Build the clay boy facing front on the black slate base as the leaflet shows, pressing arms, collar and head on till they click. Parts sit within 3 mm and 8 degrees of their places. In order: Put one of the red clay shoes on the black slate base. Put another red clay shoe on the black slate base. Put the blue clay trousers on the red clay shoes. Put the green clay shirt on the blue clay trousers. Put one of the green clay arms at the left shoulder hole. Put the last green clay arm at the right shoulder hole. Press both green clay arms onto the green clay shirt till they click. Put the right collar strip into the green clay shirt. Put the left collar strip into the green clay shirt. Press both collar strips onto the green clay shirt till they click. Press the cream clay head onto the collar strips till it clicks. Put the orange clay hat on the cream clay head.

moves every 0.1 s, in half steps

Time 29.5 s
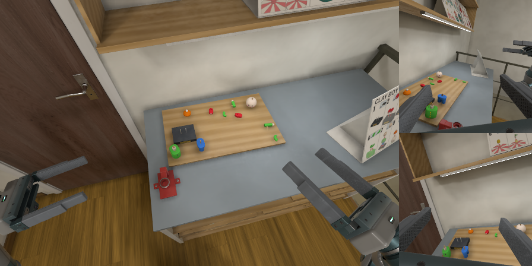C556 R559598299450507586581539544128e631668248 L425616297589507546546468417128e359684224

R502498498 L502498498
R502494498 L500494498
R502484498e498488500 L500484498e502486502
R500468498e498472500 L500468498e502470502
R499450496e498454500 L502450498e502452502
R499436496e498442502 L501436496e501440504
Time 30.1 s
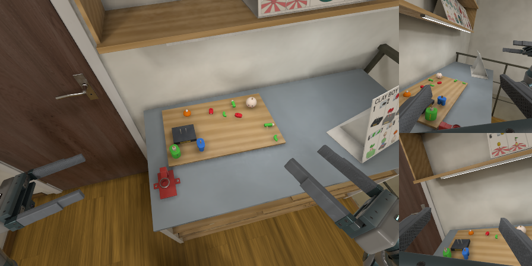C556 R559594299450507586581539544128e631664248 L425612297589507546546468417128e359680224

R501430496e497436505 L502430498e501436506
R502436498e497440505 L500434498e501438504
R500440498e496444503 L500438498e501442504
R500446498e498450500 L500446498e502448502
R500442498e498448500 L502442498e502446502
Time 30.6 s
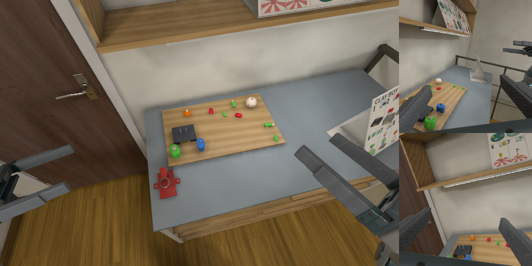C556 R559581299450507586581539544128e630651248 L425598297589507546546468417128e359667225

R502442498e500448500 L502444498e502446502
R502442498e498448500 L502442498e502446502
R502444498e500448500 L499444496e502446502
R502450498e500454498 L499450496e502450500
R500462498e501466496 L502462498e502462498
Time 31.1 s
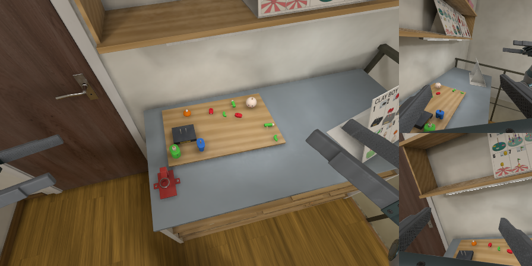C556 R559569299450507586581539544128e630639248 L425587297589507546546468417128e359656225

Re500484498 L502478498
hold
hold
hold
R501496496
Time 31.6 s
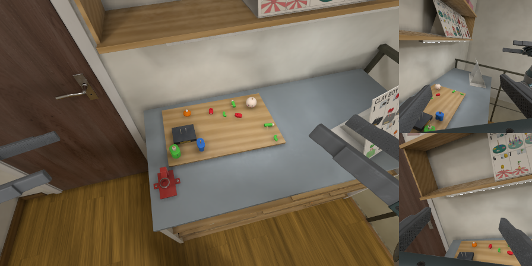C556 R559567299450507586581539544128e631637248 L425585297589507546546468417128e359653224

hold
hold
L502498498
L506500499500500502500
L512504500499498506500
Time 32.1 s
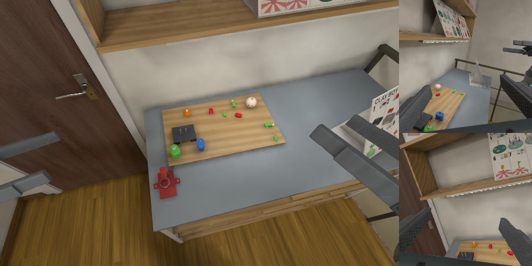C556 R559567299450507586581539544128e631637248 L425585297588507546546468417128e359653224

L521508502500498510500e494484499
L529512503498496513500e487474494
L535518504499496516500e484470493
L541526505498494521500e483464493
L542536507498494525500e480458491
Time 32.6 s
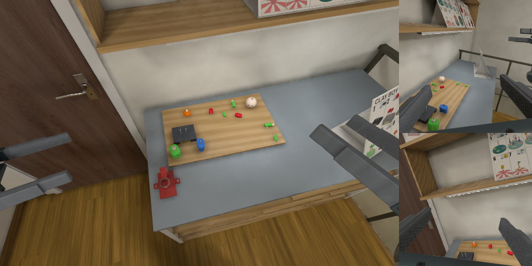C556 R559567299450507586581539544128e631637248 L432589298586518549552473419128e356648223

L544542506497492527500e478454488
L542554507497492529500e475450482
L538562506497492529500e474448478
L529572503495490531500e471446473
L522580500495490531500e472450470
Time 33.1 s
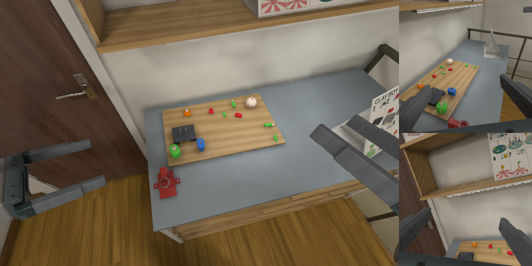C556 R559567299450507586581539544128e631637248 L440601300577537553561483423128e351638219

L514588498495490531500e472450466
L507592495495490529500e471450460
L496596491495490527500e472452458
L489596486494490525500e474458458
L482596479494492523500e474464454
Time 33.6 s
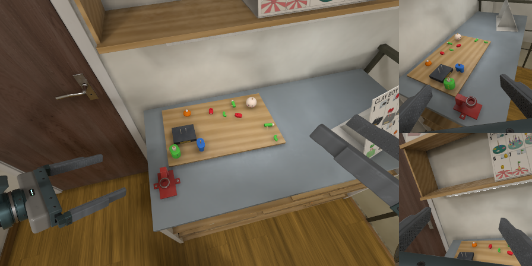C556 R559567299450507586581539544128e631637247 L440621299563553556569493428128e345627210

L477594476494492521500e478468457
L475590474493492517500e478472455
L473584472493494516500e483474460
L472576470492494514500e481478463
L474568470494496511500e486484468
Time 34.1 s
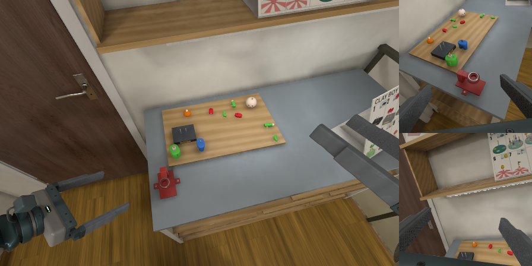C556 R559567299450507586581539544128e631637248 L435640294554563556573499432128e340621200

Re498502500 L479558471494496509500e489486470
L481548475495496507500e491490473
L486536478495496505500e495492483
L489526484e496498487
L496514489e499496494
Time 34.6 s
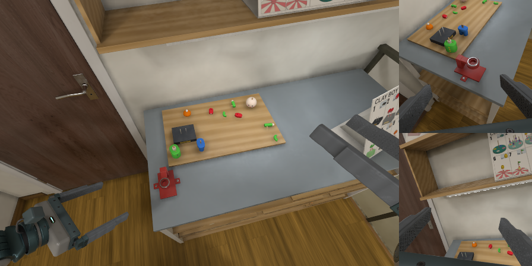C556 R559567299450507586581539544128e631637248 L431649290550567556575499434128e338619194

Le500498498
hold
L500498498
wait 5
L501496496
hold
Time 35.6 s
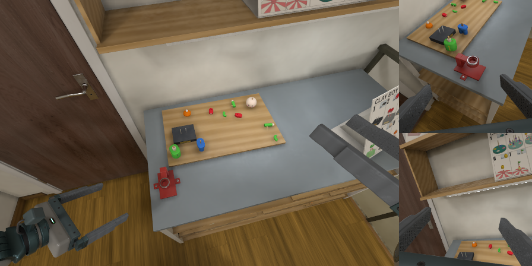C556 R559567299450507586581539544128e631637248 L431649289549567555575499434128e338619194

hold
L502498498
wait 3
R498500498500500498500
R491504497501498494500e504498497
R482510499500496490500e509494494
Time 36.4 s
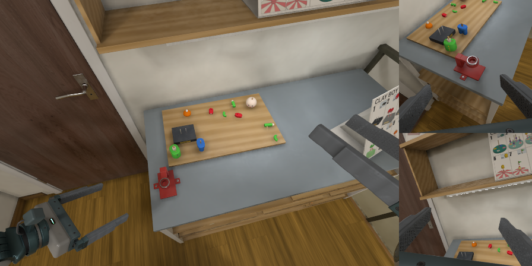C556 R558567299450508586581538544128e631637248 L431649289549567555575499434128e338619194

R472520501501494484500e514490489
R464530502500492478500e516488489
R458542505499488472500e520480484
R454552506498486468500e527478479
R452564506498484466500e530476474
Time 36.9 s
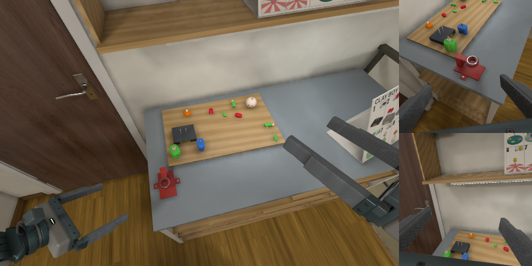C556 R551574300447516583584524549128e634633245 L431649289549567555575499434128e338619194

R452578506496482464500e530474472
R458590505493482463500e535474467
R464602504491480463500e534470464
R474612503491480463500e539470457
R484620501488480466500e539470455
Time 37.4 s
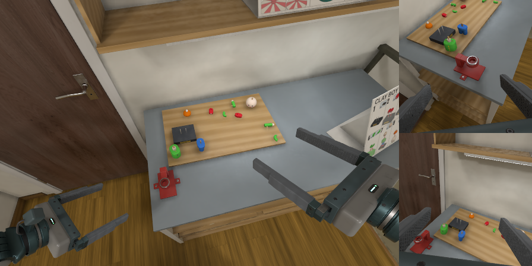C556 R542593302443534575581505559128e641627238 L431649289549567555575499434128e338619194

R494626499486482468500e540474452
R504626497485482472500e536478453
R513626494483484475500e534478453
R523624490482484479500e534482451
R528618487483486483500e532484452
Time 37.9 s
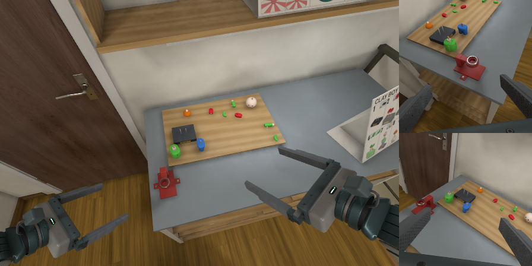C556 R542620302444553563573495569128e649622228 L431649289549567555575499434128e338619194

R531612482483488487500e530488454
R531602480484490489500e525490457 Le502498502
R531590480486494492500e521492460
R529578483487494494500e516492465
R527564483489496496500e513494471
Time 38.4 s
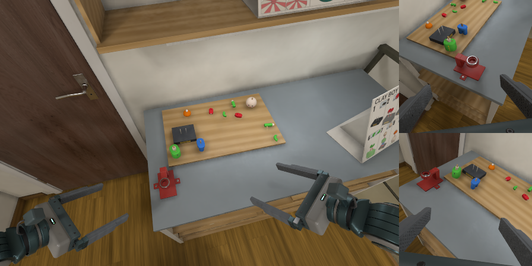C556 R549641299444564553567498574128e655620218 L431649289549567555575499434128e338618194

R524552484491496497500e510496476
R518538487493498497500
R510524490
R505510495
hold
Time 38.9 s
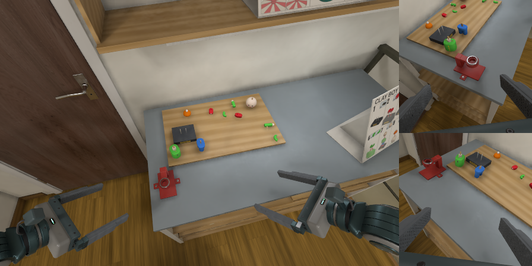C556 R552649297444567549566500575128e657619214 L431649289549567555575499434128e338618194

hold
hold
hold
hold
R499496496
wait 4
B503496501
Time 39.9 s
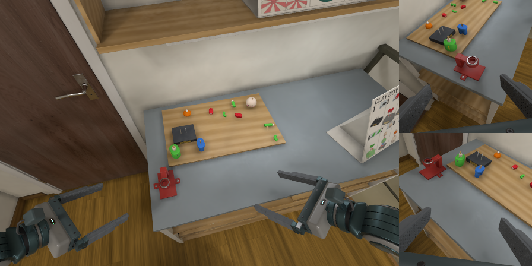C556 R552649297444567549566500575128e657619214 L431649289549567555575499434128e338618194

B510489503
B518480505
B525472507
B532464508
B537458510
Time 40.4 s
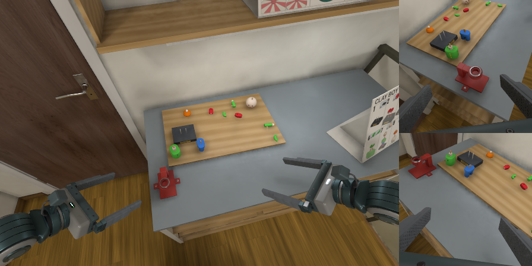C556 R561649311443567548565500576128e666619228 L441649300548567557576499436128e347618202

B541453511
B544450512
B546449513
B546449513
B545450512
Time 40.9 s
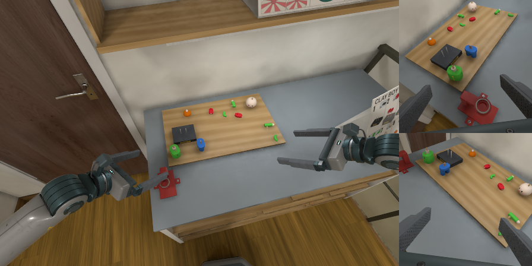C556 R578649338441567545561500579128e686619260 L458649323546567559579499439128e369618219

B542452511
B538457510
B533463509
B526470507
B519478506
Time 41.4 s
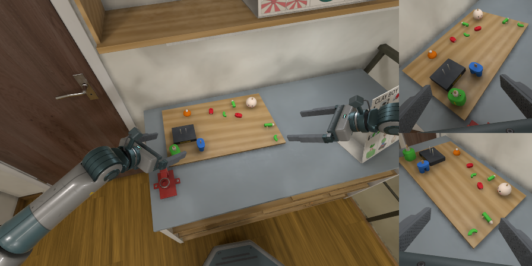C556 R591649360440567543558500581128e702619286 L472649340544567560581499442128e386618234

B512487504
hold
hold
hold
hold
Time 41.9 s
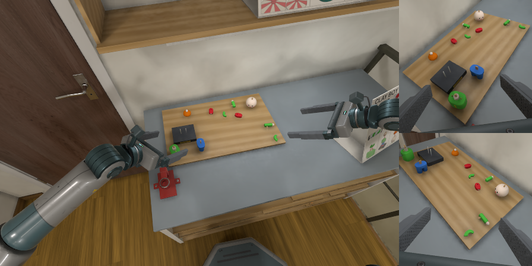C556 R591649361440567543558500582128e704619291 L472649341543567560582499442128e389618237

hold
hold
hold
hold
L517504513500498500460
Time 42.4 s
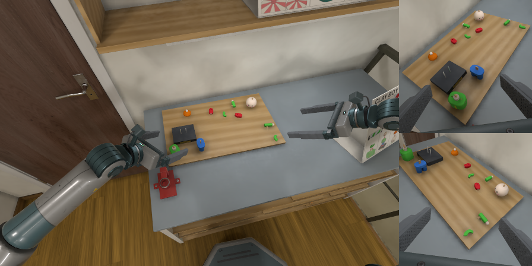C556 R591649362440567543558500582128e704619291 L472649342543567560582499442128e389618237

L536512530500496500460
L562522550500494500460
L579526563500492500475
L591528572502490500500
L597526575502490500500e555510632
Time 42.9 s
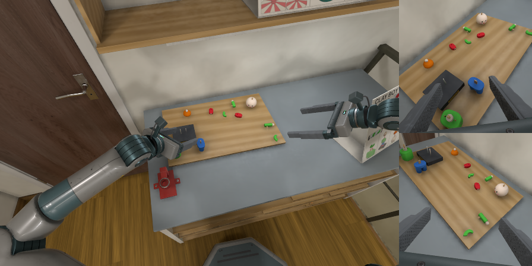C556 R591649362440567543558500582128e704619291 L486654353540567562584499446073e394620254

L600526577502490500500
L602524577502490500500
L602524577502490500500
R500498498 L600524577502490500500e582518617
L600524577502490500500
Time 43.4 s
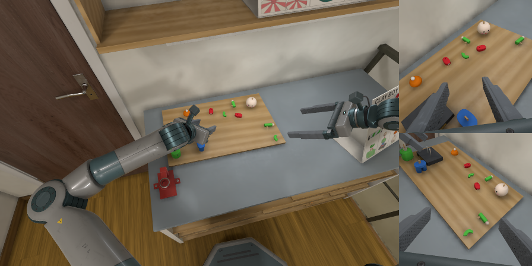C556 R592649362440567543558500582128e704619291 L507660370536567565588499452063e409623280

L600524577502490500500
L600526577500490500500
L598528577500490500500e603522591
L596532578502490500500e608522585
L594534578502490500500e610524577
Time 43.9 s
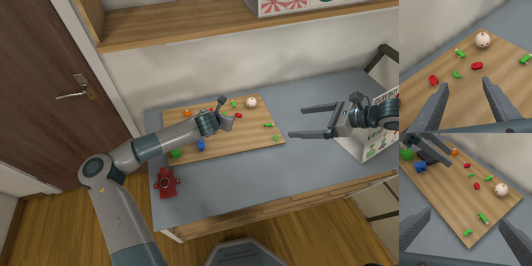C556 R592649362440567543558500582128e704619291 L528666387531567567591499458063e429627301

L592540578502488500500e613528570
L588544578502488500500
L575550573502486500500
L561554564502488500500
L540556549502488500500
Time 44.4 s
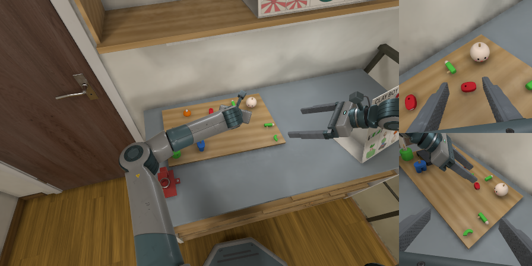C556 R592649362440567543558500582128e704619291 L545677402525567570594500466063e452633313

L522552535
L507534520
L501516508502498500500
hold
hold
hold
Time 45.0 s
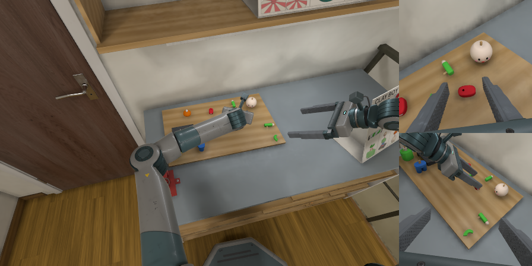C556 R592649362440567543558500582128e704619291 L547682406523566571595500469063e458638315

hold
hold
L496498496
hold
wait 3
L500514506
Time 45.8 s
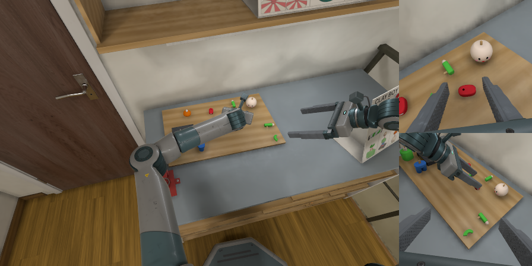C556 R592649362440567543558500582128e704619291 L547682406523566571595500469063e457638315

L503532512500502500500
L503542516
L503536514e516516503
L503524510
L502516506
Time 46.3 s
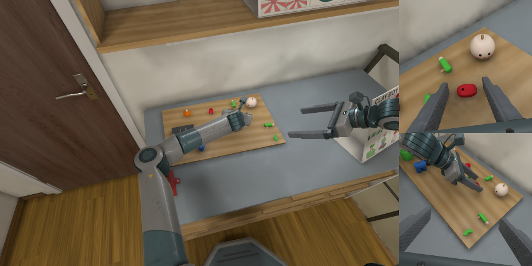C556 R592649362440567543558500582128e704619291 L547689409524567571595500468063e460641315

L500510502
hold
hold
hold
hold
L498498498500500500460
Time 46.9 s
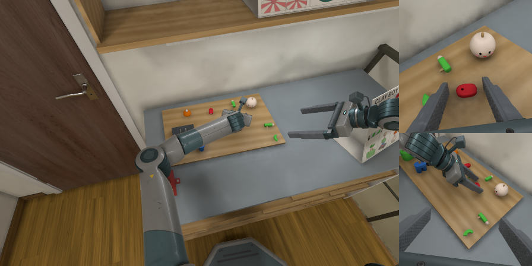C556 R592649362440567543558500582128e704619291 L548691410524566571595500468063e460642315

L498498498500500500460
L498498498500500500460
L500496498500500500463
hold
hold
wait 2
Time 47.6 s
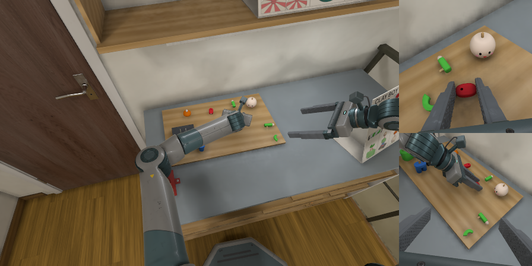C556 R592649362440567543558500582128e704619291 L548691410524567571595500468037e460642315

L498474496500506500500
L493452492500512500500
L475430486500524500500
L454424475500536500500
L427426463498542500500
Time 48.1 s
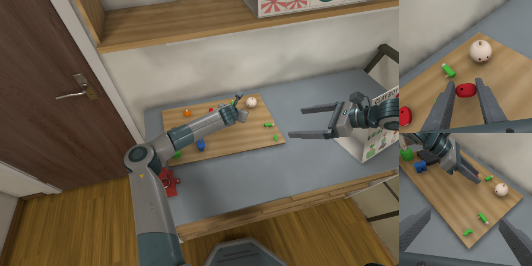C556 R592649362439567543558500582128e704619291 L543680407533567567589501455038e454636314

L409430456498544498500e386444450
L394438449498542498500e384448440
L388446448500540498500e389462434
L382454446500538500500
L380462444500536500500
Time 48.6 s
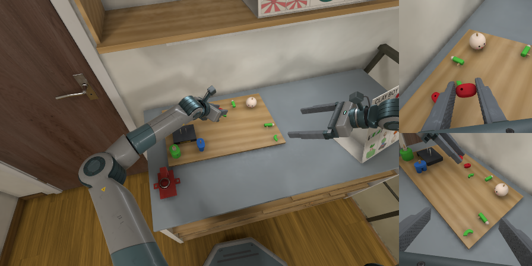C556 R592649362439567543558500582128e704619291 L521669397551567554573500432037e430627301

L378468444498536500500
L378474444498536500500
L378480444498536498500
L376486443500536500500
L376496441500540500500
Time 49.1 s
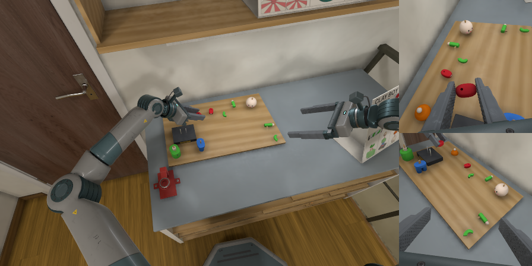C556 R592649362439567543558500582128e705619291 L496665386562567540554500416037e414628287

L378506440500544500500
L392522445498546500500
L412534452498546500500
L441548466498540500500
L468552478498530500500
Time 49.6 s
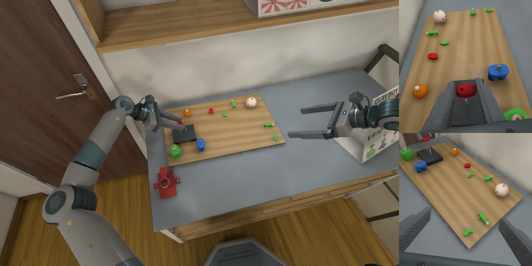C556 R591649362440567543558500582128e704619291 L477670377572567519526500403037e410633281

L487540487498518500500
L496520494
L500506496
hold
hold
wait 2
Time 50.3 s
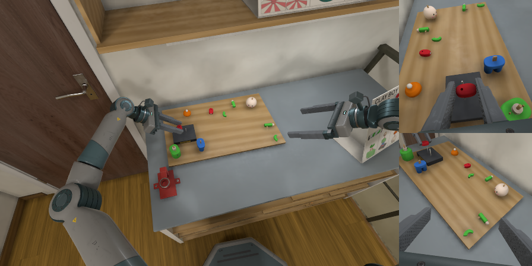C556 R592649362440567543558500582128e704619291 L476674376572567514520499402037e412636283

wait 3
L502500498
L502502500502500502500
L504506500
L502508498
L502510498
L500512498
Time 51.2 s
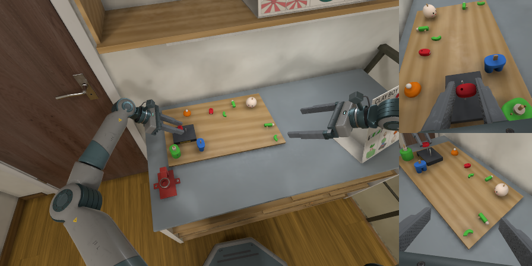C556 R592649362440567543558500582128e704619291 L477676376572568515520500402037e412637283

L500512498
L500512498
L500512498
L500512498
L500512498
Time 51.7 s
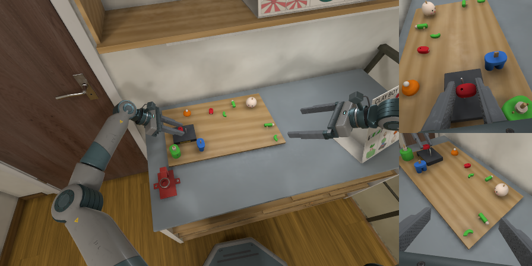C556 R591649362440567543558500582128e704619291 L477679376572568515520500402037e412638283

L500512498
L500512498
L500512498
L500512498
L500512498
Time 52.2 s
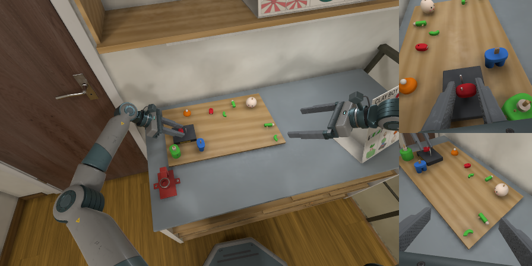C556 R591649362440567543558500582128e704619291 L477682376572568515520500402037e412639283

L500512498
L500512498
L500512498
L500512498
L500510498
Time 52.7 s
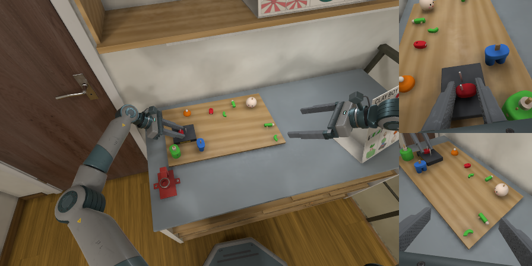C556 R591649362440567543558500582128e704619291 L477685376572568515520500402037e413641282

hold
hold
hold
L500500498500500500510
hold
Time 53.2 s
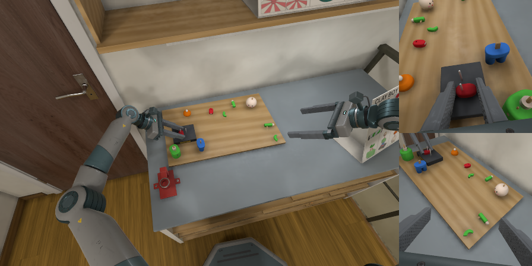C556 R592649362440567543558500582128e704619291 L477686376572568515520500402047e413641282

hold
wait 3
R479506512500496500460 L490476495
R458514529500492500460 L481454493500498500500
R429524549500486500460 L467430490500490498500e477464480
R410528562500482500468 L459422485502480496500
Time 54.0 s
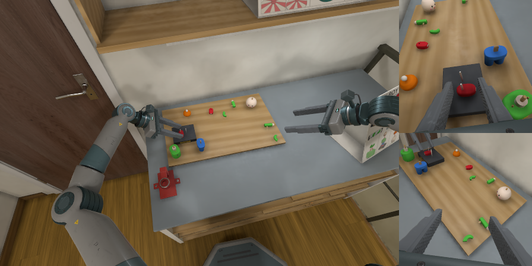C556 R586651366438567540555500584086e700620297 L474680376572568516522500402047e411639281

R397530571502480500500 L448416470503470492500
R391528576502480502500 L441418452503462490500
R389528578502480502500 L434422438505460488500
R389528580502482502500e394518594 L429426431505460488500
R391528582502482500500 L433434431505462490500
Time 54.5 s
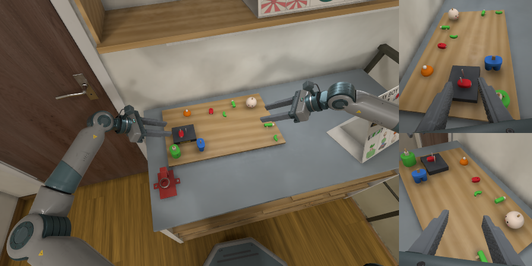C556 R564658382432567531541501591063e682625317 L462664367569563536546500411047e397632260

R391528582502482500500 L437442436505466492500
R391528582502480500500 L450450447503472492500
R391530580502480502500 L461460459504478494500
R393534580502480502500 L476474474502486496500
R393536578502480502500
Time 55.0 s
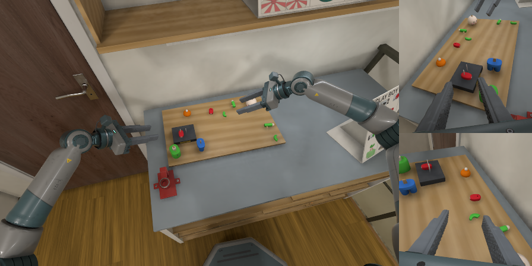C556 R541664399428567520527500596063e656630333 L451654357563558552563500423047e390628240

R393542576502478502500
R395546572502478502500
R404552561502476502500
R415556546502476502500
R436560529502478500500
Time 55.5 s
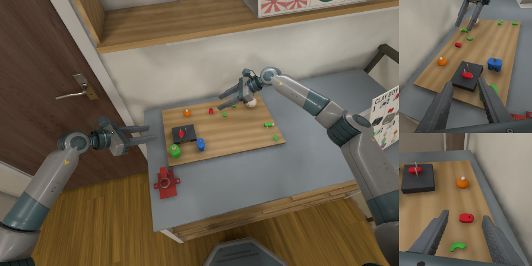C556 R520675414425566507510501599063e623636341 L450654356563558552564500423047e390628239

R453554513502484500500
R474538504502490500500
R490520501
hold
hold
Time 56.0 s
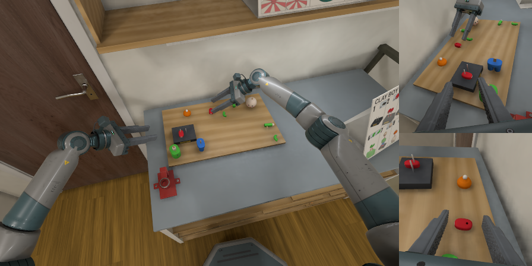C556 R513682416425566501502500600063e609638341 L450654356563558552564500423047e390628239

hold
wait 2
R504496496
R506496496 L504498500
hold
hold
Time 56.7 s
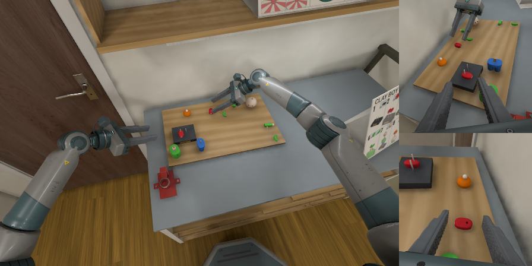C556 R513682416425566502502500600063e609638341 L451654356563558552564500423047e390628239

hold
hold
R494516496
R488532497
R484542497
R486536499
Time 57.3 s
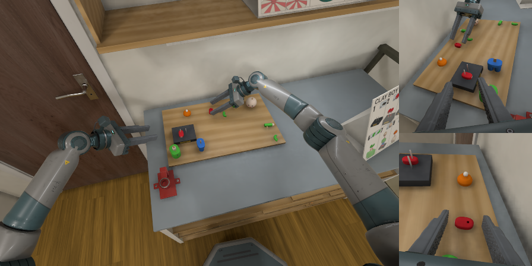C556 R512687416425566502502500600063e607640341 L451654356563558552564500423047e390628239

R488526497
R494518496
hold
hold
hold
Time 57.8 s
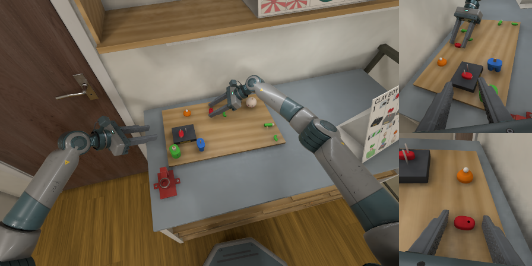C556 R510691416425566502502500600063e604642341 L451654356563558552564500423047e390628239

hold
R502498496498500500460
R502498496498500500460
R502496496500500500460
R502496498500500500490
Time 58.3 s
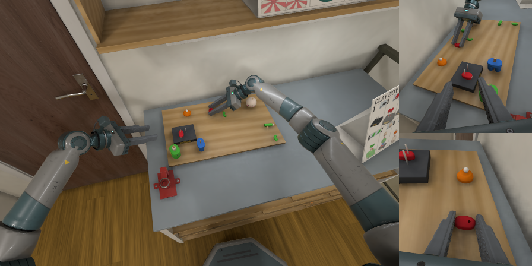C556 R510691416425566501502500600037e603642340 L451654356563558552564500423047e390628239

R502496498500500500490
R502498498500500502490
R502498496
hold
hold
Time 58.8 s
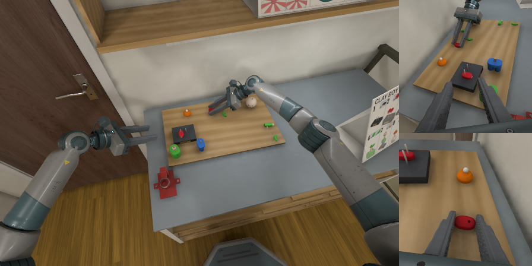C556 R510691416424565501502500600037e603642340 L451654356563558552564500423047e390628239

hold
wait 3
R502472494500498500500
R497448490500496500500
R484422473500492498500
R466414450500490498500
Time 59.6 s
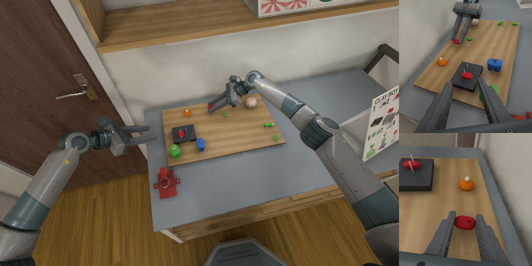C556 R508683414425566499500501600037e604639341 L451654356563558552564500423047e390628239

R449414427500488498500
R438424412500486500500
R429436405500486500500
R425450399500486500500
R420462393500486500500
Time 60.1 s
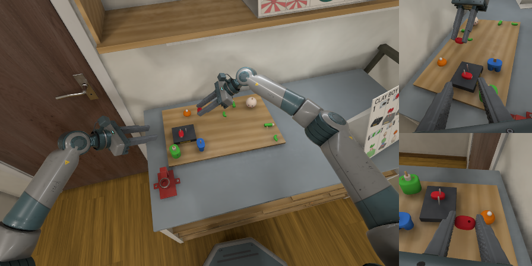C556 R494669396426567493491500600037e606633342 L451654356563558552564500423047e390628239

R420474393500486500500
R425494399500486500500
R436516412500486500500
R456534437500488500500
R477544463500490500500
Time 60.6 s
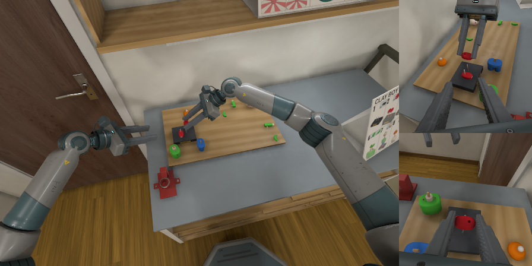C556 R480671378427567486481500598037e601634342 L450654356563558552564500423047e390628239

R493534484
L504496498
hold
hold
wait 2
R502500498500500502500
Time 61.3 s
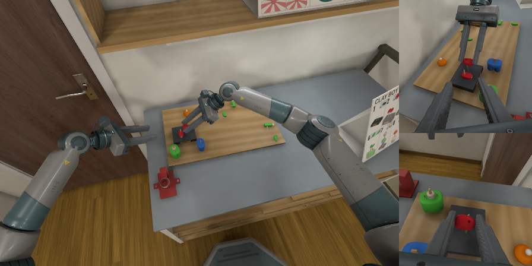C556 R479675377428567485479500598037e600637341 L451654356563558552564500423047e390628239

R502502498
R502504498
R502506498
R502510498
R502512498
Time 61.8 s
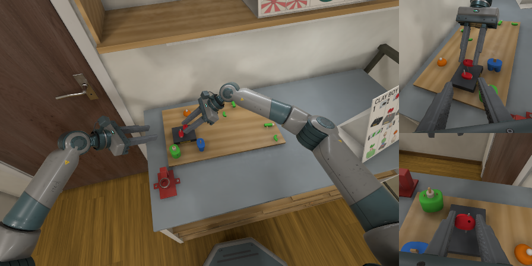C556 R479676377427567485479500598037e600638341 L451654356563558552564500423047e390628239

R504512498
R504512498
R504512498
R502512498
R502512498
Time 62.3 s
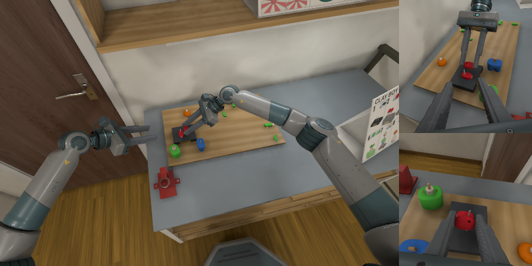C556 R479679377427567485479500598037e600640341 L451654356563558552564500423047e390628239

R502512498
R502512498
R502510498
R502510498
R502512498
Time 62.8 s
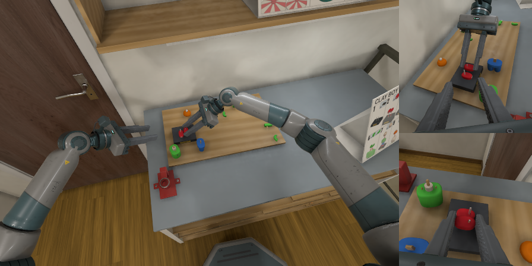C556 R479682377427567485479500598037e600641340 L451654356563558552564500423047e390628239

R504512498
R504512498
R504512498
R502512498
R502508498
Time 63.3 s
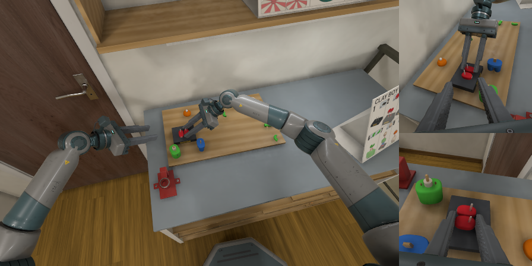C556 R479685377427567485479500598037e600643340 L451654356563558552564500423047e390628239

R502504498
hold
hold
R502500498500500500510
hold
hold
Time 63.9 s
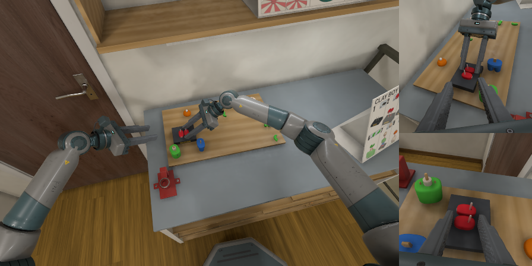C556 R479686377427566485479500598047e600644340 L451654356563558552564500423047e390628239

R502500498500500500500
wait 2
R510480499
R522458500
R542434493
R559426480500498498529
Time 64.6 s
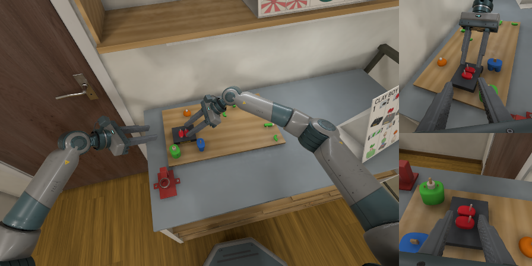C556 R483679377427566485480500598047e603641341 L451654356563558552564500423047e390628239

R577436459500498496500e583460510
R586452442502498494500
R585476432
R575494431500496496500
R550516444500496496500
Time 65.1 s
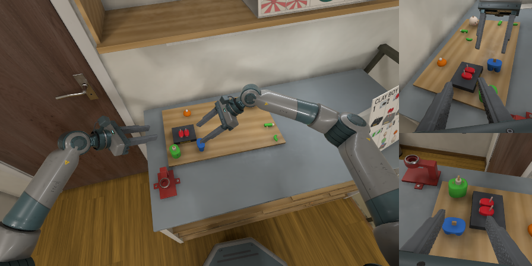C556 R499672365429569485479499598076e623635341 L451654356563558552564500423047e390627239

R523530462
R505528480
hold
hold
hold
hold
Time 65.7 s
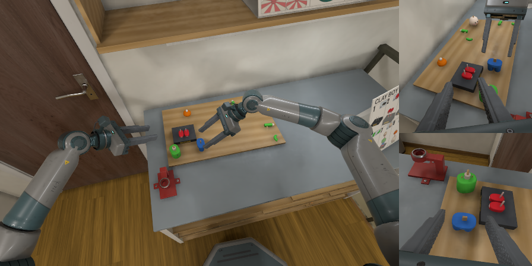C556 R500676362430570484478500597076e626637341 L451654356563558552564500423047e390627239

R494520496
R488540495498498498500
R481552493
R483548493
R488534495
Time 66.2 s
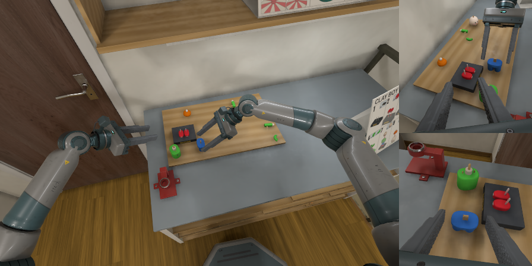C556 R497683361431570483477501597076e623641340 L451654356563558552564500423047e390627239

R494522494
R498510498
hold
hold
R502498498
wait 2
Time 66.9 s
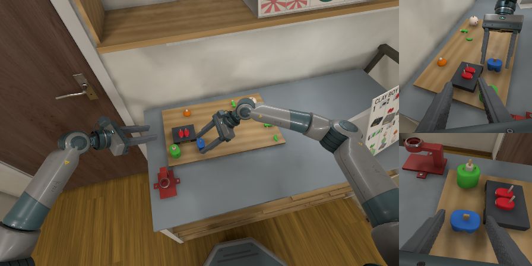C556 R496687361431570483477501597076e622643340 L451654356563558552564500423047e390627239

R502498498500500500460
R502498498500500500460
R502498498500500500460
R502498498502500502460
R502496498502500502490
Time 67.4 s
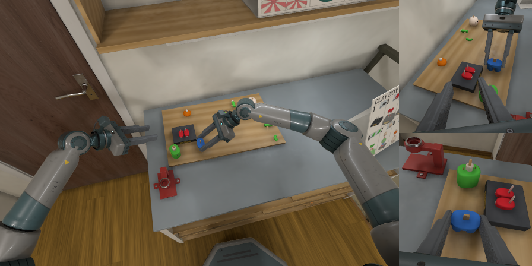C556 R496687361431570483477501597051e622643340 L451654356563558552564500423047e390627239

R502496500500500500490
R502498500500500500490
hold
R502498498
hold
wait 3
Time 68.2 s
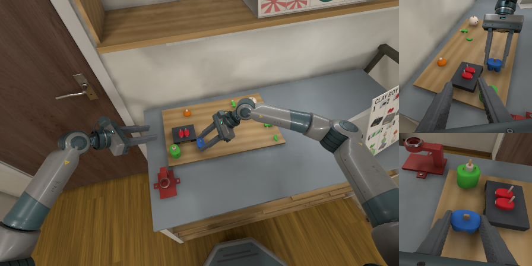C556 R496687361431570483477500597051e622643340 L451654356563558552564500423047e390627239

R502480500500506500500
R502462500500512500500
R498450504500524500500
R495450508500536500500
R489454513500542500500
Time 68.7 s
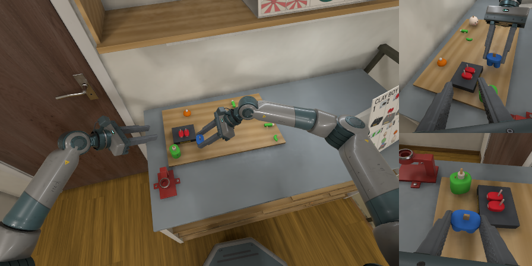C556 R496679362429570493491501600051e624638341 L451654356563558552564500423047e390627239

R485458515500546500500
R481458519500546502500
R479462519500546502500
R477464522500546500500e470460506
R475466522500546500500e460460507
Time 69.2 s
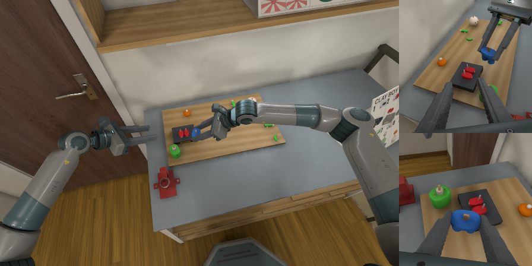C556 R491672366431570517524501597051e623628342 L451654356563558552564500423047e390627239

R472468524500548500500e450468505 Le500496502
R472472524500548500500
R470472524500548500500
R472478524502548500500
R472482526502548502500
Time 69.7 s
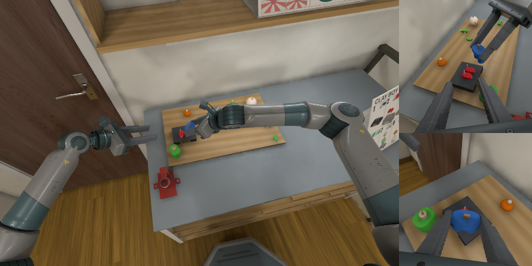C556 R485667372441571539555501583051e611623343 L451654356563558552564500423047e390627239

R472484524502546502500
R475486522500546502500
R477488522500546500500
R479492519500548500500
R481496519502548500500
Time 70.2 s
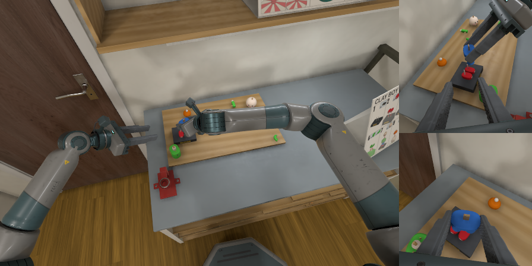C556 R479665377456571556580501560051e595622342 L451654356563558552564500423047e390627239

R485500515502548500500e413492482
R489504513502546500500e414494480
R495508510502546500500e418496478
R499512508500546500500
R500520506500538500500
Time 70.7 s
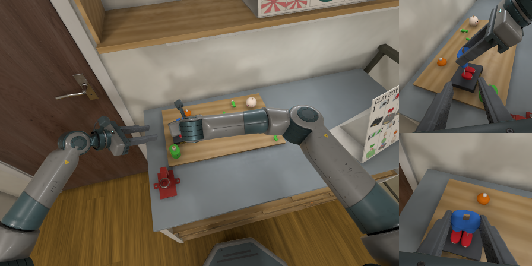C556 R477667380478570567595501531051e579621338 L451654356563558552564500423047e390627239

R502526502500530500500
R504522500
hold
hold
hold
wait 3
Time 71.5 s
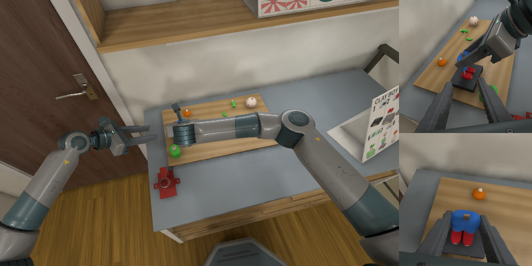C556 R477670380484570569598501521051e573623335 L451654356563558552564500423047e390627239

R502498498500502500500
R502500498
R502504498
R502508498
R502510498
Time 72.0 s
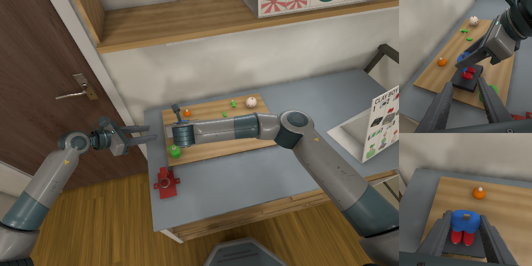C556 R477672380485570569598501520051e572623335 L451654356563558552564500423047e390627239

R504512498
R504512498
R504512498
R502512498
R502512498
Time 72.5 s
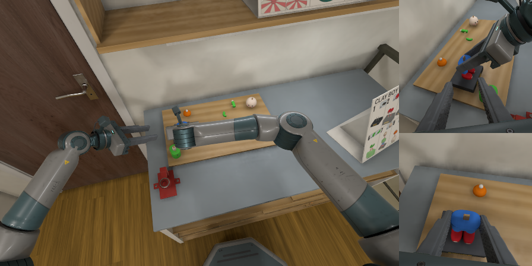C556 R477675380485570569598501520051e572625335 L451654356563558552564500423047e390627239

R502510498
R502510498
R502510498
R502512498
R502510498
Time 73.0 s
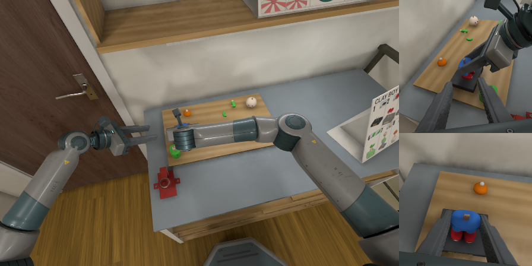C556 R477677380485570570598501520051e572627335 L451654356563558552564500423047e390627239

hold
hold
hold
R502500498500500500510
hold
hold
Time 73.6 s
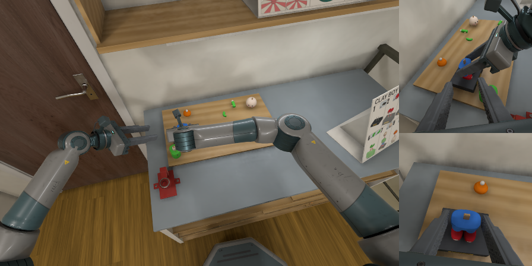C556 R477678380485570570598501520061e572627335 L451654356563558552564500423047e390627239

hold
R504496500
hold
hold
hold
R503474488
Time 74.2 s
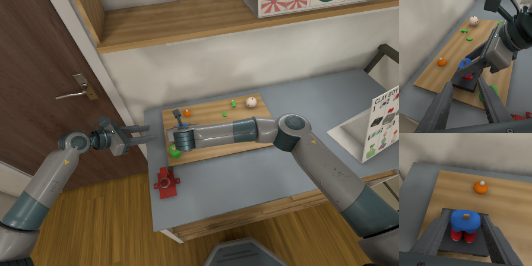C556 R477678380485570570598501520061e572627335 L451654356563558552564500423047e390627239

R506450476
R503430452500492502500
R499428428502482502506
R491448400502472500500
R484474381502468500500
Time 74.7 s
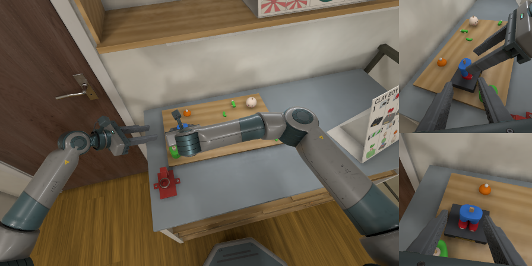C556 R476666367477569568595501530067e575621336 L451654356563558552564500423047e390627239

R478504379502468500500
R476526389502468500500
R477542423502472500500
R481546459502478500500
R489536485
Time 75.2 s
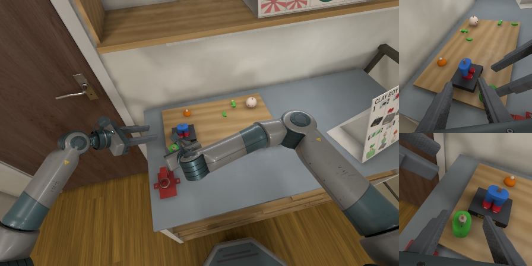C556 R471672350464568564587500549067e575625336 L451654356563558552564500423047e390627239

hold
hold
hold
hold
R498514506500498502500
R495532512e502514500
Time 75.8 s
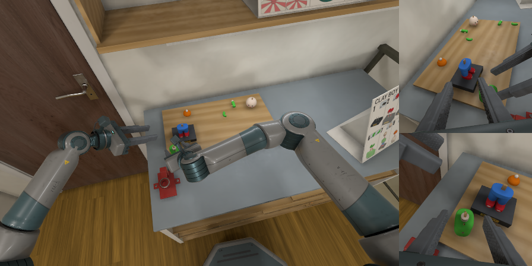C556 R471674350463568563587500550067e575627336 L451654356563558552564500423047e390627239

R491546517500498500500e500526498
R491550519500498500500e496526496
R491546515e498530496
R493542515
R495532510
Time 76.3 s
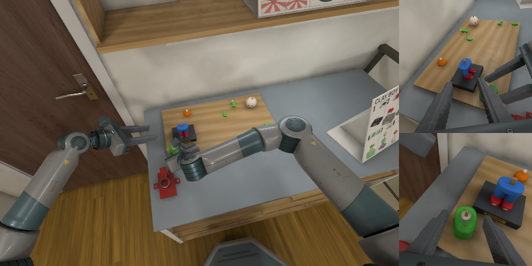C556 R469685354462568563586501551067e575632336 L451654356563558552564500423047e390627239

R497522508
hold
hold
hold
hold
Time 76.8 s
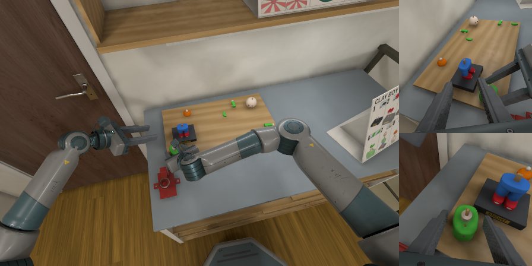C556 R468688355462568563586501551067e575634335 L451654356563558552564500423047e390627239

R502498498500500500460
R502498498500500500460
R502498498500500500460
R502498498500500500490
R502498498500500500490
R502498498500500500490
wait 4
R502472498500494500500
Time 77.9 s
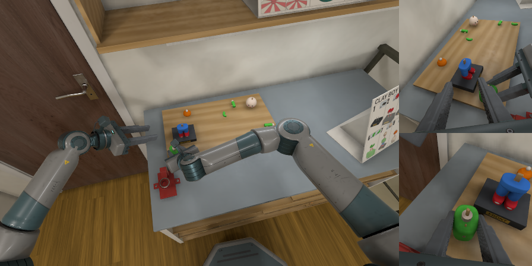C556 R468688355462568563586500551041e575634335 L451654356563558552564500423047e390627239

R500448500500486500500
R500422504500474502500
R501414510500464502500
R505414518500456500500
R506418524500452500500
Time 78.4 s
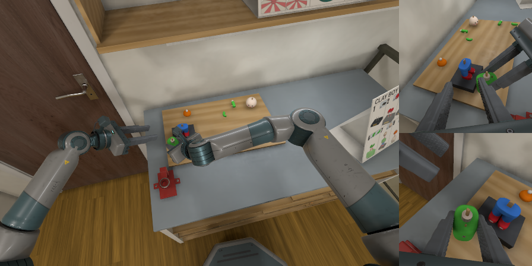C556 R468673357450568553573500569041e583625339 L451654356563558552564500423047e390627239

R510426531500450500500e577450519 Le500502502
R513434537498450502500e573458515
R515440543500450502500e571462511 Le502506506
R517446547500452502500e557472508
R517454549500452502500
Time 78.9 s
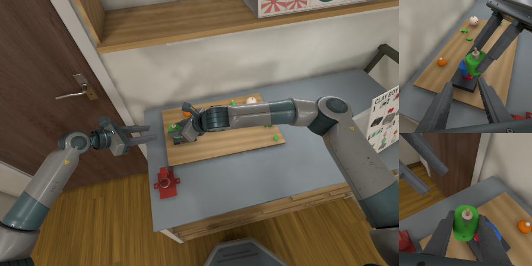C556 R470661365435569532544500590041e598616342 L451654356563558552564500423047e390627239

R517462549500452502500
R517470547500450502500
R519478543500450502500
R519488537500450502500
R516498531502452502500
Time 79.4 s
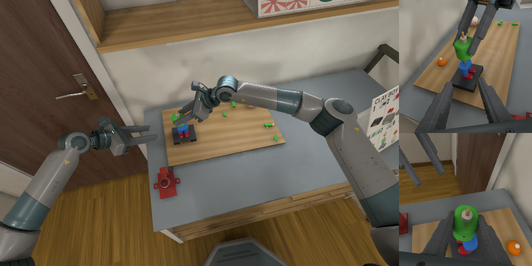C556 R474656375427568507510501599041e603618343 L451654356563558552564500423047e390627239

R514508523502452502500
R511518515502454502500
R511526507502460502500
R506532500500468502500
R504526498500480500500
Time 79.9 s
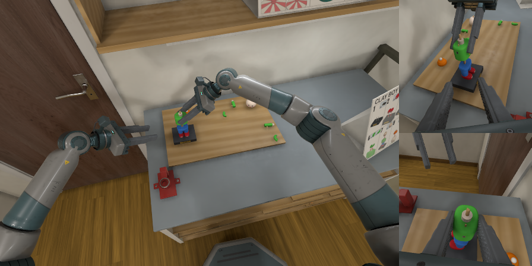C556 R475661378428567486481501598041e596627342 L451654356563558552564500423047e390627239

R502514496
hold
R504498496502500500500
hold
hold
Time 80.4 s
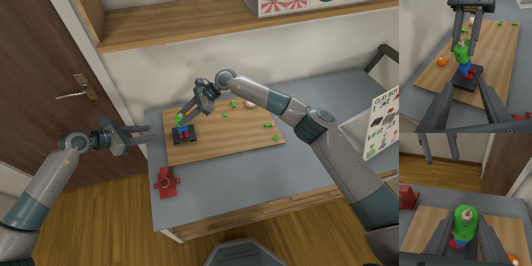C556 R475662378428568484479500598041e594628341 L451654356563558552564500423047e390627239

hold
R502498498
R502500498
R502504498500502500500
R502508498
R504510498
R504510498
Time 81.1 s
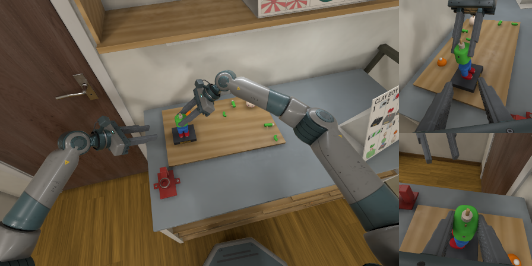C556 R475663378428568485480501598041e594629341 L451654356563558552564500423047e390627239

R504510498
R502510498
R502512500
R502512500
R504512500
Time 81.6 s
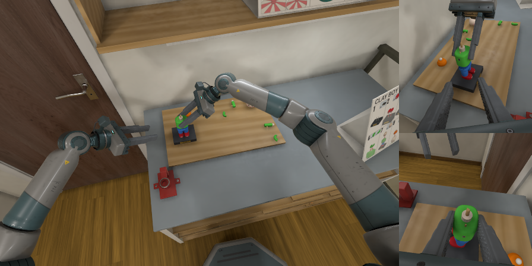C556 R475666378428568485480501598041e594630341 L451654356563558552564500423047e390627239

R504510498
R504508498
hold
hold
hold
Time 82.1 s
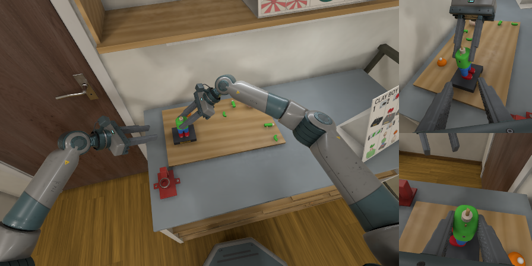C556 R475668378428568485480501598041e595631341 L451654356563558552564500423047e390627239

hold
R502498498500500500510
hold
hold
hold
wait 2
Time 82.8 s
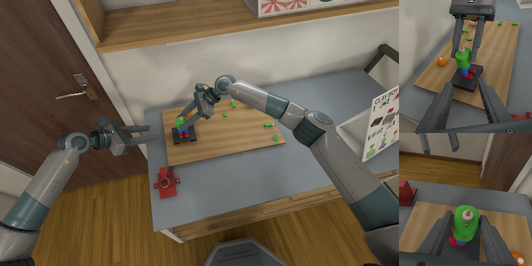C556 R475668378428568485480501598051e594631341 L451654356563558552564500423047e390627239

R512474499 L524498496507504512487
R522450502 L548498495516508523500
R534426506502506498500 L570496495522510533500
R541418509502512496500 L578494495525512536500
R541430515502524494500 L580494494527512538500
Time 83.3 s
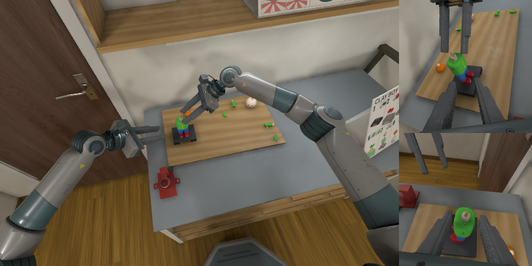C556 R480657379429569488484500599051e599626342 L461654356555562556557520421034e390626241

R544448523501536492490 L580494494527512538500e508486535
R546468531501542490500 L582496494527512538500
R555478538501546490500 L582494494525512538500
R561486548501546488500 L584494494525514540500
R568494551499546488500 L582494494525512540500
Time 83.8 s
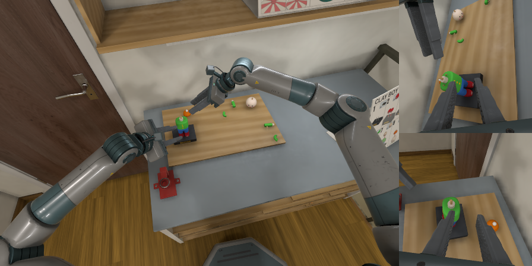C556 R491652387434574510515500599041e610615343 L478653355542565563540549423034e392624249

R574502557499546488500 L582492494527512540500
R580506561499548488500 L582492494527512538500
R585514564497548488500 L582492496527514538500
R587518566497548488500 L582492496527514538500
R587526568495546490500 L582492496527512538500
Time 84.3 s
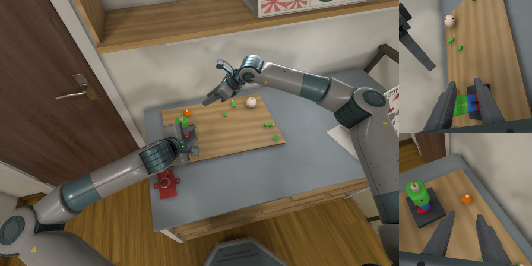C556 R507654400447580529547499588041e618609342 L494652354530562572516571432034e399624265

R587530568495546490500 L582492494527512538500
R589536568495546490500 L582492494525512538500e567490598
R587538566495548488500e502498500 L584492494525512540500e573486601
R585540564493548488500e492498501 L584490494525512540500e579484603
R581544563493548490500e486502501 L582490494527512540500e587486598
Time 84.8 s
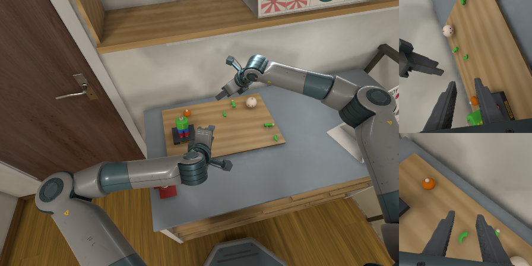C556 R525662415465585540573498568041e621607342 L511651354520555581488583446034e413621285

R576548559493546490500 L576492495525510536500
R570548555493546492500 L568492495520510531500
R561548548491546493500 L546492495514506521500
R555550542491548493500
R545550537491548493500
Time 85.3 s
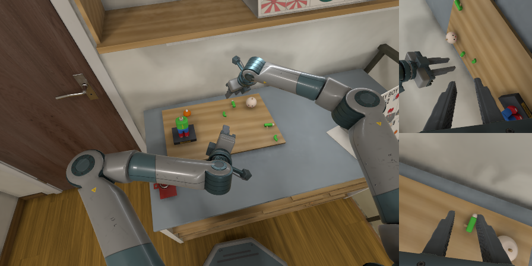C556 R538673426484589543592497540041e616609342 L522650353516549586471585457034e427619299

R536552530491546493500 L500498498
R526550522492540495500
R517548513494532496500
R508532505496520498500
R504516502 L502498498
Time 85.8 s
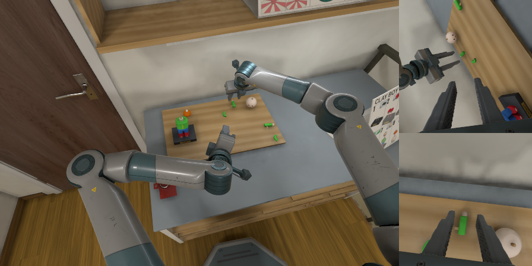C556 R542683430497591541599496517041e606614343 L522650353516549586471585457034e427619300

hold
R502498498
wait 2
R500516502502500500500
R500532506
R499542508
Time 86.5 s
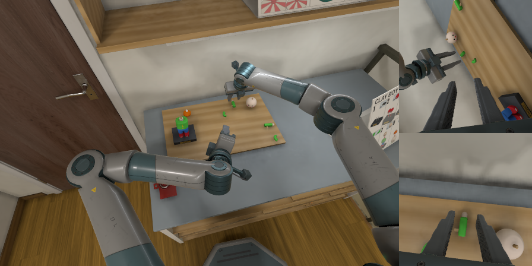C556 R542685431497591541599496516041e604616343 L522650353516549586471585457034e427619299

R500536506
R500526504
R500518500
hold
R500504498
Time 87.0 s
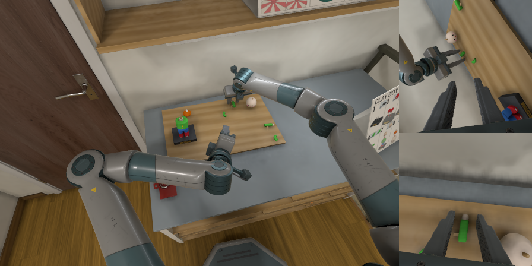C556 R542691432497591541599496516041e602620342 L522650353516549586471585457034e427619299

hold
R502498498
hold
hold
R502496498500500500460
hold
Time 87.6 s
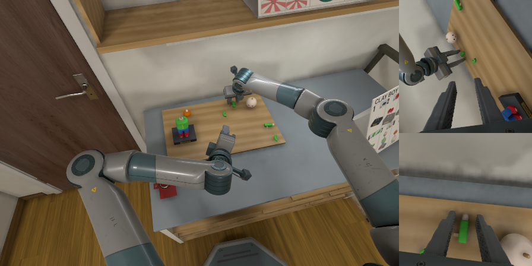C556 R542692433497591541599496516023e602620342 L522650353516549586471585457034e427619299

hold
hold
hold
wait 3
R502474496498500502500
R499450490494500506500
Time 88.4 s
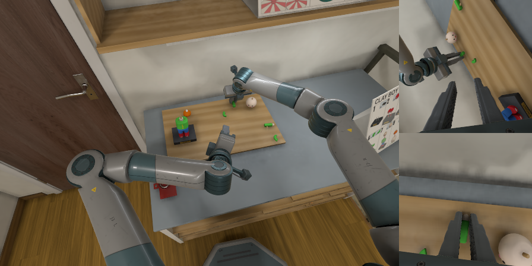C556 R542690432497591541599496516015e602620342 L522650353516549586471585457034e427619299

R490422469487500513500
R480412441479498517500
R468416412475496522500
R462426390473496522500
R457440377473498522500
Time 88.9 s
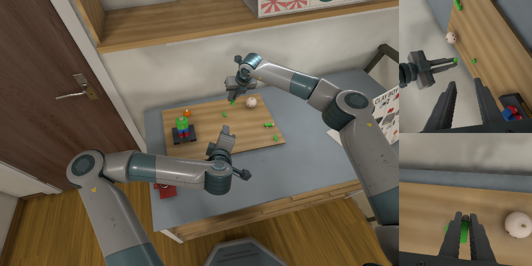C556 R536674418484595528598511517015e610611343 L522650353516549586471585457034e427619299

R455448371475498520500
R455456367475498518500
R455460367477496518500
R454462365477496518500
R455462369477498518500e528488496
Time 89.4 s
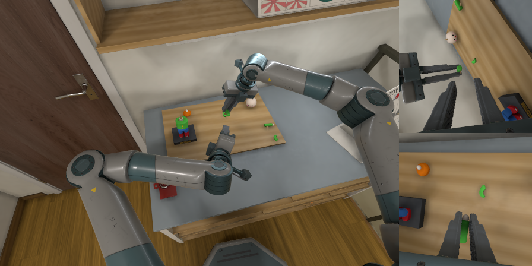C556 R527665391471595513595527516015e620608342 L522650353516549586471585457034e427619299

R457462375477498516500e520490497
R460462387479498515500e512496499
R467466404483498513500
R475472424485498511500
R485480453
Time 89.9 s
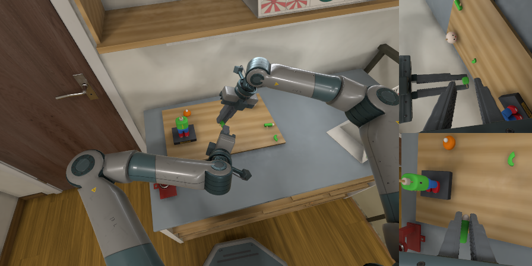C556 R520658371462593501592537513015e624606341 L522650353516549586471585457034e427619299

R492490474
hold
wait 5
R500500498
hold
hold
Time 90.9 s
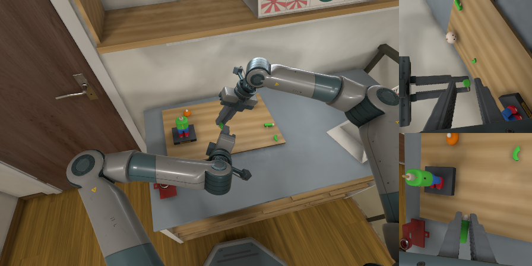C556 R519658369462592499592538512015e624606341 L522650353516549586471585457034e427619299

L503510514502498494500
L506520530503498490500
L509526541503498490500
L509524543
L508518533
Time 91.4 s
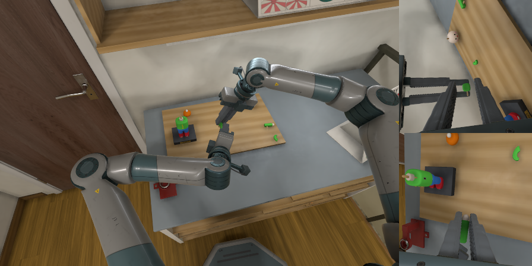C556 R519658369462592499592538512015e624606341 L523654359517547587475587458034e427625299

L508512524
hold
hold
hold
L500498498500500500466
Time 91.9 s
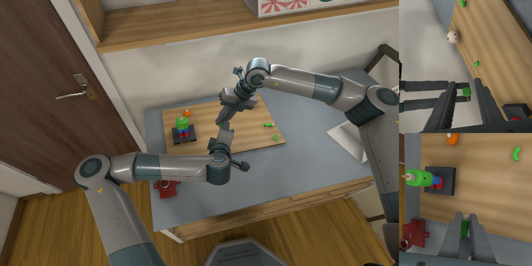C556 R519658369462592499592538512015e624606341 L524656362517546587475587458034e428626300

hold
hold
hold
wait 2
R502498500500500500518
R502494500
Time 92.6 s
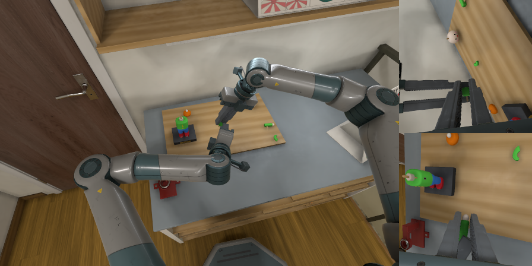C556 R519658369462592499592538512032e624606341 L523656362517547587476587458014e428626300

R512474499498500498500
R520450497
R528434498506496496500 L502498498
R528436500516490497500
R524450500528484496500
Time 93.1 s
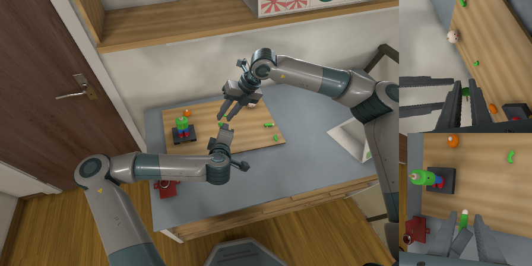C556 R522649370463593501592536515033e626601340 L523656362517547587476587458014e428626300

R520464499536480495500
R518472495540478495500
R517476491542476497500
R519478487542476499500
R519480483542476501500 L500500500
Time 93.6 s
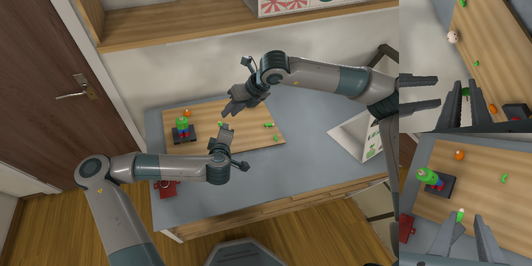C556 R526643369464591521589527538033e633595338 L523656362517547587476587458014e428626300

R521478481542476503500 L487504511488496495500
R521478479542476505500 L473510522473492488500
R518478477542476505500 L462512533461490483500
R518478477543476507500e557500482 L460514537457490481500e475470482
R516478475541476509500e557508482 L461512539455490481500
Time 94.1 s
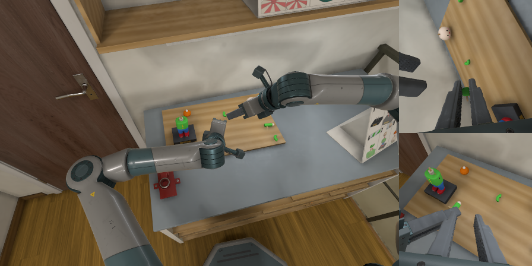C556 R530639365456580541580514559033e644594335 L518658367517560578484580442014e424623297

R516476475541476509500 L461512539455490481500
R516476475541476511500 L461510539454490479500
R517476479539478511500 L461510541456490479500
R511482483527484510500 L461510539456490479500
R505490490 L460510537457488481500
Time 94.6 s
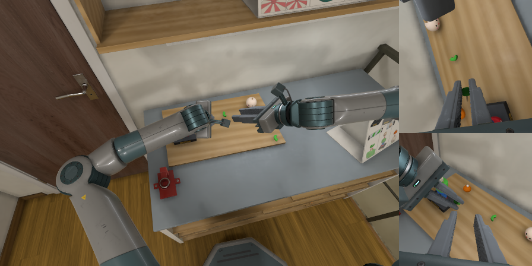C556 R533635361443563553568501573033e656598331 L510661376523580556500557418014e422619295

L460510533457488481500
L462510529457488481500
L461508523457490481500
L461508517457490481500
L461506509457490481500
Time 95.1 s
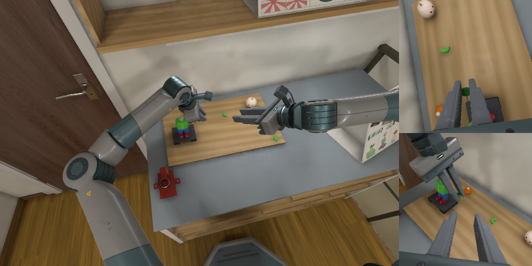C556 R533634360442561553567500574033e657599331 L502663382531590530513527405014e426619299

L462506503459488481500
L460506495465490484500
L461504489473492488500
L471502490483496493500
hold
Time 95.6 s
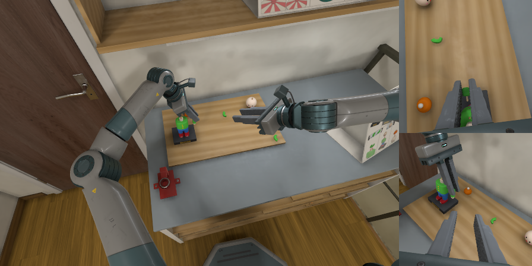C556 R533634360442561553567500574033e657599331 L493665382540591510521502402014e428620301

hold
L500498498
hold
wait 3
L500498498
L498498496
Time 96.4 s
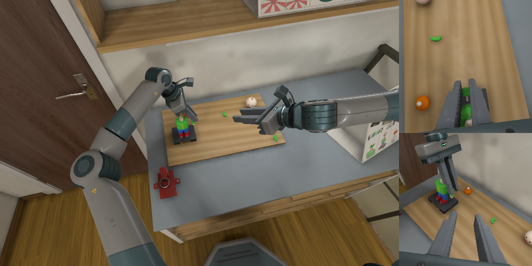C556 R533634360442561553567500574033e657599331 L493665382540591509521501402014e429620301

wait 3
L502498498
hold
hold
L498498498498500500500
hold
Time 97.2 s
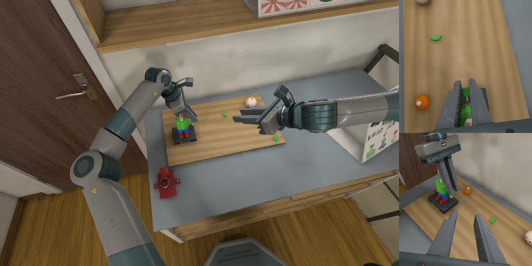C556 R533634360442561553567500574033e657599331 L492665382540591509521500402014e428620301

L496498496
L494498496
L492498495
L490498495
L490500495
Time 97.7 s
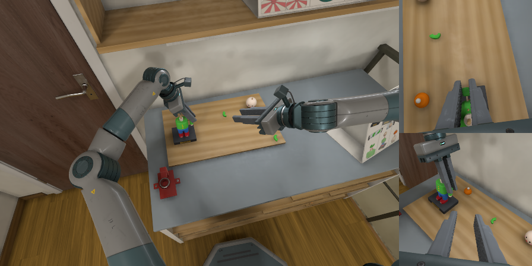C556 R533634360442561553567500574033e657599331 L491665381540591508521500402014e428620300

L492500497
L492500497
L494500496
hold
hold
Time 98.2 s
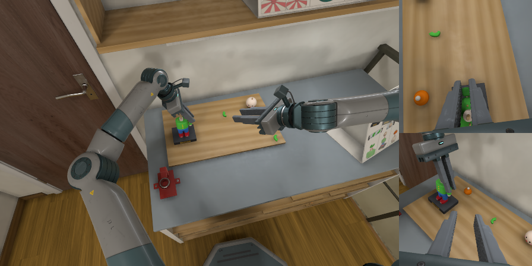C556 R533634360442561553567500574033e657599331 L489665381540591508521500402014e427621299

hold
L500498498500500500512
hold
hold
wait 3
R523500488500494498500 L496474496
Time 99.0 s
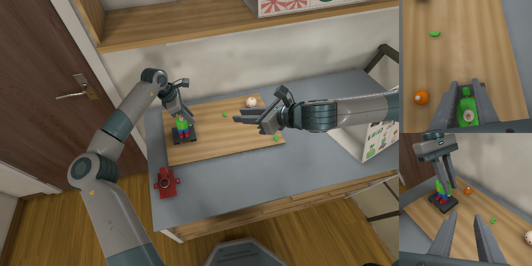C556 R533634360442561553567500574033e657599331 L489665381540591508521500402026e427621299

R546504477498486496500 L498452496
R580506464496478494500e595510449 L530448500502502500500
R601510453495472492500e616514432 L572462503502506500514
R617512448493468492500e626518415 L609488508
R622514445493466490500e624524407 L627504511502506500500
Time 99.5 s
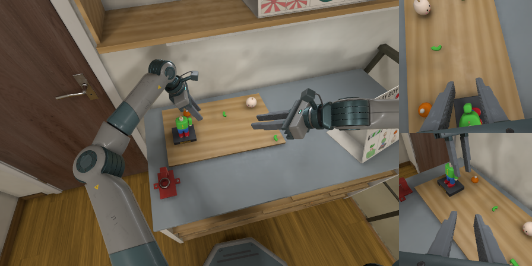C556 R551636352437566541554499584033e675601320 L500659382541591508518500402040e432617303

R617512448493466490500e614524406 L633516511
R607510450495468490500 L633520511502504498500
R587508458495474492500 L633522511500504498500
R570506465498480494500 L631524511500504498500
R543504477498486496500 L631526513
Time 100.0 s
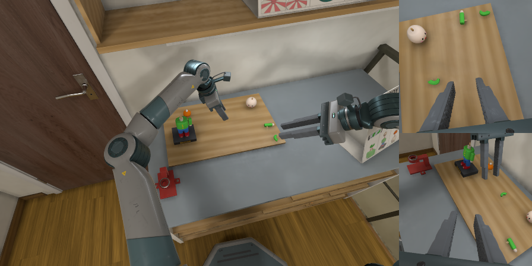C556 R571639344434570527537499593033e695606303 L528663385541591507516500401040e448618313

L629528511502504500500
L629530511
L629530511
L629532511502502498500
L631532511502504498500
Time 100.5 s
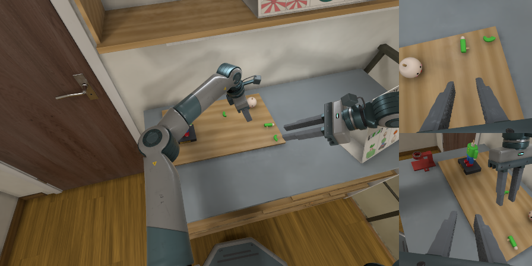C556 R573639343433570525534500594033e697607300 L556670388542591506513500401040e469621320

L629534511
L627536511504504498500
L619538510504504498500
L605540509
L579540507502504500500
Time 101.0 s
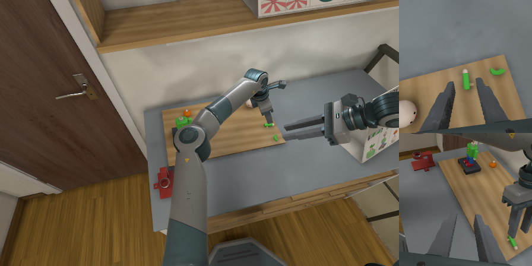C556 R573639343433570525534500594033e697607300 L581678391543590505510501401040e494624323

L552540502
L526528500502502500500
L510514499
L502502498
hold
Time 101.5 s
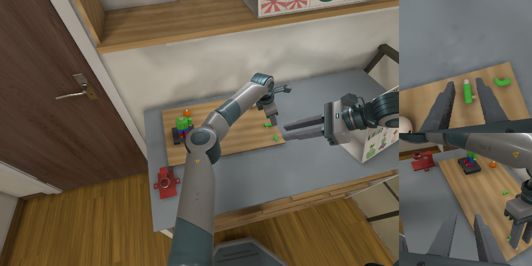C556 R573639343433570525534500594033e697607301 L586683391543590505509502400040e502627323

hold
hold
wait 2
R496498498 L496496496
hold
hold
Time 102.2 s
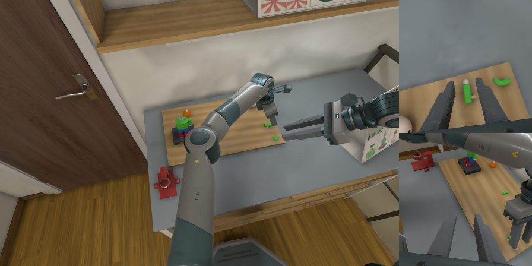C556 R573639343433570525534500594033e697607301 L586683391543590505509502400040e501627323

hold
hold
L502516498
L506532498500502500500
L508542497
L506536498
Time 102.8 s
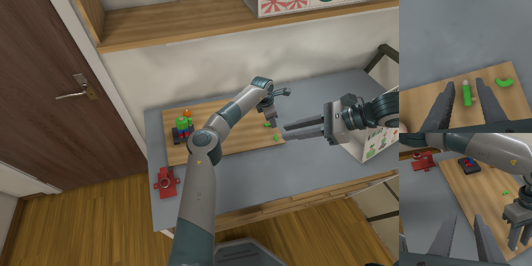C556 R573639343433570525534500594033e696607301 L587688391543590505508502400040e503629322

L504528498
L502518498
hold
hold
hold
hold
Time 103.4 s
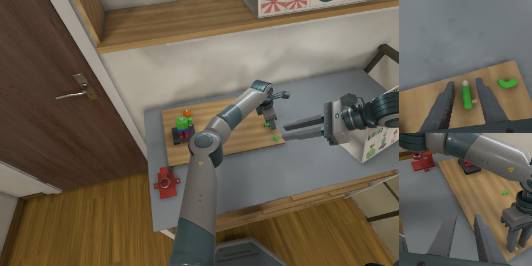C556 R573639343433570525534500594033e696607301 L587692391543590505508502400040e504631322

L498498496500500500460
hold
hold
hold
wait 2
R484506501511500491500 L498476498500496500500
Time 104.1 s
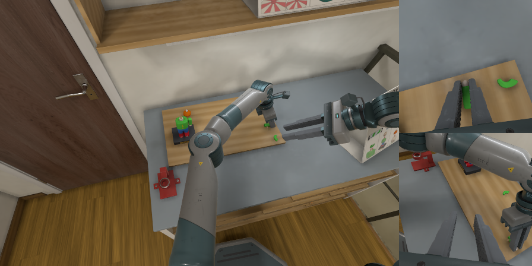C556 R573639343433570525534500594033e696607301 L587692391543590505508502400014e504631322

R468512506525498482500 L496456496498488500500
R455516509534494476500 L492440497492476501500
R451516511538494473500 L481440493488464501500
R451514513538494473500 L473444490484458501500
R453514513540494473500 L465448486484454501500
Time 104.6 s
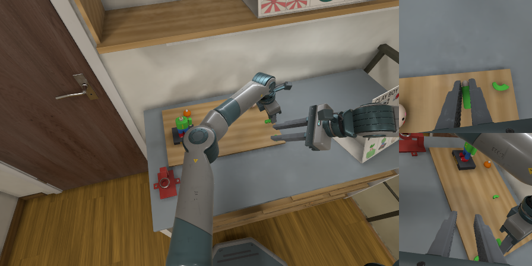C556 R564643346445573540529472592033e686602311 L585681391541591508529495404014e500625323

R451514513540494473500e422470562 L457452481484454501500
R451514511540494473500 L446456480484454503500
R451512511540494475500 L438460476484454503500
R451512511540494475500 L434462473482454503500
R451512513538492475500 L428464471482454501500
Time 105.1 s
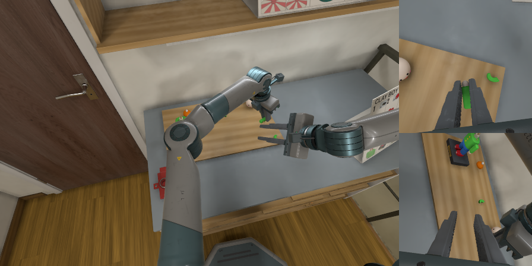C556 R554646349456568558516442580033e669597324 L573672386536593510559486421014e487619323

R451512511538492473500 L424466469482454501500
R451510513538494473500 L420470468484454503500
R451510511540494473500e387484544 L415470466484454503500
R451510511540494475500 L415470466484454503500
R451510509540494475500 L413470466482454503500e430470481
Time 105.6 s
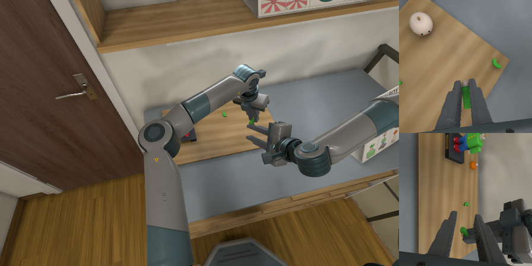C556 R544649352464557574500421561033e647593334 L557666380531594511582479447014e471614320

R449510510540494473500 L415470466482454503500
R449508510540494473500 L415470466482452503500
R451508509538494473500 L417470466482452503500
R454506507537494477500 L420468468484454501500
R468504504525496484500 L428468469484458503500
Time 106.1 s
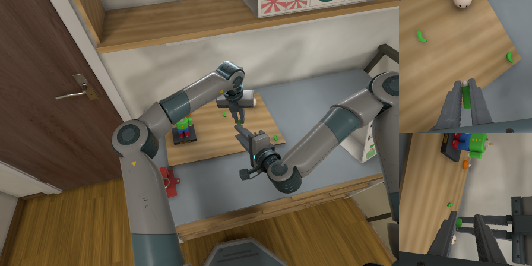C556 R534651355470541586482409537033e623593339 L539660374526596509595476480014e457608316

L440470474486462503500
L463478481490474503500
L481490489
hold
hold
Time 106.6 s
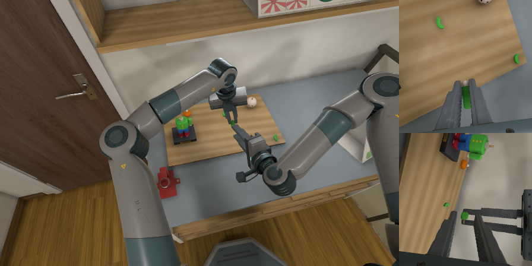C556 R533651355470539587480408534033e618594339 L533657371524597508597477495014e451605313

hold
R500498498
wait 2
R502498500 L504498500
hold
L504498500500498500500
L502498498
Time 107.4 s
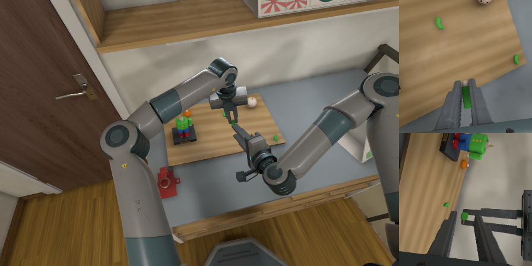C556 R533651355470539587480408534033e618594339 L533657371524597508597477496014e452605313

hold
hold
hold
R497506512502498498500
R492514527502498496500
R489520539
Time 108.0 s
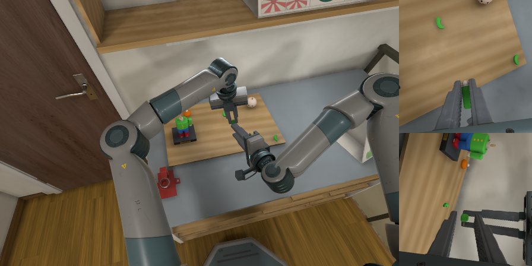C556 R532653358470539587478408533033e619594339 L533657371524597508597477496014e452604313

R487520541e504512502
R488514535
R492508525
hold
R498502504
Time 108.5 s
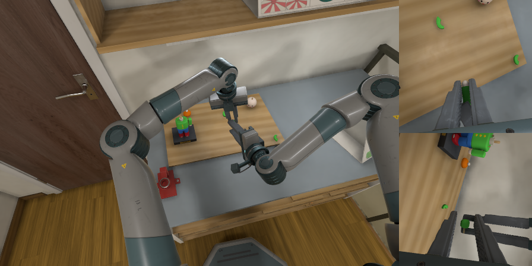C556 R530655364470539587478408533033e620596340 L533657371524597508597476496014e452604313

hold
R500498498500500500468
hold
hold
hold
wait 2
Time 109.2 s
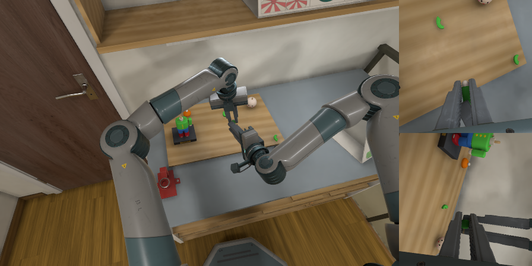C556 R530655364470539587477408533014e620596340 L533657371524597508597477496014e452604313

L500498498500500500518
L500494498
L496474496500502500500
L489452493502502500500
L485436485508504499500
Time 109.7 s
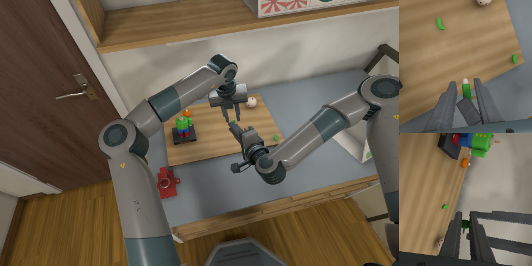C556 R530655364470539587478408533014e620596340 L532653371524597508597477495032e452603313

L480436475516506501500
L467450462528510502500
L452470451536512503500
L430488443540514505500
L414500442542514503500
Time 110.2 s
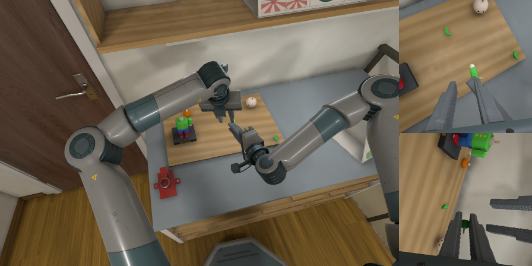C556 R530655364470539587478408533014e620596340 L523645363523593528597481483032e438598304

L398508443542514503500
R498496498 L390514446540512501500
R484484501494500500500 L384516450536512501500e374544383
R468468506486500501500 L383518456534512500500e381552372
R445450510474498502500 L381520462534512500500e390554361
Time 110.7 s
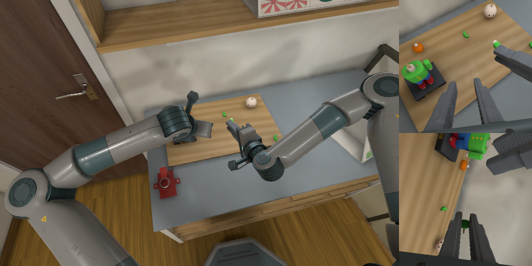C556 R527653365470543585478410537014e619594339 L499649353526582551595489470032e411606282

R425440513466498504500 L379520466534512500500e397556349
R407436515460498505500 L380520470534512500500
R395440515458498505500 L380518474534510498500
R387448516456496505500 L384516482534510498500
R383456516456496507500 L395512487532510498500
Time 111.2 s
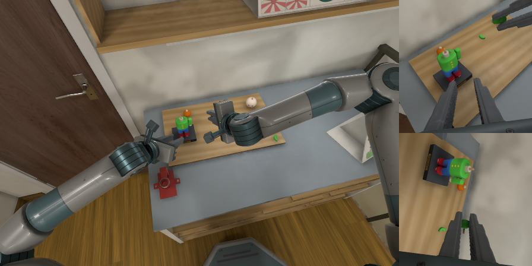C556 R506641369469565569479424562014e612585337 L474653347532567567592496461032e392617248

R381468518456496507500 L411508494528508498500
R381478518456496507500 L432504499524506498500
R383492518456498505500 L458502499
R387504516456498505500 L480500499508502499500
R393518514456498505500
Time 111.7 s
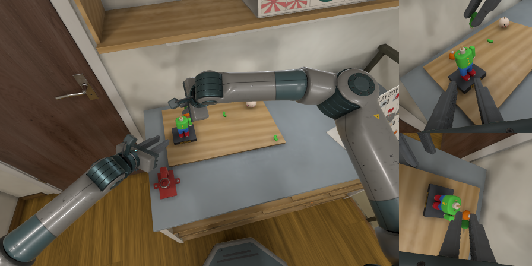C556 R481638372465583544480447583014e592587336 L462654347535557574590500457032e388621230

R399530513456498505500
R411542512456498505500
R420554510456498505500
R436566506456498505500
R452578503458498505500
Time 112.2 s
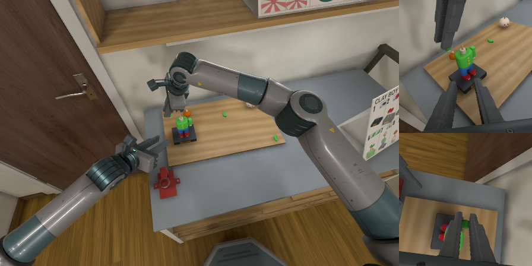C556 R463648375462591514480477595014e568599331 L462654347535557574590500457032e388621230

R472584500460500505500
R486584499464500505500
R502572498470500502500
R516556497478498502500
R522534496488500501500
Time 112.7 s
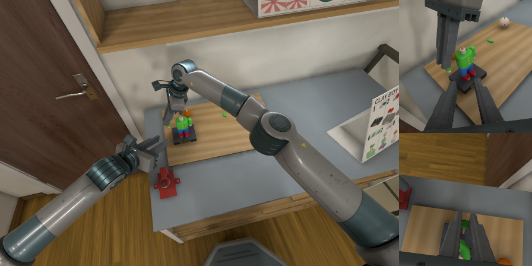C556 R460664375460591492479499598014e551611323 L462654347535557574590500457032e388621230

R520518497
hold
hold
hold
hold
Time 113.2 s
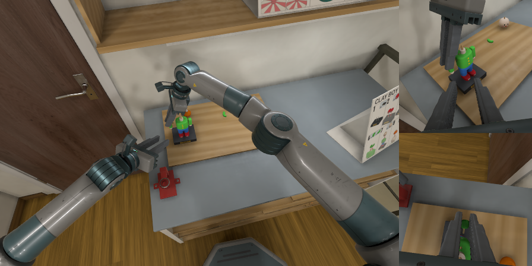C556 R462665376460591491479500598014e553612325 L462654347535557574590500457032e388621230

hold
hold
L506498500
hold
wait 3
R508498493500498500500
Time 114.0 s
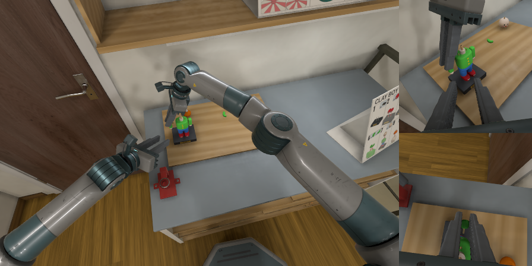C556 R462665376460591491479500598014e553612325 L463654347535557574590500457032e388622230

R512498493
R514498493
R516498495500498500500
R516498497
R516496497
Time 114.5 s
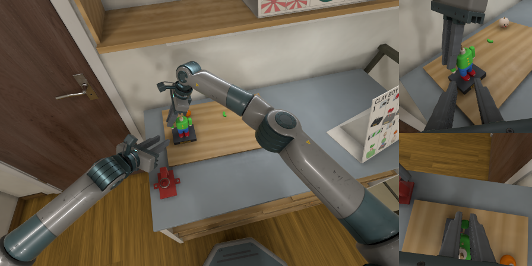C556 R464665375460591491478500598014e556613327 L463654347535557574590500457032e388622230

R516498497
R516500497
R514502499
R512500497
R510498497
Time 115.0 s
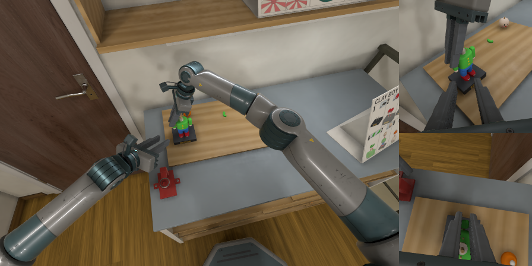C556 R466666376460591491478500598014e560613329 L463654347535557574590500457032e388622230

hold
hold
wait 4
R508496495
hold
hold
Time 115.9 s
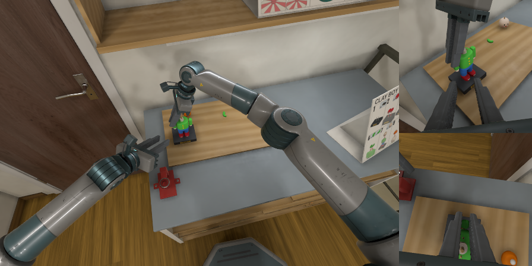C556 R467665376460591491478500598014e561613330 L463654347535557574590500457032e388622230

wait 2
R504498496
R502498496
hold
R502498496500500500512
hold
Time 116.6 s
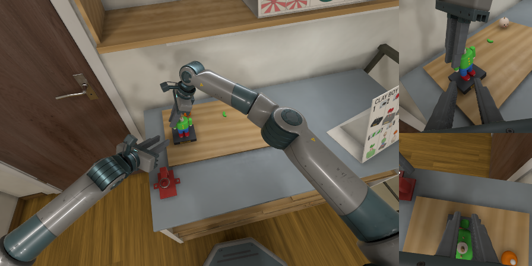C556 R466665375460591491478500598026e561613330 L463654347535557574590500457032e388622230

hold
hold
hold
R508476497 L513498517496490500540
R514454497 L522498535494480500540
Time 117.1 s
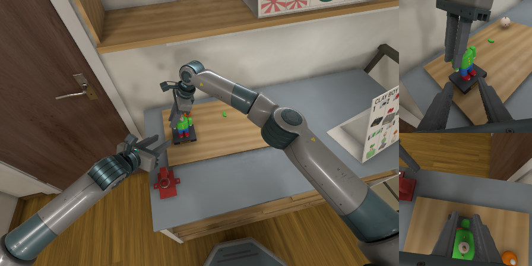C556 R467664375460591491478500598026e561613330 L463654349533558574591500459062e388622231

R523438490499502508500 L533494548492474503540e521494599
R533440478497504514500 L534492550494472502540e525492602
R538442467495506520500 L534490550494472502500
R556446466496506526500 L538488553494468502500
R578448468494508530500 L540486561492464503500
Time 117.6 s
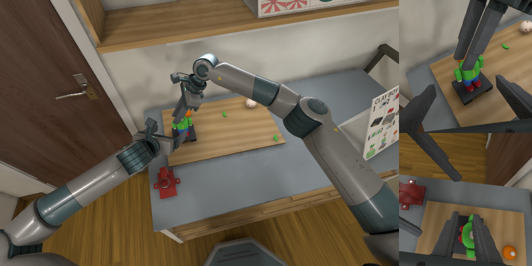C556 R474652371449586491481499598026e579611337 L470653360517563576598499479112e393620252

R603460481492508535500 L545488567490460503500
R618472494493508537500 L545494569490458501500
R623488509493508537500 L538504561488458501500
R622502520492506535500 L522514557490456501500e578486611
R620516522492504529500 L494524555492454503500e568496589
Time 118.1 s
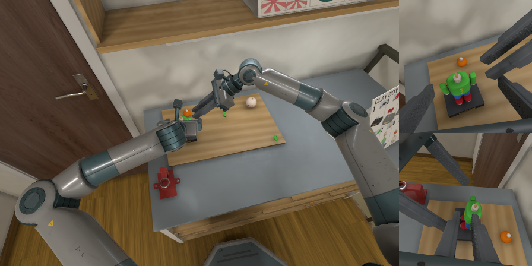C556 R494648374427568495490497599021e615622343 L483654370501569572600498501119e407618279

R618528524492502525500e623576483 L469534550494456502500
R610538524491500517500 L453530541498460502500
R580532531493500517500 L481518521
R544522525
R519514515
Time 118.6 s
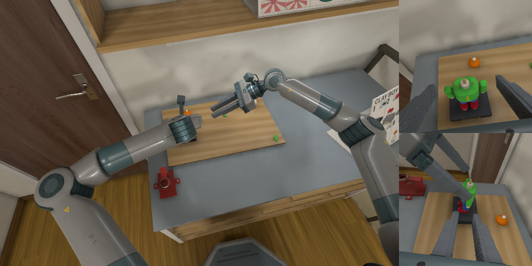C556 R512654380419558494492500600026e635636339 L478659377487570570598499519112e414618287

R506502506500500502500
hold
hold
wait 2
L500498498
R498498498 L498498498
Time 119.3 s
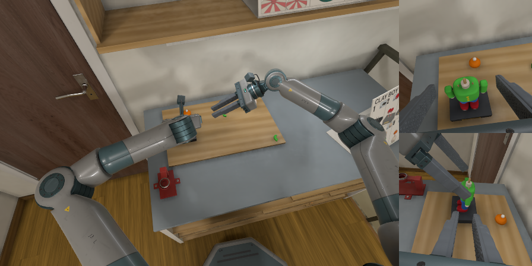C556 R512654381418557494492500600026e636637339 L478659377487570570598499520112e414618287

hold
hold
hold
hold
L500514504498496500500
L501530510498492500500
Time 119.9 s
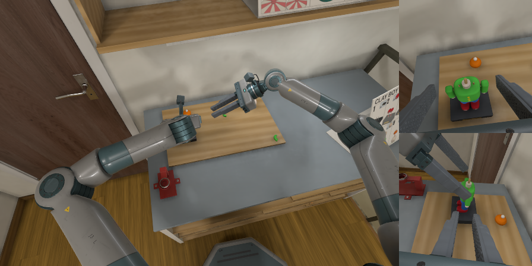C556 R511654381418557494492500600026e635637339 L477660377486571569598499521112e414618287

L501542516
L499542516
L499532512
R500498498 L498522506500500502460
L500510504500500502460
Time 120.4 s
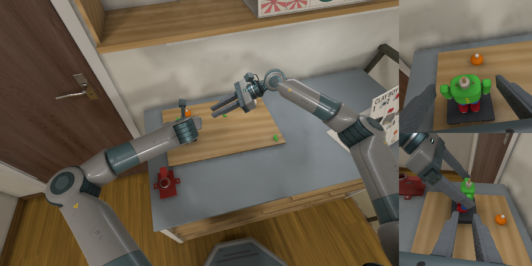C556 R511654381418557494492500600026e635637339 L477668380484571568597500523098e416623289

L500504502500500500460
L500500502500500500460
L500500500500500500460
L500500500502500500460
L500500500502500500460
hold
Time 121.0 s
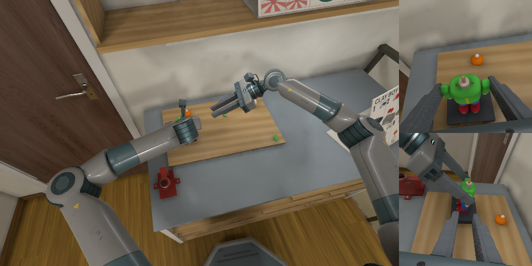C556 R511654381418557494492500600026e635637339 L477668380484571569597500523085e416623289

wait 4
L502500500500504500500
L502500500500506500500
L502500500500506500500
L500500500500504500517
hold
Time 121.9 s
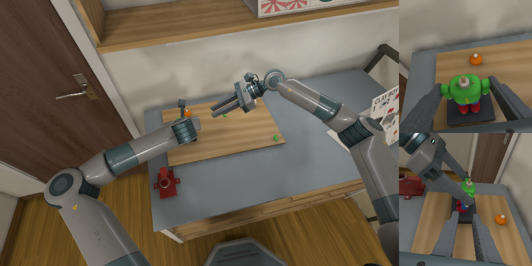C556 R511654381418557494492500600026e635637339 L477668380486571569598500520100e415623288

R502498498
hold
L502496496
hold
hold
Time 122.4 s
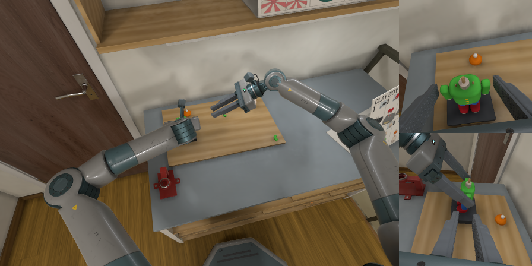C556 R511654381418557494492500600026e635637339 L477668380486571569598500520102e415624288

hold
R521494485500504498500 L503474488
R542488471500508496500 L507448479500502500500
R569480455500514494500 L512424469502508500500
R588474444500516494500 L518418467500516500500
R600472437499520492500 L528432472500528502500
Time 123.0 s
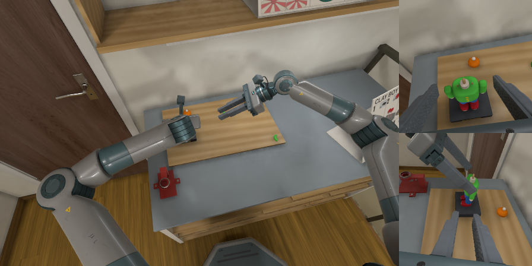C556 R520652375420560499499500600026e647634336 L478658377489571570599500516102e413619286

R606472432499520492500 L539448479500538500460e482474477
R607472430499520490500 L553468486500546500500e483484479
R609472430497520490500 L567478489502548500500
R609472430497520490500 L584486492502550500500
R609472430497522492500 L596494493502550500500
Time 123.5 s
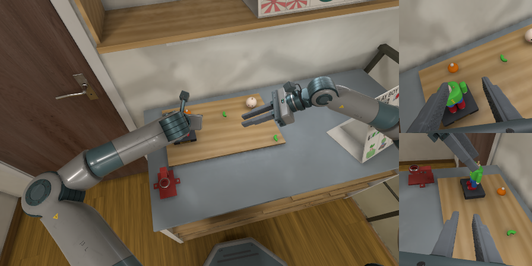C556 R543646362424564511515500599026e670627326 L490651374510570570599500485062e411615283

R609472428497522492500 L606500495500550500500
R609472430497520490500 L616506496500550500500e528506534
R602474433495518490500 L624510497502550500500e539510543
R592476439495518492500 L630514499502550498500e543512547
R577478451496514494500 L634520499502550498500e552520553
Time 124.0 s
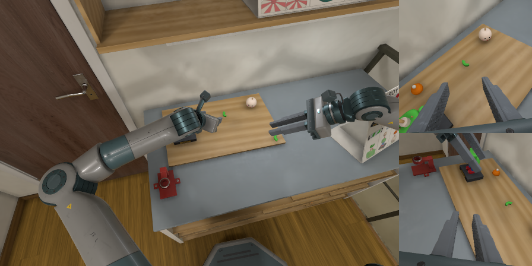C556 R565641348431569522530500596026e689620311 L514652373534570563587501451062e417617290

R561484460498512494500 L636526499502550498500e562522558
R538490475 L638530498502550498500e568526561
R517494487 L638532498502550498500e574526561
L636536499502550498500
L634538499502550498500
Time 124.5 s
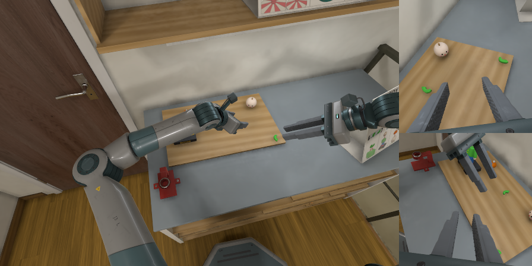C556 R573639343434571525535500594026e695619304 L543659374555570546564500423062e431621303

L630540497502550498500
L626542495502550498500
L618542496502550498500
L610544496502550500500
L600544495502550498500
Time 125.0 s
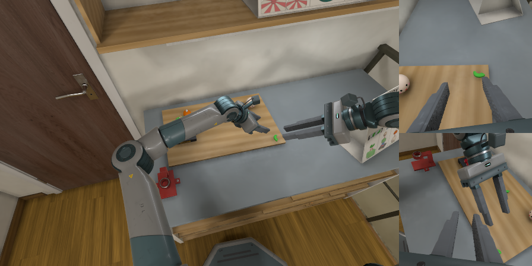C556 R573639343434571524535500594026e695619304 L569668374568569524533500405062e451630313

L588544492502548498500
L574544491502548498500
L561544490502548498500
L547544489500542498500
L533542490500534498500
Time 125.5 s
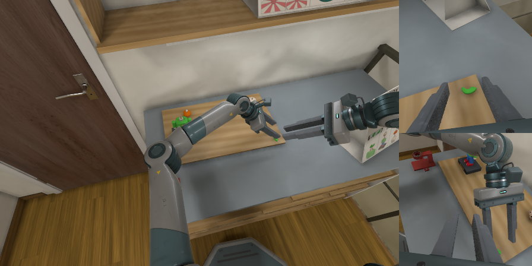C556 R573639343434571524535500594026e695619305 L585678372573568499498500400062e470640319

L518528493502520500500
L508514495
L502502496
L498500496500500500500
L498498498
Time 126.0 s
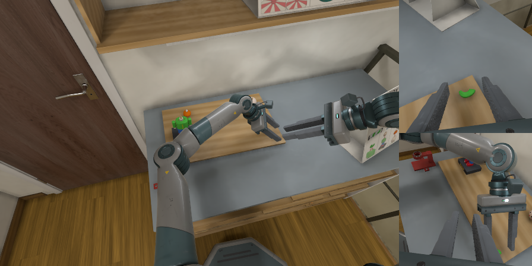C556 R573639343434571524535500594026e695618305 L587682372573568493489501401062e475643319

L498498498
hold
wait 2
R496498496 L496498498
hold
hold
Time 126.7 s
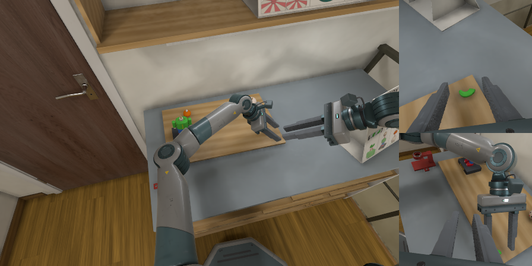C556 R573639343434571524535500594026e694619305 L587682372573568493489501401062e475643319

hold
hold
L508514495
L514532495502502502500
L518540495
L516536497
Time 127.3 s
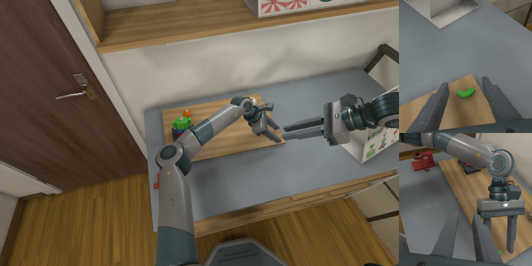C556 R573639343434571524535500594026e694619305 L589686371572569492489501401062e477645319

L512526497500500500500
L508518495
L504510498
hold
hold
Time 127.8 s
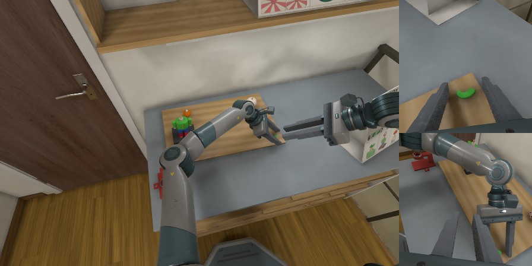C556 R573639343434571524535500594026e694618305 L591691371572569492489501401062e479647319

hold
L498496498500500500460
L498496496500500500460
L498496496500500500460
L498498496500500500490
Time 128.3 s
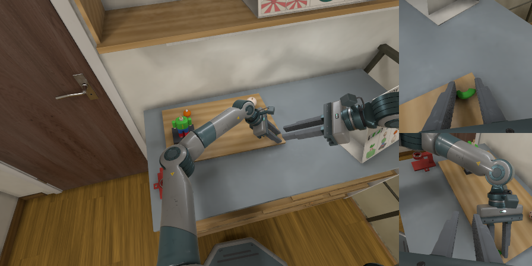C556 R573639343434571524535500594026e694618305 L591691371572569492489501401036e479647319

L498498498500500500490
L498498498500500500490
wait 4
L498472498502498500500
L494444498500496500500
L478410502500492498500
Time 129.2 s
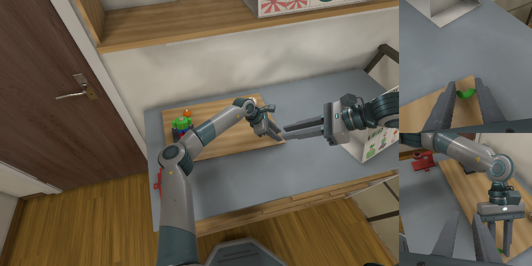C556 R573639343434571524535500594026e694619305 L590686372572569493490501401036e478645319

L458394501500490498500
L432390503500486498500
L410396502500486500500
L394408503498488500500
L384418504498488498500
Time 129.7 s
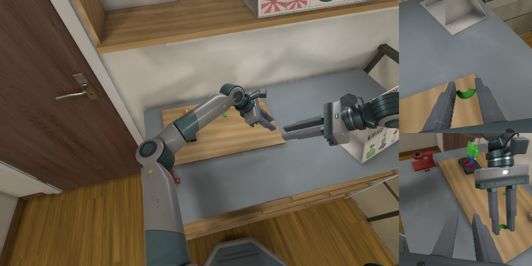C556 R572639343433571524535500594026e694619305 L574665373573568500500501400036e464634318

R500498498 L378428503498490498500e408460470
L374436503500490498500e407468464
L370442503500490500500
L368448503500490500500
L364456504498490500500
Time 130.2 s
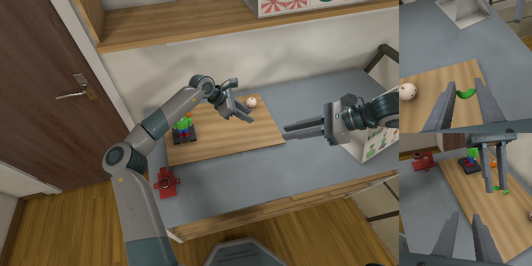C556 R573639343433571524535500594026e695618304 L548652374573568506508501400036e444627310

L364460505498490500500
L362464506498490500500
L362466506500490500500
L360472504500490500500
L358476504500488500500
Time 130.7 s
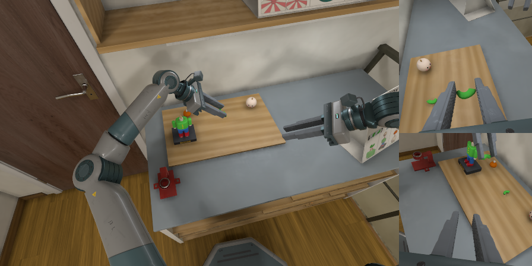C556 R573639343433571524535500594026e695618304 L519646375573568511515500401036e428624300

L358482504500488500500
L358488504500488500500
L360496506500488500500
L362504506498484500500
L374524505498482500500e457506453
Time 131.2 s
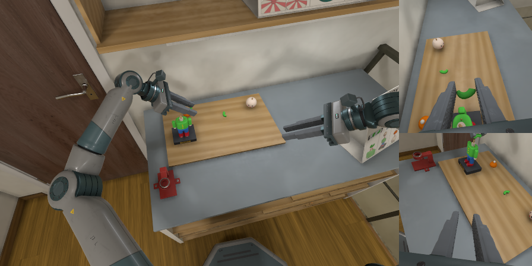C556 R572639343434571524535500594026e695618304 L490645377572567518525499403036e416624289

L392540506500480500500
L428554503500484500500
L462554503
L488540499500496500500
hold
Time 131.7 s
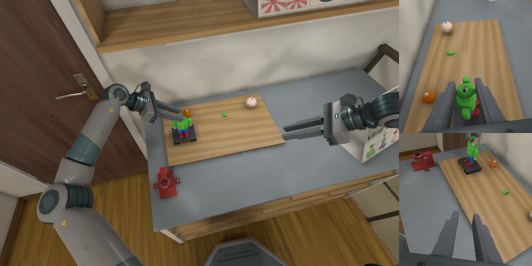C556 R572639343434571524535500594026e695618304 L478654378570567524533499406036e410628282

hold
hold
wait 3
L502498500
hold
hold
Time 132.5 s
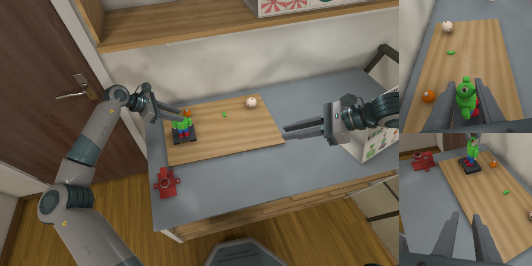C556 R572639343434571524535500594026e695618304 L478655378570567524533499406036e410629281

hold
L502500498
L502502496
L502504496500498500500
L500506496
L500508498
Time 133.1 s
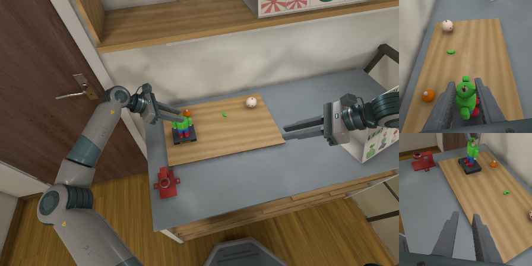C556 R572639343434571524535500594026e695618304 L478656378570567524534499406036e410629281

L500510498
L502512498
L502512498
L502510498
L500510498
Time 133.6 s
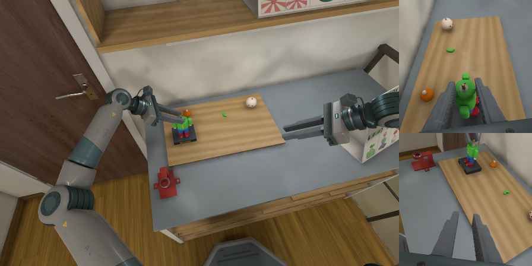C556 R572639343434571524535500594026e695618304 L478659378570567525534499406036e409631281

L500510498
hold
hold
R500498498
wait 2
L500502498498500500510
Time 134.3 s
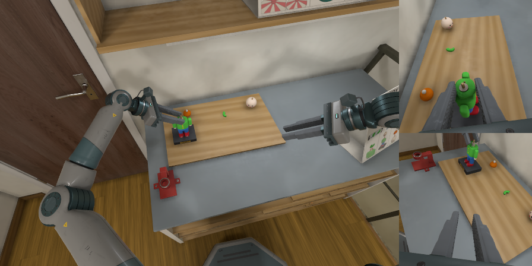C556 R572639343434571524535500594026e695618304 L478660378570567525534499406036e409631281

hold
hold
hold
hold
hold
L492476495
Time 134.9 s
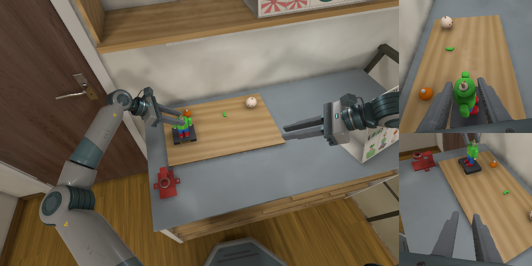C556 R572639343434571524535500594026e695618304 L478660378570567524534498406046e410631281

L488456495500500502500
L500438506500502506500
L528440524499504512516
L561466544497506514500
L586494558497506514500
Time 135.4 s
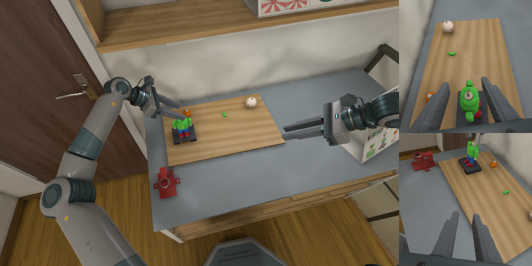C556 R572639343434571524535500594026e695618304 L481651381567571522532499405062e414625287

L601522565497504510500
L605534565499504510500
L603542563499502508500
L601548561499502508500
L600552559499502508500
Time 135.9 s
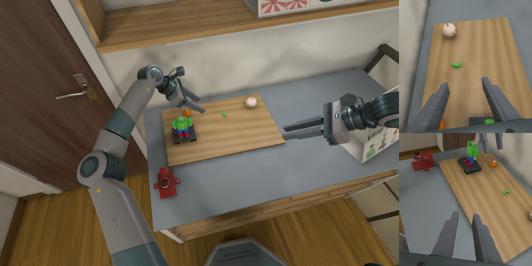C556 R572639343434571524535500594026e695618305 L502657395562576518529499404062e432624303

L598558559501502508500
L596564555501502508500
L592570552501502508500
L581574544501502510500
L569574537501502510500
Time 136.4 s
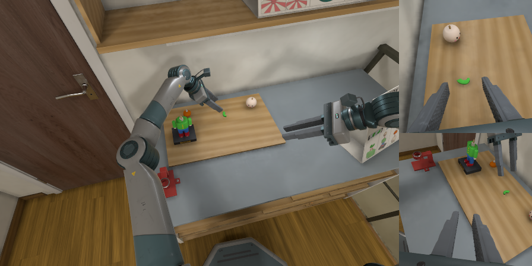C556 R573639343434571524535500594026e695618304 L522671407558580516527499404062e455627315

L548568525501502508500
L531558514
L514538505500500504500
hold
hold
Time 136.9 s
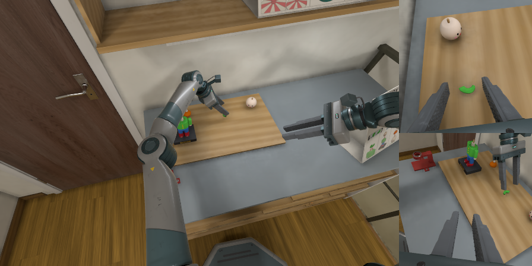C556 R573639343434571524535500594026e695618305 L529683411555582515526500403062e466630319

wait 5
L498496496
hold
hold
L502516496
L506534498500500498500
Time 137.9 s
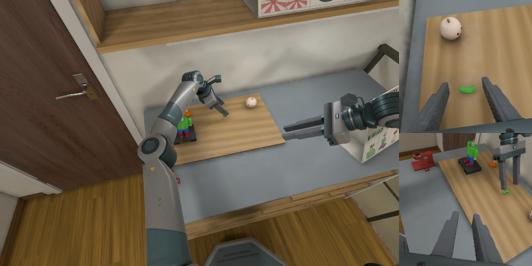C556 R573639343434571524535500594026e695618304 L529683411555582515526500403062e466630319

L508544497
L508538499
L508526499
L506518498
hold
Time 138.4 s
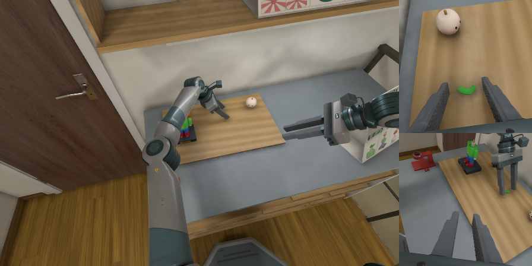C556 R573639343434571524535500594026e695618304 L531690411556582515526500403062e468635319

hold
hold
hold
L500498498500500500460
L500498498500500500460
L500498496500500500460
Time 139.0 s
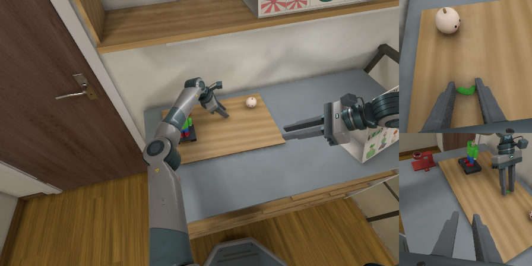C556 R573639343434571524535500594026e695618304 L531691411556582515526500403036e469635319

L498498496500498500490
L498498496500498500490
L498498496500500500490
hold
hold
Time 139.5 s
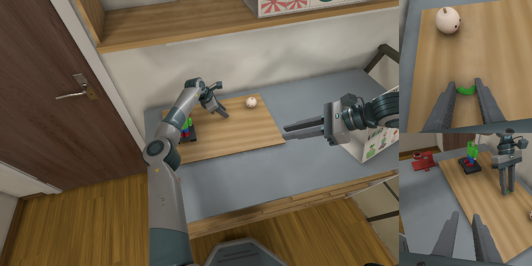C556 R573639343434571524535500594026e695618304 L531691411555582515526500403036e469635319

hold
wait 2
L498482498500494500500
L498468498500486500500
L494464500500472500500
L492470499500462500500e445480484
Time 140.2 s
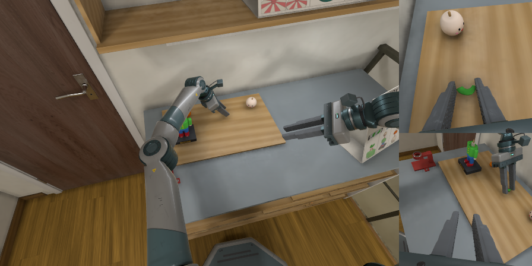C556 R573639343433571524535500594026e695618304 L531688411554582518533500405035e465633318

L488476499502454498500e439480484
L484476495502452498500e441476484
L481476493500452498500e449480482
L477474492500452498500
L475472490500452498500
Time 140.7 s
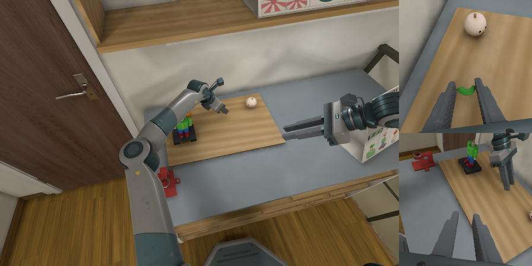C556 R573639343433571524535500594026e695618304 L528683411545582536562500422035e452628314

L471472486500452500500
L469468484500452500500
L467470482500450500500
L465468482500450500500
L463468481500450500500
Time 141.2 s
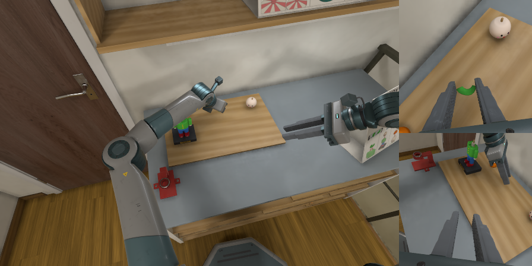C556 R573639343433571524535500594026e695618304 L521678408530582550586500448035e445621311

L460466479498450500500
L458466477498450500500
L456466475500450500500
L456466473500450500500
L454464473500450500500
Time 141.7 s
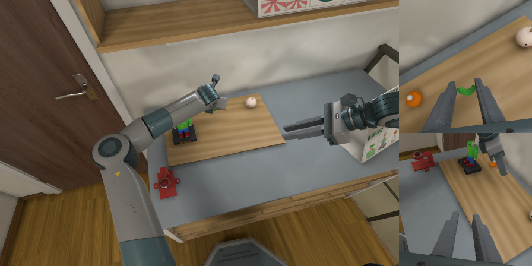C556 R573639343433571524535500594026e695618304 L513671404510582557598500482036e442614309

L454464473500452500500
L452466471500452502500
L454466469500450502500
L452466469500450502500e512470503
L454466469500450500500e514466503
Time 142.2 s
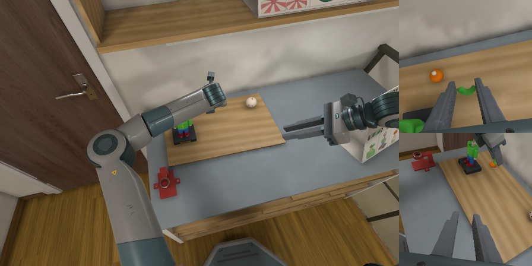C556 R573639343434571524535500594026e695618304 L504664398490582557598500517036e442608309

L454468469500450500500e516470505
L454470467498450500500
L456470467498450500500
L456470467498450500500
L458472467500450502500
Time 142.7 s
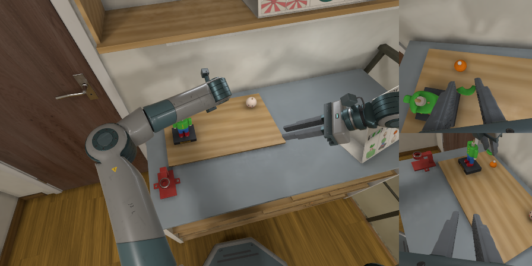C556 R573639343434571524535500594026e695618304 L494658392471582549586500551036e445603309

L458472469500450502500
L462476469500452502500
L462478469500452500500
L464480468500450500500e526472506
L466482470500450500500e532450502
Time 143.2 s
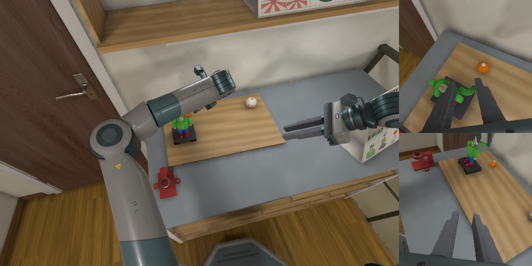C556 R573639343434571524535500594026e695618304 L486653386455582536563500578036e448599310

L468482472500450502500e540436501
L472484472500450500500e544436501
L474488474500450500500e548440501
L476492476500450500500e552446502
L481494479500452500500e552458504
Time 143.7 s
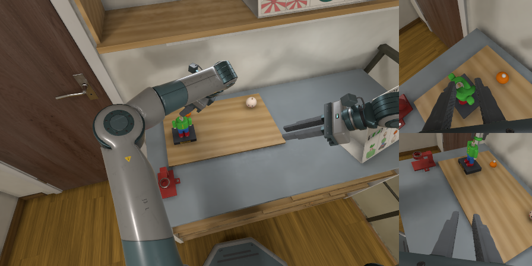C556 R573639343434571524535500594026e695618304 L481651381445582518531501595036e457586310

L485496481500452500500e549478509
L489500483500452500500e553488512
L491506485500452500500e549500515
L495518488500464500500e539510515
L497530492500478500500
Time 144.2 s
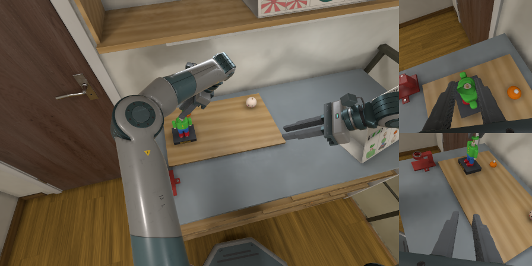C556 R573639343434571524535500594026e695618305 L479652378442582498498501600036e466582312

L498528494500490500500
hold
L498504496
hold
hold
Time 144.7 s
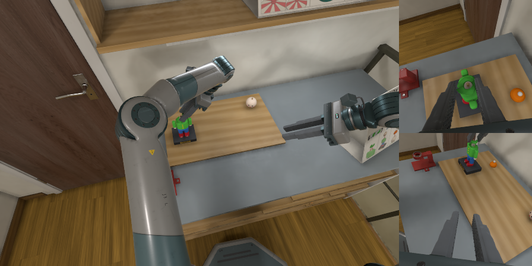C556 R573639343434571524535500594026e695618305 L478655378442582495493501600036e467584313

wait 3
L498500498502500500500
L498504498502502500500
L498508498
L498510498
L498510498
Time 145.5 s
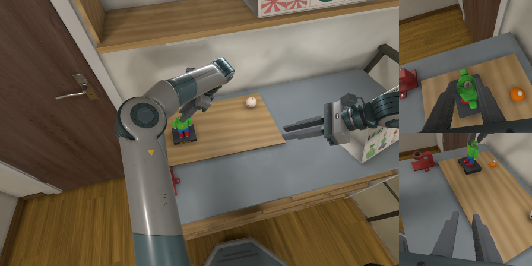C556 R573639343434571524535500594026e695618305 L478657378442582497494500600036e467585313

L498510498
L498510498
L498510498
L500510498
L500510496
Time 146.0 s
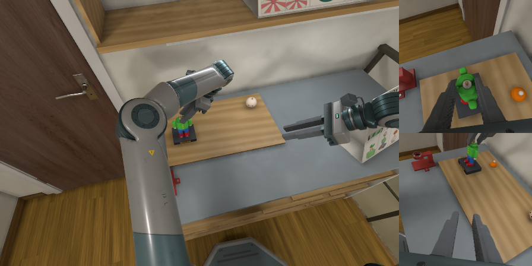C556 R573639343434571524535500594026e695618305 L478659378442582496494500600036e467586313

L500508496
hold
hold
hold
L498502498500500500510
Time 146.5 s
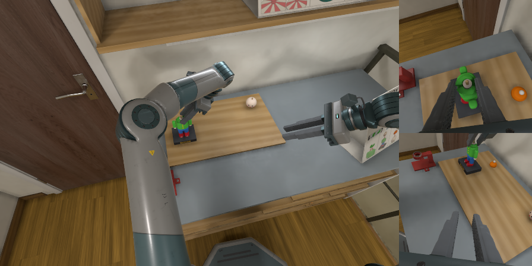C556 R573639343434571524535500594026e695618305 L478660378442581497494500600036e467586314

hold
hold
hold
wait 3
L504476498
L510458499500504498500
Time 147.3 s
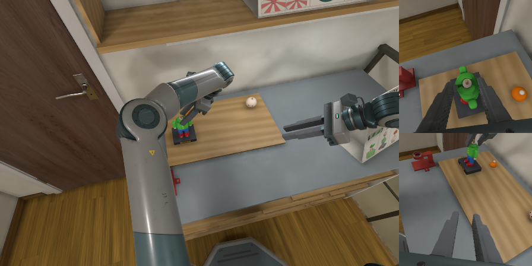C556 R573639343434571524535500594026e695618305 L478660378442581497494500600046e467586314

L512454501500516496500
L508468501500530496500
L500484502500540494500
L496490504500544494500
L494492504500546494500
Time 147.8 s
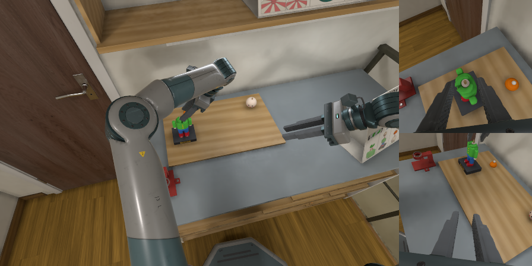C556 R573639343433571524535500594026e695618305 L480654379445583508514500599046e462581310

L494492502500546494500
L494492502499546492500
L492492501497546492500
L492492501497546492500
L490494501498546494478
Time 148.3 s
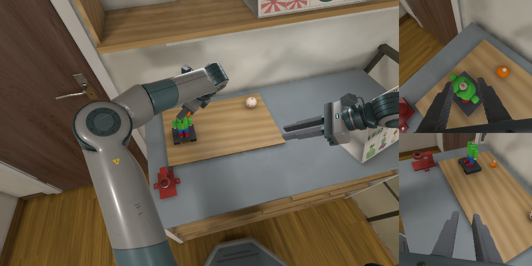C556 R573639343433571524535500594026e695618304 L479652380454586524546500589046e450579304

L492494501498546494500
L492496501496546494500
L492496501496546494500e452502471
L490496499496544494500e452506471
L490496499496544494500
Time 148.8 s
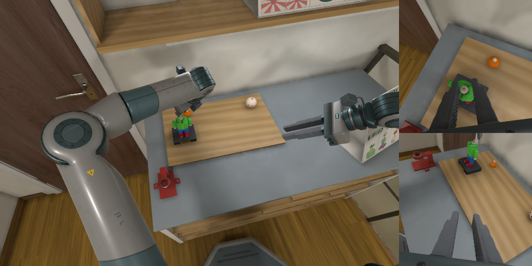C556 R573639343433571524535500594026e695618304 L477652380467588535573500569024e439579298

L492498499496546496500
L494500498496546496500
L496502498496546496500
L498502498494546496500
L500502498494546496500
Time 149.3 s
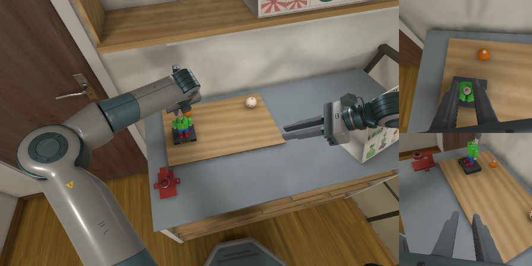C556 R573639343434571524535500594026e695618304 L476652380482590540591500541024e430582292

L500508500494540496500
L500512500496534498500
L500510500498522498500
hold
hold
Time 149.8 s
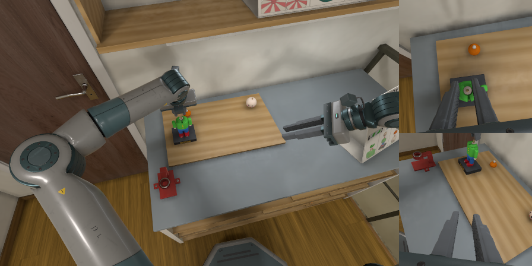C556 R572639343434571524535500594026e695618304 L477654381492591540598500520024e425586290

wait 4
L500500498
hold
hold
L500502498494500500500
L502508494484500497500
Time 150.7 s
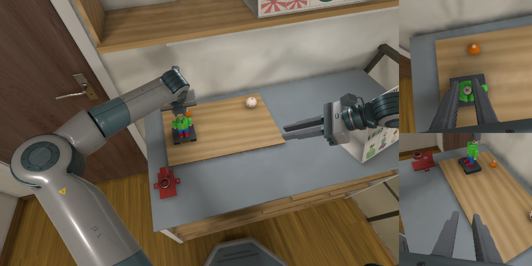C556 R572639343434571524535500594026e695618305 L477655381492592538598500520024e425586290

L503512492472500496500
L505514488466498494500e539506535
L505514486463500493500e543504537
L505514482461500493500e543514539
L503514482459500491500e547520543
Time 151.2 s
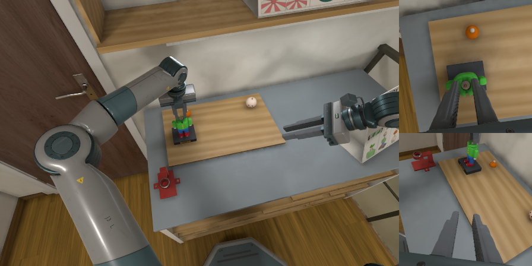C556 R573639343434571524535500594026e695618305 L478658378497599514598500520024e432587297

L503514484465500492500e541524537
L501512490
L501512492
L500510496
L500512496
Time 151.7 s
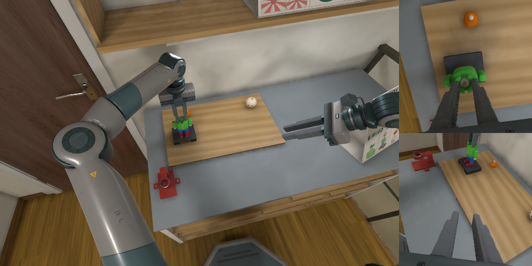C556 R573639343434571524535500594026e695618304 L478660377500600502598500520023e437590301

L498516498
L498520498
L498526498
L498530498
L498534498
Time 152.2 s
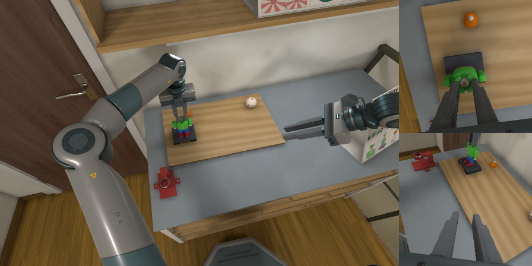C556 R573639342433571524535500594026e695618305 L478660377499600503598500520024e437590301

L498538498
L498542498
L498542498
L498502500500500500500
L498502500498500500500
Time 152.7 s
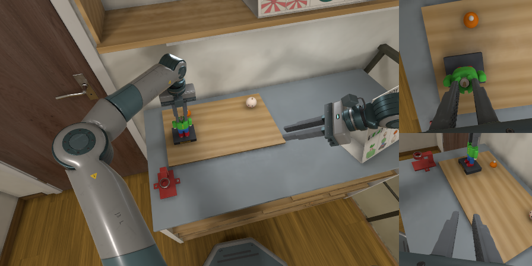C556 R573639343434571524535500594026e694618305 L478660377499600503598500520024e437591301

L498502500
hold
hold
hold
hold
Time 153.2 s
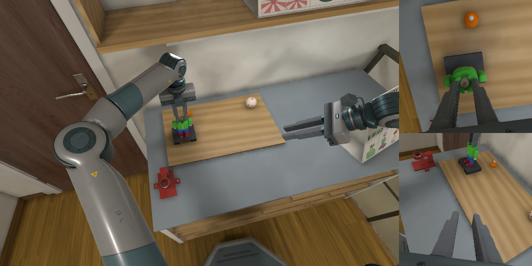C556 R573639343434571524535500594026e695618305 L478660377499600502598501520024e437590301

R496510522500508500540 L498496496500500498500
R493520549500518500540 L496488496502500498500
R490532583500528502540 L494482500514500501500
R487538603502534502500 L494478506528500506500
R488542619502538502500 L495478512541500509500
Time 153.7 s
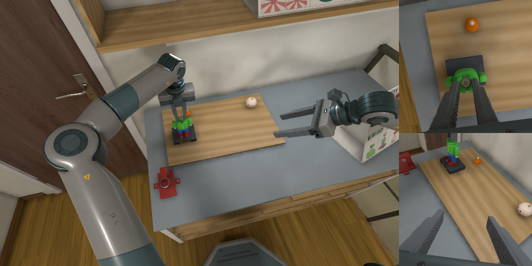C556 R571644357437570534549501587081e691621308 L477658378498599511598500521024e434589299

R487542625502540502500e455520545 L495478514545500509500
R489542631502542500500 L495478516545500509500
R489542633504542500500 L497478512543502507500
R489544633504542500500 L498470504536508505500
R489544633504542502500 L497460492530516504500
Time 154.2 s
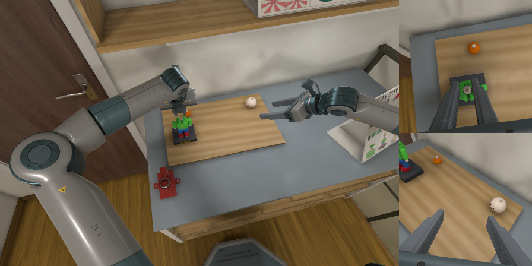C556 R569654384449570551571501570081e681625318 L477653381493591540598500518024e426585291

R489544631504544502500e426528553 L494460478528526502500
R491548629504546502500e423526551 L488468465528532502500
R491552623504548500500 L481482451528534502500e424520421
R492554617506548500500 L474494442528534500500e418530412
R495560603506548500500 L469504432528534498500
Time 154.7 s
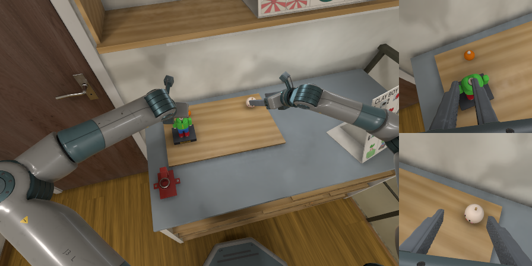C556 R567665411468568566590500544081e666631328 L473648373502581558600500496024e412587276

R498562586506546500500 L467512426528536496500
R498562564504540500500 L466518420528536496500
R499554544504530500500 L466520416528536494500
R500536524502518500500 L466520414528534492500
R503516510502510500500 L468516418527534490500
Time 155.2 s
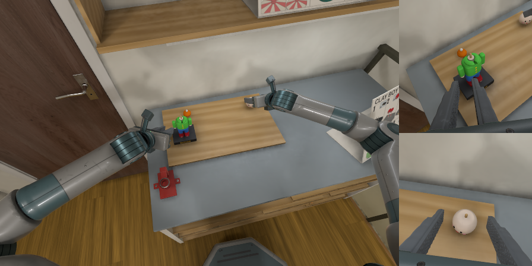C556 R566676422484567572598499522081e653638334 L466652356522567571596500471024e394601250

L473512428525532490500
R502500498 L478508441522528492500
L487504461514518495500
hold
hold
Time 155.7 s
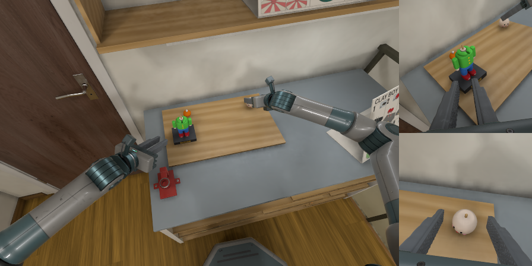C556 R566676422485567573598499521081e652639334 L462654347535557574590500457024e388612229

hold
hold
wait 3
R506498500 L504496500
hold
hold
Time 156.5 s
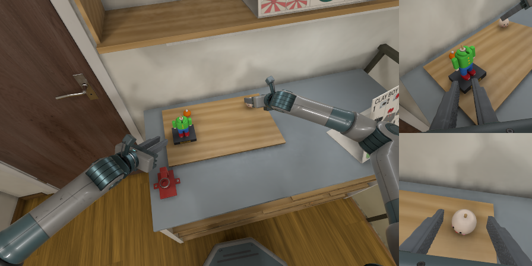C556 R567676422485567573598499521081e652639334 L462654347535558574590500457024e388612229

L504498498
hold
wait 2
R500514506
R499530512
R497544518
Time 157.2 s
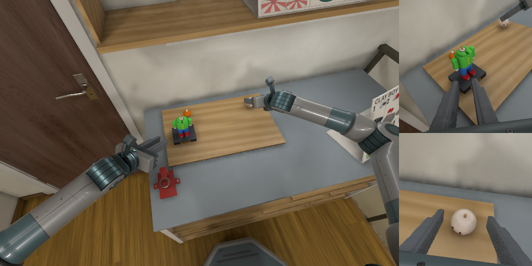C556 R566678423485567573598499521081e651640334 L462654347535558574590500457024e388612229

R497546520
R495544518
R497540516
R497530512
R501522508
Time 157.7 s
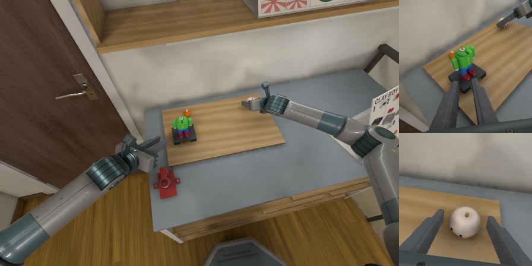C556 R565687427485567573598499521081e648644334 L462654347535558574590500457024e388612229

hold
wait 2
R502498500
hold
hold
R502498498500500502460
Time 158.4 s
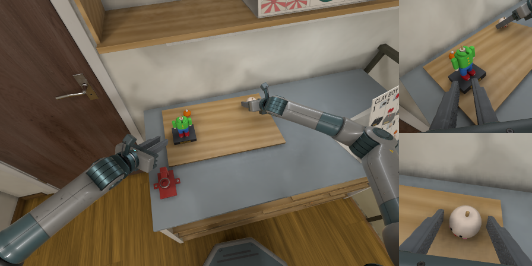C556 R565689428485567573598499521081e648645334 L462654347535558574590500457024e388612229

R502498498500500502460
R502498498500500500460
R502498498500500500490
R502498498500500500490
R502498498500500500490
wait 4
R502472498
R500444498500498500500
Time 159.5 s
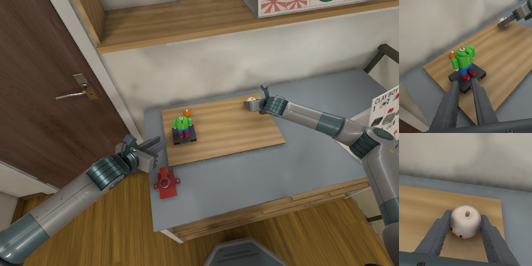C556 R565689428485567573598500521053e648645334 L462654347535558574590500457024e388612229

R489408493500492500500e503452510
R475390486500488500500e499440512 L502496498
R452384473500484502500e491436515
R431388463500482502500 Le500494504
R415400454500482500500
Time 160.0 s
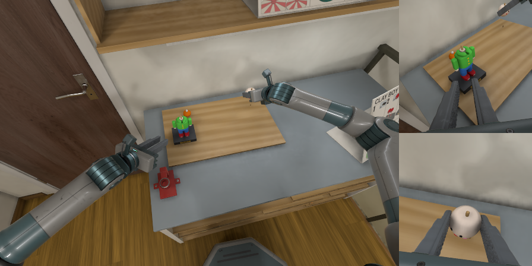C556 R559668425478567571596500529053e647634336 L462654347535558574590500457024e388612229

R404408447500484500500
R396420441500484500500
R392430439500484500500
R387438438500484500500
R385444436500486500500
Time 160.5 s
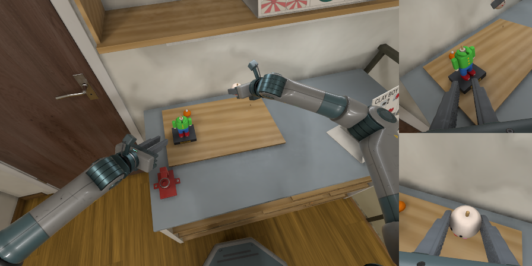C556 R537652413471567568592500540053e635625340 L462654347535558574590500457024e388611229

R383450434500486500500
R381456434500486500500e411470514
R381462434500486502500e410474510
R379466432500486502500e408474506 Le500496502
R379474430500484502500
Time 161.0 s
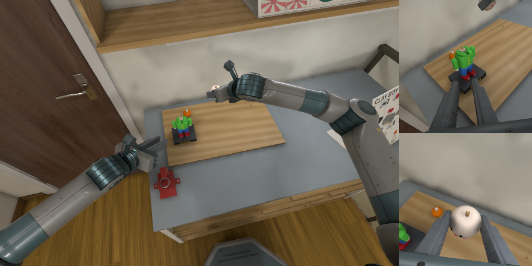C556 R512643400464567565587500549053e617619343 L462654347535558574590500457024e388611229

R377480430500484500500
R377486430500482500500
R377496430500482502500
R385512434502480502500
R400526443502478502500
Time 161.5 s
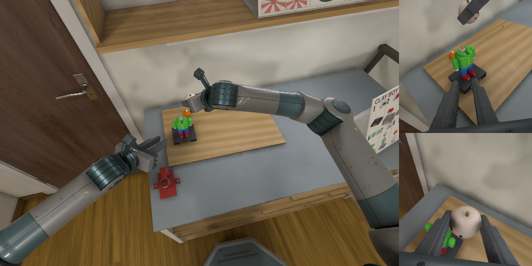C556 R486642386456567560581500559053e598617342 L462654347535558574590500457024e388611229

R431542459500480502500
R462548475500484502500
R485538487
hold
R500504496500498500500
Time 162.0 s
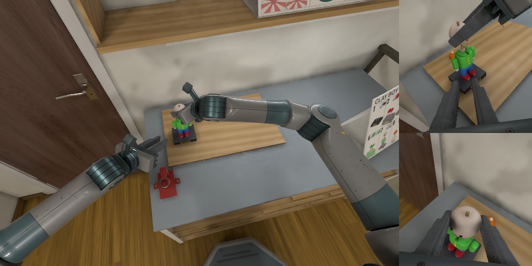C556 R476650381450566556574500567053e593623341 L462654347535558574590500457024e388611229

hold
hold
hold
R504498500
R504500498500500498500
R504504498
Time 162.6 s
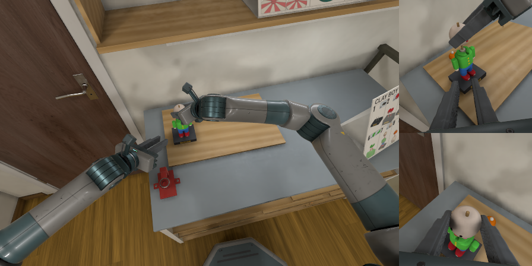C556 R476650381450567555574500567053e593623341 L462654347535558574590500457024e388611229

R504508498
R504510498
R504512498
R502512498
R502512498
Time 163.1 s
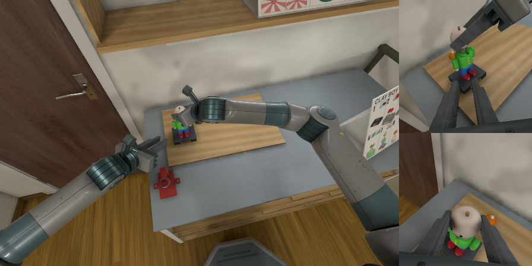C556 R476653380450567555574499567053e593624341 L462654347535558574590500457024e388611229

R502512498
R502514498
R502516498
R502518498
R502518498
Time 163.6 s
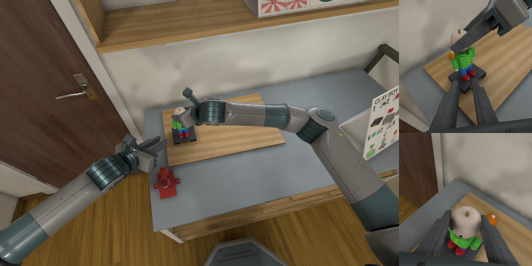C556 R476654380450566555574499567053e593626341 L462654347535558574590500457024e388611229

R504520498
R502524498
R502526500
R502522500
R502498500500500500500
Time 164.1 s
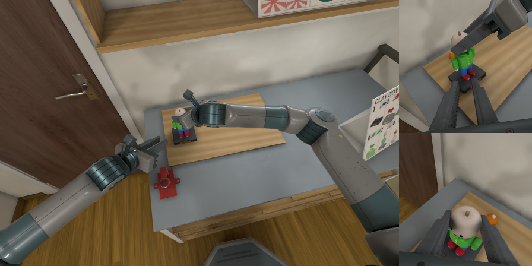C556 R476656380449566556574500567053e594627341 L462653347535558574590500457024e388611229

R502498500498500498500
hold
hold
hold
hold
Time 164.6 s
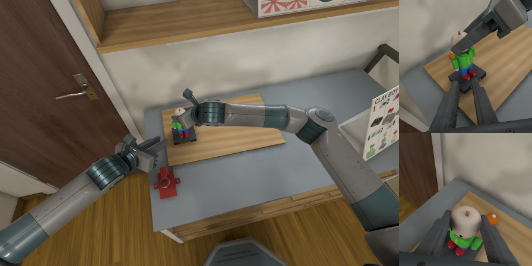C556 R476656380450567555574500567053e593627341 L462654347535558574590500457024e388611229

hold
R504500498500500500510
hold
hold
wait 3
R513478485
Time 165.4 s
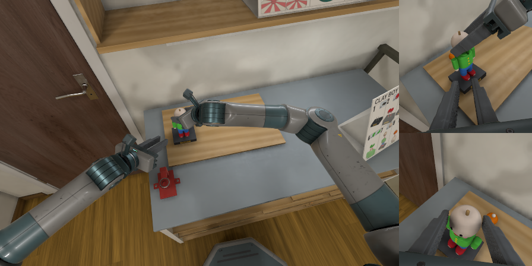C556 R476656380450567555574500567063e593627341 L462654347535558574590500457024e388611229

R526456472
R541426459500496500500
R549408460500490500503
R548404497502476504500
R543418543504466506500
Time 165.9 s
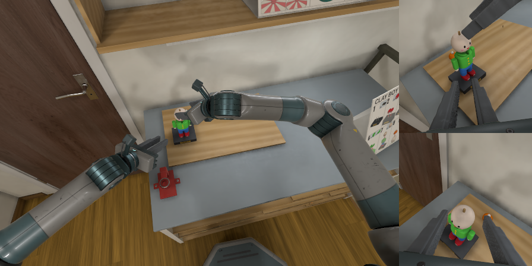C556 R484641375445566552568499573066e601620342 L462653347535557574590500457024e388611229

R532454590504462506500
R524490613504464506500
R512530617504468506500
R508558612505472508500
R501584598504476506500
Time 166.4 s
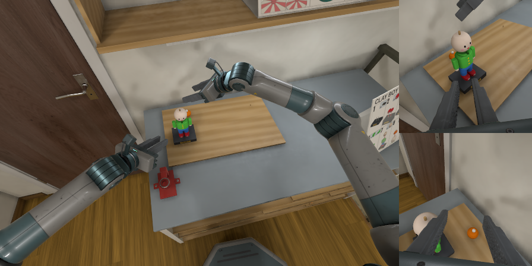C556 R487643398432563538549500587066e610624343 L462654347535558574590500457024e388611229

R498600584502478506500
R492614565502480506500
R490624551502482506500
R488624533502484504500
R488616523502486504500
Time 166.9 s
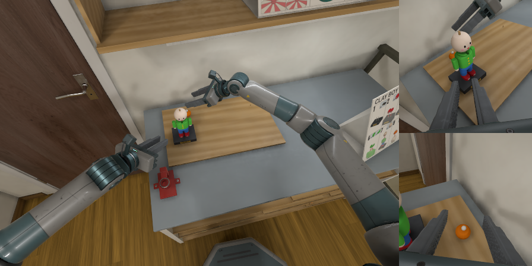C556 R485667411425560528535500593066e604639341 L462654347535558574590500457024e388611229

R489598513502490502500
R488576507502494502500
R492546503
hold
hold
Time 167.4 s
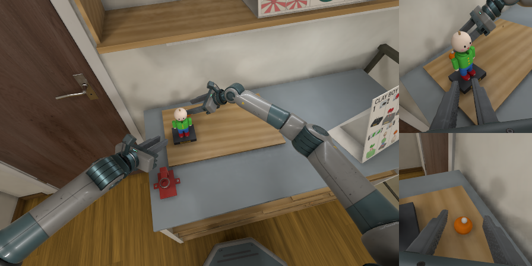C556 R483680412423559526532500595066e599647339 L462654347535558574590500457024e388611229

hold
hold
R492520501
R484542505
R476554506500500502500
R478548506
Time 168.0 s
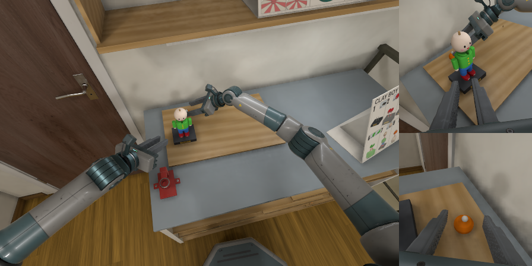C556 R481685413423559526532500595066e595649338 L462654347535558574590500457024e388611229

R484532503
R492522501
R498510500
hold
hold
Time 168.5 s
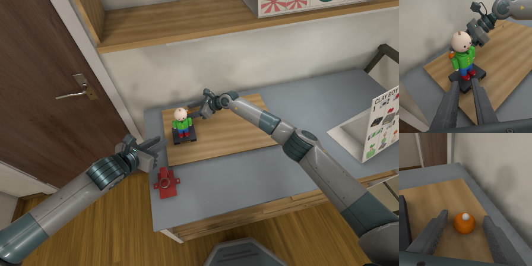C556 R478691414423558526532500595066e591652336 L462654347535558574590500457024e388611229

hold
hold
hold
R502496496
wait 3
R502496498500500500460
R502496498500500500460
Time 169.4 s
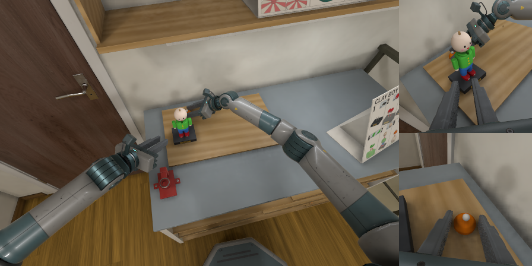C556 R478691414423558526532500595041e591651336 L462654347535558574590500457024e388611229

R502496498500500500460
R502496498500500500490
R502496496500500500490
R502496496500500500490
hold
R504498498
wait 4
R502472498
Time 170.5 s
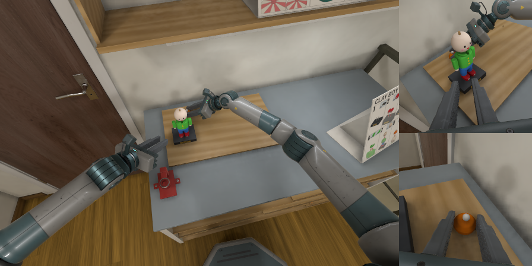C556 R478690414423559526532500595040e591651336 L462654347535558574590500457024e388611229

R502446498502502500500
R504412494502504500500
R503392488500506500500
R503376480500508500500
R500372470498510500500
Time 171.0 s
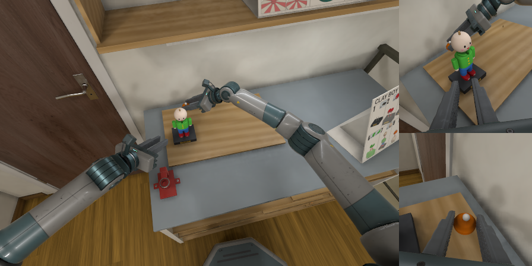C556 R478674413424559529535499594040e595643339 L462654347535558574590500457024e388611229

R499374458500512500500
R500378448500514500500
R499382434500514500500
R499390424498514500500
R496402410498516500500
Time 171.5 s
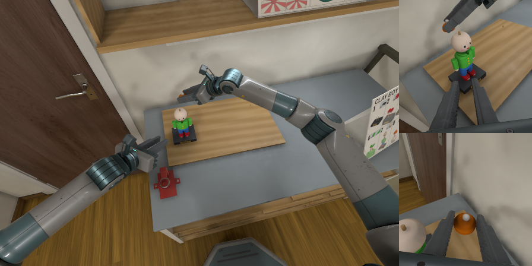C556 R477649402428559536544499590040e602629342 L462654347535558574590500457024e388611229

R497414404498518500500
R497436400500520500500
R497458404500522500500
R499492426500520500500
R501516452498518500500
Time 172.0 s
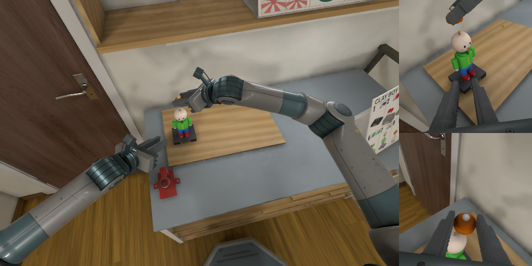C556 R476637383434559546557499582040e603621343 L462654347535558574590500457024e388611229

R500522476
hold
hold
R504498498
hold
hold
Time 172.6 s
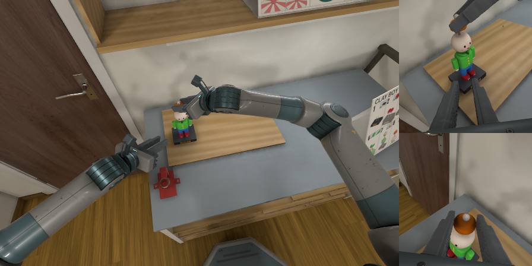C556 R476640380436559549561500580040e602623342 L462654347535558574590500457024e388611229

hold
hold
R504500500
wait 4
R502498498
R500502496
R500504496
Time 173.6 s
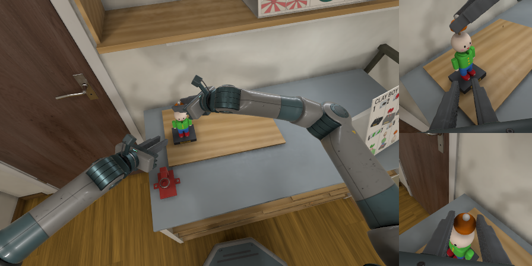C556 R476641380436559549561500580040e602623342 L462654347535558574590500457024e388611229

R500508496
R502508496
R502510498
R502510498
R502510498
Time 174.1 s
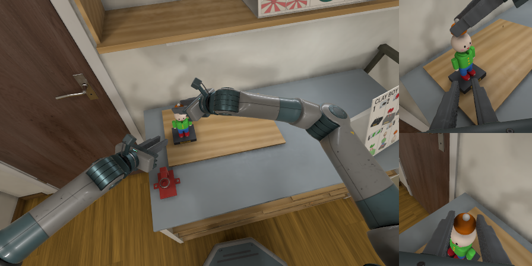C556 R476643380436559549561500580040e602624342 L462654347535558574590500457024e388611229

R502510496
R502510496
hold
hold
R504500498
hold
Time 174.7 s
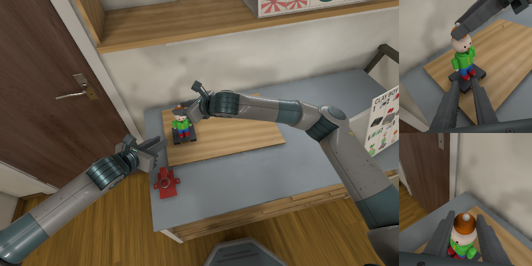C556 R476645379436559549561500580040e602626342 L462654347535558574590500457024e388611229

hold
R502500500500500500510
hold
hold
hold
hold
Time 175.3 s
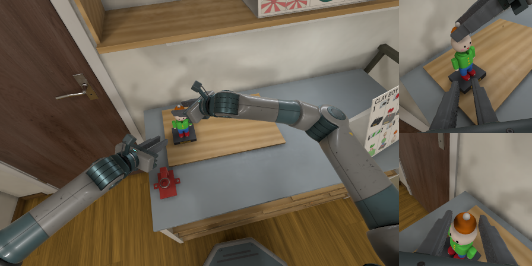C556 R476645380436559549561500580050e602626342 L462654347535558574590500457024e388611229

hold
hold
R511476491
R521456483
R540432469
R555428454500500500540
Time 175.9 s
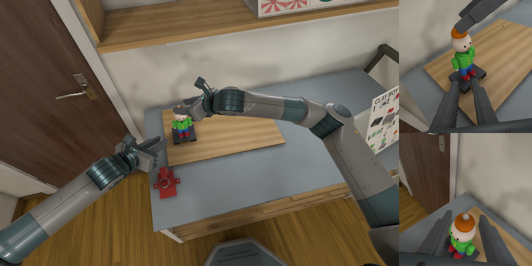C556 R480638377436559549561500580050e604623343 L462654347535558574590500457024e388611229

R574436439500500500540
R585454426500500500540
R589472422498500500540
R583480426498500500538
R570486439e554486496
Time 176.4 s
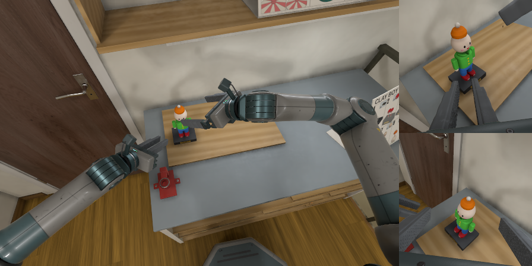C556 R496630362436559549561501579128e617618343 L462654347535558574590500457024e388611229

R555486452
R534490470
R519496483
hold
hold
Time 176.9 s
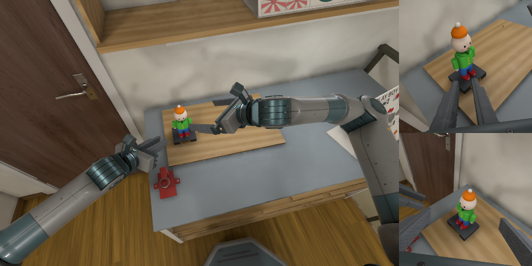C556 R502629358436559549561501579128e623616342 L462654347535558574590500457024e388611229

hold
hold
hold
hold
hold
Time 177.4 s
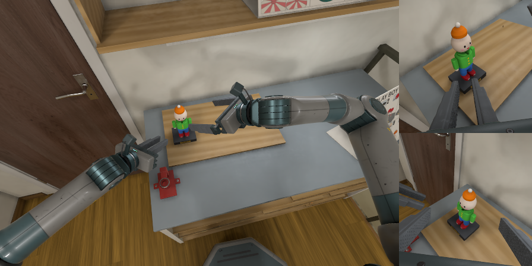C556 R502629358436559549561501579128e623616342 L462654347535558574590500457024e388611229

hold
hold
hold
hold
hold
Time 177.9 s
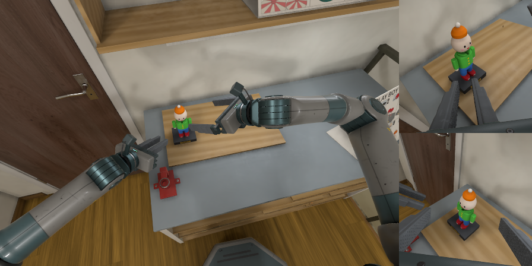C556 R502629358436559549561501579128e623616342 L462654347535558574590500457024e388611229

done
